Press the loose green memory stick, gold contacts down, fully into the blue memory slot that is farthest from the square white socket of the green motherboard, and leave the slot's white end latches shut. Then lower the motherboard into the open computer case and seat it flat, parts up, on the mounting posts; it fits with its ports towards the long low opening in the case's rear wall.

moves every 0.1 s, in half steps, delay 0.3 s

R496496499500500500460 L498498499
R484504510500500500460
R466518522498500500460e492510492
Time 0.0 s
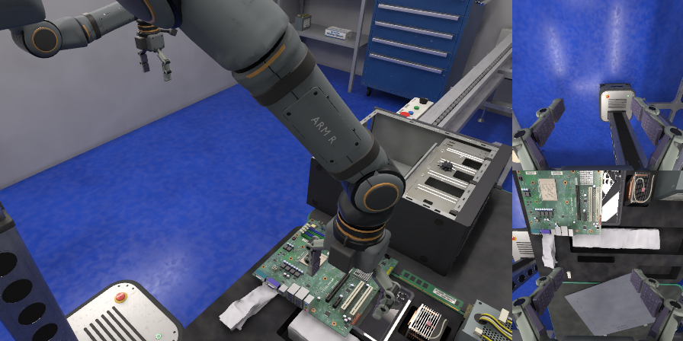C537 R537626337500600500576500435106e481509336 L418619541500600500576500434106e364568480

R441538545497500503460e474530475
R419556564495500503467
R403570578495500503500 L496498501
R397576588495500503500
R396578592495500503500
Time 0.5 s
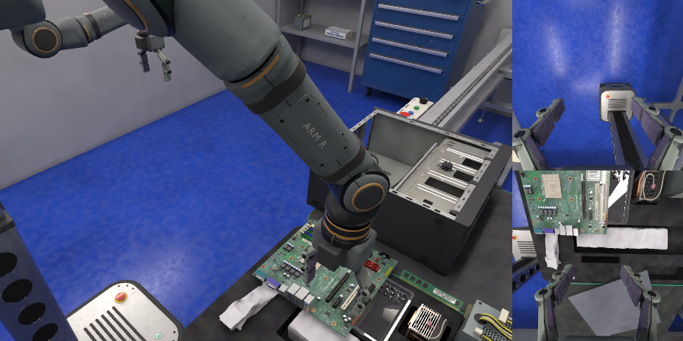C537 R529632342498600498576500435066e478513333 L418619541500600500576500434106e364568480

R397578594495500503500
R407578584 L498500500
R422574570496500501500
R443568548
R468558528498500500500
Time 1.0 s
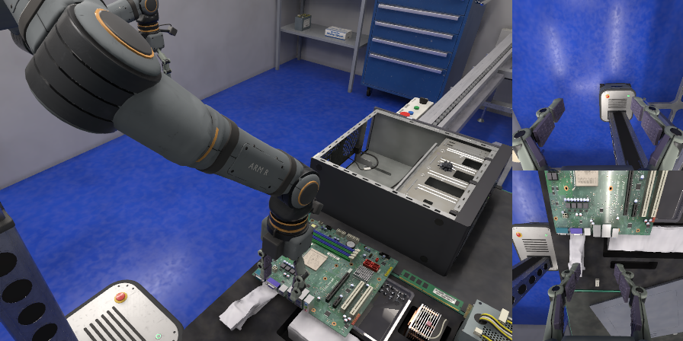C537 R511646357495600495576500435060e465531328 L418619541500600500576500434106e364568480

R482542512
R493524504
hold
hold
hold
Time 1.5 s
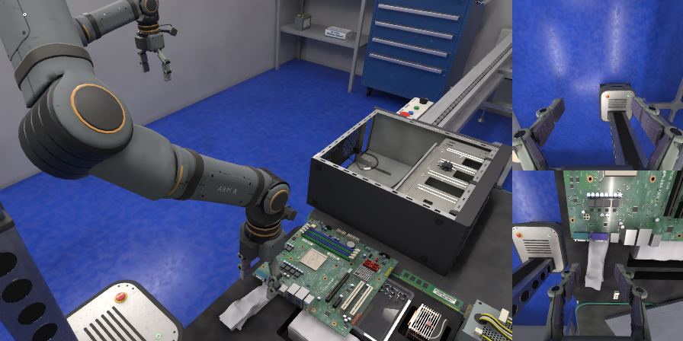C537 R502659365494600493576500435060e452551335 L418619541500600500576500434106e364568480

hold
hold
hold
R496494499
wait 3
R498500499
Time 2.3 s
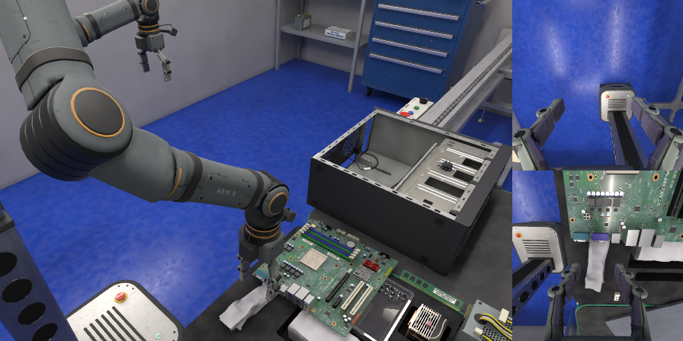C537 R502659365495600493576500435060e452551334 L418619541500600500576500434106e364568480

R496518501
R496536501
R495546503
R495544503
R497534503
R498522500
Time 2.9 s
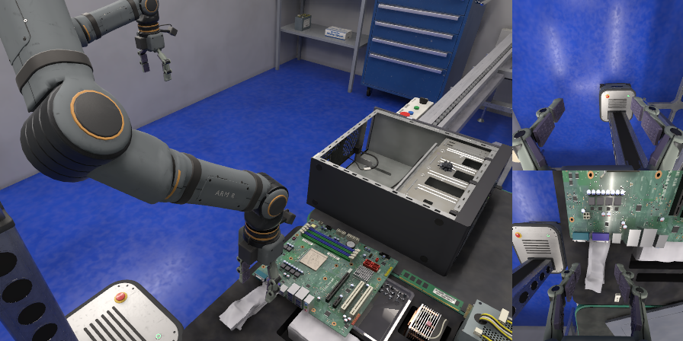C537 R502662365494600493576500435060e451554338 L418619541500600500576500434106e364568480

hold
hold
R496500499500500500500
R496498499500500500460
R498498500500500500460
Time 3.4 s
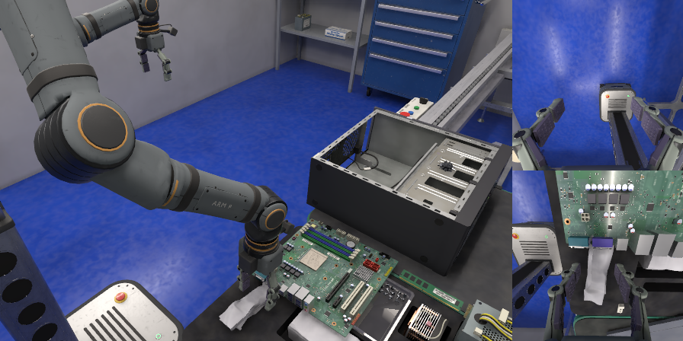C537 R502668366494600494576500435060e450558342 L418619541500600500576500434106e364568480

R498498500500500500460
R498498500500500500460
R498498499500500500460
R498496499500500500463
hold
hold
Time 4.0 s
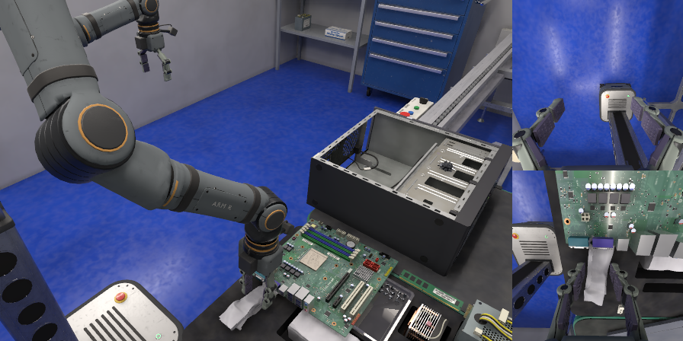C537 R502669366494600493576500435030e450558342 L418619541500600500576500434106e364568480

R498498500
hold
hold
hold
hold
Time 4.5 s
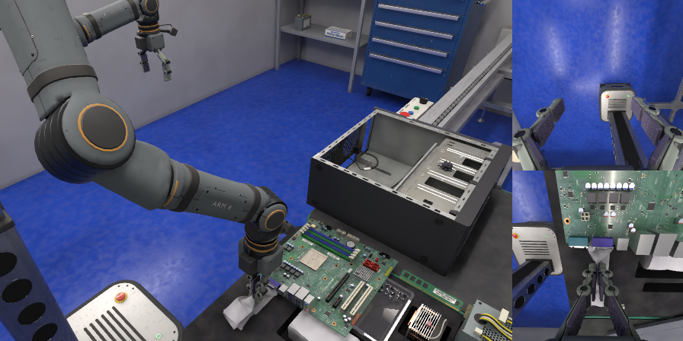C537 R502668365494600493576500435002e450558342 L418619541500600500576500434106e364568480

hold
R496498499
R489496490
R481496482
R475496473
R473496471
R475496473
R480496478500500500540
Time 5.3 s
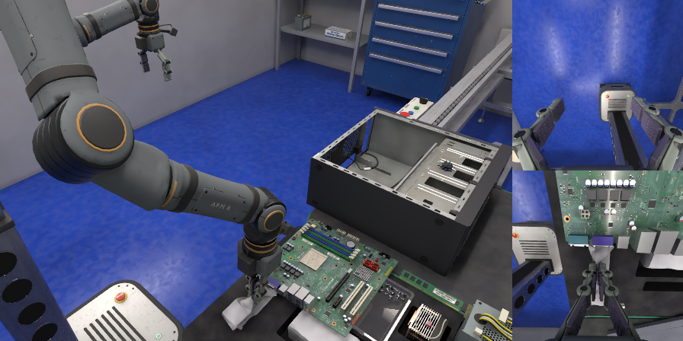C537 R501668364494600493576500435002e449558341 L418619541500600500576500434106e364568480

R487498487500500500540
R492498494500500500540
R496498499500500500540
R498498500500500500538
hold
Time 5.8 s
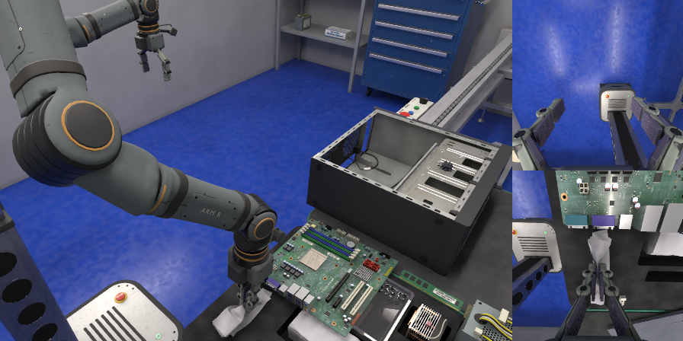C537 R497668359494600493576500435009e448555336 L418619541500600500576500434106e364568480

hold
hold
hold
hold
R498470499
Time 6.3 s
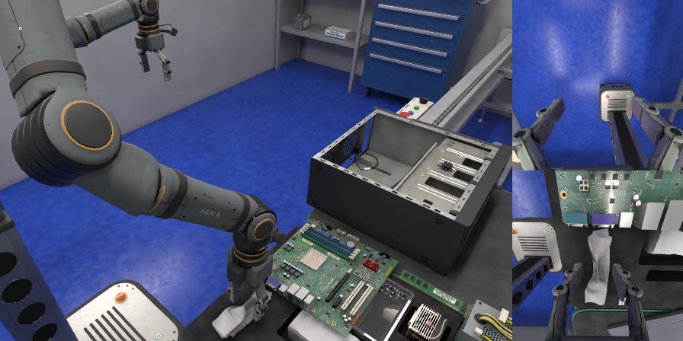C537 R497668359494600493576500435052e448555336 L418619541500600500576500434106e364568480

R500438500
R511400510500500498500
R522378526501500498460
R543378552501500498460
R561390576501500498460
R578402595501500498460
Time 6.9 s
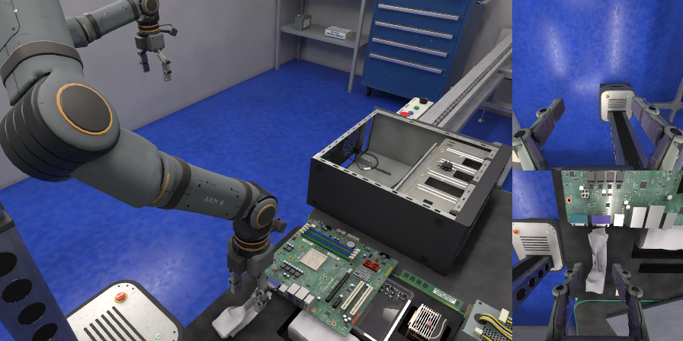C537 R498656360496600493576499434052e453543329 L418619541500600500576500434106e364568480

R587410601501500496462
R592412604
R592414604503500493500
R594414603503500493500
R594414603503500493500
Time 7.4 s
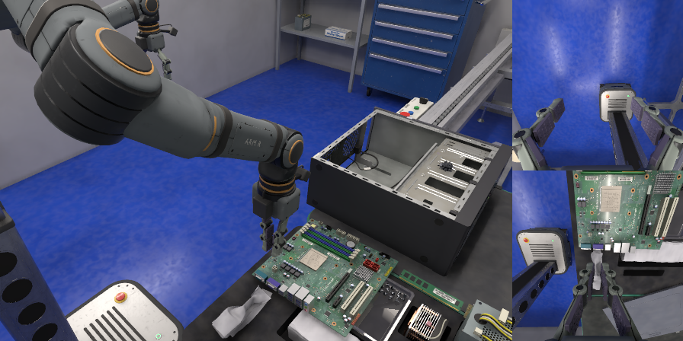C537 R513636378498600494576498435000e465537332 L418619541500600500576500434106e364568480

R594414603503500493500
R590414604501498494500
R580422594501498494500
R569432583501500494500
R552448564501500494500
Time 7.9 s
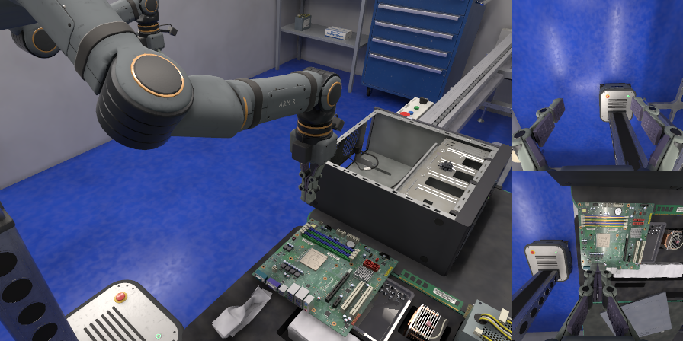C537 R531622396501600496575496434000e469546344 L418619541500600500576500434106e364568480

R538460547
R520474526
R509486512
hold
hold
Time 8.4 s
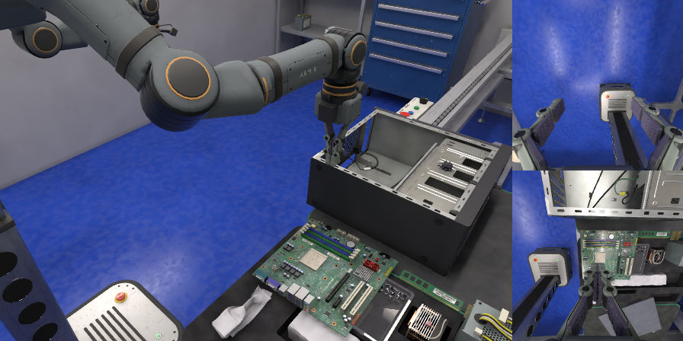C537 R543611410504600496575494435000e475552363 L418619541500600500576500434106e364568480

hold
R496496501500500500540
R496496501500500500540
R496496499500500500540
R498498499500500500540
R498498499500500500540
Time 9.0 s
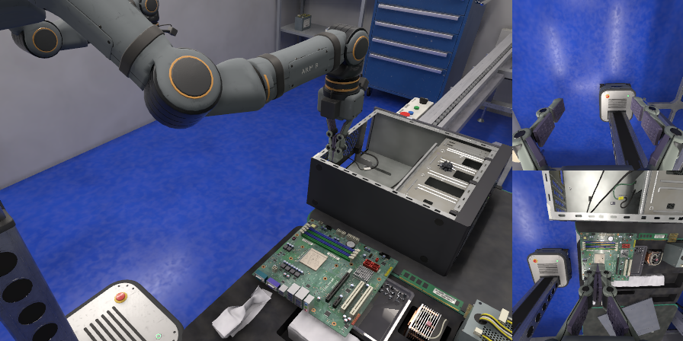C537 R544610411504600496576494435000e476552365 L418619541500600500576500434106e364568480

R498498499500500500540
R496498501501500498540
R496496501501500498537
R496496499
R498496499500500500500
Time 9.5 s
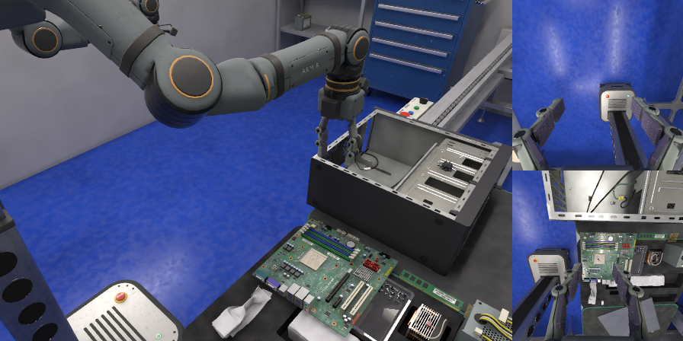C537 R544610411504600496576494435060e476552365 L418619541500600500576500434106e364568480

hold
hold
hold
R496498499
R496504499 L496504499
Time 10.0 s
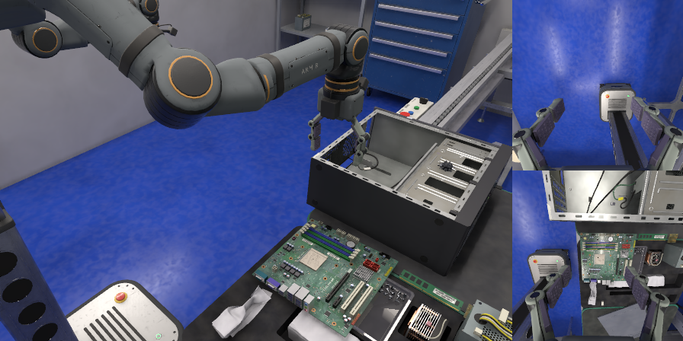C537 R544610411505600496576494435090e476552365 L418619541500600500576500434106e364568480

R496514499e499518506 L496516499e502516501
R496528499e501534506 L496530499e502532501
R496544501e501550506 L498546500e503548503
R498558500e500558508 L498558500e503554503
R498564500e498562509 L498566500e502556501
R498564499e498562509 L498566500e502556501
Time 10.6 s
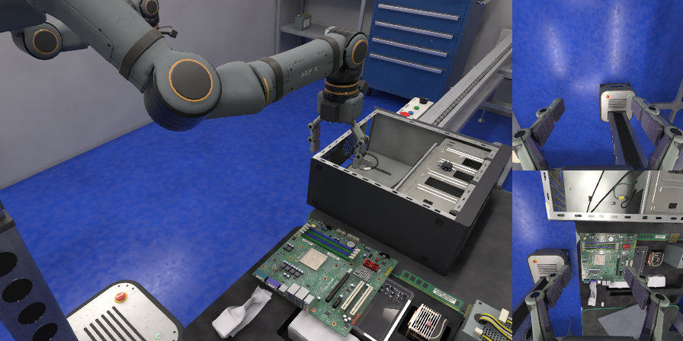C537 R544613411505600496576494435090e475556365 L417622541500600500576500434106e364572480

R496558499e499560506 L498562499e502556501
R496556499e499558506 L498558499e502556501
R496552499e501558506 L498552499e502554501
R498552499e501558506 L498552499e502554501
R498552499e501558506 L498552500e503554503
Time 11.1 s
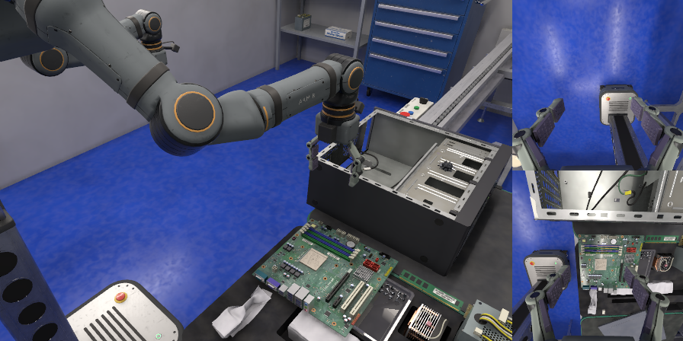C537 R544626411505600496576494435090e475568365 L418635541500600500576500434106e364583480

R498552500e501558506 L498554500e501556504
R498554500e501560506 L496556501e501556504
R496556501e499560506 L496558499e500556502
R496554499e501558504 L496554499e500556502
R496554499e501558504 L498556499e502556501
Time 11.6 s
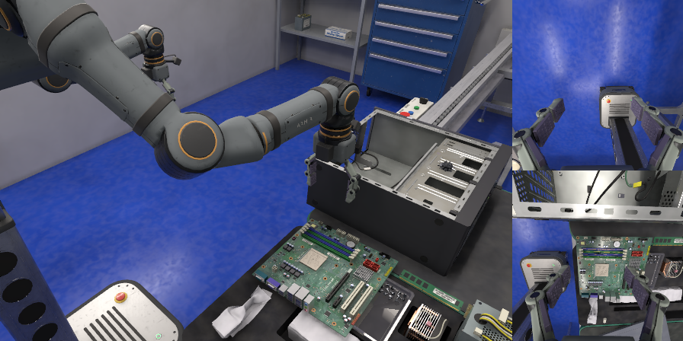C537 R544637411505600496576494435090e475580366 L418646541500600500576500434106e364595480

R498552499e501558504 L498554500e502556501
R498548499e503558503 L498550500e503556503
R498538500e504552501 L498540500e503552503
R498524500e502536501 L498524500e503536503
hold
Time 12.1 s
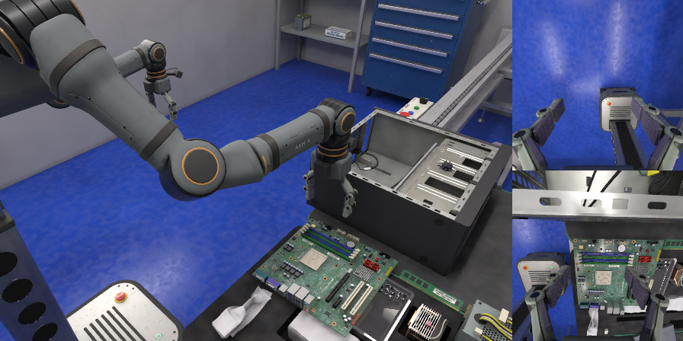C537 R544647411505600496576494435090e475589365 L417656541500600500576500434106e364604480

hold
hold
R494502501500500500460
R481514515500500500460
R466530529500500500460
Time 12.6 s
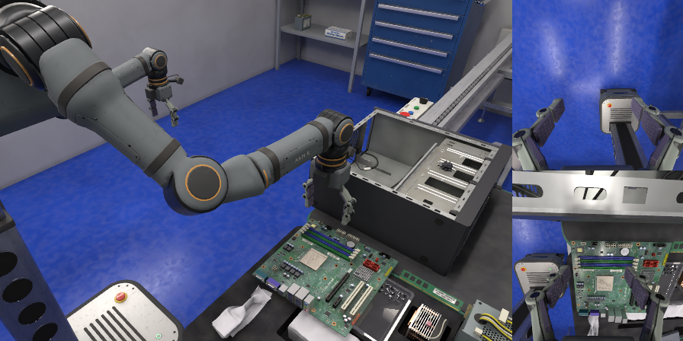C537 R544652411505600496576494435090e476595365 L418662541500600500576500434106e364611480

R452546542498500500460
R449554545498500500460
R457554537500500500460
R472546523500500500460
R486530511500500500469
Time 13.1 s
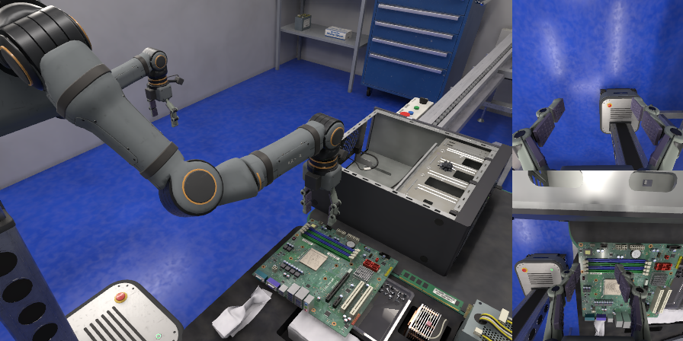C537 R539658416505600496576494435053e473598367 L418662541500600500576500434106e364611480

R493516504
hold
hold
hold
hold
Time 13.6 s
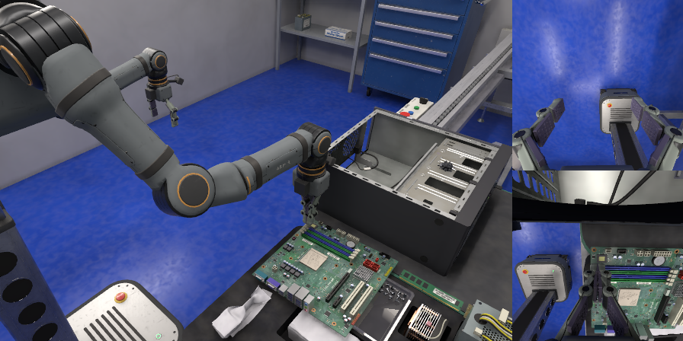C537 R535665420504600496576494435000e469603372 L418662541500600500576500434106e364611480

R498498500
R498502500
R498506499
R498510499
R498510499
R498498499
hold
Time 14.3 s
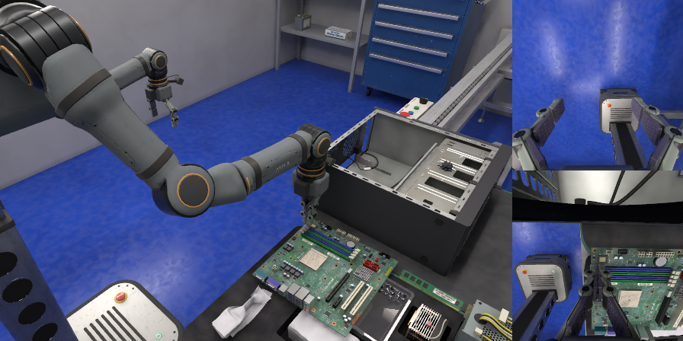C537 R535666420504600496576494435000e469603372 L418662541500600500576500434106e364611480

hold
hold
hold
hold
R498500499
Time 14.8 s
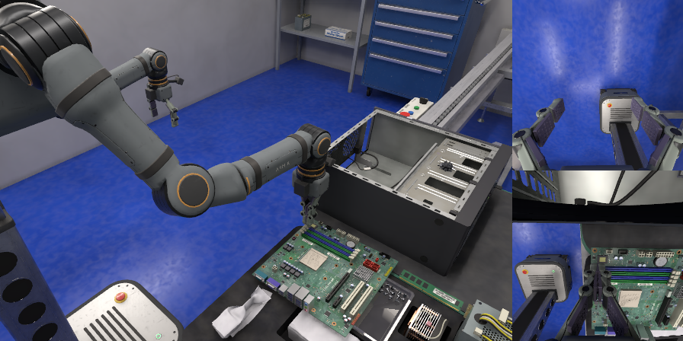C537 R535666420504600496576494435000e469603372 L418662541500600500576500434106e364611480

R498504500501500498500
R496508501
R495510503
R495512503500500500500
R495512505
hold
R498504500
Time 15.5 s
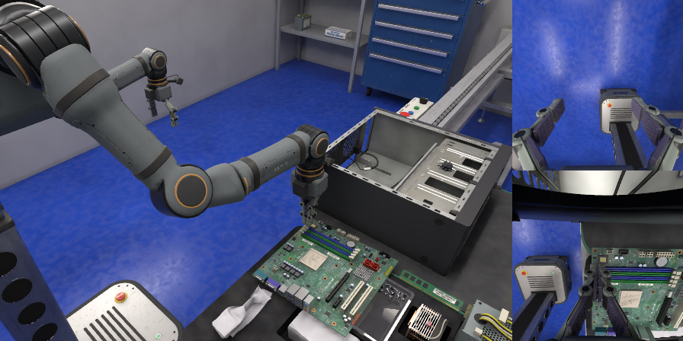C537 R534666420505600496576494435000e468604372 L417662541500600500576500434106e364611480

R500490498
R505476495
R529466473
R554462450
R576468429
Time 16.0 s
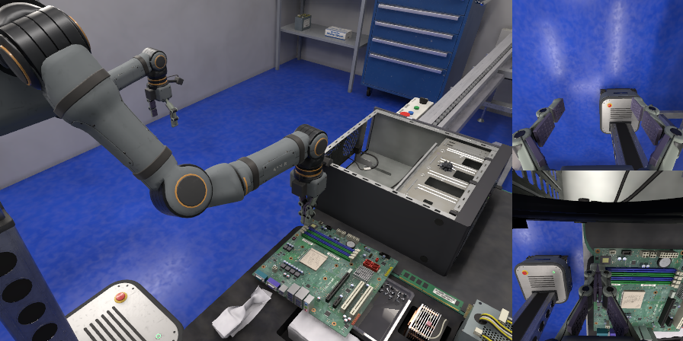C537 R534666420505600496575494435000e468604372 L418662541500600500576500434106e364611480

R588478420
R593484416
R593488416
R583490425
R569494437
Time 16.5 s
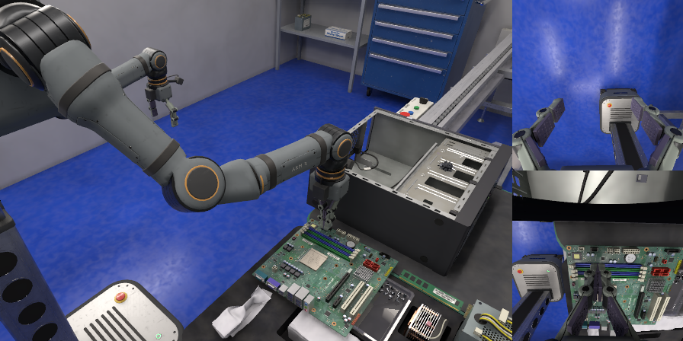C537 R549661408504600496576494435000e476596369 L418662541500600500576500434106e364611480

R550504451
R533514468
R517518484
R504516493
R501512498
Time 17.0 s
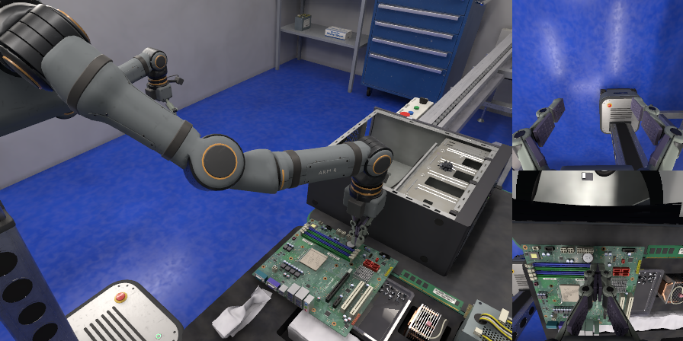C537 R562661396504600496575494435000e483590373 L418662541500600500576500434106e364611480

R499508496
R500506498
R501508496
R503508495
R503510495
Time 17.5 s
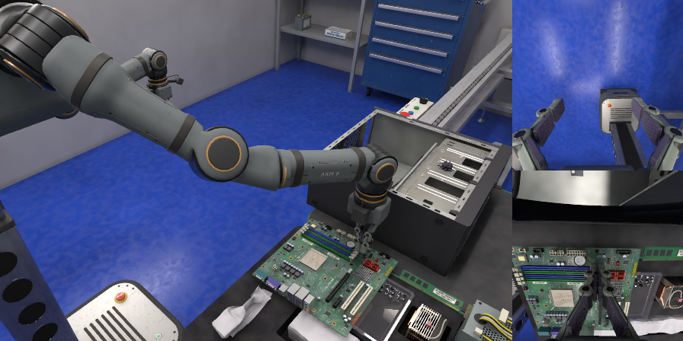C537 R564664395505600496576494435000e484588377 L417662541500600500576500434106e364611480

hold
R498502499
R496488501
R495474503
R488456509
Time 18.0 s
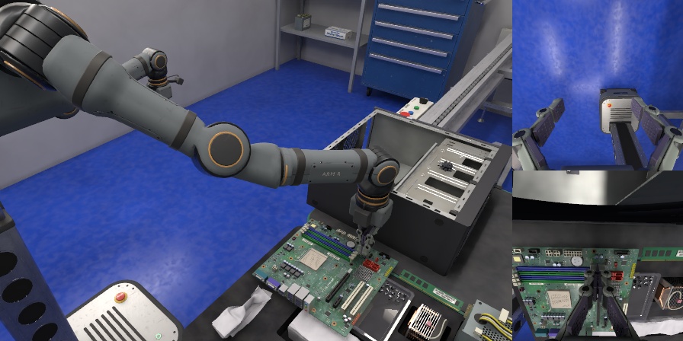C537 R565664394505600496576494435000e485586379 L417662541500600500576500434106e364611480

R480446513
R480454511
R483472508
hold
hold
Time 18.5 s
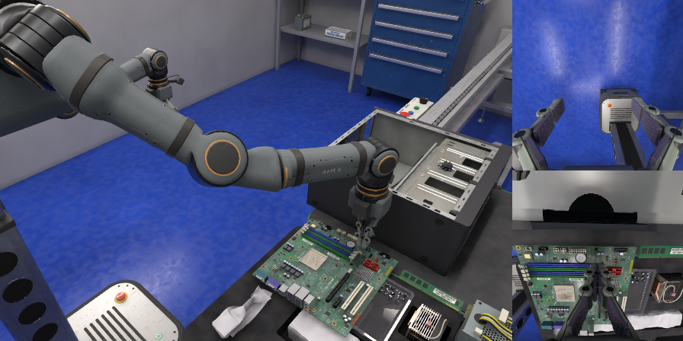C537 R563658396505600496576493435000e483588373 L418662541500600500576500434106e364611480

hold
hold
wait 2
R496496499
hold
hold
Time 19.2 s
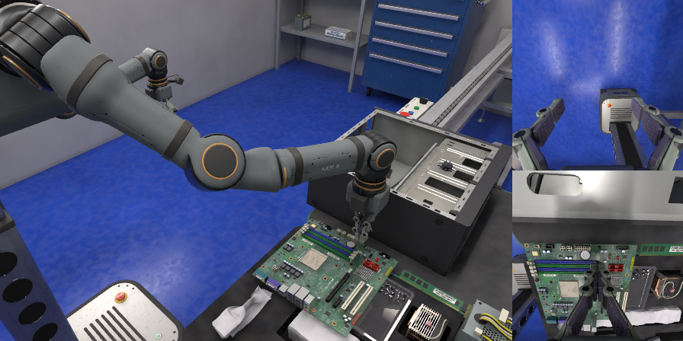C537 R562657396505600496576494435000e483589372 L418662541500600500576500434106e364611480

hold
R505484495501514496540
R516470488502530489540
R530452479504552483540
R539440472505568478540
R546436467507580476537
R548438466506584474500
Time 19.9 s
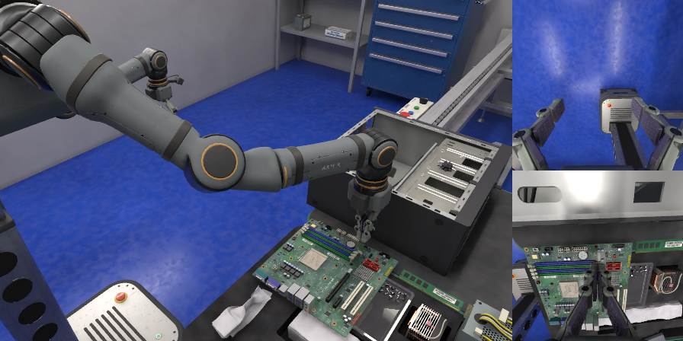C537 R565653395509600496566491426007e483588370 L418662541500600500576500434106e364611480

R549444464506586474500
R549450464506584472500
R549454464506584472500
R549456464506584472500
R550456466506586472500
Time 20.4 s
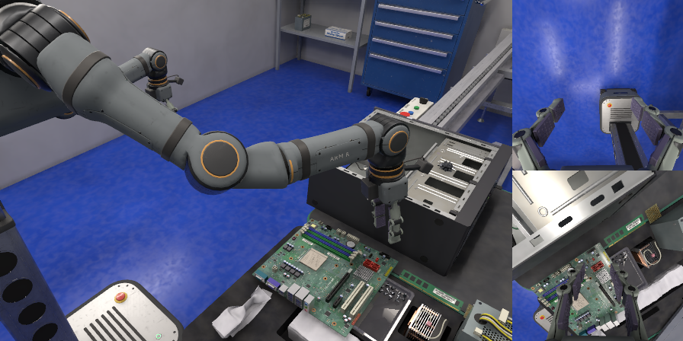C537 R575642388522597491514488402044e485584366 L418662541500600500576500434106e364611480

R548458466506584474500
R542462470505576476500
R535466473503566479500
R524472480502550483500
R517480486501536487500
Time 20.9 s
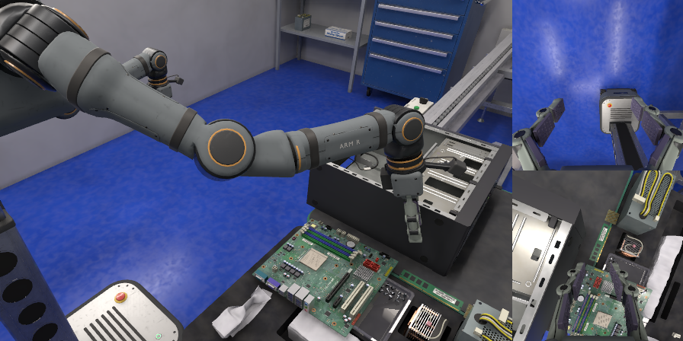C537 R584635382530593481461494408044e488581370 L418662541500600500576500434106e364611480

R508486492500522492500
hold
hold
hold
hold
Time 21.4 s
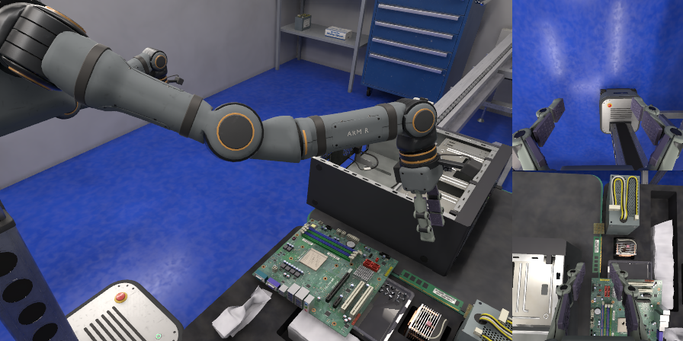C537 R589631378532591473435500424044e491576377 L418662541500600500576500434106e364611480

R496500499 L498502500
R496510499e501512504 L498512500e503512503
R496526499e501528504 L498526500e502528501
R496542501e501544504 L498544499e502544501
R496558501e502552508 L498558499e502552501
R496564501e502556508 L498566499e502554501
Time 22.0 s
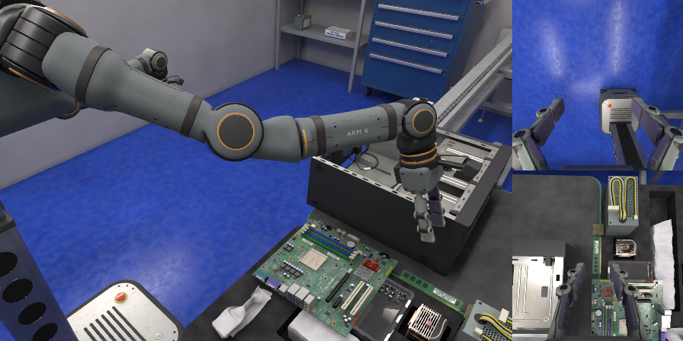C537 R589633378532591472435500424044e491578377 L418664541500600500576500434106e364612480

R496562499e502556508 L498564500e502556501
R496556499e501556504 L498558500e502556501
R496556499e501556504 L498558500e502556501
R496554499e501556504 L498556499e502556501
R496556499e501556506 L498558499e502556501
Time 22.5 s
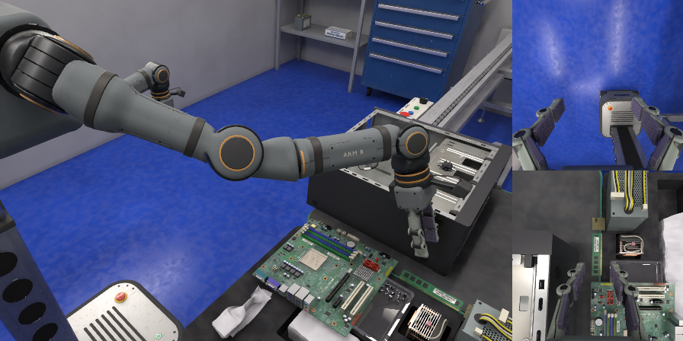C537 R589644378532591472435500424044e491587378 L418675541500600500576500434106e364621480

R496554501e501556504 L498556499e502556501
R496552501e501556504 L498554500e502556501
R496550501e501556504 L498554500e503556503
R496544499e502556501 L498546500e503556503
R496534499e502546500 L498534500e503548503
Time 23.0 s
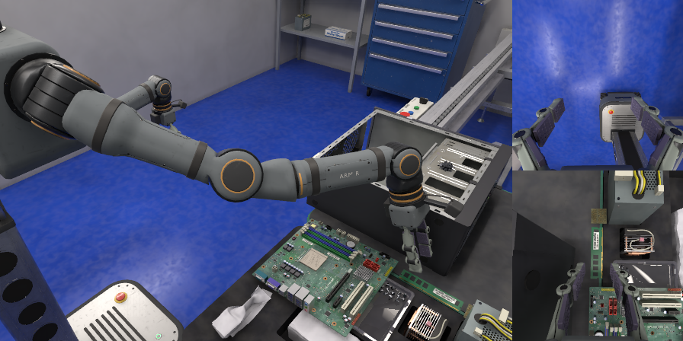C537 R589655378532591472435500424044e491598378 L418686541500600500576500434106e364633480

hold
hold
hold
L496502499
hold
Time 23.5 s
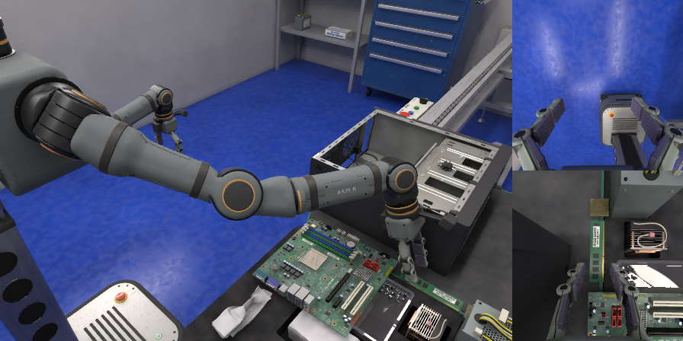C537 R589663378532591472435500424044e491609377 L418694541500600500576500434106e364643480

hold
hold
R496500501
R496504501
R497508503
R497510503
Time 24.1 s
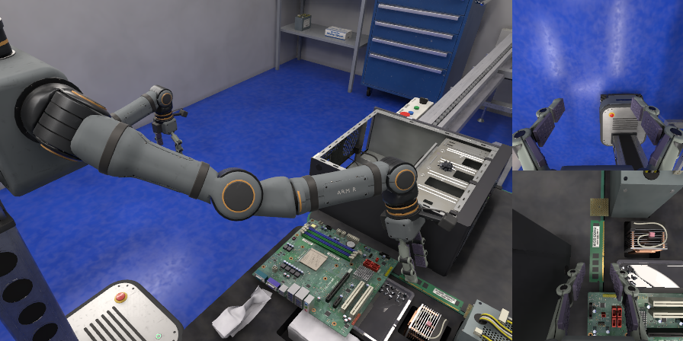C537 R589663378532591472435500424044e491609377 L418694541500600500576500434106e364643480

R497512503
R496512501
R496512501
R496512499
R496512499
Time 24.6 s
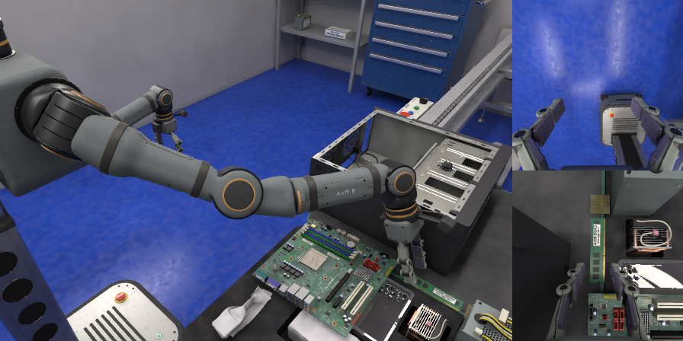C537 R589666379532591472435500424044e491609378 L417694541500600500576500434106e364643480

R496512499
R496510499
R496510499
R496508501
R496508501
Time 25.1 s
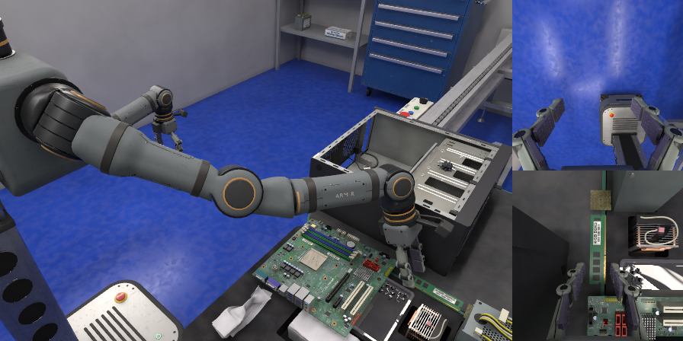C537 R589669379532591472435500424044e491609380 L417694541500600500576500434106e364643480

R496496499
R496496499
hold
hold
hold
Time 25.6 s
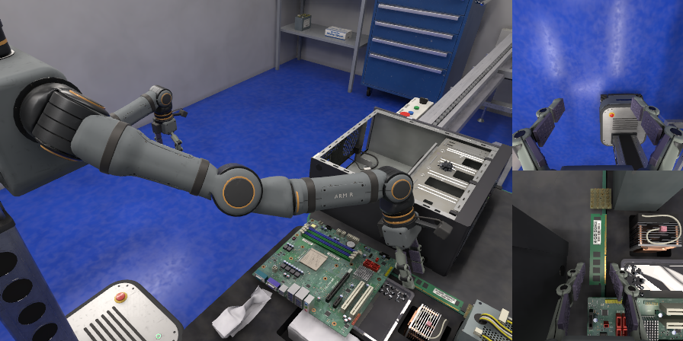C537 R589670379533590472435501424044e491609380 L417694541500600500576500434106e364643480

hold
R496496501500502500473
hold
hold
R496498499500500500500
hold
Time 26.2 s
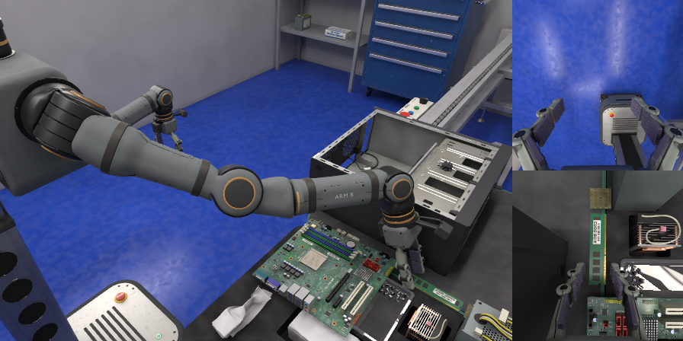C537 R589669379532591472434500425043e491609380 L417694541500600500576500434106e364643480

hold
hold
hold
hold
hold
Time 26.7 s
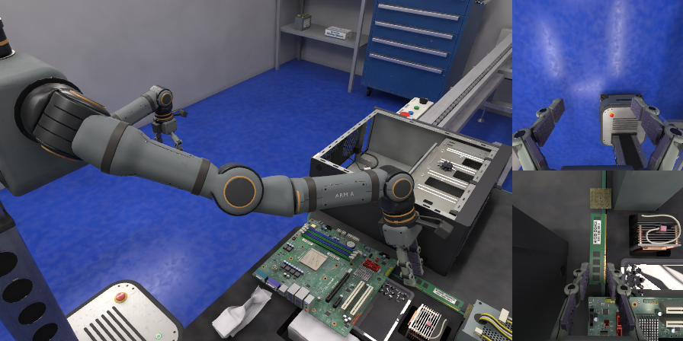C537 R590669379532591472434500425028e491609380 L417694541500600500576500434106e364643480

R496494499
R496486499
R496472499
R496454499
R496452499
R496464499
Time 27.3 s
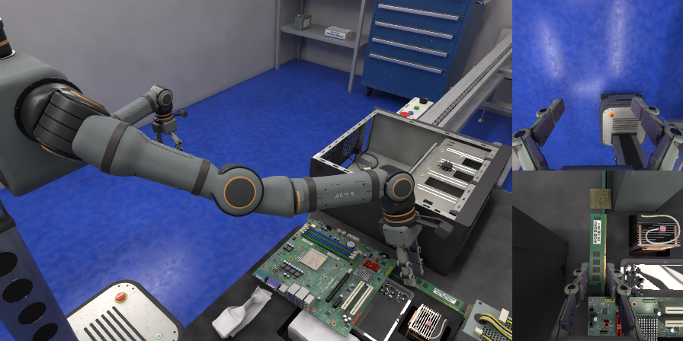C537 R590668379532591472434500425028e491609380 L418694541500600500576500434106e364643480

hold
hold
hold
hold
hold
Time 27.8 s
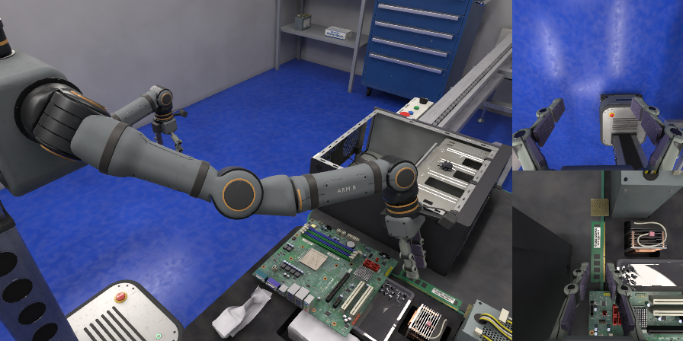C537 R589662379532591472434500425022e491609378 L417694541500600500576500434106e364643480

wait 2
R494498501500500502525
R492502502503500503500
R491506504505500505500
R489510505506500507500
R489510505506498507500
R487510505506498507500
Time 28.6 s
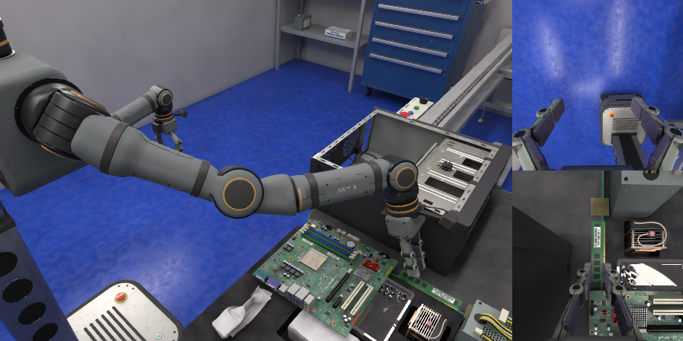C537 R589663379531591473434500425027e492608378 L417694541500600500576500434106e364643480

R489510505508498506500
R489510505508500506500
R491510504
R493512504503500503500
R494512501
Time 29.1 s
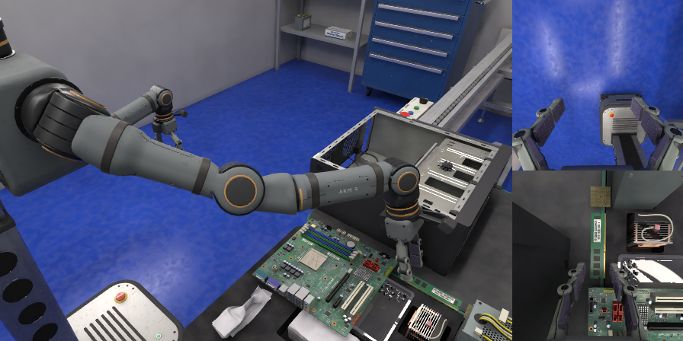C537 R588665380527593477435500424042e492607379 L418694541500600500576500434106e364643480

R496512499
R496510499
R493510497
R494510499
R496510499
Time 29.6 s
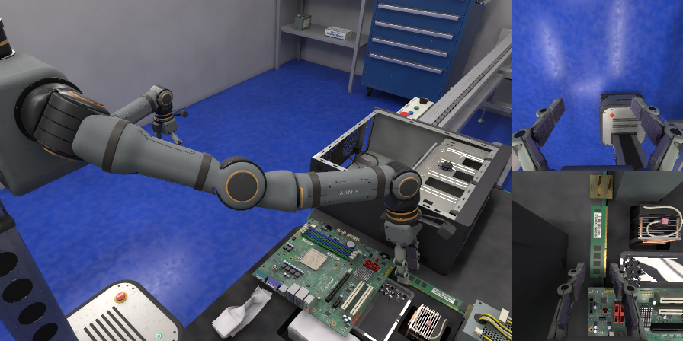C537 R587668381525595479435500424042e493605381 L418694541500600500576500434106e364643480

R496496499
hold
R496496499
hold
hold
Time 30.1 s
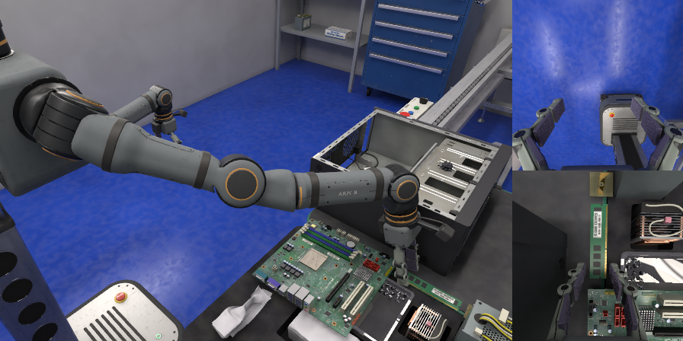C537 R587670381525595479435500424042e493605382 L417694541500600500576500434106e364643480

hold
R496498499500500500481
hold
hold
hold
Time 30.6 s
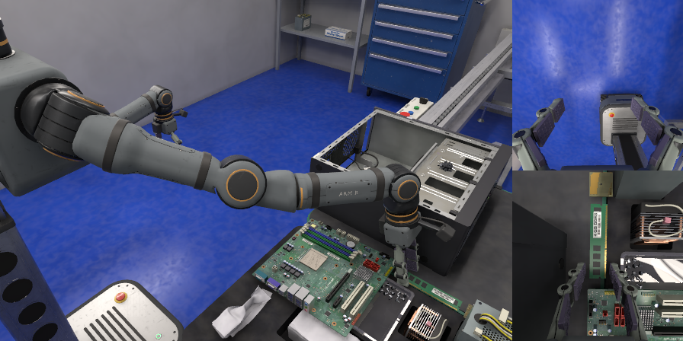C537 R587670381525595479435500424042e493605382 L417694541500600500576500434106e364643480

hold
R493500497
R493500497498500500493
R493500497498500500504
hold
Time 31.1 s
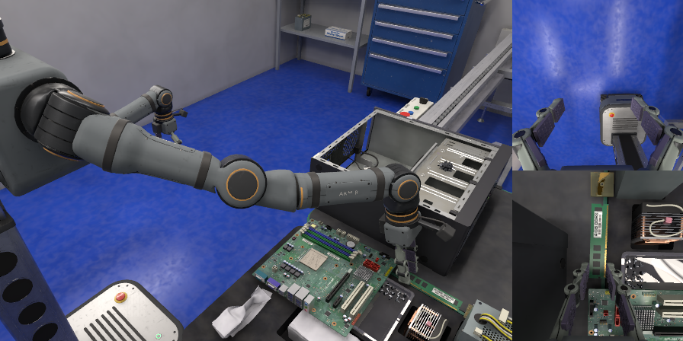C537 R587669381525595479435501424029e493605382 L417694541500600500576500434106e364643480

hold
hold
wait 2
R493498497
R495494497
R495486495
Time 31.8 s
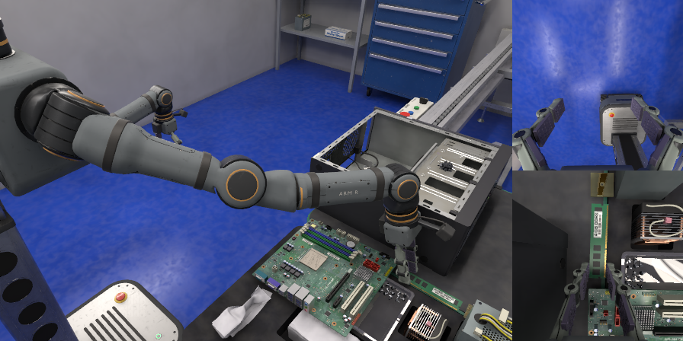C537 R587669381525595479435500424029e493605382 L417694541500600500576500434106e364643480

R497476495
R497464497
R498456499
R498460499
hold
hold
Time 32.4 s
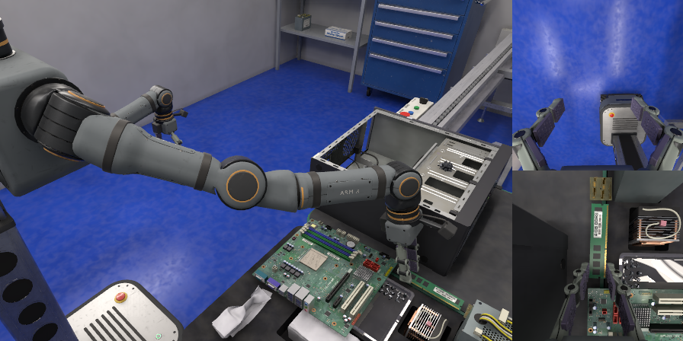C537 R588666380525595479435500424029e493605380 L418694541500600500576500434106e364643480

hold
R496494499
hold
hold
hold
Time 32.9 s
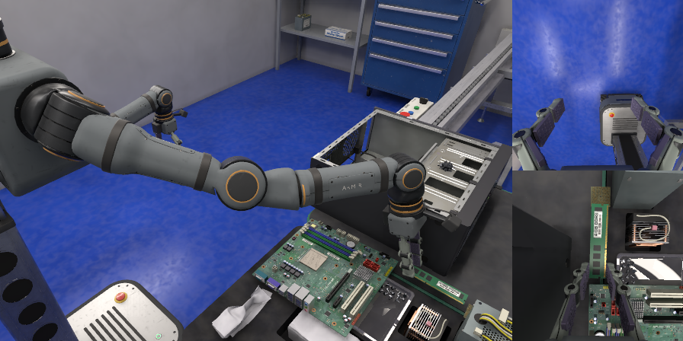C537 R588662380524595479435500424029e493605380 L417694541500600500576500434106e364643480

R496488499e500490502 L498490499e502490501
R496474499e500476502 L498474499e502474501
R496454499e500458502 L498456500e502458501
R496438499e500448502 L498440500e503446503
R496430499e500442500 L498432500e503442503
R496432499e500442502 L498434500e503442503
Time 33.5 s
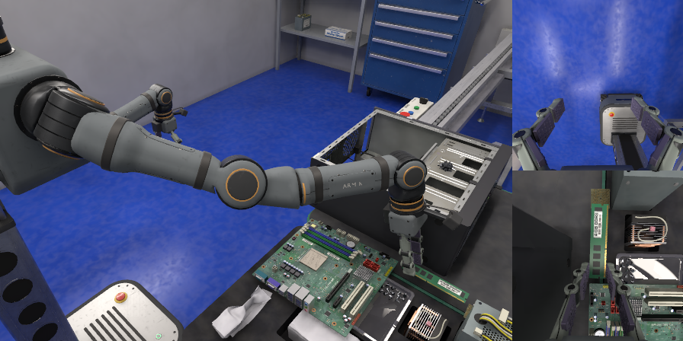C537 R588659380525595478435500424029e493602379 L418691541500600500576500434106e364641480

R496438499e501442504 L498440499e502442501
R494440499e501442504 L498442499e502442501
R494440501e501440504 L498442499e502442501
R494438501e501440504 L498442500e502440501
R496440499e501440506 L498442500e503440503
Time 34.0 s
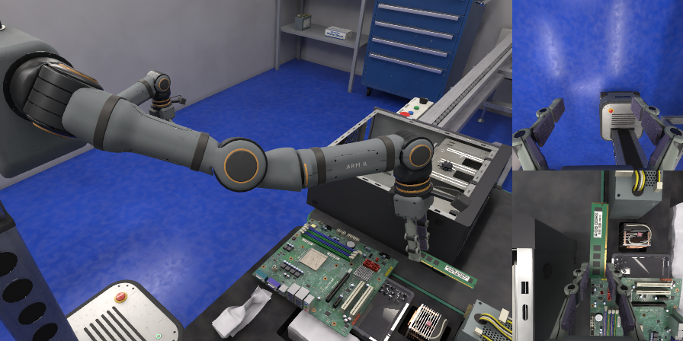C537 R588647380525595479435500424029e493591379 L418679541500600500576500434106e364630480

R496444499e501440506 L498446500e502442501
R496456499e502444508 L498458500e502444501
Re502460508 L498474499e502460501
hold
hold
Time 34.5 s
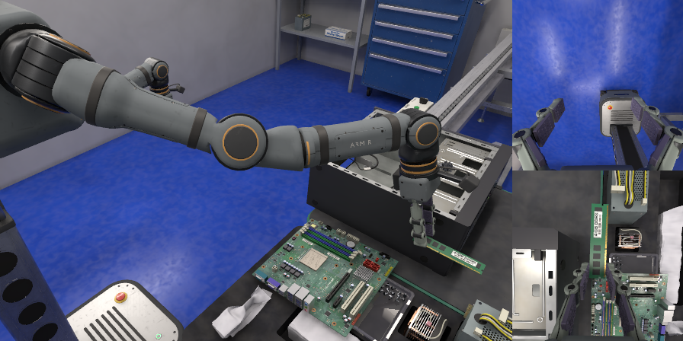C537 R588636380524595479435500424029e493580379 L418668541500600500576500434106e364618480

L498496500
hold
hold
R477482518495488497500 L505490495497502495460
R458470539486474495500 L516484490491506490460
R429456566477456491500 L527476483488510482460
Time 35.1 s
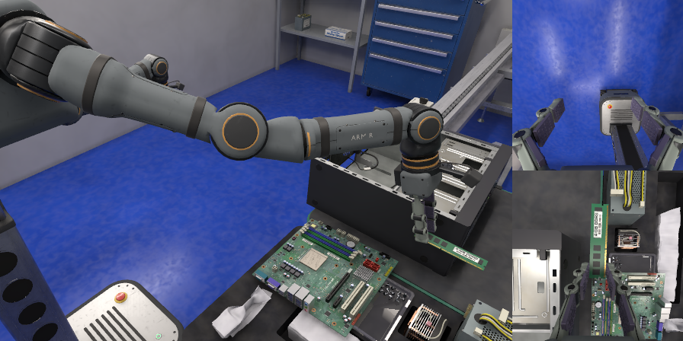C537 R588635380524595479435500424029e493577380 L418667541500600500576500434106e364616480

R405446586469442491500 L536470479482512477460
R388440602465432492500 L542466476480514474460
R382436610463426492500 L545462473479514470460
R380438612463424492500 L547460473479516470466
R381440614463424492500 L547460473479516470500
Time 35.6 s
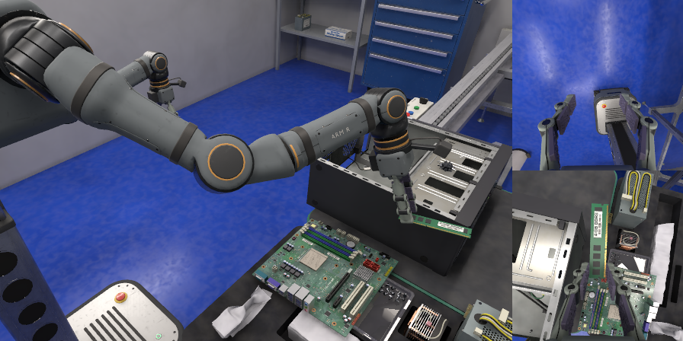C537 R576627393538589473459490409029e485589367 L423663538510599491571486431060e364615482

R382456618470420493500 L549460472477516471500
R381476624478418495500 L547460473477516471500
R382500628485414497500 L547460473476516469500
R383516630492410500500 L547460473476514469500
R385526632496408501500 L547460473476514469500
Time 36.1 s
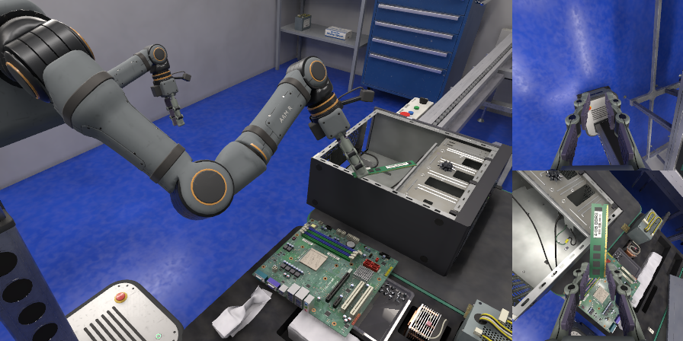C537 R555618413555581477504471404029e478597364 L432656533526594476559465428026e365614485

R383532632501408504500 L547458473479514470500
R382538628505406503500 L547458473479516470500
R381542622509406502500 L547458473479516470500
R381548616515404501500 L547460473477516471500
R380550610519404502500 L547458473477516471500
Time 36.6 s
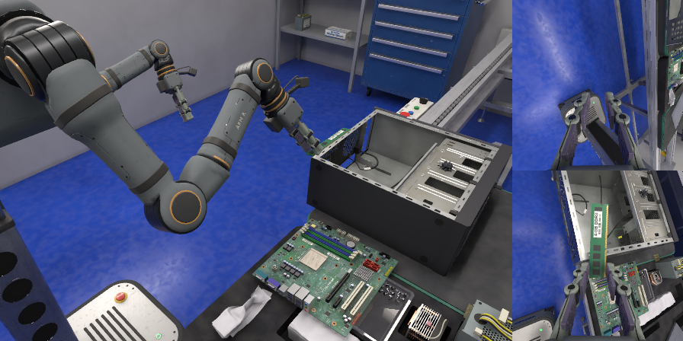C537 R530623442558580513562466429029e462613370 L443648527542580458541442430026e367610489

R381552606521402503500 L547458471477514471500
R380554602521402503500 L547458471479514470500
R380554602521404503500 L547458471479514470500
R380552600521404503500 L545460473479516470500
R390546592521414501500 L542462476479514472500
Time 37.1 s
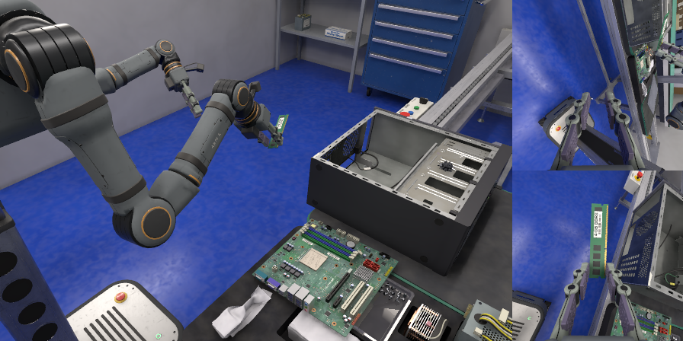C537 R509632461539578549592471472029e450618369 L452641522550565443522426436026e371607492

R403540578519424502500 L536468479482512475500
R424530561515440503500 L527474483485508481500
R443520544513454501500 L519480485491506486500
R463510527508472500500 L510486489
R479504515504484501500
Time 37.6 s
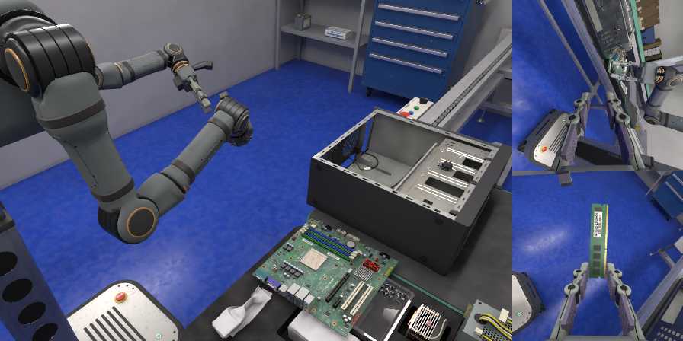C537 R487643481499570571592473528029e439622377 L461634517554545429500415447026e377600496

hold
R496498501 L500496498
hold
hold
hold
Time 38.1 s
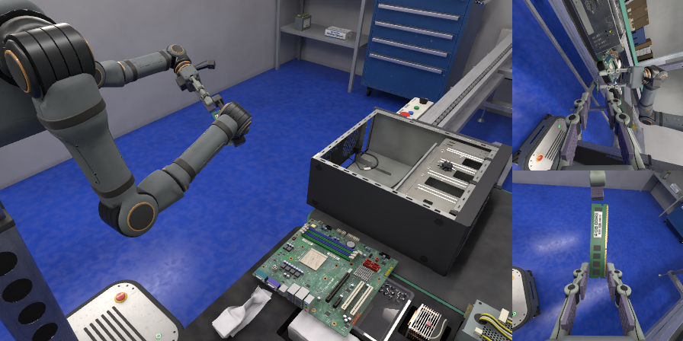C537 R482645484489568573588473539029e438623381 L463632516555541427496414449026e379599497

hold
hold
R501500498 L495496497
L495496495
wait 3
L508504484500500500497
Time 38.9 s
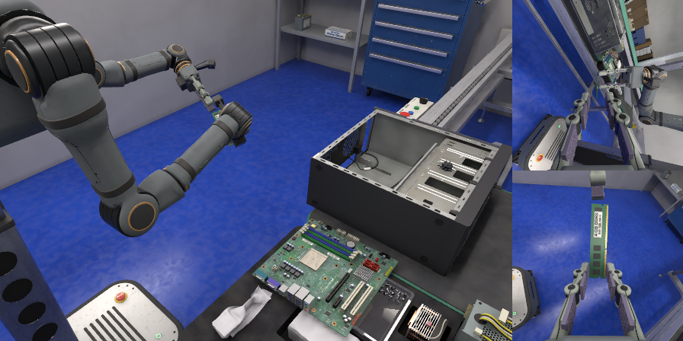C537 R482645484489568573588473539029e439623381 L463632516555541427496414449026e378599496

L518512471
R498498499 L527518459
L527520459500500500490
L522518464
L516512474
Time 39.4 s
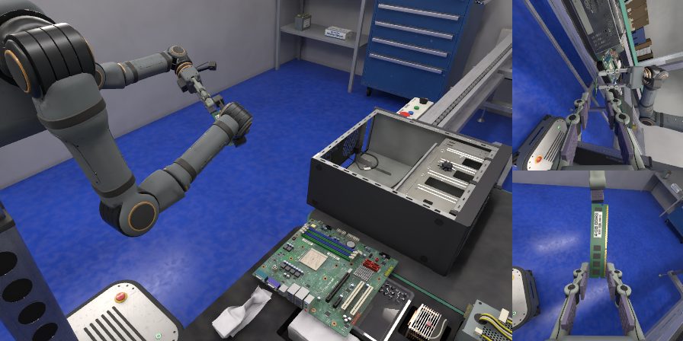C537 R482645484489568573588473539029e439623381 L465634513555541427496414449023e380600494

L508506484
hold
R498498500
L498498499500500500484
hold
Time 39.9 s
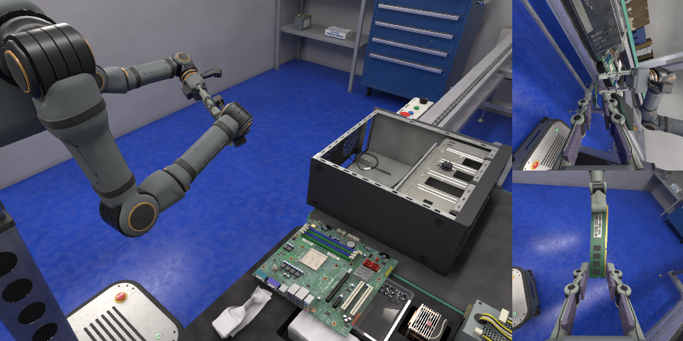C537 R482645484489568573588473539029e439623381 L469636508555541427496414449016e381600492

R498498499
R498498499502500500500
hold
hold
hold
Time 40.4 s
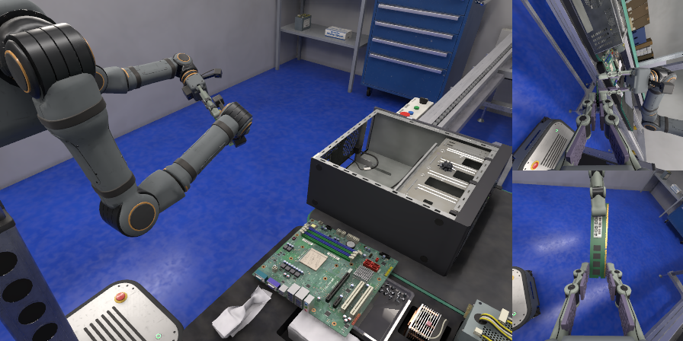C537 R482645484489568573588472539029e438623381 L469637508555541427496414449003e382600492

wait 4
L496494499
hold
hold
hold
R500500498498500500517
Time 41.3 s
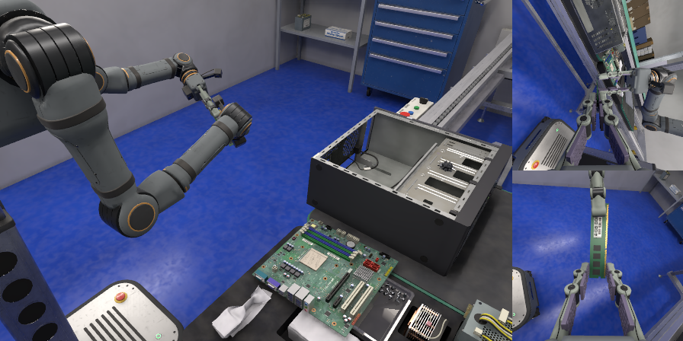C537 R482645484489567573588472539029e438623380 L469637508555542427497414449002e381601491

hold
hold
hold
hold
hold
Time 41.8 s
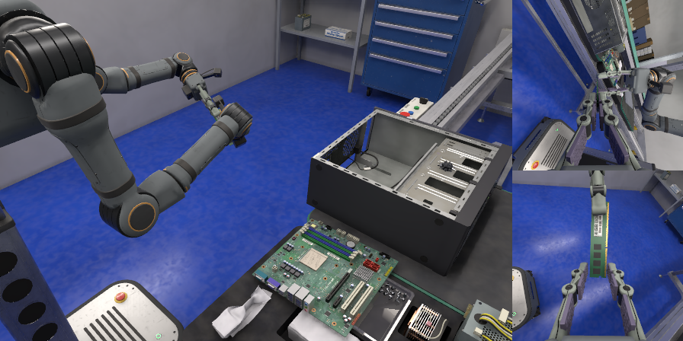C537 R482645484488568573588473539045e439623381 L469636508555541427496414449002e381601492

R498496500501500498500 L498498499499498502500
R499496502501502494500 L501498496491488514500
R499494504499504488500 L503496493483476533500
R500492508498508482500 L506494488473462553500
R498488511497512478500 L508492484465450570500
R498488511498514476500 L510490483459444579500
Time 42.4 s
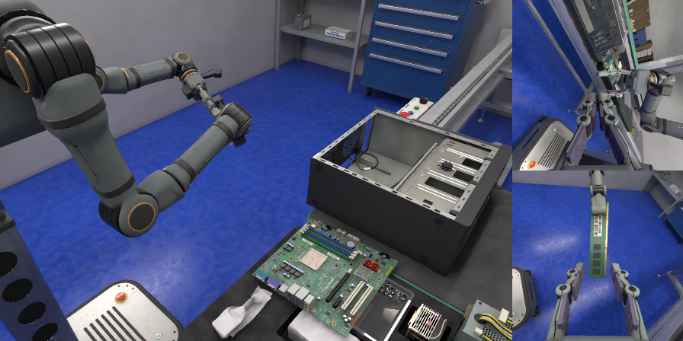C537 R483645485491568573587470539046e437623381 L469636508556542428505412452002e381602491

R498486511498518476488 L512490483456440582500
R500486510499520478500 L515490484456438584500
R498486509500522482472 L517490484456440582500
R497486507501520485500 L513490487462448573500
R497488505499518488463 L512492489471458558500
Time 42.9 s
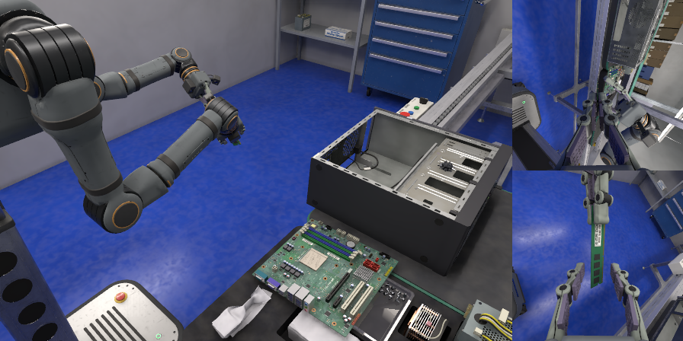C537 R483643486506569572585459532046e429624385 L471635505556552436556419483002e381605485

R499492502 L506494492482474537500
hold
hold
hold
hold
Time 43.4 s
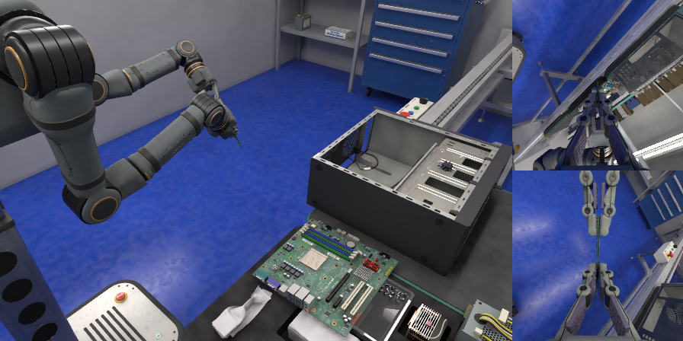C537 R483641488521568570585451522003e416623391 L474634503551561440584450520002e385603482

hold
L497500497500500500500
hold
hold
hold
R498496500502502500500 L499500496500500500529
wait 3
L498498499502500500500
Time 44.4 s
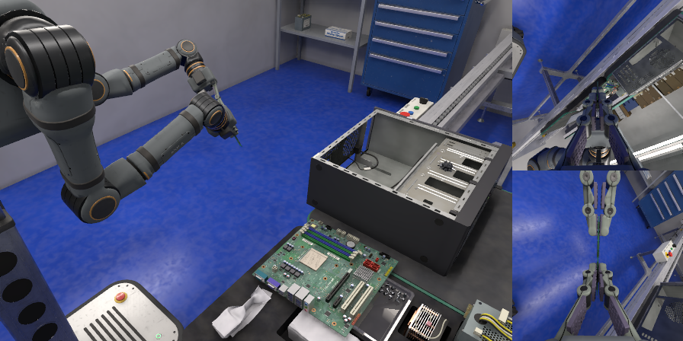C537 R483641488522568570585451522002e415623391 L474634503551561439585452522002e385603482

hold
hold
hold
L493492504
L485482514
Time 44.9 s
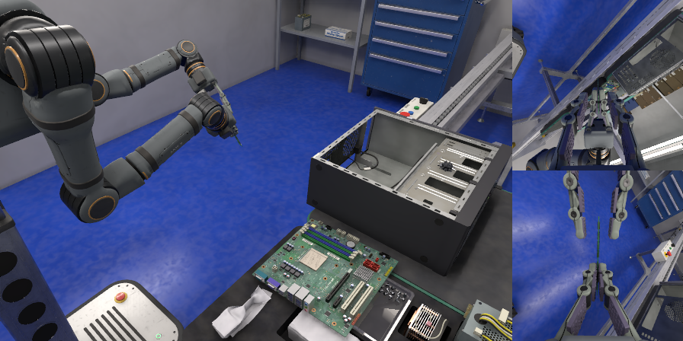C537 R483641488522568570585451521002e415623392 L474634503551562440585451521035e385603482

L471470527
L458458541
R506494490499508504500 L445454548
R518488473500524508500 L432458551
R538480450500544516500 L422470545
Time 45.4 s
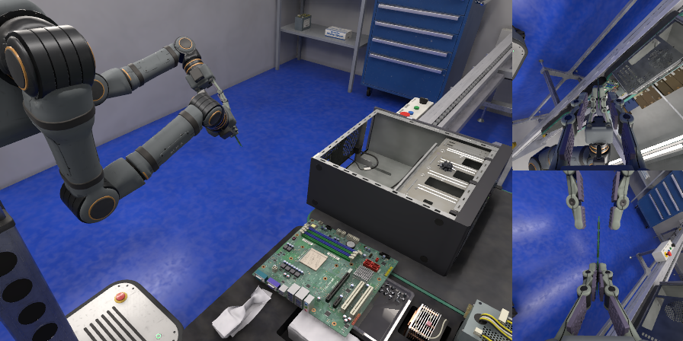C537 R483641488522568570585451521002e415623392 L472631506551562440585451521035e385603483

R556472425499566523500 L413482541
R571464407498582527500 L416490534
R577460398497590531500 L422494528
R580458395497594531500 L435498521
R580460395495596532500 L450500516
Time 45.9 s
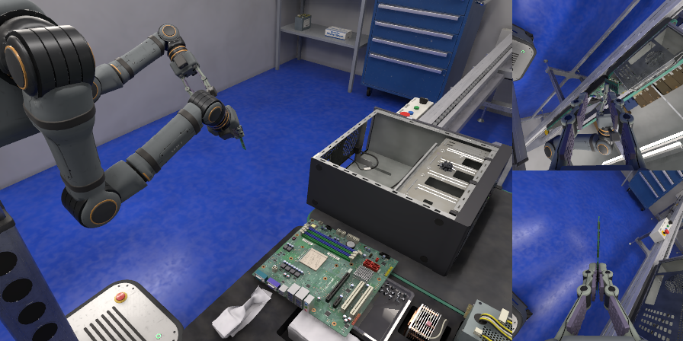C537 R489638480532571564591460499002e417624388 L458625515551562440585451522035e377605489

R581464389497596531500 L467500510
R579468383497596530500
R579476375498598525500
R580484366497600521500
R579494362498600519500
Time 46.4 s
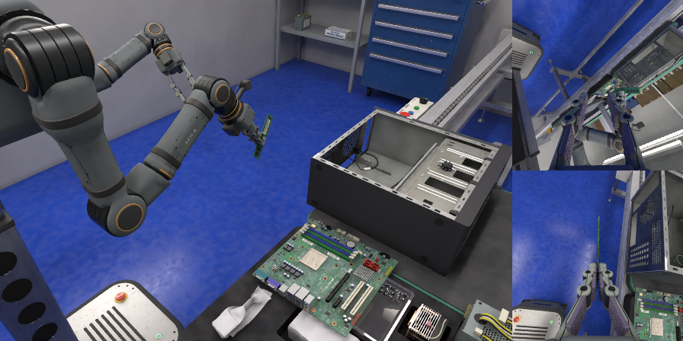C537 R506631457547582534577481439002e437623380 L446625520551562440585451522035e367608492

R579500362498600519500
R577514371501598522500
R576532388508596527500
R575550407515594529500
R574562421520592532500
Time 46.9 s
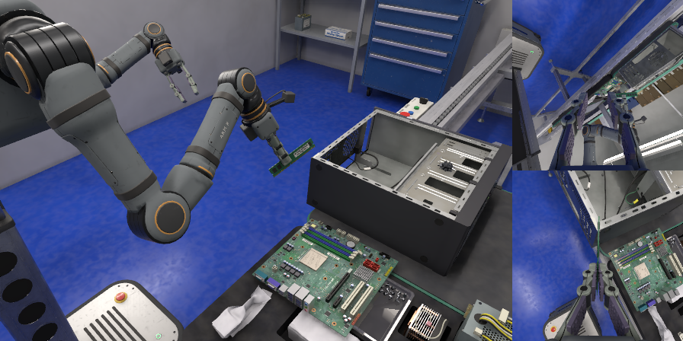C537 R521631432545589501524489404002e462611364 L446625519551562440585451521035e367608493

R574570429522590534500
R573572434524588533500
R566576441523582529500
R555580452520568524500
R537578467514550517500
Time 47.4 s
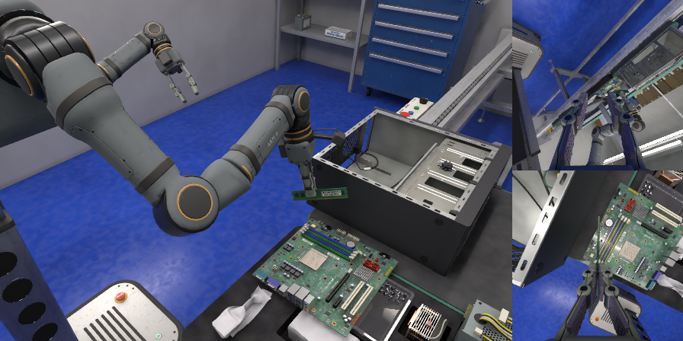C537 R537643416519598491464498407002e474600359 L446625519551562440585451521035e367608493

R519570483
R505552495
hold
hold
hold
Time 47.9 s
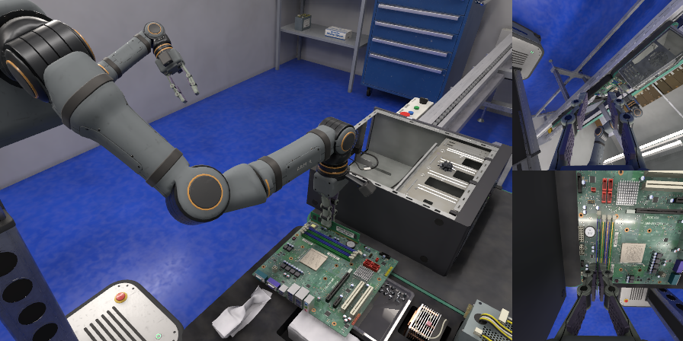C537 R545657409504600496435500424002e476599363 L447625519551562440585451521035e367608492

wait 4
R496496501 L496500501
hold
hold
hold
R496504501
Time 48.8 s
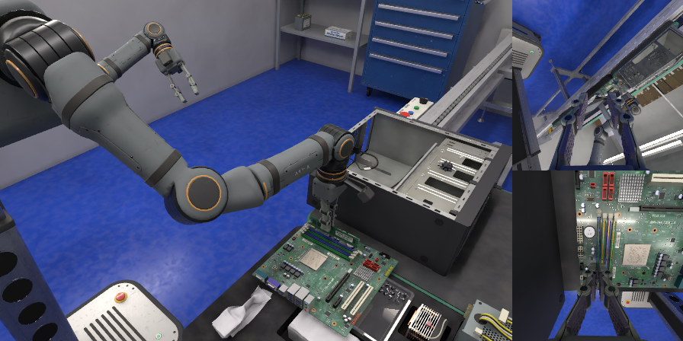C537 R545660409505600496435500424002e475600365 L446625519551562440585451521035e367608493

R494510501500502502500
R494510501
R496508501
hold
hold
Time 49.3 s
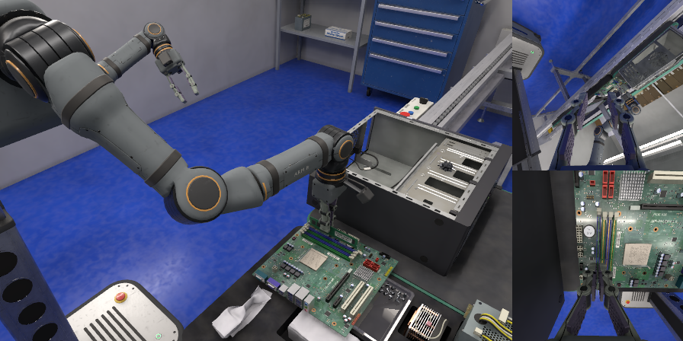C537 R545661409504600496434500424002e475601365 L446625520551562440585451521035e367608493

hold
hold
R498498499501498498500
R497498497
R497498497
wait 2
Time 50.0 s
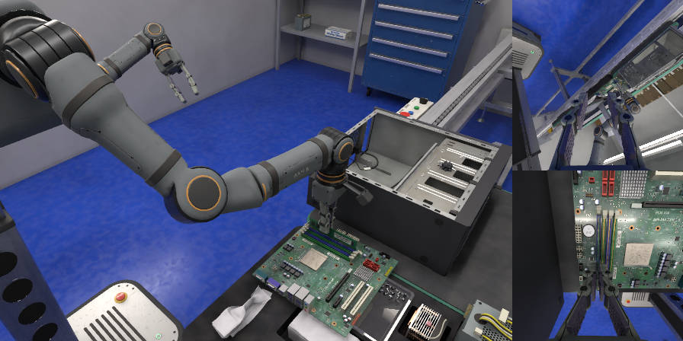C537 R545662409504600496434500424002e475601366 L446625520551562440585451521035e367608493

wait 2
R498498499
R498500499
R498502499
R498504500
R498504500
R498506500
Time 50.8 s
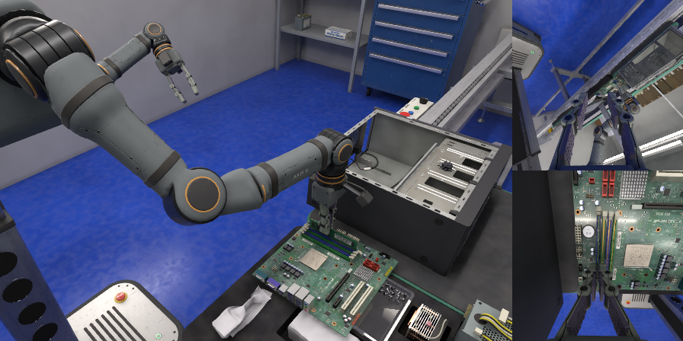C537 R545663409505600497435501424002e475601365 L446625520551562440585451521035e367608493

R498506499
R498508499
R498510499
R498512499
R498512499
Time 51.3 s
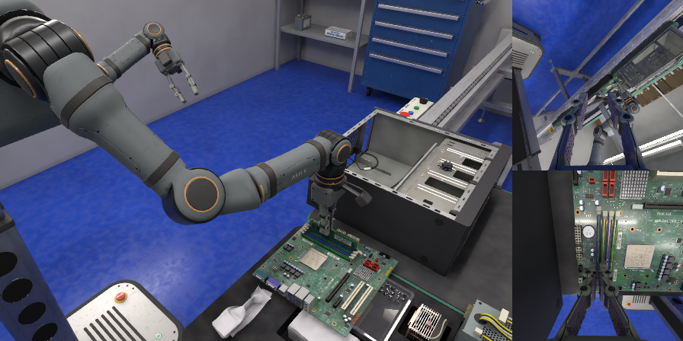C537 R545663409506600496435501424002e474601365 L446625520551562440585451521035e367608493

R498498499500500500500
R498498499500500502500
hold
hold
hold
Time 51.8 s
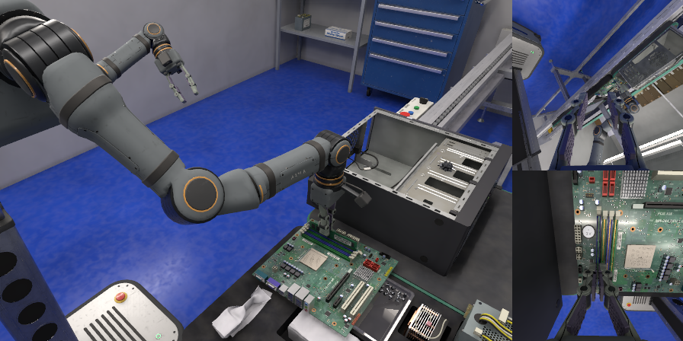C537 R545664409506600496435501424002e474602366 L446625520551562440585451521035e367608493

hold
R498500499502500501500
R496498499
R496496499
hold
R494498501
R496498501503500503500
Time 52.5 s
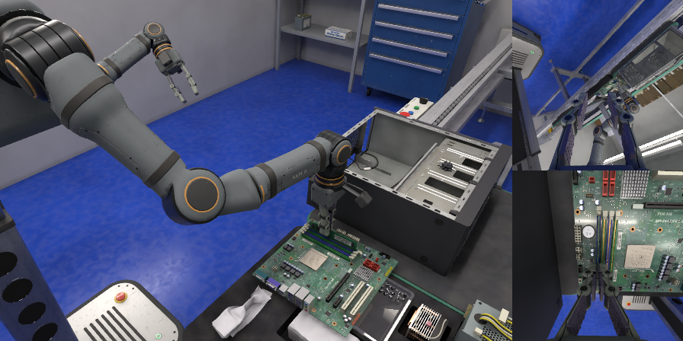C537 R545664409506600496435501424002e474601365 L446625520551562440585451521035e367608493

R496500501
R498500499503500503500
R498502499503500503500
R498504499
R498508499
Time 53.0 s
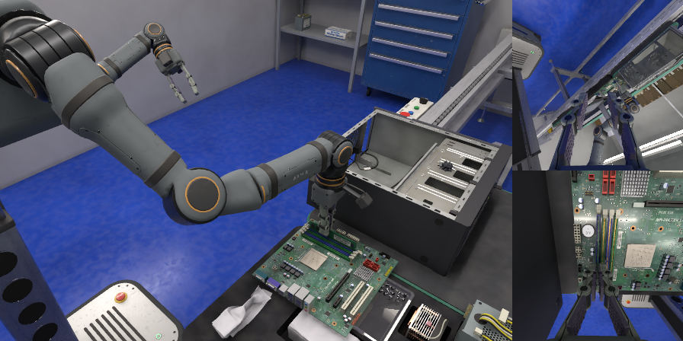C537 R544664409504600498435501424002e475601365 L446625520551562440585451521035e367608493

R498510499
R498514499
R498498500
hold
hold
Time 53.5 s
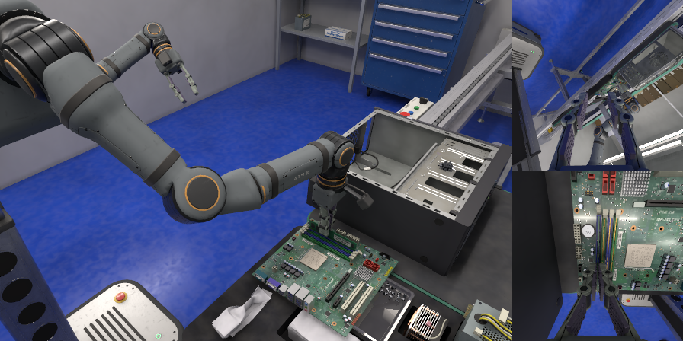C537 R545664409503600498435501424002e475601365 L446625520551562440585451521035e367608493

hold
hold
hold
hold
hold
R498498499
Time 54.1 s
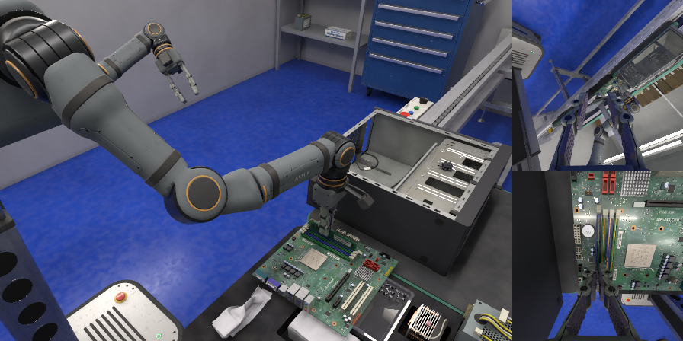C537 R545664409503600498435501424002e475601365 L446625520551562440585451521035e367608493

hold
R498500499
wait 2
R498502499
hold
R498506499
R498508499
R498510499
R498512499
R500514498
R500500498
hold
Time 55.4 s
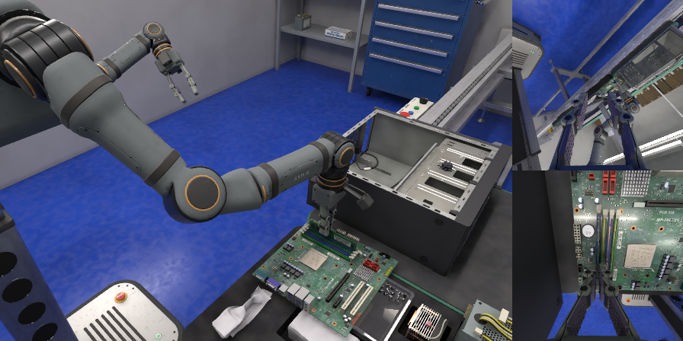C537 R545664409503600498435501424002e475601366 L446625520551562440585451521035e367608493

hold
hold
R498500499
hold
hold
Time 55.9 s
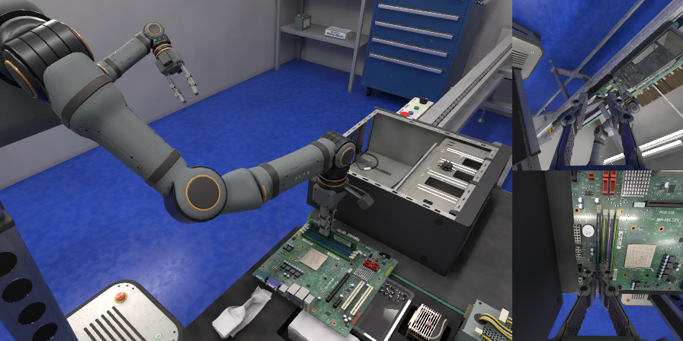C537 R545664409502600499435500424002e475601366 L446625520551562440585451521035e367608493

R498498499
R498496499
hold
hold
hold
hold
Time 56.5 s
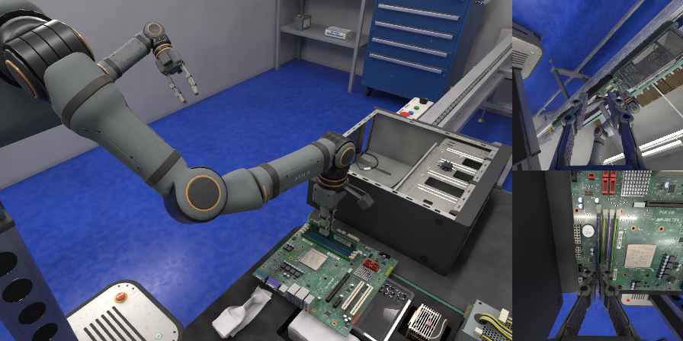C537 R545664409503600499435501424002e475601365 L446625520551562440585451521035e367608493

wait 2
R498498499
R498502499
R498504499
R498506499
R498506499
R498506499
R498506499
R498508499
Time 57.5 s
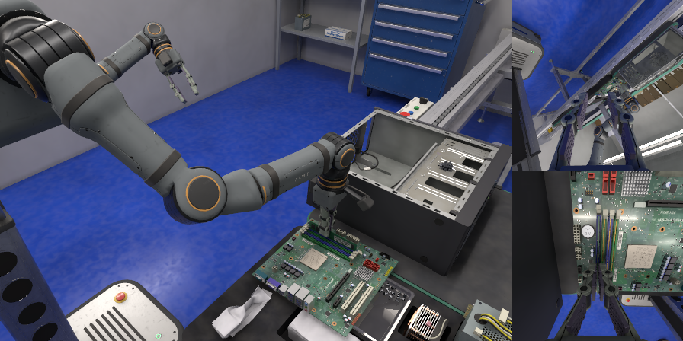C537 R545665409503600498435501424002e475601366 L446625520551562440585451521035e367608493

R498510499
R498514499
hold
R498516499
R500500498500500500500
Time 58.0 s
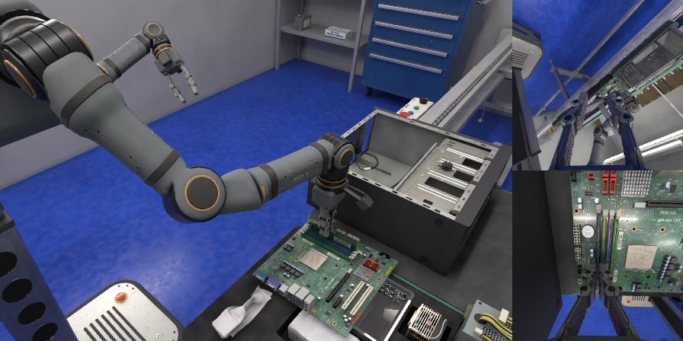C537 R545665409503600498435501424002e475601366 L446625520551562440585451521035e367608493

R498500499
hold
hold
hold
hold
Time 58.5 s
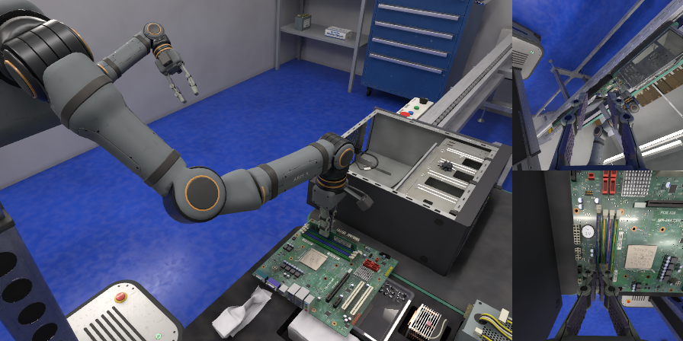C537 R545665409503600498435501424002e475601366 L446625520551562440585451521035e367608493

R498498499
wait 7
R498498499500500500510
R498498499500500500509
hold
hold
R498496500
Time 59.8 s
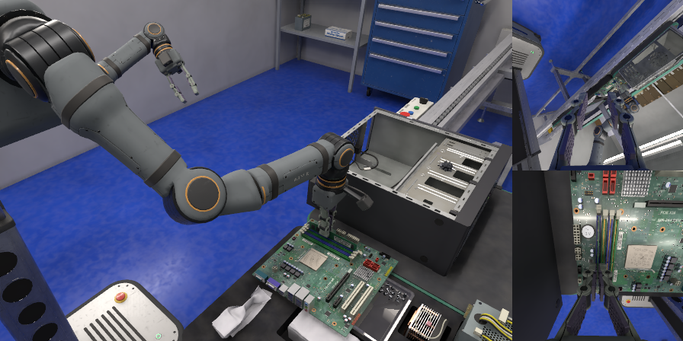C537 R545665409504600498435501424004e475601365 L446625520551562440585451521035e367608493

hold
R496494501
R496484501
R494470501
R483460514498500500500
R467460532496500499500
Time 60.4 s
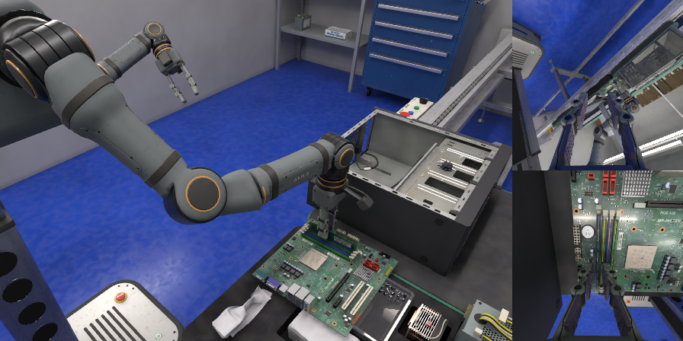C537 R545665409503600498435501424015e475601365 L446625520551562440585451521035e367608493

R446472558
R431488576498502499485
R432506571
R441520557
R461530534
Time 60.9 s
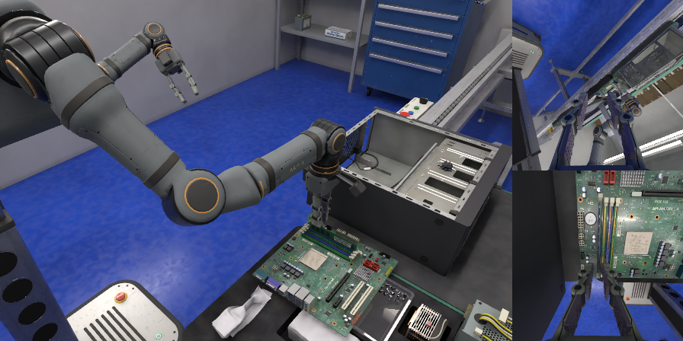C537 R538658416504600496435500424014e473603366 L446625520551562440585451521035e367608493

R477534518
R491528506
R496518501
R498506500
hold
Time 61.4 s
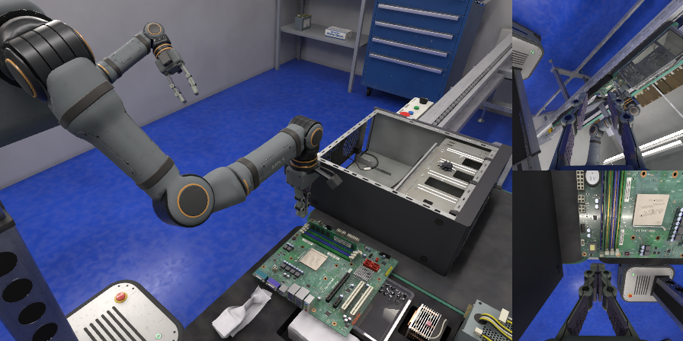C537 R531664424504600496434500425000e468609371 L446625520551562440585451521035e367608493

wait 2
R498504499
R498510499
R500514498
R501512498
R503506495
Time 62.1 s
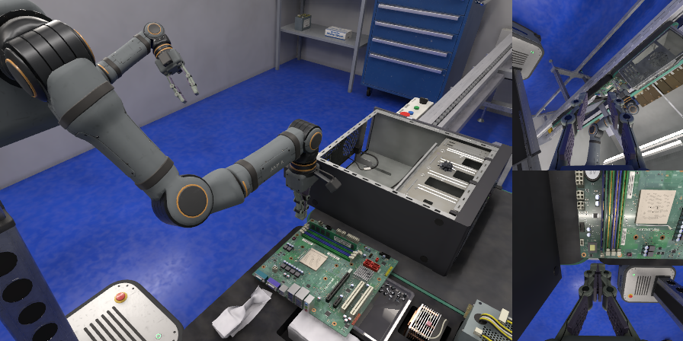C537 R531665424504600496434500425000e468609372 L446625520551562440585451521035e367608493

R506500492
R508496490
R508494490
R506492492
R504492493
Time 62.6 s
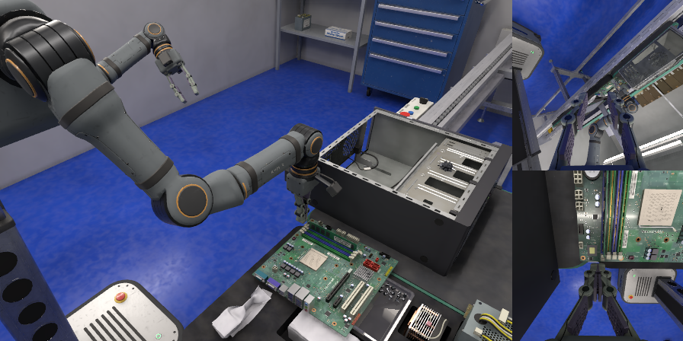C537 R532668423504600496434500425000e468609372 L446625520551562440585451521035e367608493

R501484496
R496474501
R496458501
R503448495
R530454470
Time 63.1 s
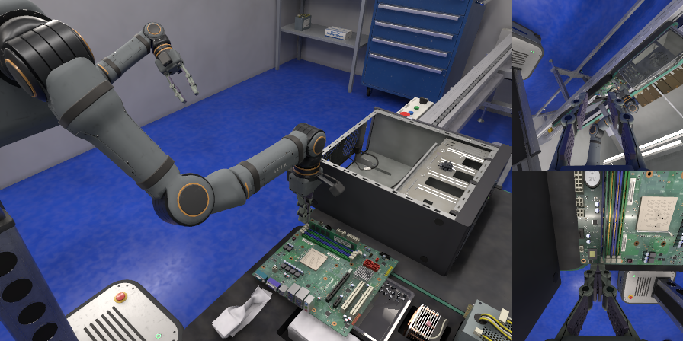C537 R533666422504600496434500425000e468608371 L446625520551562440585451521035e367608493

R559466445
R583480425
R597486414
R602488408
R603488406
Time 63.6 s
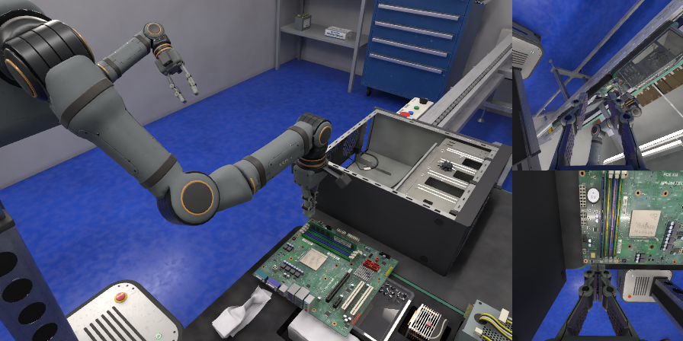C537 R538658418504600496434500424000e474603367 L446625520551562440585451521035e367608493

R600490409
R593492415
R573506434
R550520451
R528532471
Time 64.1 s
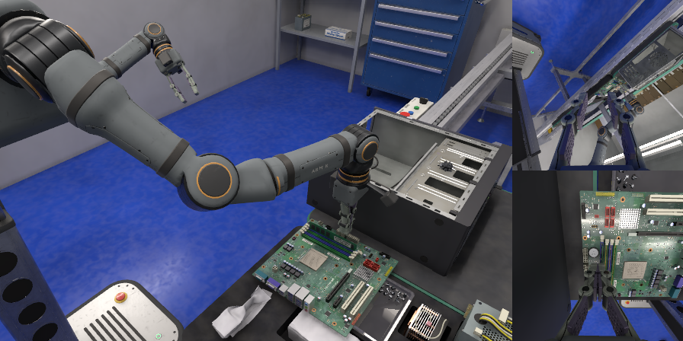C537 R557657402503600497434499425000e481595369 L446625520551562440585451521035e367608493

R513538485
R501534496498498499500
R496528501
R493516506
R490506509
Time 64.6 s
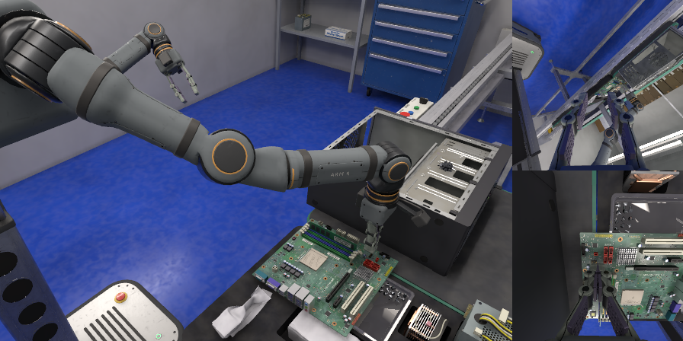C537 R568662391503600497434500425000e488588378 L446625520551562440585451521035e367608493

R486498509
R483494508
R485494508
R487494505
R494484501
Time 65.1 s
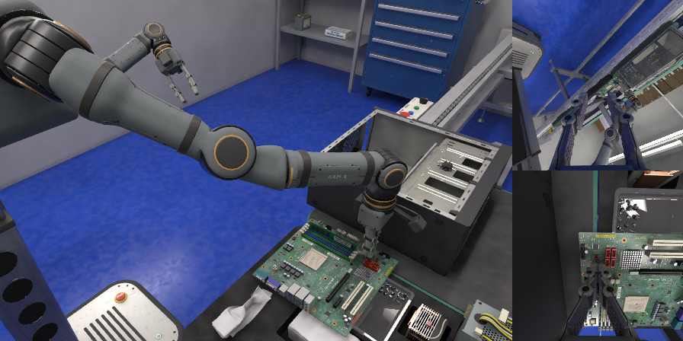C537 R567665393504600496435499424000e487589379 L446625520551562440585451521035e367608493

R498470499
R498456499
R494450501
R492460502
hold
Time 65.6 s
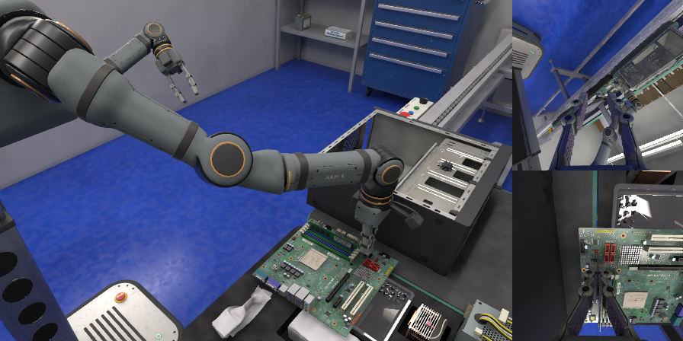C537 R566662393504600496435499424000e486590376 L446625520551562440585451521035e367608493

hold
hold
R498496499
hold
R498492499 L496494499
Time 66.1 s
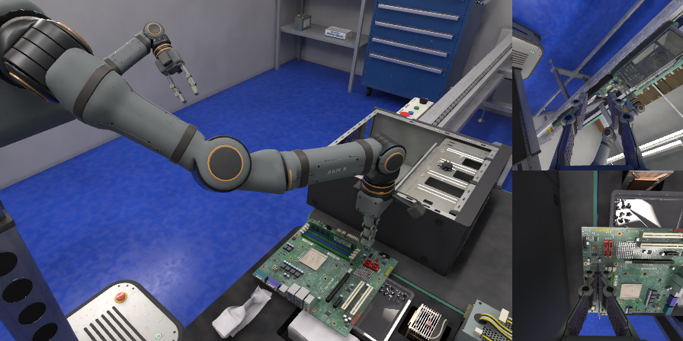C537 R566657394504600496435499424000e486590373 L446625520551562440585451521035e367608493

R496478499e501482504 L496482499e502480501
R496460499e501464504 L496462499e502462501
R496442499e500448502 L498444500e505446503
R496430499e502442500 L498432499e505440503
R496430499e502442501 L498432499e505440503
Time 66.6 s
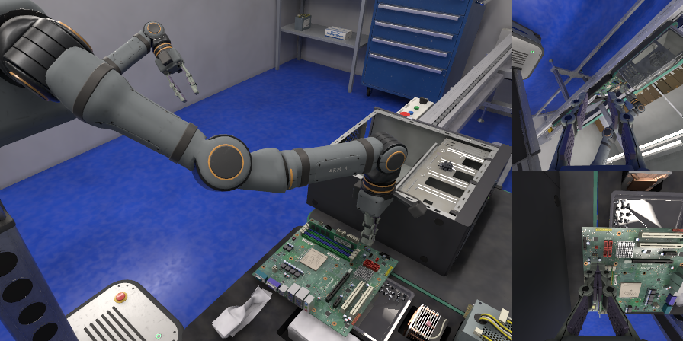C537 R566655394504600496435499424000e486588373 L446623520551562440585452521035e367606493

R496436499e501442504 L498438499e505440503
R496446499e502444508 L498446500e502442501
R496458501e501448512 L496458501e502446500
hold
hold
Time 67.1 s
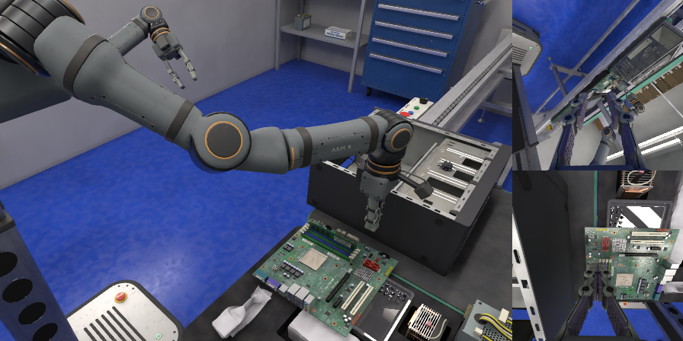C537 R566642394504600496435499424000e486577372 L446610519551562440585451521035e367595493

hold
R498496499
hold
hold
R490500492504514499515 L498498499
R482508484510530498500
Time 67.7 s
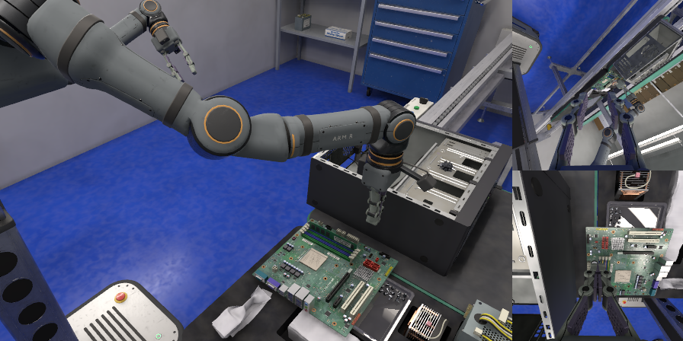C537 R566640394504600496435499424000e486573373 L446608520551562440585451521035e367591493

R471518472516552498500
R465522463522568497500
R459526458526580498500
R457528457528584498500
R457528457531586499500
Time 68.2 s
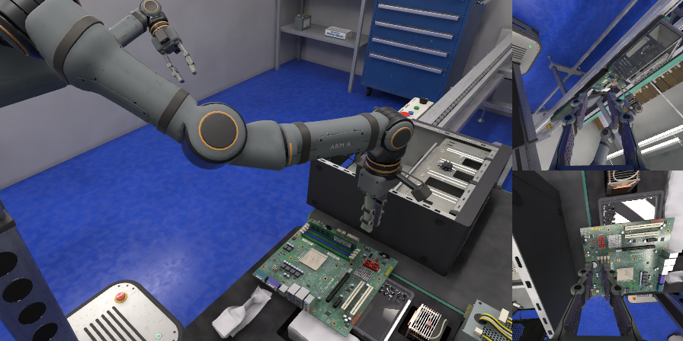C537 R563642390505600502419505441015e483574365 L446608520551562440585451521035e367591493

R457528457531586499500
R459528456529586499500
R459532456528586498500
R459538456528586498500
R459544458528584498500
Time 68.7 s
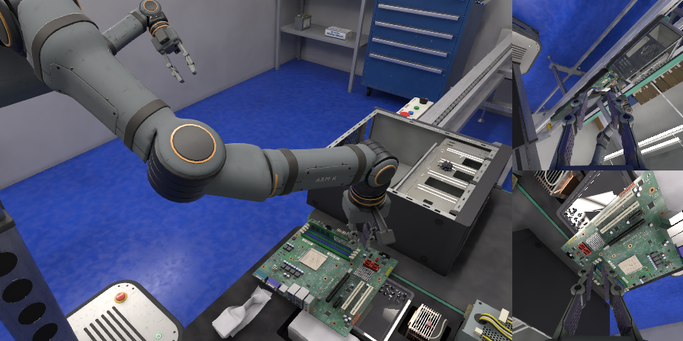C537 R556648383511598515401512491015e477570347 L446608519551562440585451521035e367591493

R462542462526576498500
R467538465522566499500
R473530473518550500500
R478522478512538499500
R485512489508522500500
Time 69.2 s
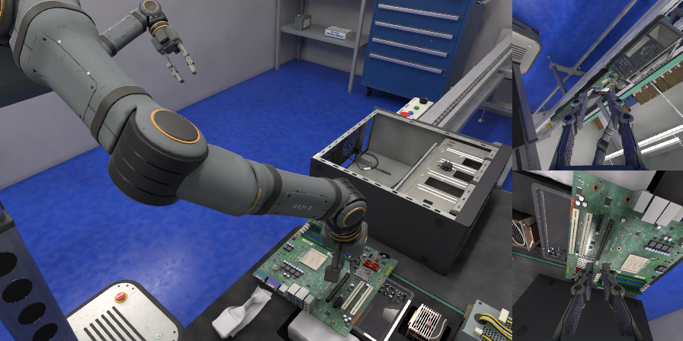C537 R549656374523594523412510547015e473559334 L446608519551562440585451521035e367591493

hold
R495498497
hold
hold
hold
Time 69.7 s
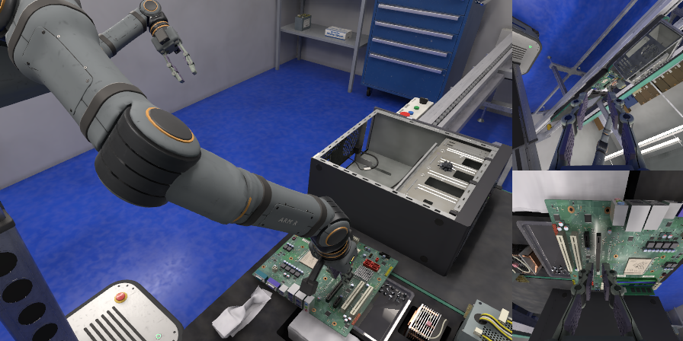C537 R546660371528593525424506565015e472557331 L446608519551562440585451521035e367591493

hold
R495492514496486499485
R493486530490470500500
R490480554484448500500
R487474569478432501500
R486472579476422502500
R487472583474418502500
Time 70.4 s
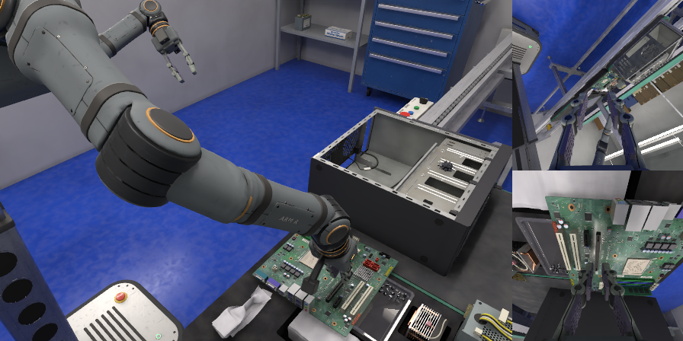C537 R546660373527593525421507560012e472557331 L446608519551562440585451521035e367591493

R487478583472416502500
R487486583472414502500
R485494586474414502500
R485502586474416502500
R485508586474416502500
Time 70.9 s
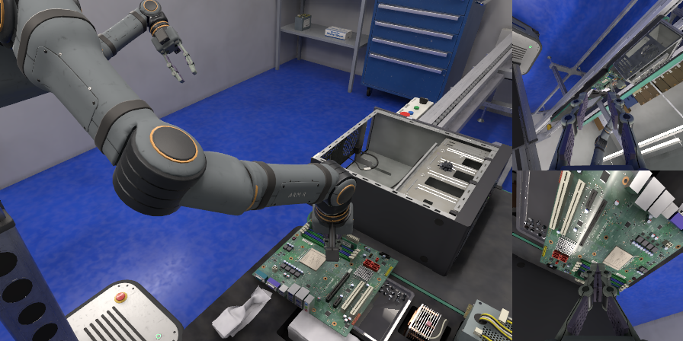C537 R544656388514597519401512512000e472567338 L446608519551562440585451521035e367591493

R487510585473416500500
R487510577476424502500
R489508566478434501500
R489504550484450500500
R492502537487462499500
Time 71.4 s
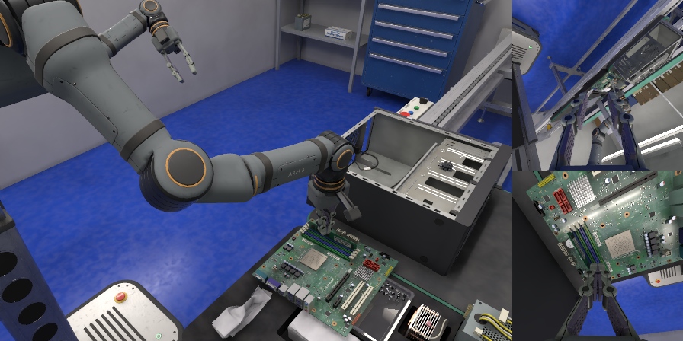C537 R542657404505600507412508454000e471583357 L446608519551562440585451521035e367591493

R492500520492478500500
R496500509
hold
R498498500
hold
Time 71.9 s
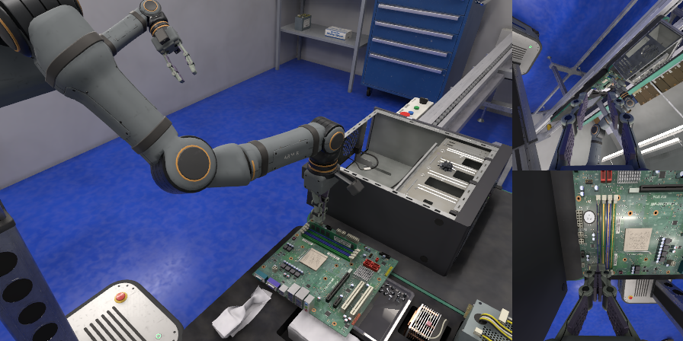C537 R540658414504600497433500426000e471589371 L446608520551562440585451521035e367591492

hold
R496500501
R494504501
R491506504
R491508504500498498500
R492508502
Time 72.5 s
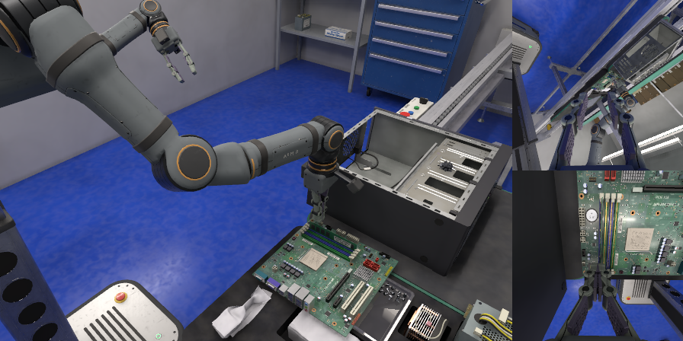C537 R540658415504600496434499425000e471589373 L446608519551562440585451521035e367591492

R494508501
R496508501
R498508500
R498506499
R498506499
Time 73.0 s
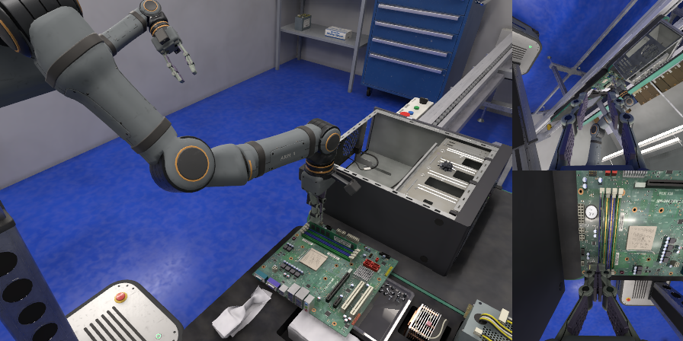C537 R539661415505600495435500424000e470590373 L446608519551562440585451521035e367591492

R498506499
R498508499
R498510499
hold
R498510499
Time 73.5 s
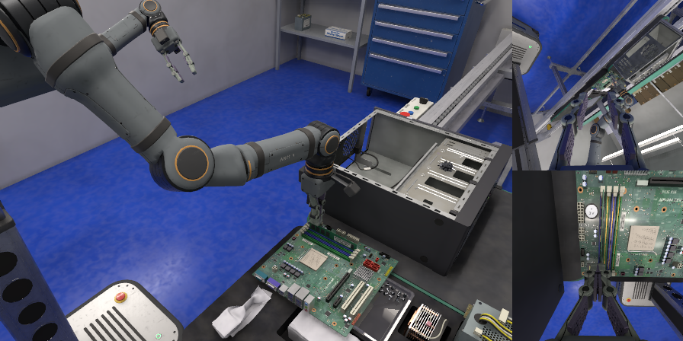C537 R539662416505600496435500424000e469590374 L446607519551562440585451521035e367591492

hold
hold
R500500498
hold
hold
R498500499
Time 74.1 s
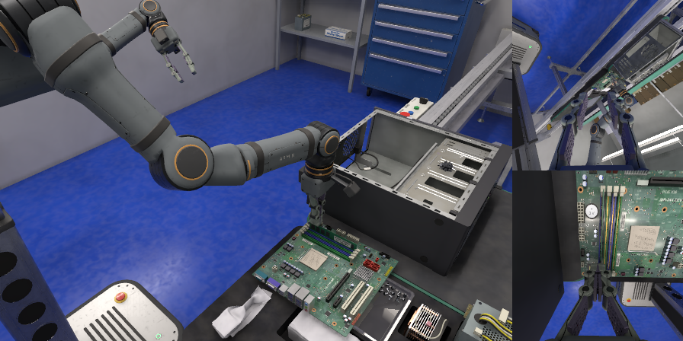C537 R539662416505600495435500424000e470590374 L446608520551562440585451521035e367591493

hold
hold
hold
R496488499
R493478504
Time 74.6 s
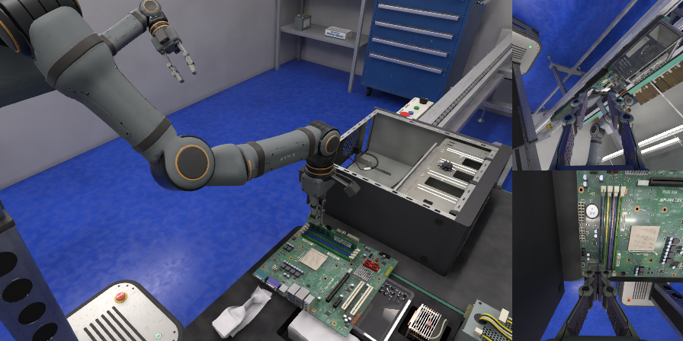C537 R539662416505600496435500424000e470590374 L446608520551562440585451521035e367591493

R480476519
R465486535
R455506543
R456522541
R468536528
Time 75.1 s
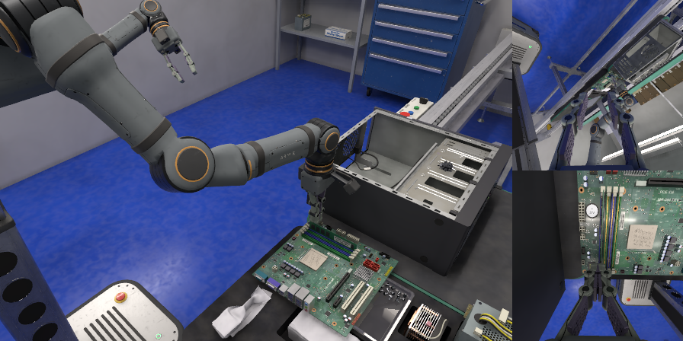C537 R538660417505600496435500424000e468591373 L447608519551562440585451521035e367591493

R483542514
R494536501
R501524498
R504510493
R506502492
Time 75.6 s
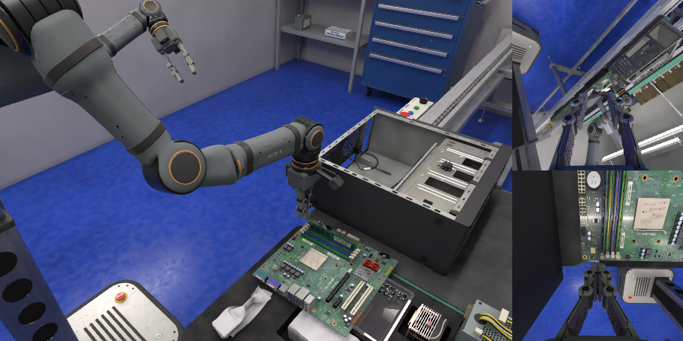C537 R532664423505600495435500424000e465594377 L446608520551562440585451521035e367591493

R506498492
R504496493
hold
R501496496
hold
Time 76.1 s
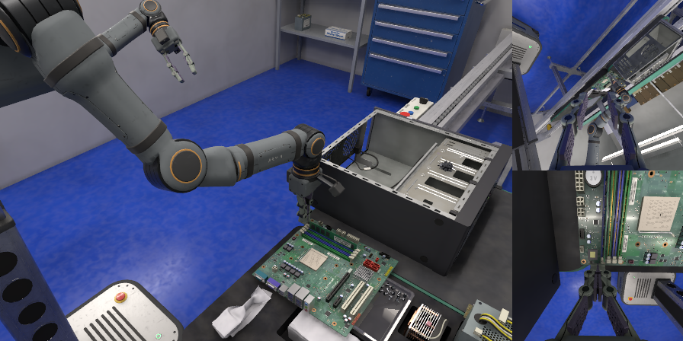C537 R533668422505600496435500424000e465594378 L446608520551562440585451521035e367591492

R499496496
R494494501
R491486504
R491464504
R496444501
R517442484
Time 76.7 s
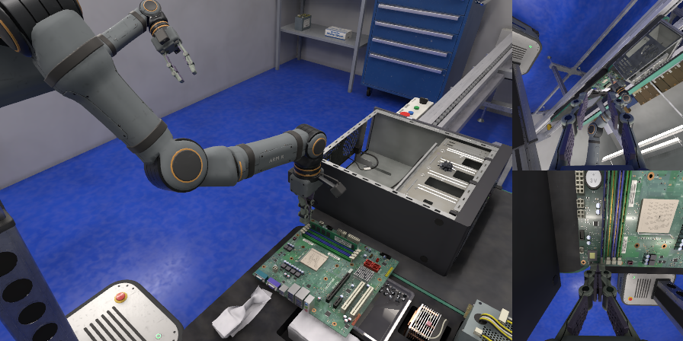C537 R533667422505600496435500424000e466594378 L446608520551562440585451521035e367591493

R535456467
R544474459
R540484462
R527490475
hold
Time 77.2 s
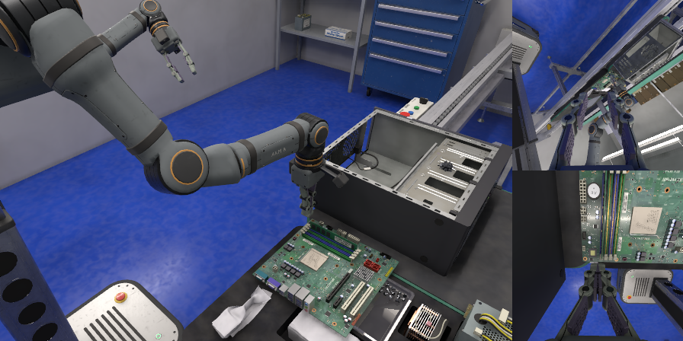C537 R536659419505600496435500424000e469591374 L446608520551562440585451521035e367591493

hold
hold
hold
hold
R498498484506514499515
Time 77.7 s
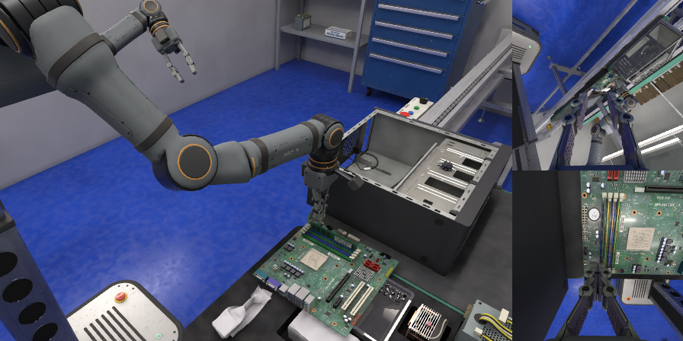C537 R541657416505600496435500424000e471589373 L446608519551562440585451521035e367591493

R501496469510532498500
R503494444518554498500
R506492429524570498500
R507494416526580498500
R509492414528584498500
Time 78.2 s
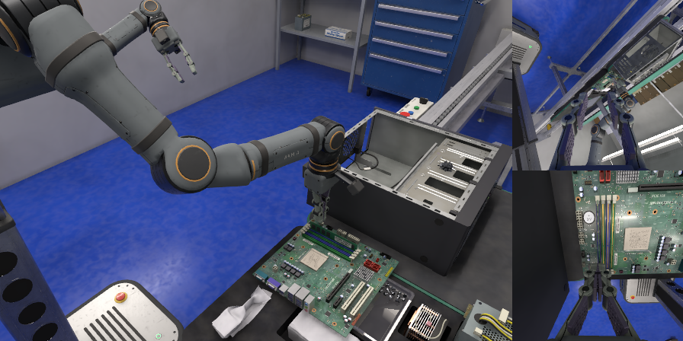C537 R541657413505600498428502431001e471589370 L446608520551562440585451521035e367591493

R509492414528586498500
R508492412531588499500
R510492411531588499500
R510494411530588497500
R510502411530586497500
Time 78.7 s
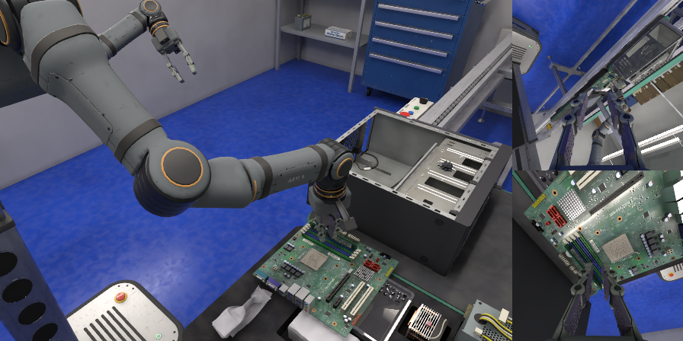C537 R543657395511598514402513486015e471576346 L446608519551562440585451521035e367591493

R509510414528584498500
R508516420526576498500
R508518430522566499500
R505522450516548498500
R502524467510532500500
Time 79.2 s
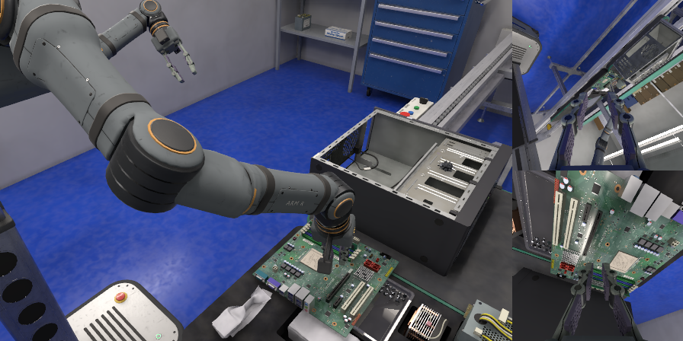C537 R546658378523594524411510545015e472559333 L446608519551562440585451521035e367591493

R498518482504518499500
hold
R497502497
hold
hold
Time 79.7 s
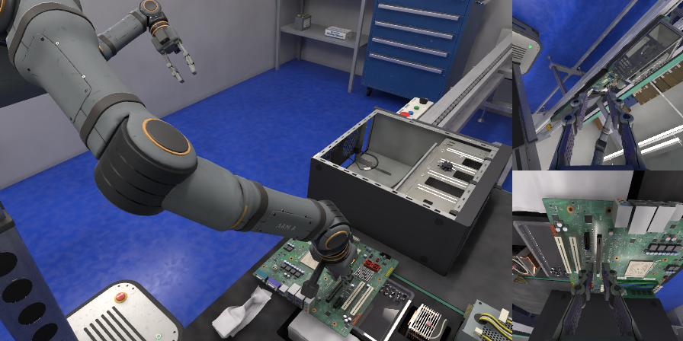C537 R547662371529592525424506565015e470560332 L446608519551562440585451521035e367591493

hold
R496500499
R496504499
R496508499
R496510499
R498510499
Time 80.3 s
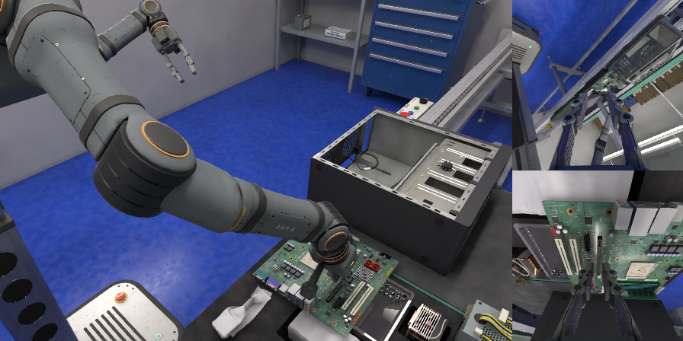C537 R547663371529592524425507565015e470561332 L446608519551562440585451521035e367591493

R498510499
R498510499
R498510500
R498508500
R498508499
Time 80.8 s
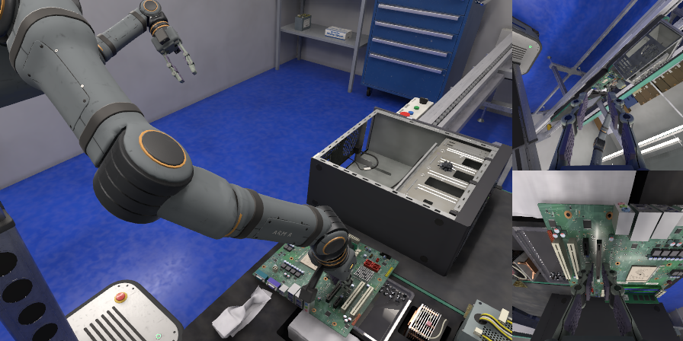C537 R546665371529592524425507565015e468565333 L446608519551562440585451521035e367591493

R498496499
hold
hold
hold
hold
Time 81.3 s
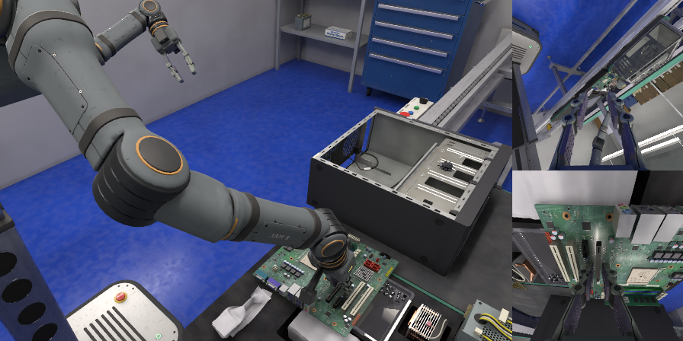C537 R546666371529592524425507565015e468566333 L446608520551562440585451521035e367591493

hold
R498498499500500500492
R498498499500500500485
hold
hold
hold
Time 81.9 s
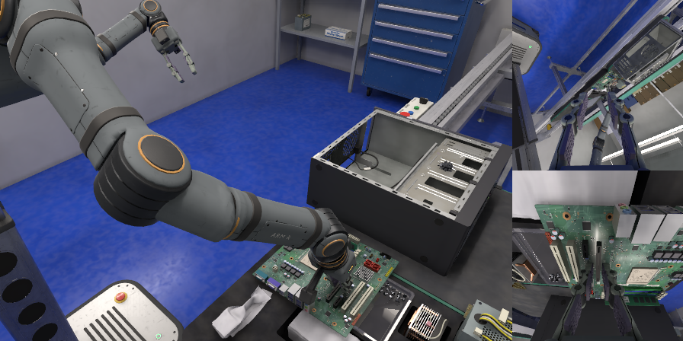C537 R547666371529592524425507565015e468566333 L446608520551562440585451521035e367591493

hold
hold
hold
hold
hold
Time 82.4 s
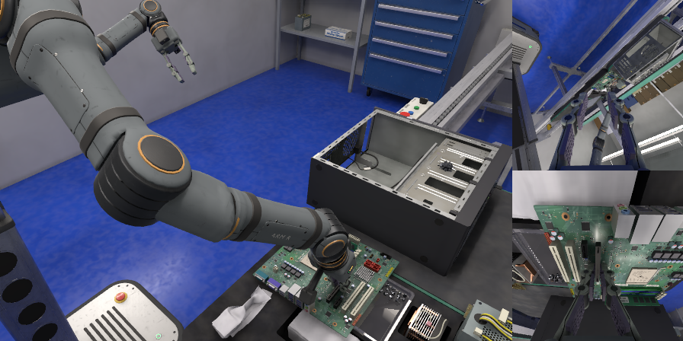C537 R546667371529593524425506565007e468566333 L446608519551562440585451521035e367591493

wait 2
R498494500
R496488501
R495478503502500501500
R494464508505500503500
R490452511508500506500
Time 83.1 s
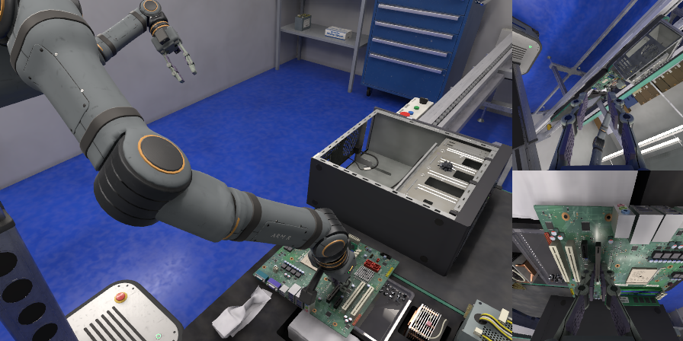C537 R546666371529593524425507565007e468566333 L447608519551562440585451521035e367591493

R489442513508500508500
R488446511
R490458511505498505500
R493472506
R495482503503500503500
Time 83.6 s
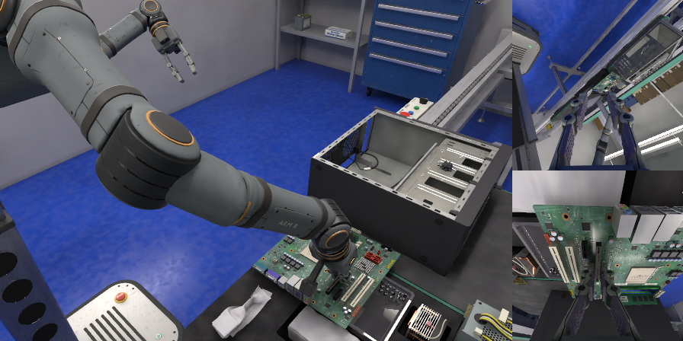C537 R546659372526593527425502566007e473554331 L446608519551562440585451521035e367591493

hold
R496492501502500501500
R496492501
hold
hold
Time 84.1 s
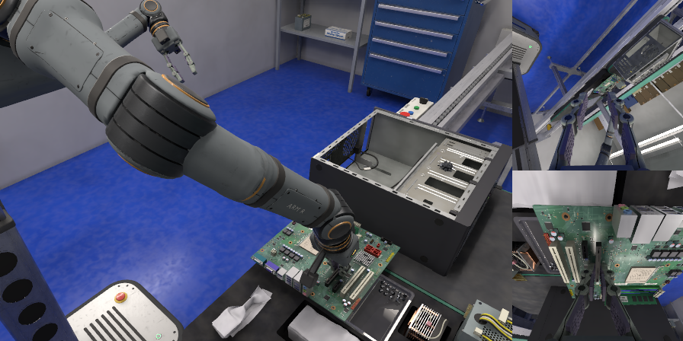C537 R545656373525593528424500565007e476548332 L447608519551562440585451521035e367591493

hold
R496490499500494502500
R495486497501488504500
R495478497499476506500
R497470495497466507500
R497462495494452508500
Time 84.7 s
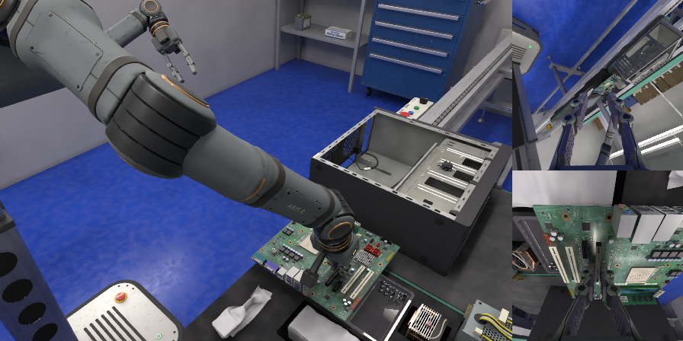C537 R545656373524593528424500565007e476548332 L447608519551562440585451521035e367591493

R499454494492442508500
R498448499488432509500
R498442499488426509500
R497440503487424507500
R496436507489422505500
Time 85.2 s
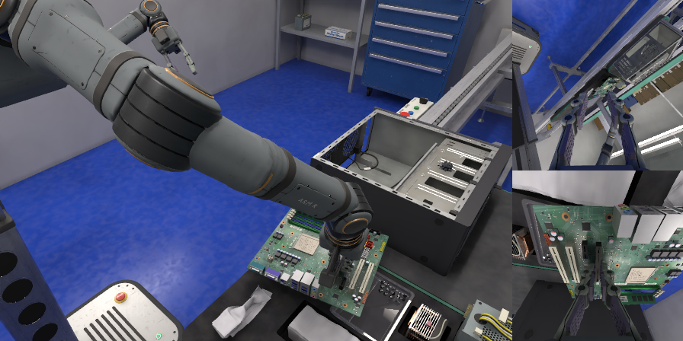C537 R545650372510595529408498539007e478547334 L447608519551562440585451521035e367591493

R497434513490422502500
R498430519492420500500
R500426527496420499500
R502424536498420499500
R507422546500420498500
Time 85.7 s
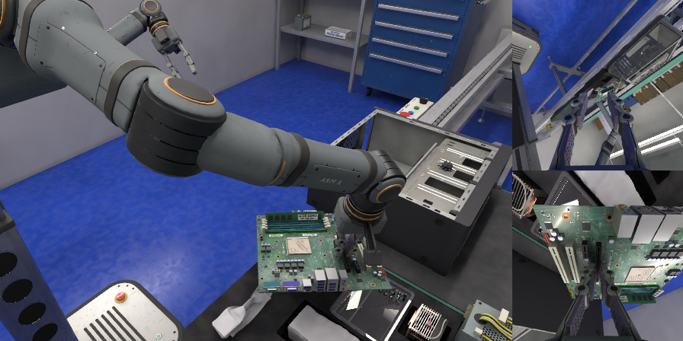C537 R546641373494597521401496491007e479550336 L447608519551562440585451521035e367591493

R510424553501420496500
R515426556503420493500
R520432557502420491500
R523438556500420490500
R525442554497420488500
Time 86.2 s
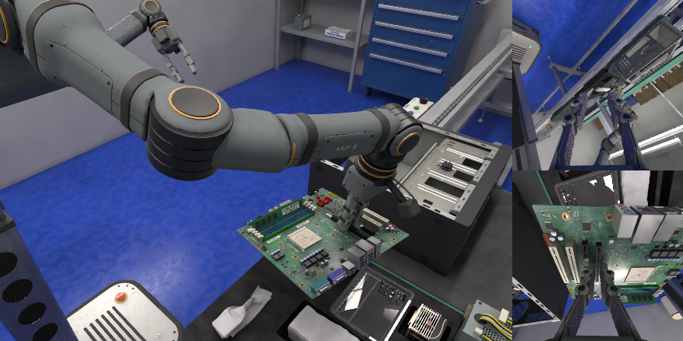C537 R548627380486598513421497438007e481556342 L447608519551562440585451521035e367591493

R526446551497420486500
R528450549498420484500
R528452549500422484500
R528452549500422482500
R525452547500422484500
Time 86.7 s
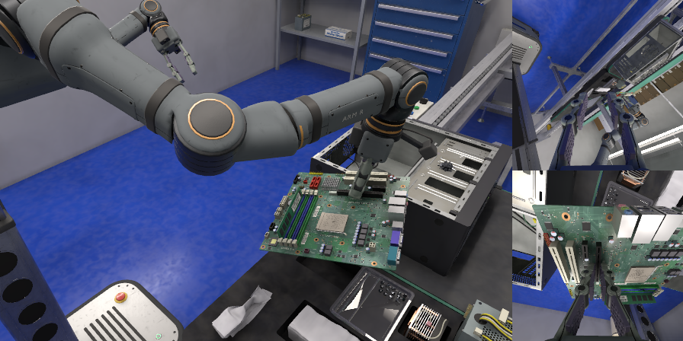C537 R554615392489599504473501404007e486565357 L447608519551562440585452521035e367591493

R525454547502420483500
R524454550503420485500
R522454550503420485500
R521452553503420485500
R519450553503420485500
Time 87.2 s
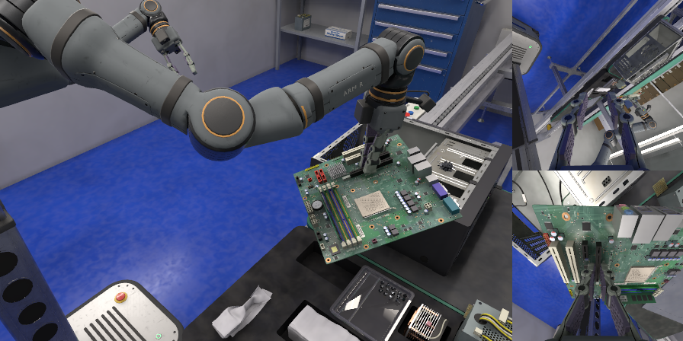C537 R559607401498600501522502403007e488566365 L447608519551562440585452521035e367591493

R517448556503420485500
R516448558505420486500
R514448560505420486500
R513446563505420486500
R509444566507420484500
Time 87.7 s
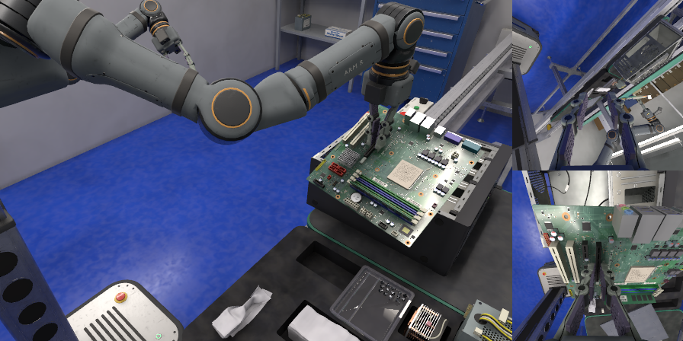C537 R565598413507600506575499434007e491565376 L447608519551562440585452521035e367591492

R508442568508420484500
R505440573511420485500
R503438573513420485500
R499436576515420484500
R497434575515422484500
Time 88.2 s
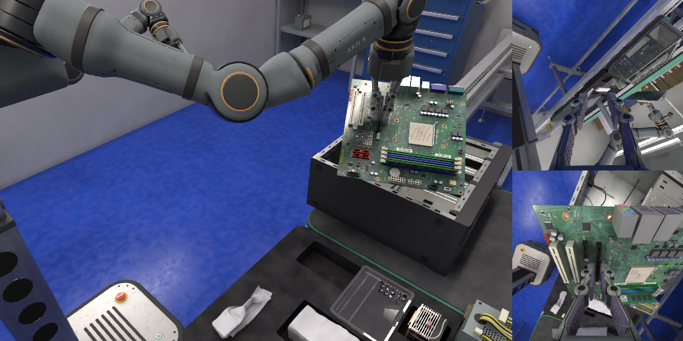C537 R568590424509598515598494479007e492561384 L447608520551562440585452521035e367591492

R494436571515426486500
R492440563516430488500
R490446554516438490500
R492452543515446492500
R491460533513458493500
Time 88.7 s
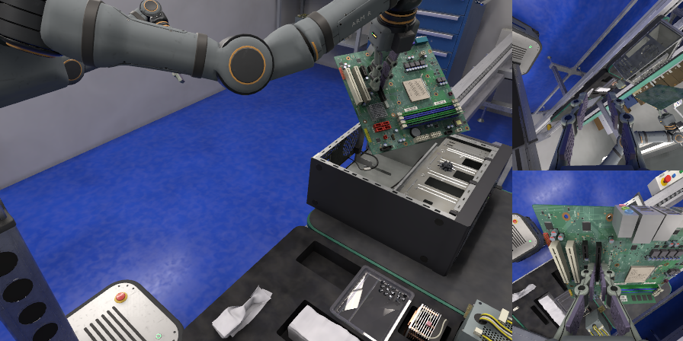C537 R569579439504596529593486533007e495553395 L447608520551562440585452521035e367591492

R493470522509470494500
R493480512505482495500
R493486506
hold
hold
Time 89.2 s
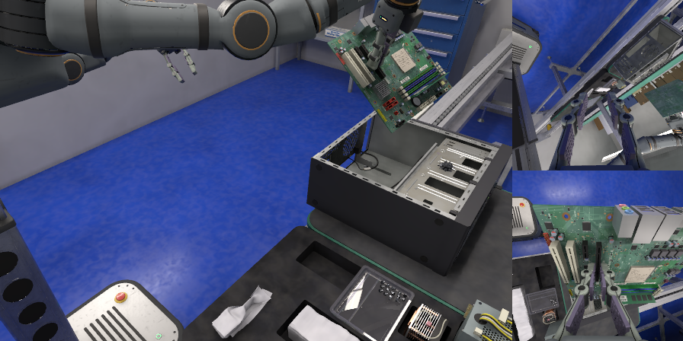C537 R568571448496593538575478562007e496541402 L447608520551562440585451521035e367591492

hold
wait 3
R491492498
R489492496
hold
hold
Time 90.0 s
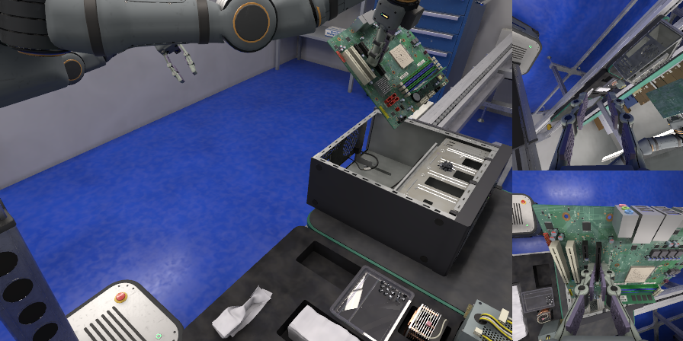C537 R568570449495592538573477565007e496539403 L447608520551562440585451521035e367591492

R493494497501500498500
hold
hold
R494496499 L496500499
R494502499e499500506 L496506499e505506503
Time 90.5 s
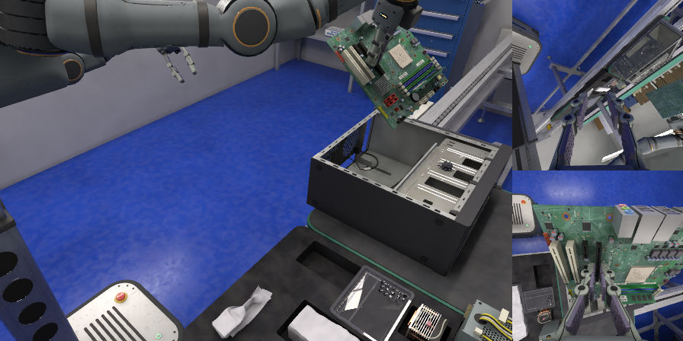C537 R568570449495592538573477565007e496540402 L447608520551562440585451521035e367591492

R494514499e499512506 L496520499e505518503
R494528499e499526506 L496534499e505534503
R494544499e499542504 L496548499e505544503
R493556497e499554502 L496560499e502550501
R493560497e500556502 L496562499e502552501
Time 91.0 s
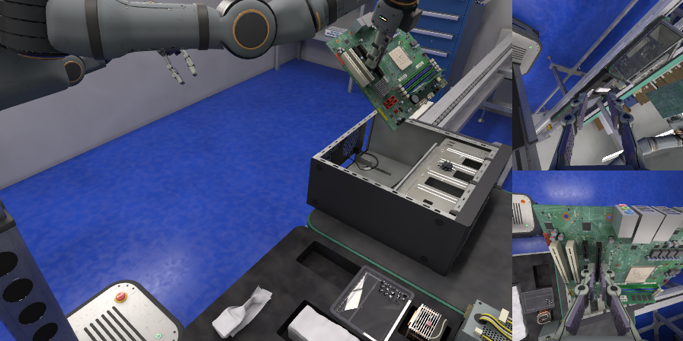C537 R568572449495592538573477565007e496541402 L447610519551562440585451521035e367592492

R495556497e500554502 L496560499e502552501
R493550497e500552502 L496556499e505552503
R493546497e499548504 L496552499e505552503
R494546499e499550504 L496552499e505552503
R494546499e499548504 L496550499e505552503
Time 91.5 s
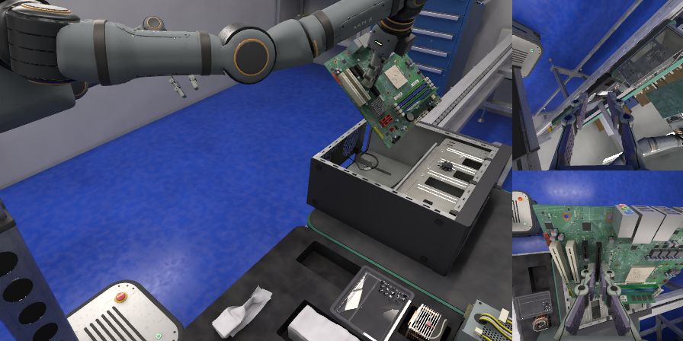C537 R568584449495592538573477565007e495552402 L447621519551562440585452521035e367602492

R494548499e499550504 L496552499e505552503
R494546499e499548504 L496550499e505552503
R493546497e501550504 L496552499e505552503
R493548497e501550504 L496552499e505552503
R495548497e501550504 L496552501e505552503
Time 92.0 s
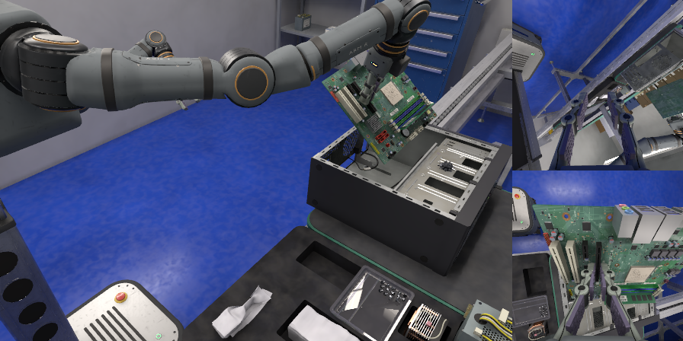C537 R568596449495592538572477565007e495565402 L447633519551562440585452521035e367615492

R495550497e501550504 L496554501e505552503
R496548499e499550504 L496554501e505552503
R494546499e499550504 L498552499e505552503
R494546499e499550504 L498550499e505552503
R494544499e499548504 L498548499e505552503
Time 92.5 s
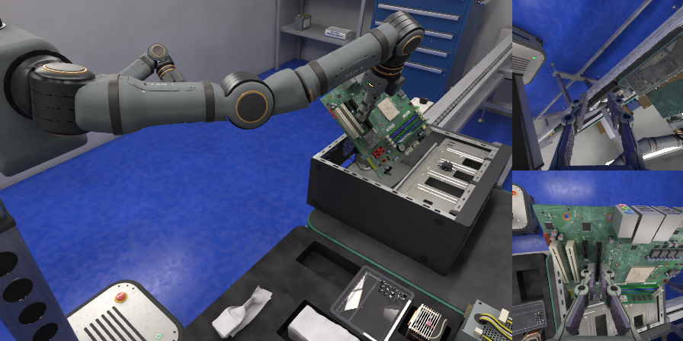C537 R568606449495592538572477565007e495574402 L446643520551562440585452521035e367624492

R494538499e501544504 L496542499e505552505
R496526499e501532504 L496530499e505542505
R495512497 L496516499
hold
hold
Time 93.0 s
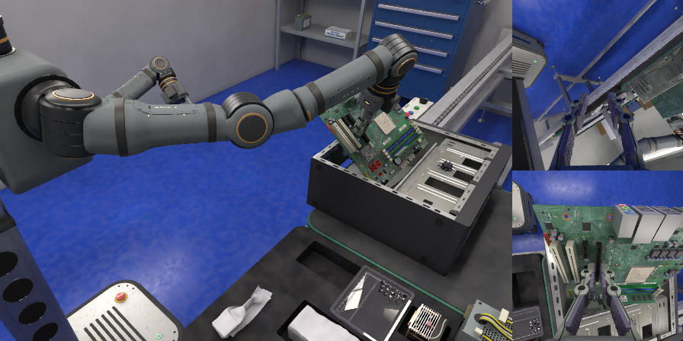C537 R568616449495592538572477565007e495584402 L447653519551562440585451521035e367635492

hold
hold
hold
R494500499 L496504501
R494512499e499510504 L496516499e503514503
R494530499e499528504 L496534499e502532501
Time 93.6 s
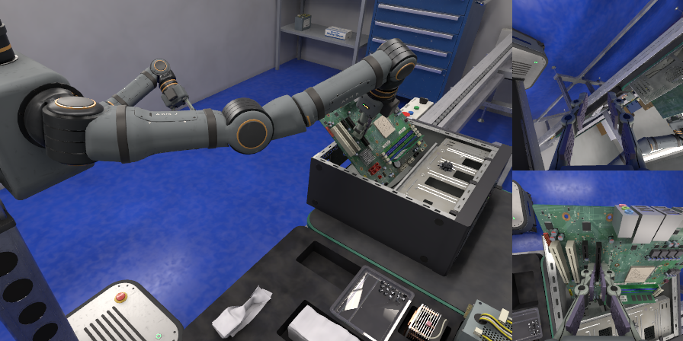C537 R568618449495592538573477565007e496587402 L446655519551562440585451521035e367639492

R496548499e499544504 L498554499e502548501
R496558501e499556502 L498564500e502554501
R496558499e499558502 L498562500e502554501
R496548499e500552502 L496554499e502554501
R495532497e501540504 L496538499e505548503
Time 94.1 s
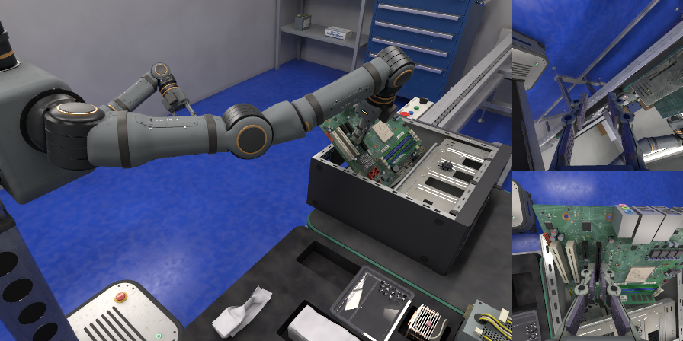C537 R568624449495592538572477565007e495594402 L446661519551562440585451521035e367645492

hold
hold
hold
hold
hold
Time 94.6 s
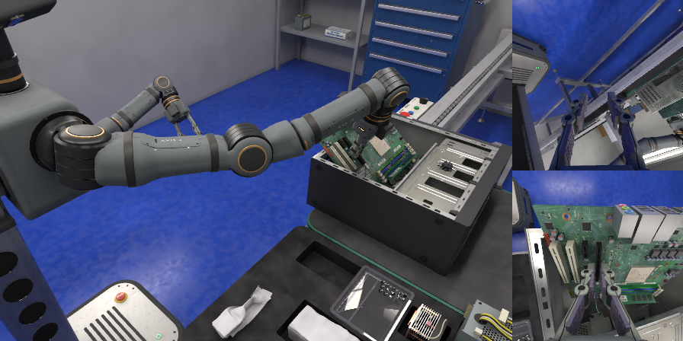C537 R568633449495592538573477565007e496602402 L446670520551562440585451521035e367653492

R497498497
R499500494
R500504492501502498500
R502504491
R502506491504502499500
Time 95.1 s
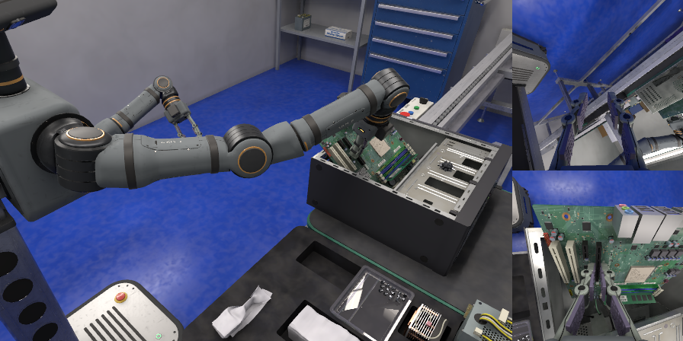C537 R568633449495592538572477565007e496602402 L446670520551562440585452521035e367653492

R504504491
R504504491
R504504489501502498500
R502504489
R502504489501502498500
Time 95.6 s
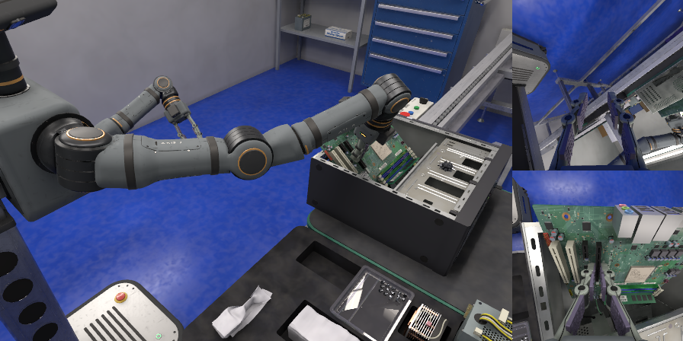C537 R569635447495592539573477564007e496602401 L446670519551562440585451521035e367653492

R502504489502502500500
R502506489
R500506490502504500500
R500506490
R500506490
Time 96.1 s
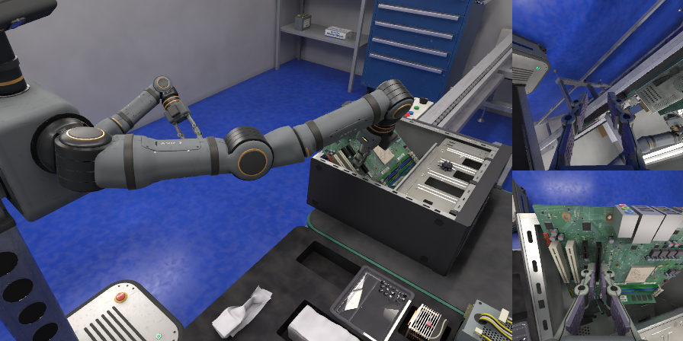C537 R570637445495592539574477563007e496602400 L446670519551562440585451521035e367653492

R500504490501502498500
R500504490501504498500
R502504489501504496500
R502504489501504496500
R502506489499504494500
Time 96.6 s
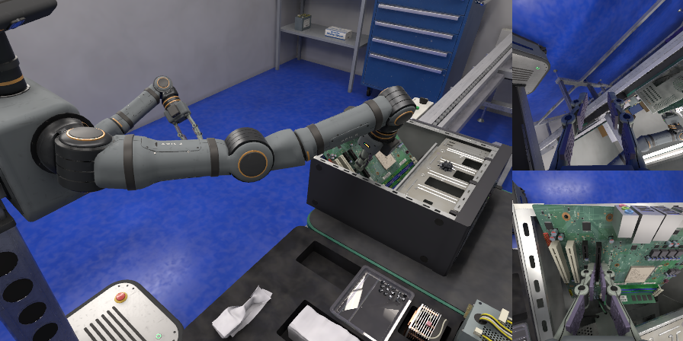C537 R571640443496592539575477562007e496603399 L446670519551562440585451521035e367653492

R502504491497504495500
R502506491494502493500
R503506493492498492500
R501506494492496492500
R501506496490494492500
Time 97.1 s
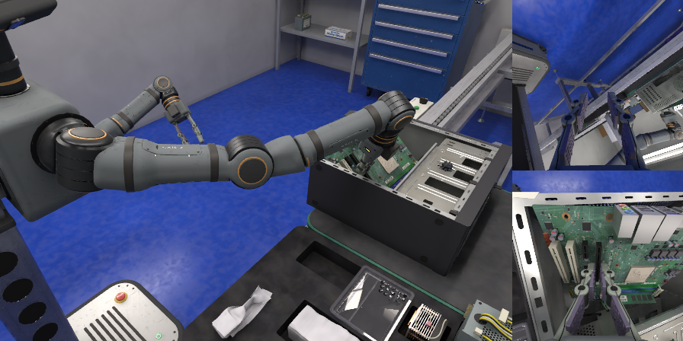C537 R572642442499592538576476560007e496606398 L446670519551562440585452521035e367653492

R499506496488494491500
R498504499488494491500
R496506499488494491500
R494506499488494493500
R494506499488494494500
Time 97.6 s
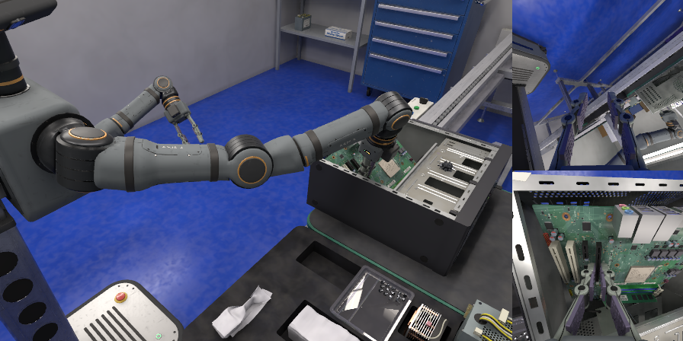C537 R574645441502595531573478564007e496607400 L446670519551562440585451521035e367653492

R494506499488494493500
R492506500488496493500
R492506500488498493500
R490508500488498494500
R490508500488498494500
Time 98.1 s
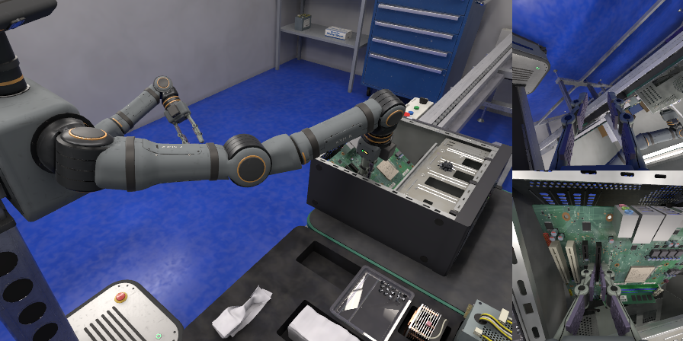C537 R573647441504597523570481568007e495607402 L446670519551562440585452521035e367653492

R490508500488498494500
R492504500492498494500
hold
hold
hold
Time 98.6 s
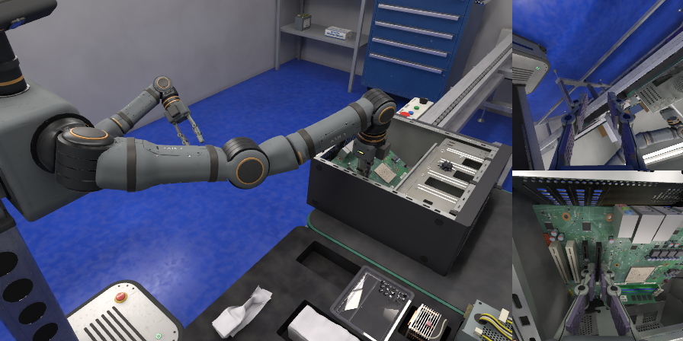C537 R572650441507599513568486571007e494611404 L446670520551562440585452521035e367653492

hold
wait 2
R498494499
R500494498500500498500
hold
R498492500
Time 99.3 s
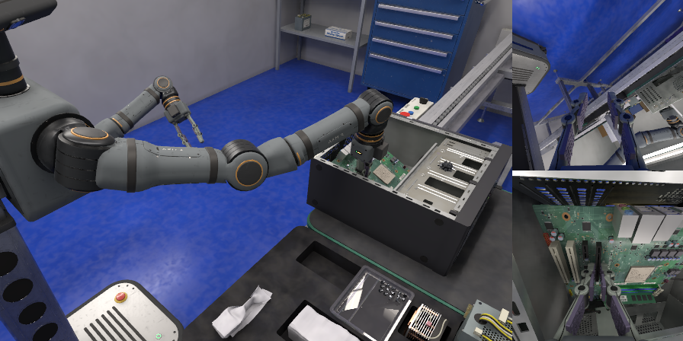C537 R572651441508599512568486572007e493612404 L446670519551562440585451521035e367653492

hold
hold
hold
R496494499
R493498497497500497500
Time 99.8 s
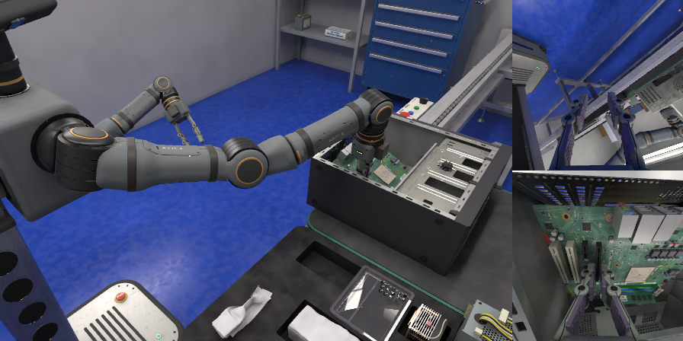C537 R572651441508599512568486572007e493611404 L446670519551562440585451521035e367653492

R492502494495500495500
R490504492492500494500
R492506492490500492500
R492506492490500492500
R492506492490500492500
R492508492492500494500
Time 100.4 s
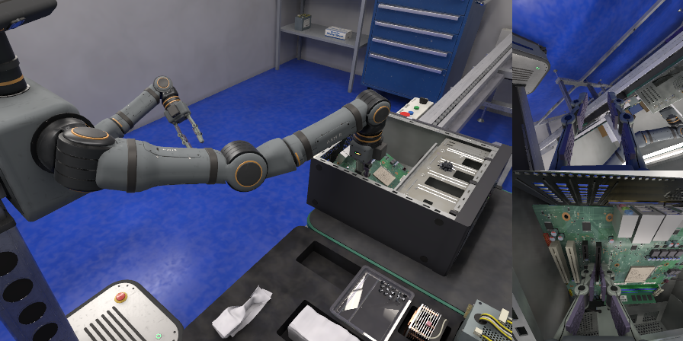C537 R572652440510599507567488573007e493614404 L446670520551562440585452521035e367653492

R492508492492500494500
R494508493492500494500
R494508493492500494500
R495508495492500494500
R495508495494500491500
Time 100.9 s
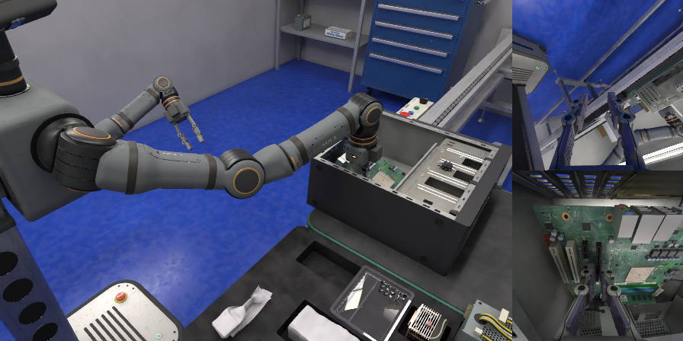C537 R571655439514599501567490574007e492618404 L446670520551562440585452521035e367653492

R495508497494500491500
R495508497494502491500
R494510499494502491500
R494508499494502491500
R494510499494502493500
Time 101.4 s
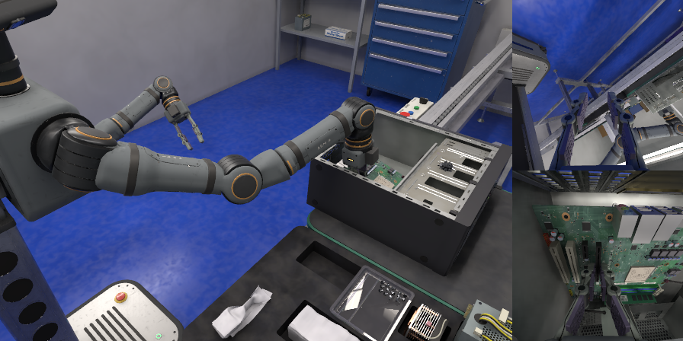C537 R571658438519598495566491575007e490622404 L446670519551562440585452521035e367653492

R494508501494502493500
R494508501494502493500
R494506501
hold
hold
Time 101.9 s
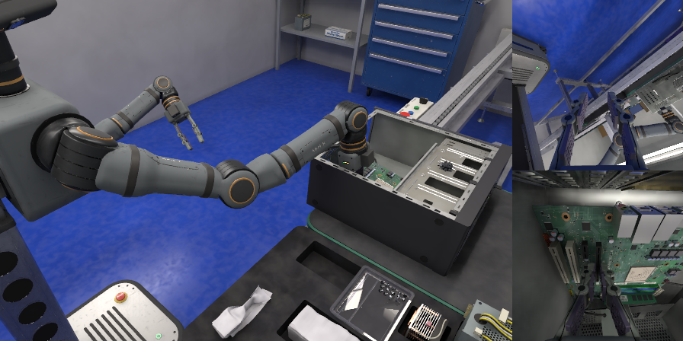C537 R570661439523597491565491575007e489625404 L446670519551562440585451521035e367653492

hold
hold
R496494499
R496496499500502498500
R496500501497502495500
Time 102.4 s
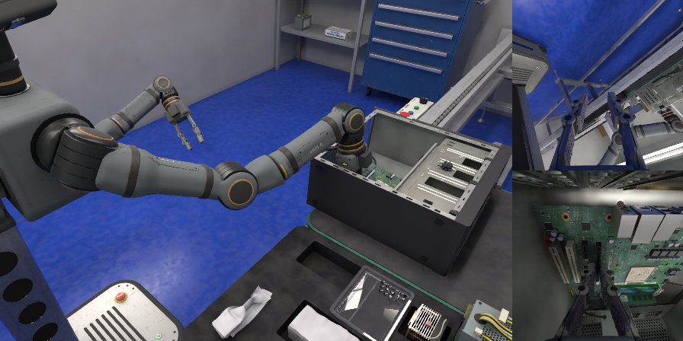C537 R570662439525596490565491575007e488626405 L446670519551562440585451521035e367653492

R499502504495502495500
R499502506493502496500
R502500510493500496500
R503498512
R503496514
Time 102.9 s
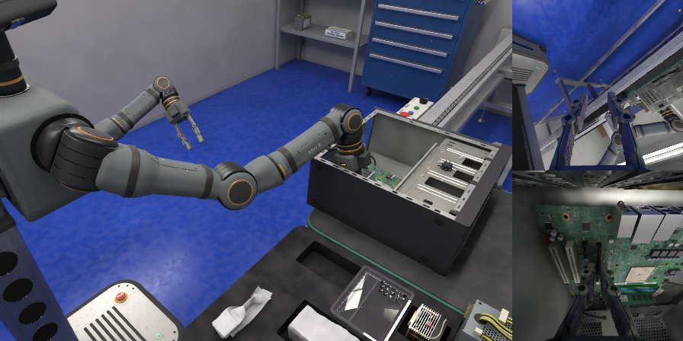C537 R570663439526596487566493575007e487626406 L446670519551562440585451521035e367653492

R503494514500500498500
R503492514500500498500
R503492514
R501492514
R501494512
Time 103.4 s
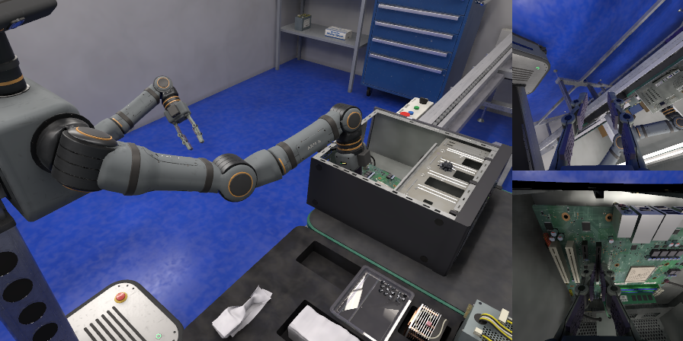C537 R572664442526595484566494575007e487623410 L446670519551562440585451521035e367653492

R498494509
R497492505
hold
hold
R496494501500500498500
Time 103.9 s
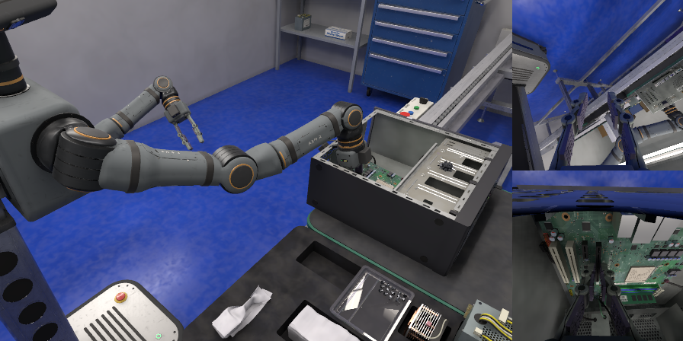C537 R573664444527595484566494575007e487621412 L446670520551562440585451521035e367653492

hold
hold
hold
hold
hold
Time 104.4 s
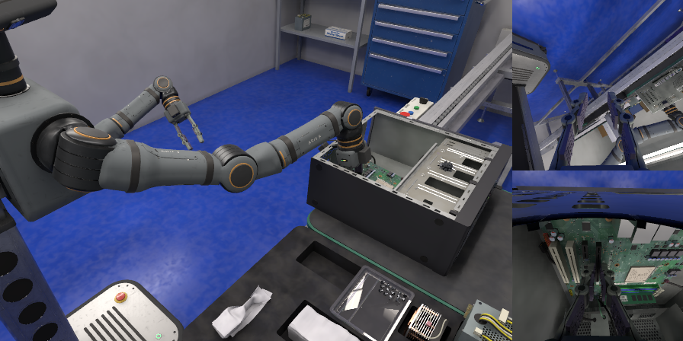C537 R573664444527595484566495575007e487620412 L446670520551562440585451521035e367653492

R496496499
R496498499
R496500499
R494502499502498500500
R494502499502498501500
R494504501505498503500
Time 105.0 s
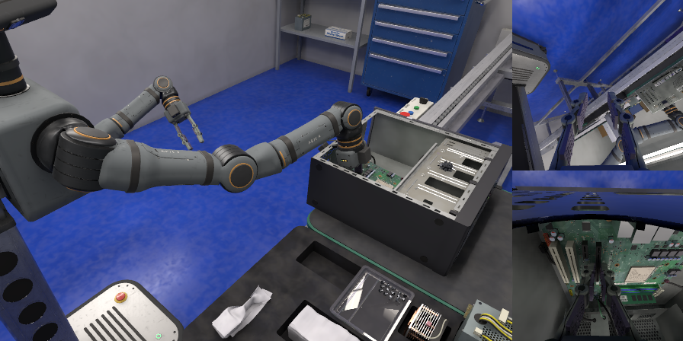C537 R573664444527595484566494575007e487621412 L446670519551562440585451521035e367653492

R494504501506500507500
R496506501508500506500
R496508501508500506500
R496496499500500498500
hold
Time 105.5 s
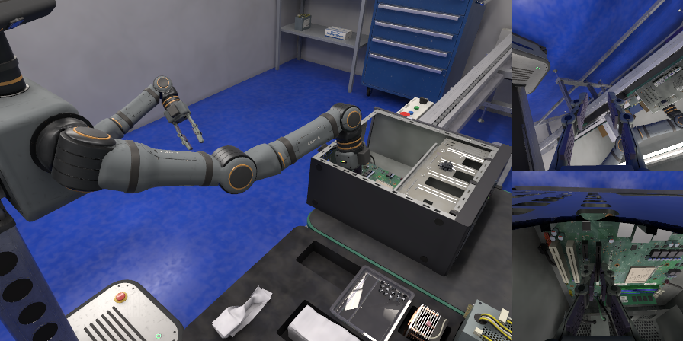C537 R572665444526595485565494576007e487620412 L446670519551562440585451521035e367653492

hold
R498492499
hold
hold
hold
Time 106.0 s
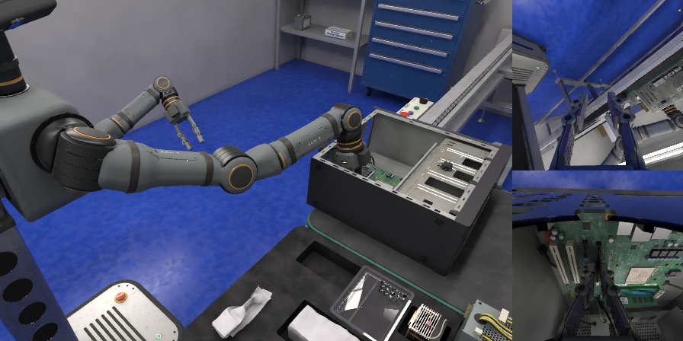C537 R572665444526595485565494575007e487621412 L446670520551562440585452521035e367653492

hold
hold
hold
hold
hold
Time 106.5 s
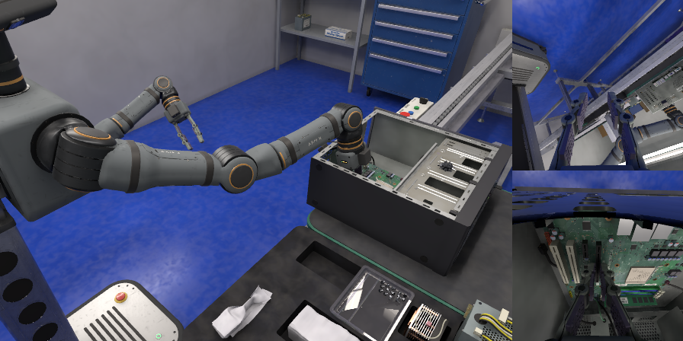C537 R572665444526595485565494576007e487621412 L446670520551562440585451521035e367653492

R496498501502500500500
R496500501502500501500
R494500501503500503500
R494500501505500505500
R492502502
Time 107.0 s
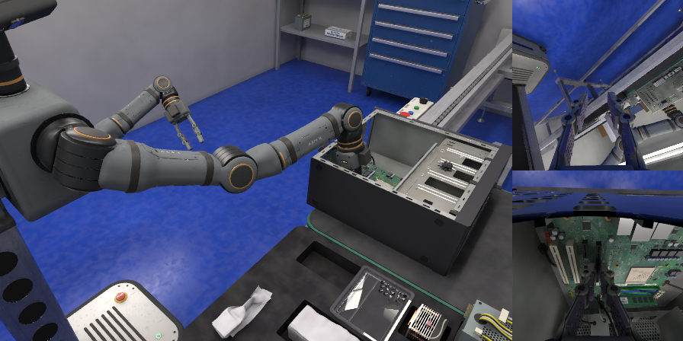C537 R572665444526595485565494575007e487620412 L446670519551562440585451521035e367653492

R492502502506498507500
hold
R492504502
R494504501503500505500
hold
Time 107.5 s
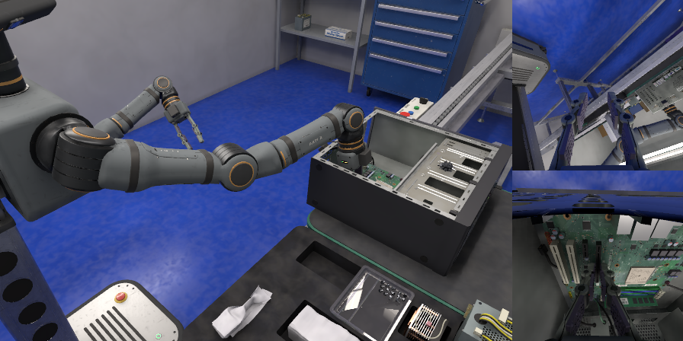C537 R572665444524596486565495575007e488619412 L446670519551562440585451521035e367653492

hold
hold
hold
hold
hold
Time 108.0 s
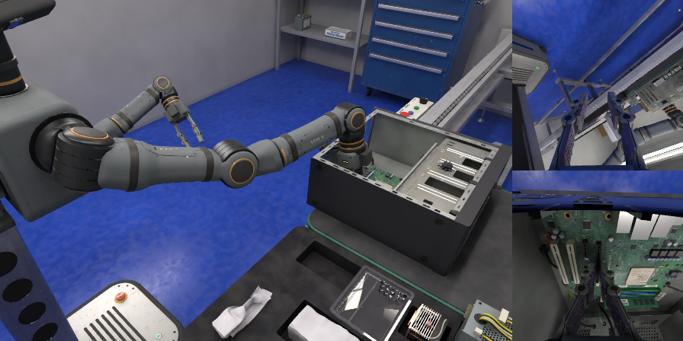C537 R572665444523596486565495576007e488617413 L446670519551562440585451521035e367653492

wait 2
R494504501
R494508501
R494510501
R494512501
hold
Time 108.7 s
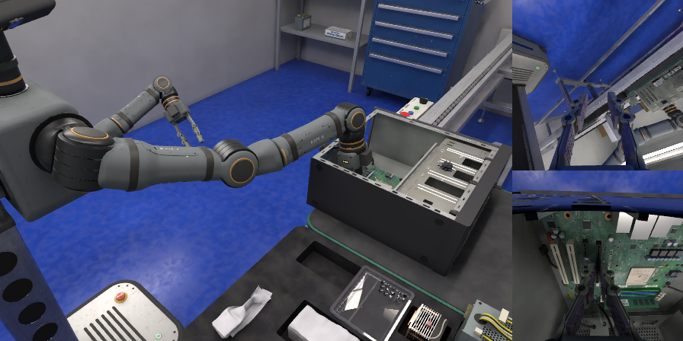C537 R572665444522596486565496576007e488617413 L446670519551562440585451521035e367653493

R494514499
hold
R496514499
hold
R496514499
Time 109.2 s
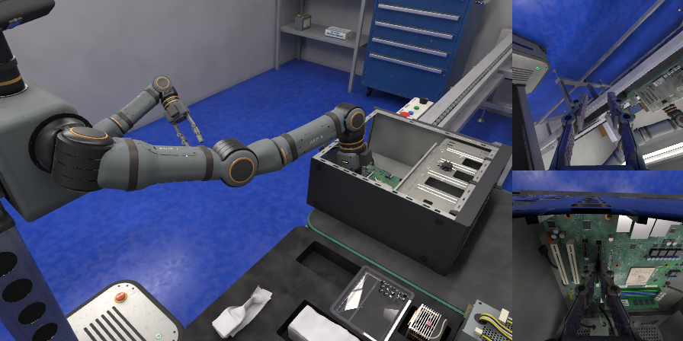C537 R572666445523596486565495576007e488617413 L446670519551562440585451521035e367653492

hold
hold
R496516499
hold
hold
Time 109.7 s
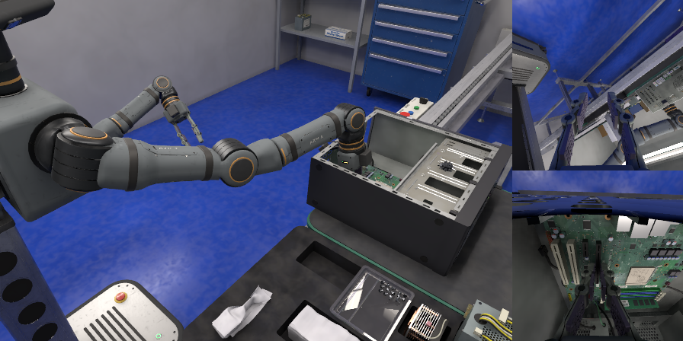C537 R572666445523596486565495576007e488617413 L446670519551562440585451521035e367653493

hold
hold
hold
hold
R499512496
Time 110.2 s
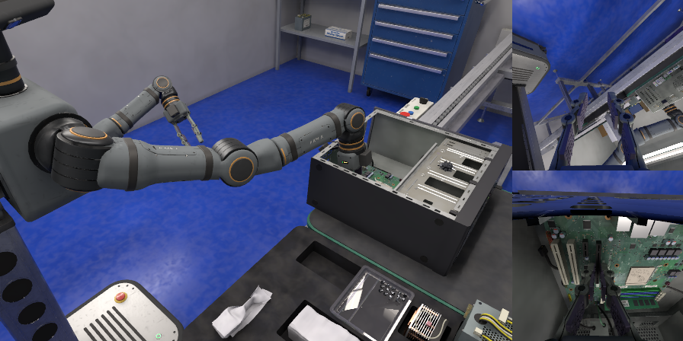C537 R572666445523596486565495576007e488617413 L446670520551562440585451521035e367653493

R501512494
R502510489
R503510487
R502508483502500501500
R502508481
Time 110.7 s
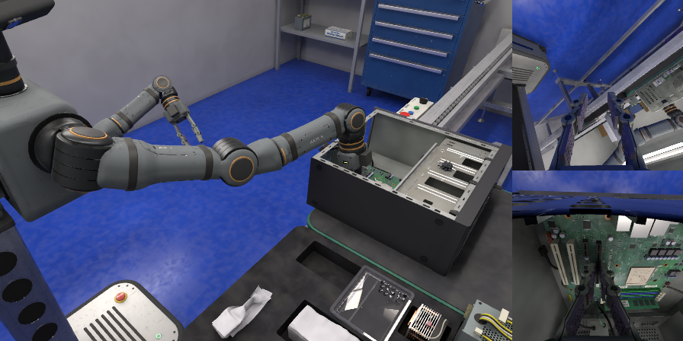C537 R572666445522597487565495576007e488617413 L446670520551562440585451521035e367653493

R500506482
R497506486
R494508491
R491508496
R489508498
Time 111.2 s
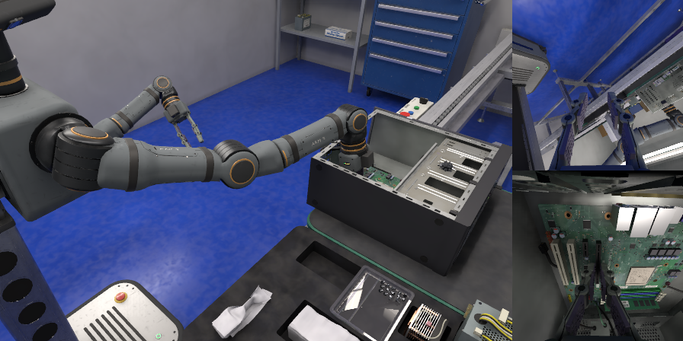C537 R573666443522597488565495576007e489618411 L446670520551562440585451521035e367653492

R488508503
R492508508
R494510510
R496510511
R498508511
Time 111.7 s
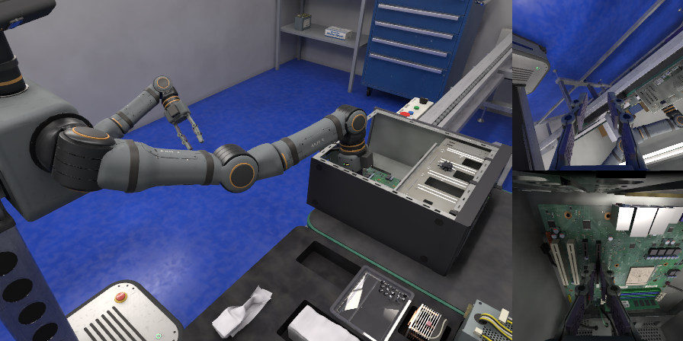C537 R572666443522597487565495576007e488619411 L446670519551562440585451521035e367653492

L500500500
R499510504
R499510502
hold
R497508503
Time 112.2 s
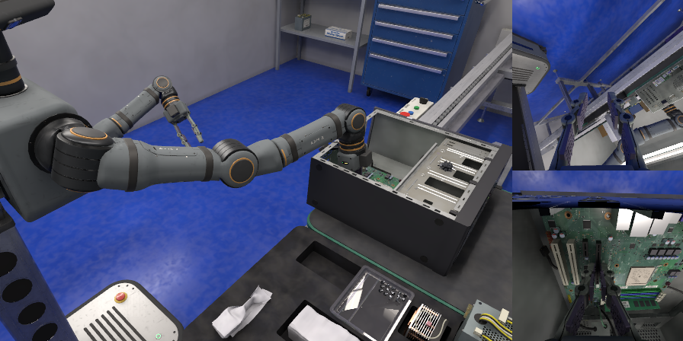C537 R572666444521597487566496575007e488617413 L446670519551562440585451521035e367653493

hold
hold
hold
hold
hold
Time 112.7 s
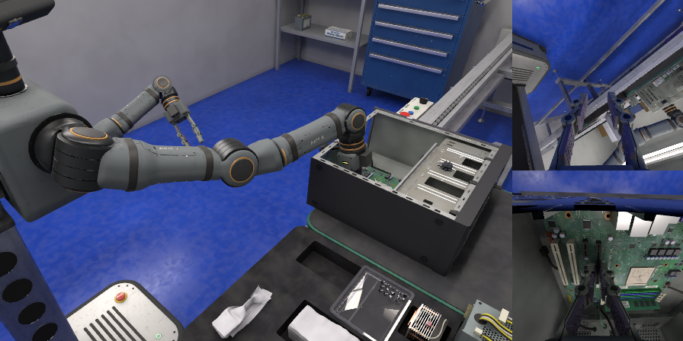C537 R572666444522597487565496575007e488617413 L446670519551562440585451521035e367653492

R496506501504500499500
R496506501505500497500
R498504499507500494500
R497504497507500494500
R498504492507500496500
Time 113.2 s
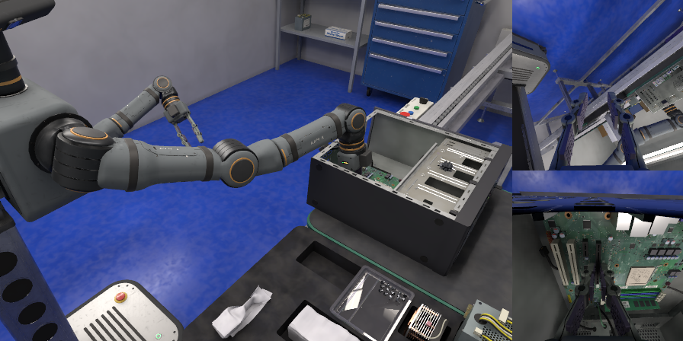C537 R572666444522597487565495575007e488618412 L446670519551562440585451521035e367653492

R497504488505500497500
R498504484
R497504480
R497504480 L498498499
R496504482
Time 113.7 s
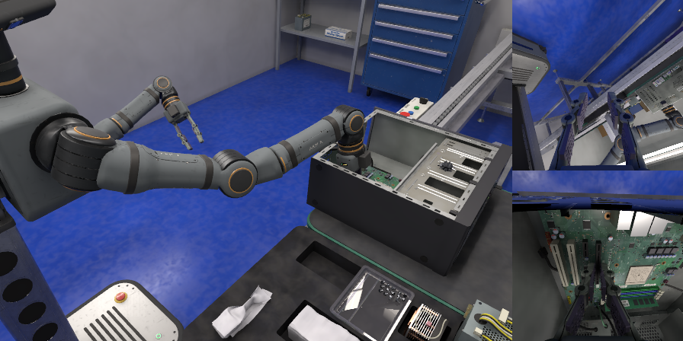C537 R572666444524597491565491575007e488622410 L446670520551562440585451521035e367653492

R492504485 L498498500
R491504490
R490506494
R489506498
R490506500
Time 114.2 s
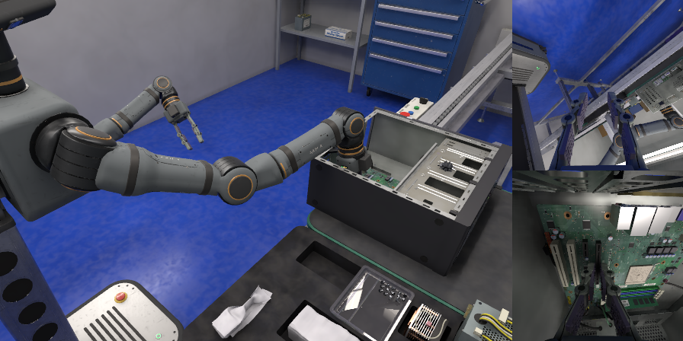C537 R571666441524597491565491575007e488625406 L446670520551562440585451521035e367653492

hold
hold
hold
hold
R498502499504500499500 L500498498
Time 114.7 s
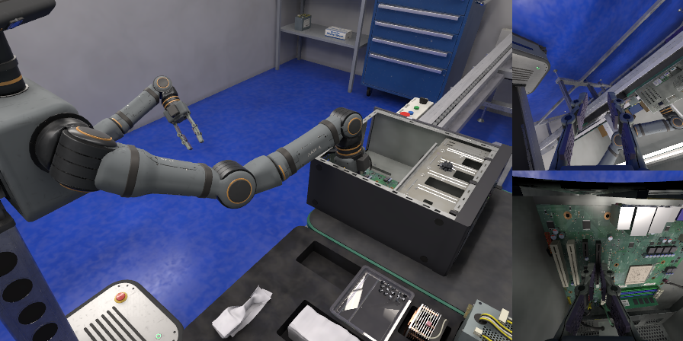C537 R570666441525596491565491575007e487627406 L446670519551562440585451521035e367653493

R500498498506500499500
R500496498
R500492498508500498500
R504488499510500498500
R508484500512500497500
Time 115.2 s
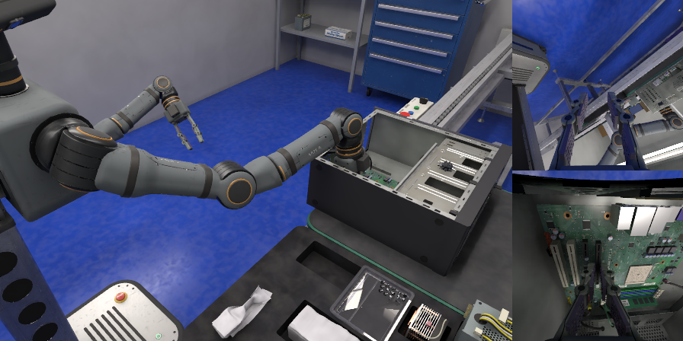C537 R570666441524597492565490575007e487627406 L446670519551562440585451521035e367653492

R509486502511500495500
hold
R500490500 L496498501
hold
hold
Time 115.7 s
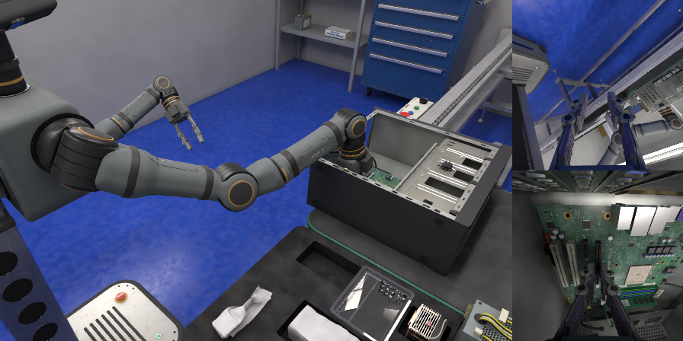C537 R571665441524597497565486575007e488627404 L447670519551562440585452521035e367653492

hold
hold
hold
R499490502
R501488504503500495500
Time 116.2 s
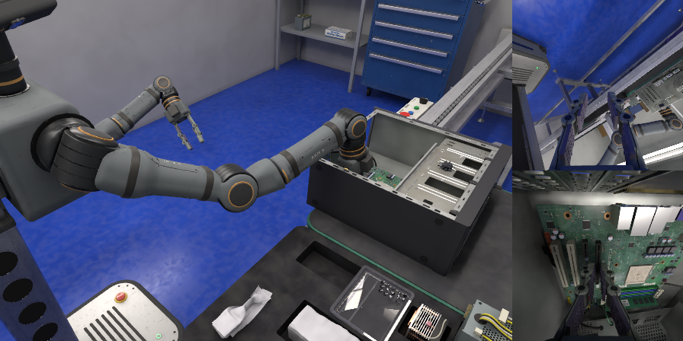C537 R572665441525597498565485574007e488627403 L446670520551562440585451521035e367653493

R504486507
R504488509503502495500
R507488511
R507490513
R507490513501502498500
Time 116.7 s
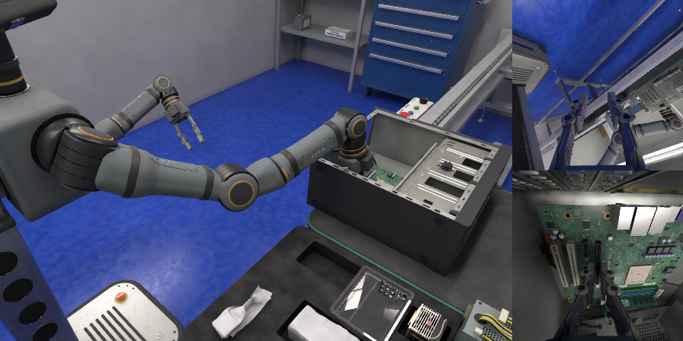C537 R572664442526597499565484574007e488626404 L446670520551562440585451521035e367653493

R505492513501504498500
R505492513
R505492511
R505492511501502496500
R507492511
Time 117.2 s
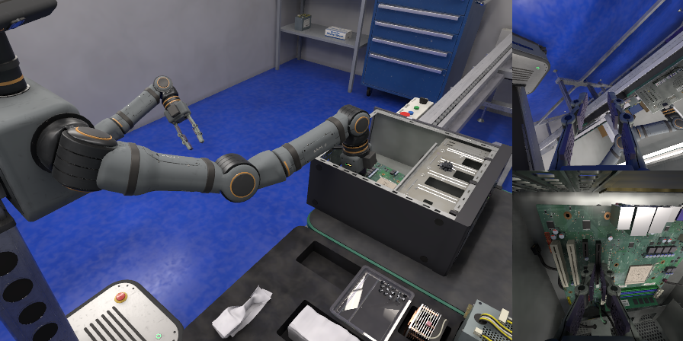C537 R575664445525597498567484573007e489622407 L446670520551562440585451521035e367653492

R505492511
R502492508500502498500
hold
hold
R498492500
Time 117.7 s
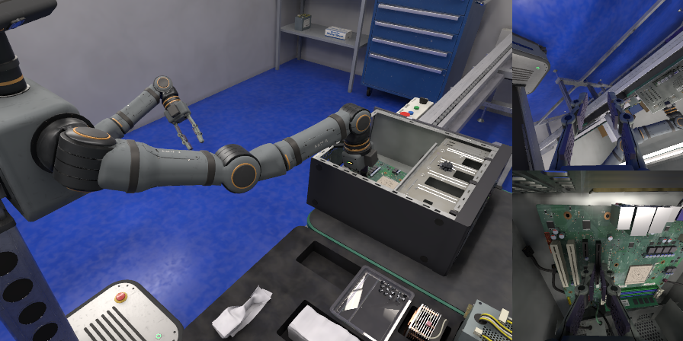C537 R576664447526597498567483572007e489619410 L446670520551562440585451521035e367653492

hold
hold
hold
hold
R496494499501500496500
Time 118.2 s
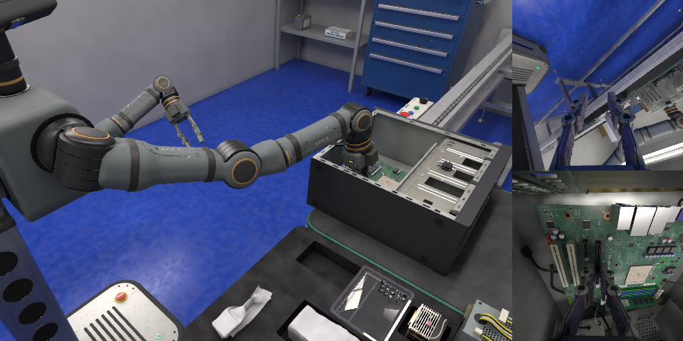C537 R577664447526597497568484572007e489616411 L446670520551562440585451521035e367653492

R494498499501500494500
R491502498502500491500
R491504498502500491500
R491504496
R491500496501500496500
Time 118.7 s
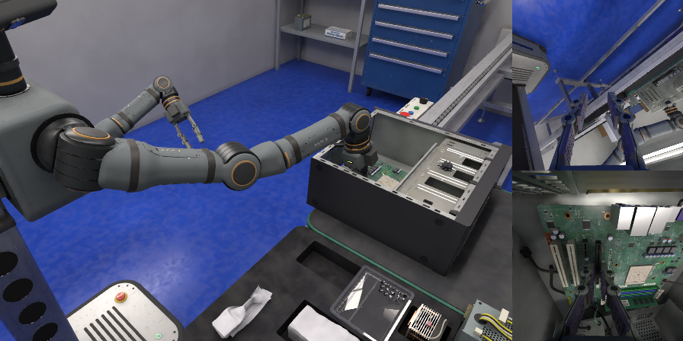C537 R576664447528596498568482572007e489619410 L446670520551562440585452521035e367653493

R488496494
R486494493500498498500
R486494491500496498500
R485494489
R485494489500496498500
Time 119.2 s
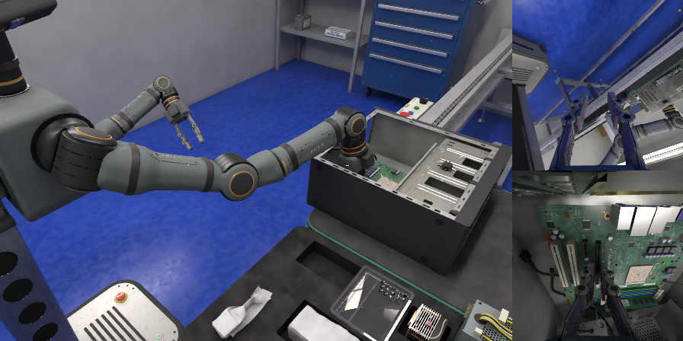C537 R575666446530596498567481572007e488624408 L446670520551562440585452521035e367653493

R485494489500496500500
R485496489498496500500
R486496491497496503500
R486496493
hold
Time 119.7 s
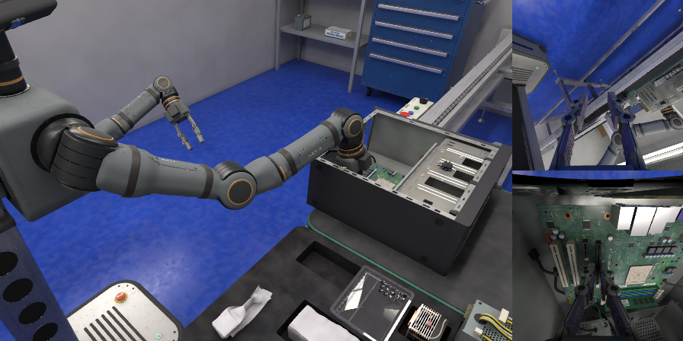C537 R573666444529596498565482574007e487627405 L446670520551562440585452521035e367653493

hold
hold
hold
R497494503500500498500
R497496505498500499500
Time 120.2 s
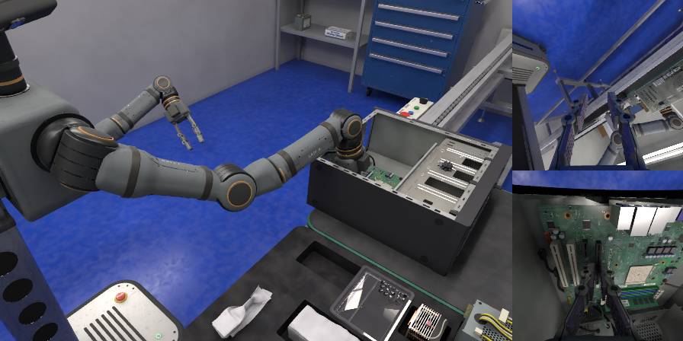C537 R572666444528596496564484575007e487628405 L446670520551562440585452521035e367653493

R497496507496498501500
R497498507494498501500
R497498505
R497500505
R497500503
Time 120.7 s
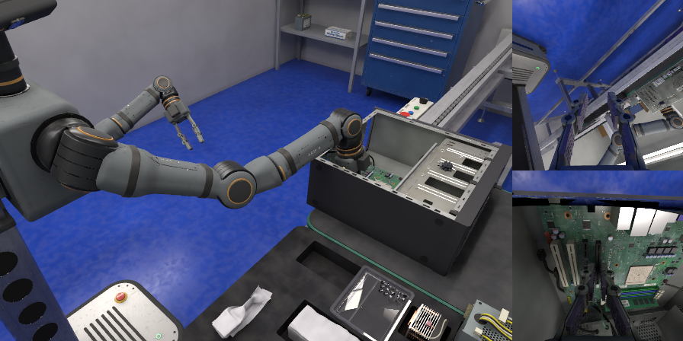C537 R572667444527596495564486575007e487627406 L446670520551562440585451521035e367653493

R496502501
L498498499
hold
hold
hold
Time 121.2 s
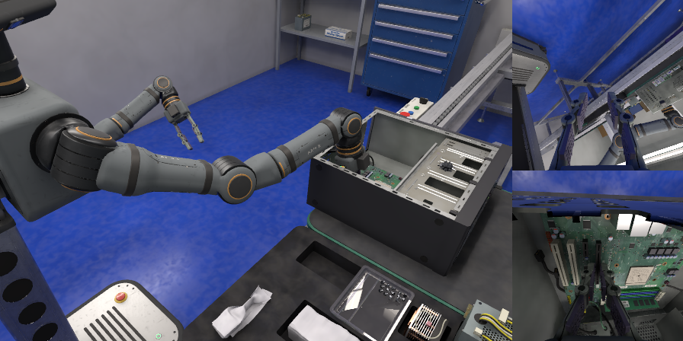C537 R572667445527596493564488576007e487625408 L446670519551562440585451521035e367653493

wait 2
R498504500500500500500
R500506498499500502500
R500506498497500503500
R501508496497500505500
R502508491497500503500
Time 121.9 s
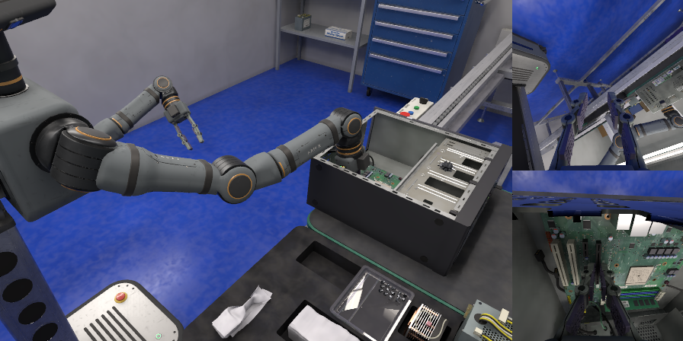C537 R572667445526596493564488576007e487625408 L446670519551562440585451521035e367653492

R503508487497500503500
R503506485
R502506483
R499506486 L500498498
R496506491
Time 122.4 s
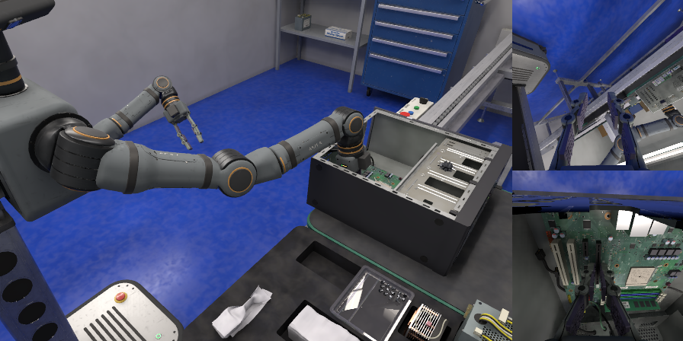C537 R572667445524597491564491576007e488622410 L446670520551562440585451521035e367653492

R493508496
R494508499
R493510504
R494510508
R494510510
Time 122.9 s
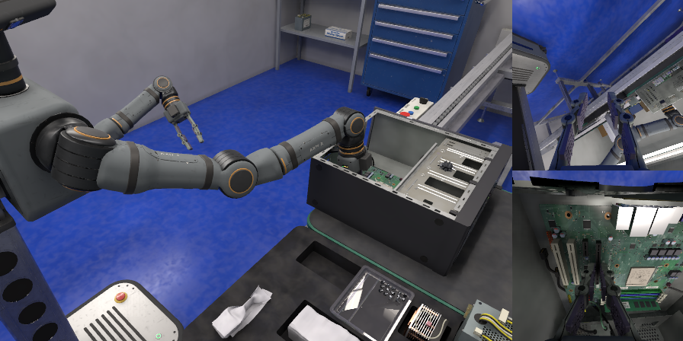C537 R572667444524597491564491576007e488622410 L446670519551562440585451521035e367653492

R496510509
L500500502
hold
hold
hold
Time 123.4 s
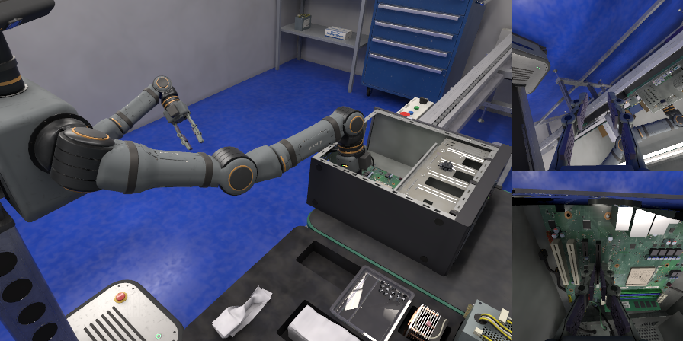C537 R572667444524596489565492576007e488621411 L446670519551562440585451521035e367653492

hold
hold
hold
hold
hold
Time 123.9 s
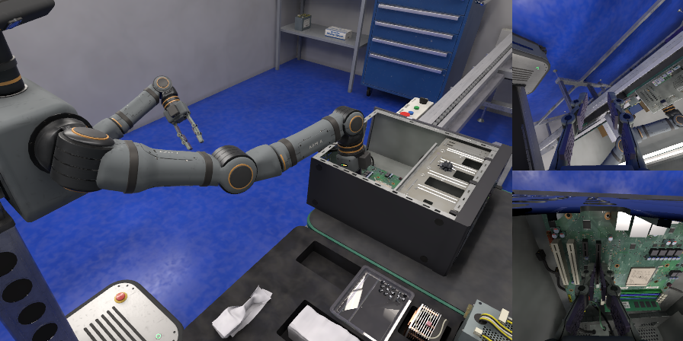C537 R572667445524596489565492576007e488620411 L446670519551562440585451521035e367653493

hold
hold
hold
R496510501
R494510499
R493510497500500502500
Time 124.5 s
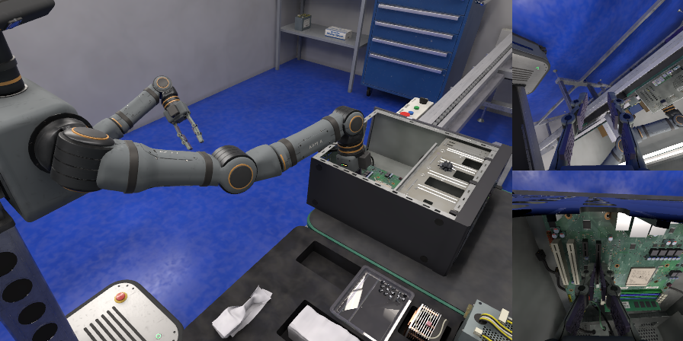C537 R572667445524596489565492576007e488621411 L446670519551562440585451521035e367653493

R491510496 L498498500
R490510494
hold
R490510494499500502500
hold
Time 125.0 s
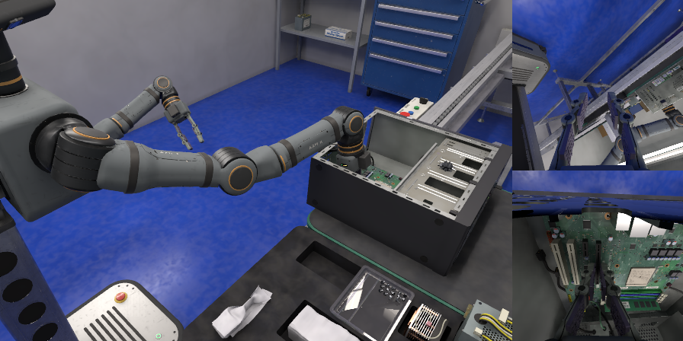C537 R572667445524596490564492576007e488622411 L446670520551562440585451521035e367653493

hold
hold
hold
hold
hold
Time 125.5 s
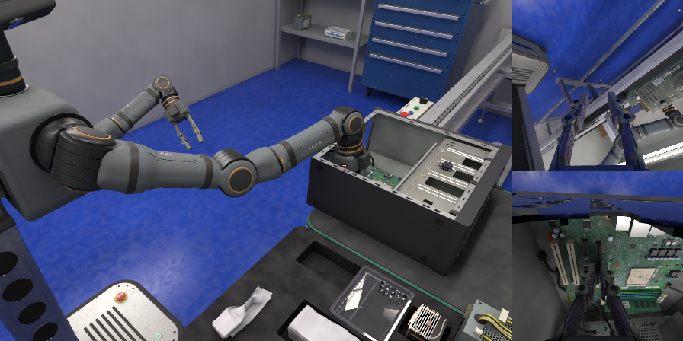C537 R572667445524596489564492576007e487622410 L446670520551562440585451521035e367653493

hold
R496510493
R500510490
R502508489
R505508486
R507506484
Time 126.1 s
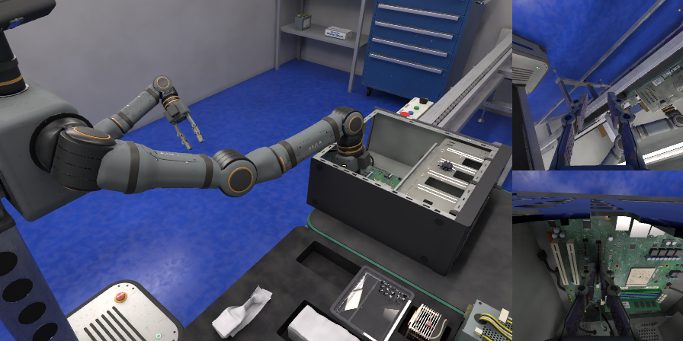C537 R572667445524596489564492576007e487622410 L446670520551562440585451521035e367653493

R510506483
R508506484
R507504486
R506504488
hold
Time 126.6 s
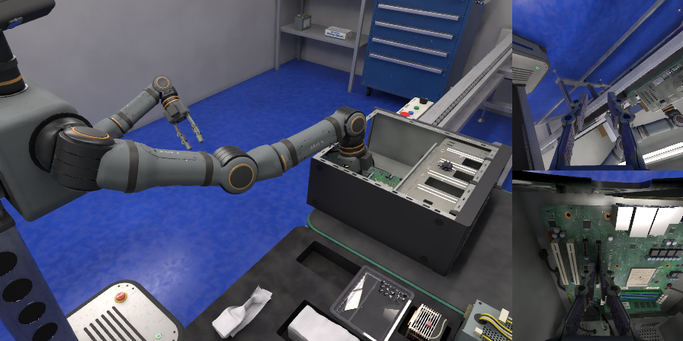C537 R573667443523597489564493576007e488619411 L446670520551562440585451521035e367653493

hold
hold
hold
hold
R499508494498500500500
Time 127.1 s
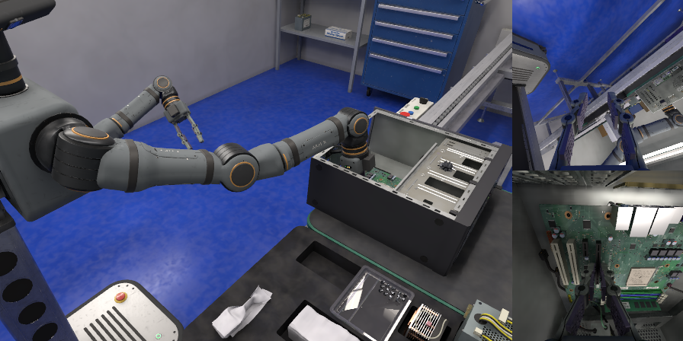C537 R574667442523597489564493576007e489619411 L446670520551562440585451521035e367653493

R501508494499500502500
R499510494497500503500
R499510496497500505500 L500500498
R496512499497502505500
R494512501499502504500
R491514504
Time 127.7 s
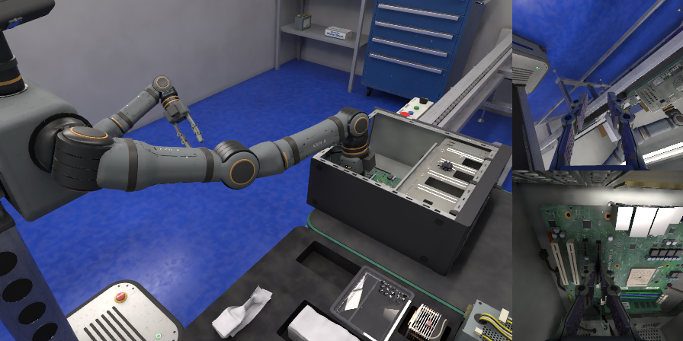C537 R574667442522597488564494576007e489617411 L446670520551562440585451521035e367653493

R489514507501502504500
R486516509
R484516512
R484516512503500503500
R486516509
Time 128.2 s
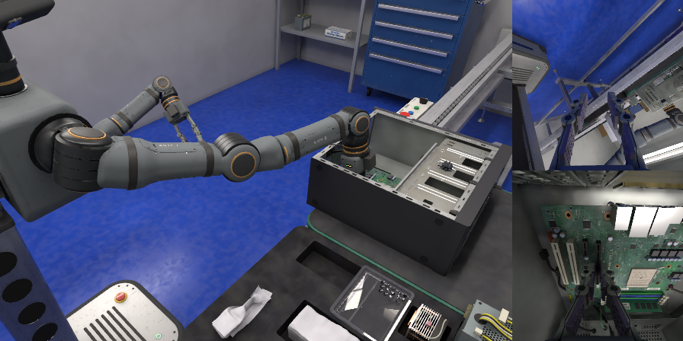C537 R574667443521597487565496576007e489613413 L446670519551562440585451521035e367653492

R487518507
hold
R492516502
R494516499
hold
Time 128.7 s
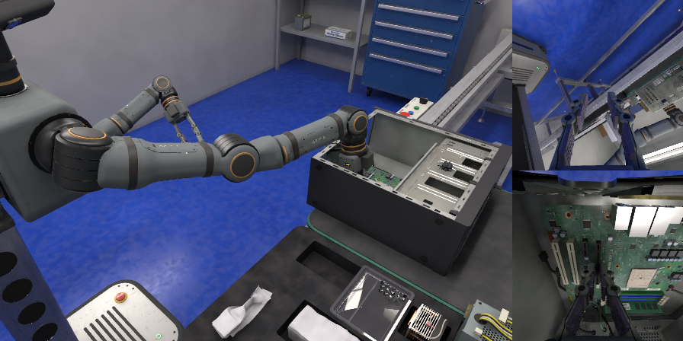C537 R573667444520597488565496576007e489614413 L446670519551562440585451521035e367653493

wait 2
R492512500
R492510500
R490506500
R490504500
R490502500
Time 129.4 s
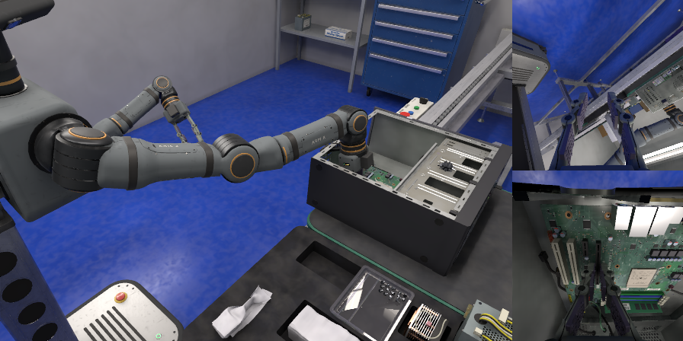C537 R572667444520597488565496576007e489615413 L446670519551562440585451521035e367653493

hold
hold
hold
hold
hold
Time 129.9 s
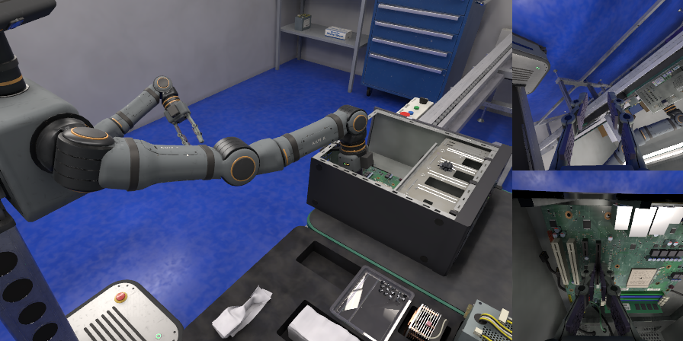C537 R572667444520597487565496576007e489616413 L446670519551562440585451521035e367653492

hold
R494500499
R494500499499500502510
hold
hold
R495500497500500502500
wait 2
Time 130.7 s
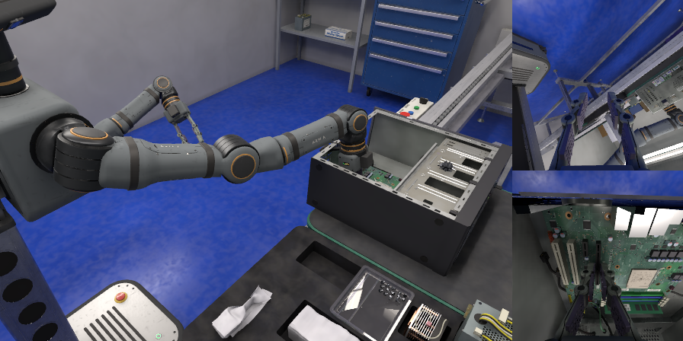C537 R572667445519597487565497576011e489615414 L446670519551562440585451521035e367653492

R495500495
R495496495
R495490495
R497480495
R499464494
R504436491503500495500
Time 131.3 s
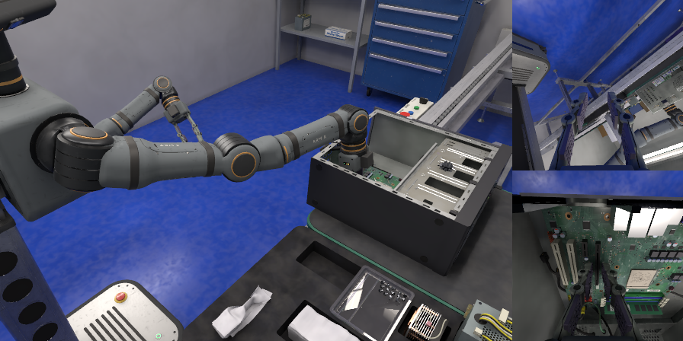C537 R572667445518597487565497576017e489614414 L446670519551562440585451521035e367653492

R507408486506500492500
R508390484508500490500
R508382484507500488500
R506380482506500488500
R506378480505500486500
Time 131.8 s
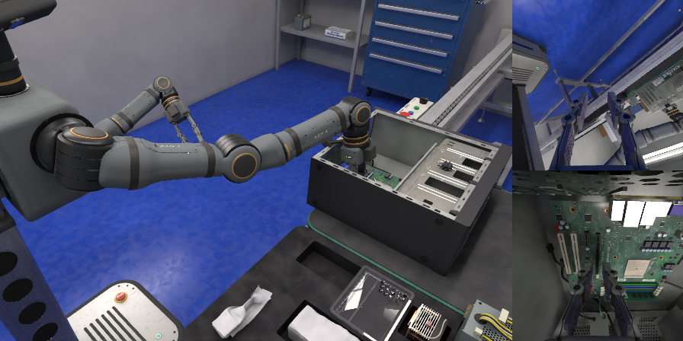C537 R573657443521597489565494576017e490614411 L446670519551562440585451521035e367653492

R502380473504502483500
R498382466506502480500
R494396464506502480500
R494410466504502483500
R494432475503502485500
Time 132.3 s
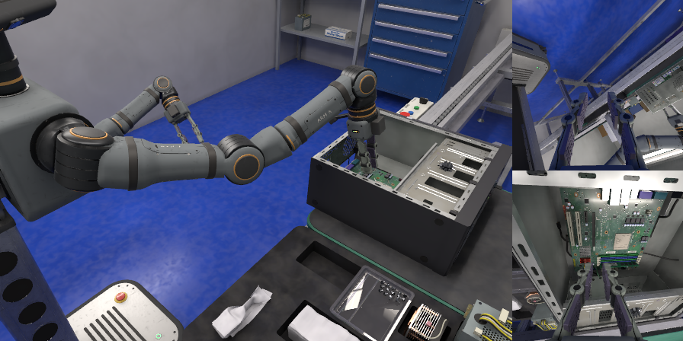C537 R575636440529595493564486575017e492612409 L446670519551562440585451521035e367653492

R495450481502502489500
R495470487
R496484493
hold
hold
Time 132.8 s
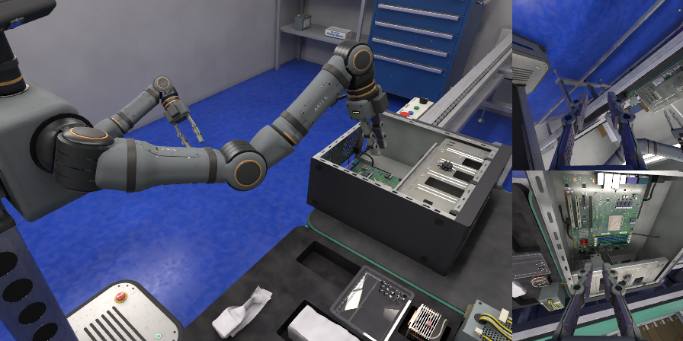C537 R574619434540592495563476574017e493613405 L446670519551562440585451521035e367653492

hold
R496496499500500498540
R496496499500500498540
R498498499500500500540
R498498499500500500540
R498498500500500500540
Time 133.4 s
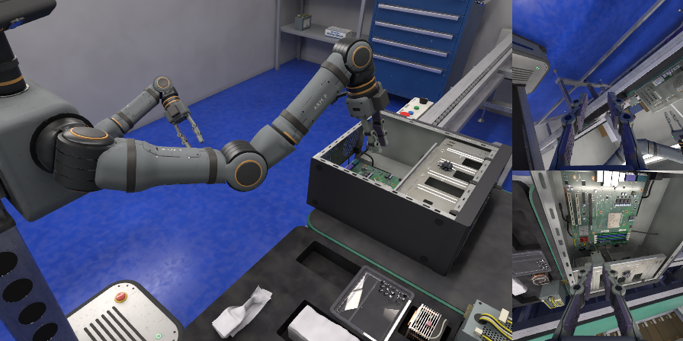C537 R574617433541591495563475574017e493613404 L446670519551562440585451521035e367653492

R496496501500500500540
R496496501500500500540
R496496499500500500540
hold
hold
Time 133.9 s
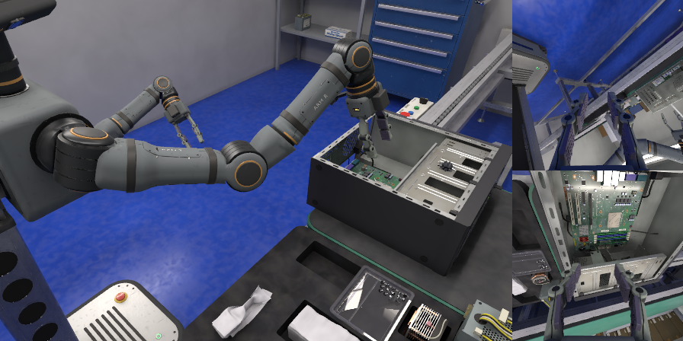C537 R574617433541591495563475574066e493613404 L446670519551562440585451521035e367653492

hold
hold
hold
hold
hold
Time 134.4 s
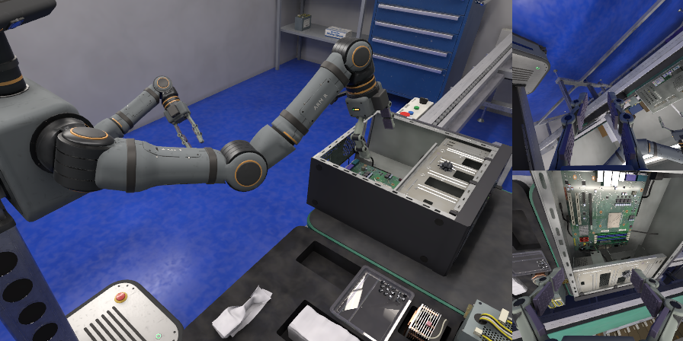C537 R574617433541591495563476574106e493613404 L446670519551562440585451521035e367653492

hold
hold
hold
hold
hold
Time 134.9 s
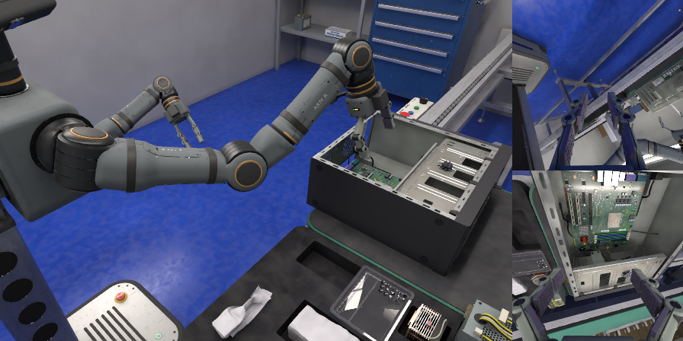C537 R574617433541591495563476574106e493613404 L446670519551562440585451521035e367653492

done
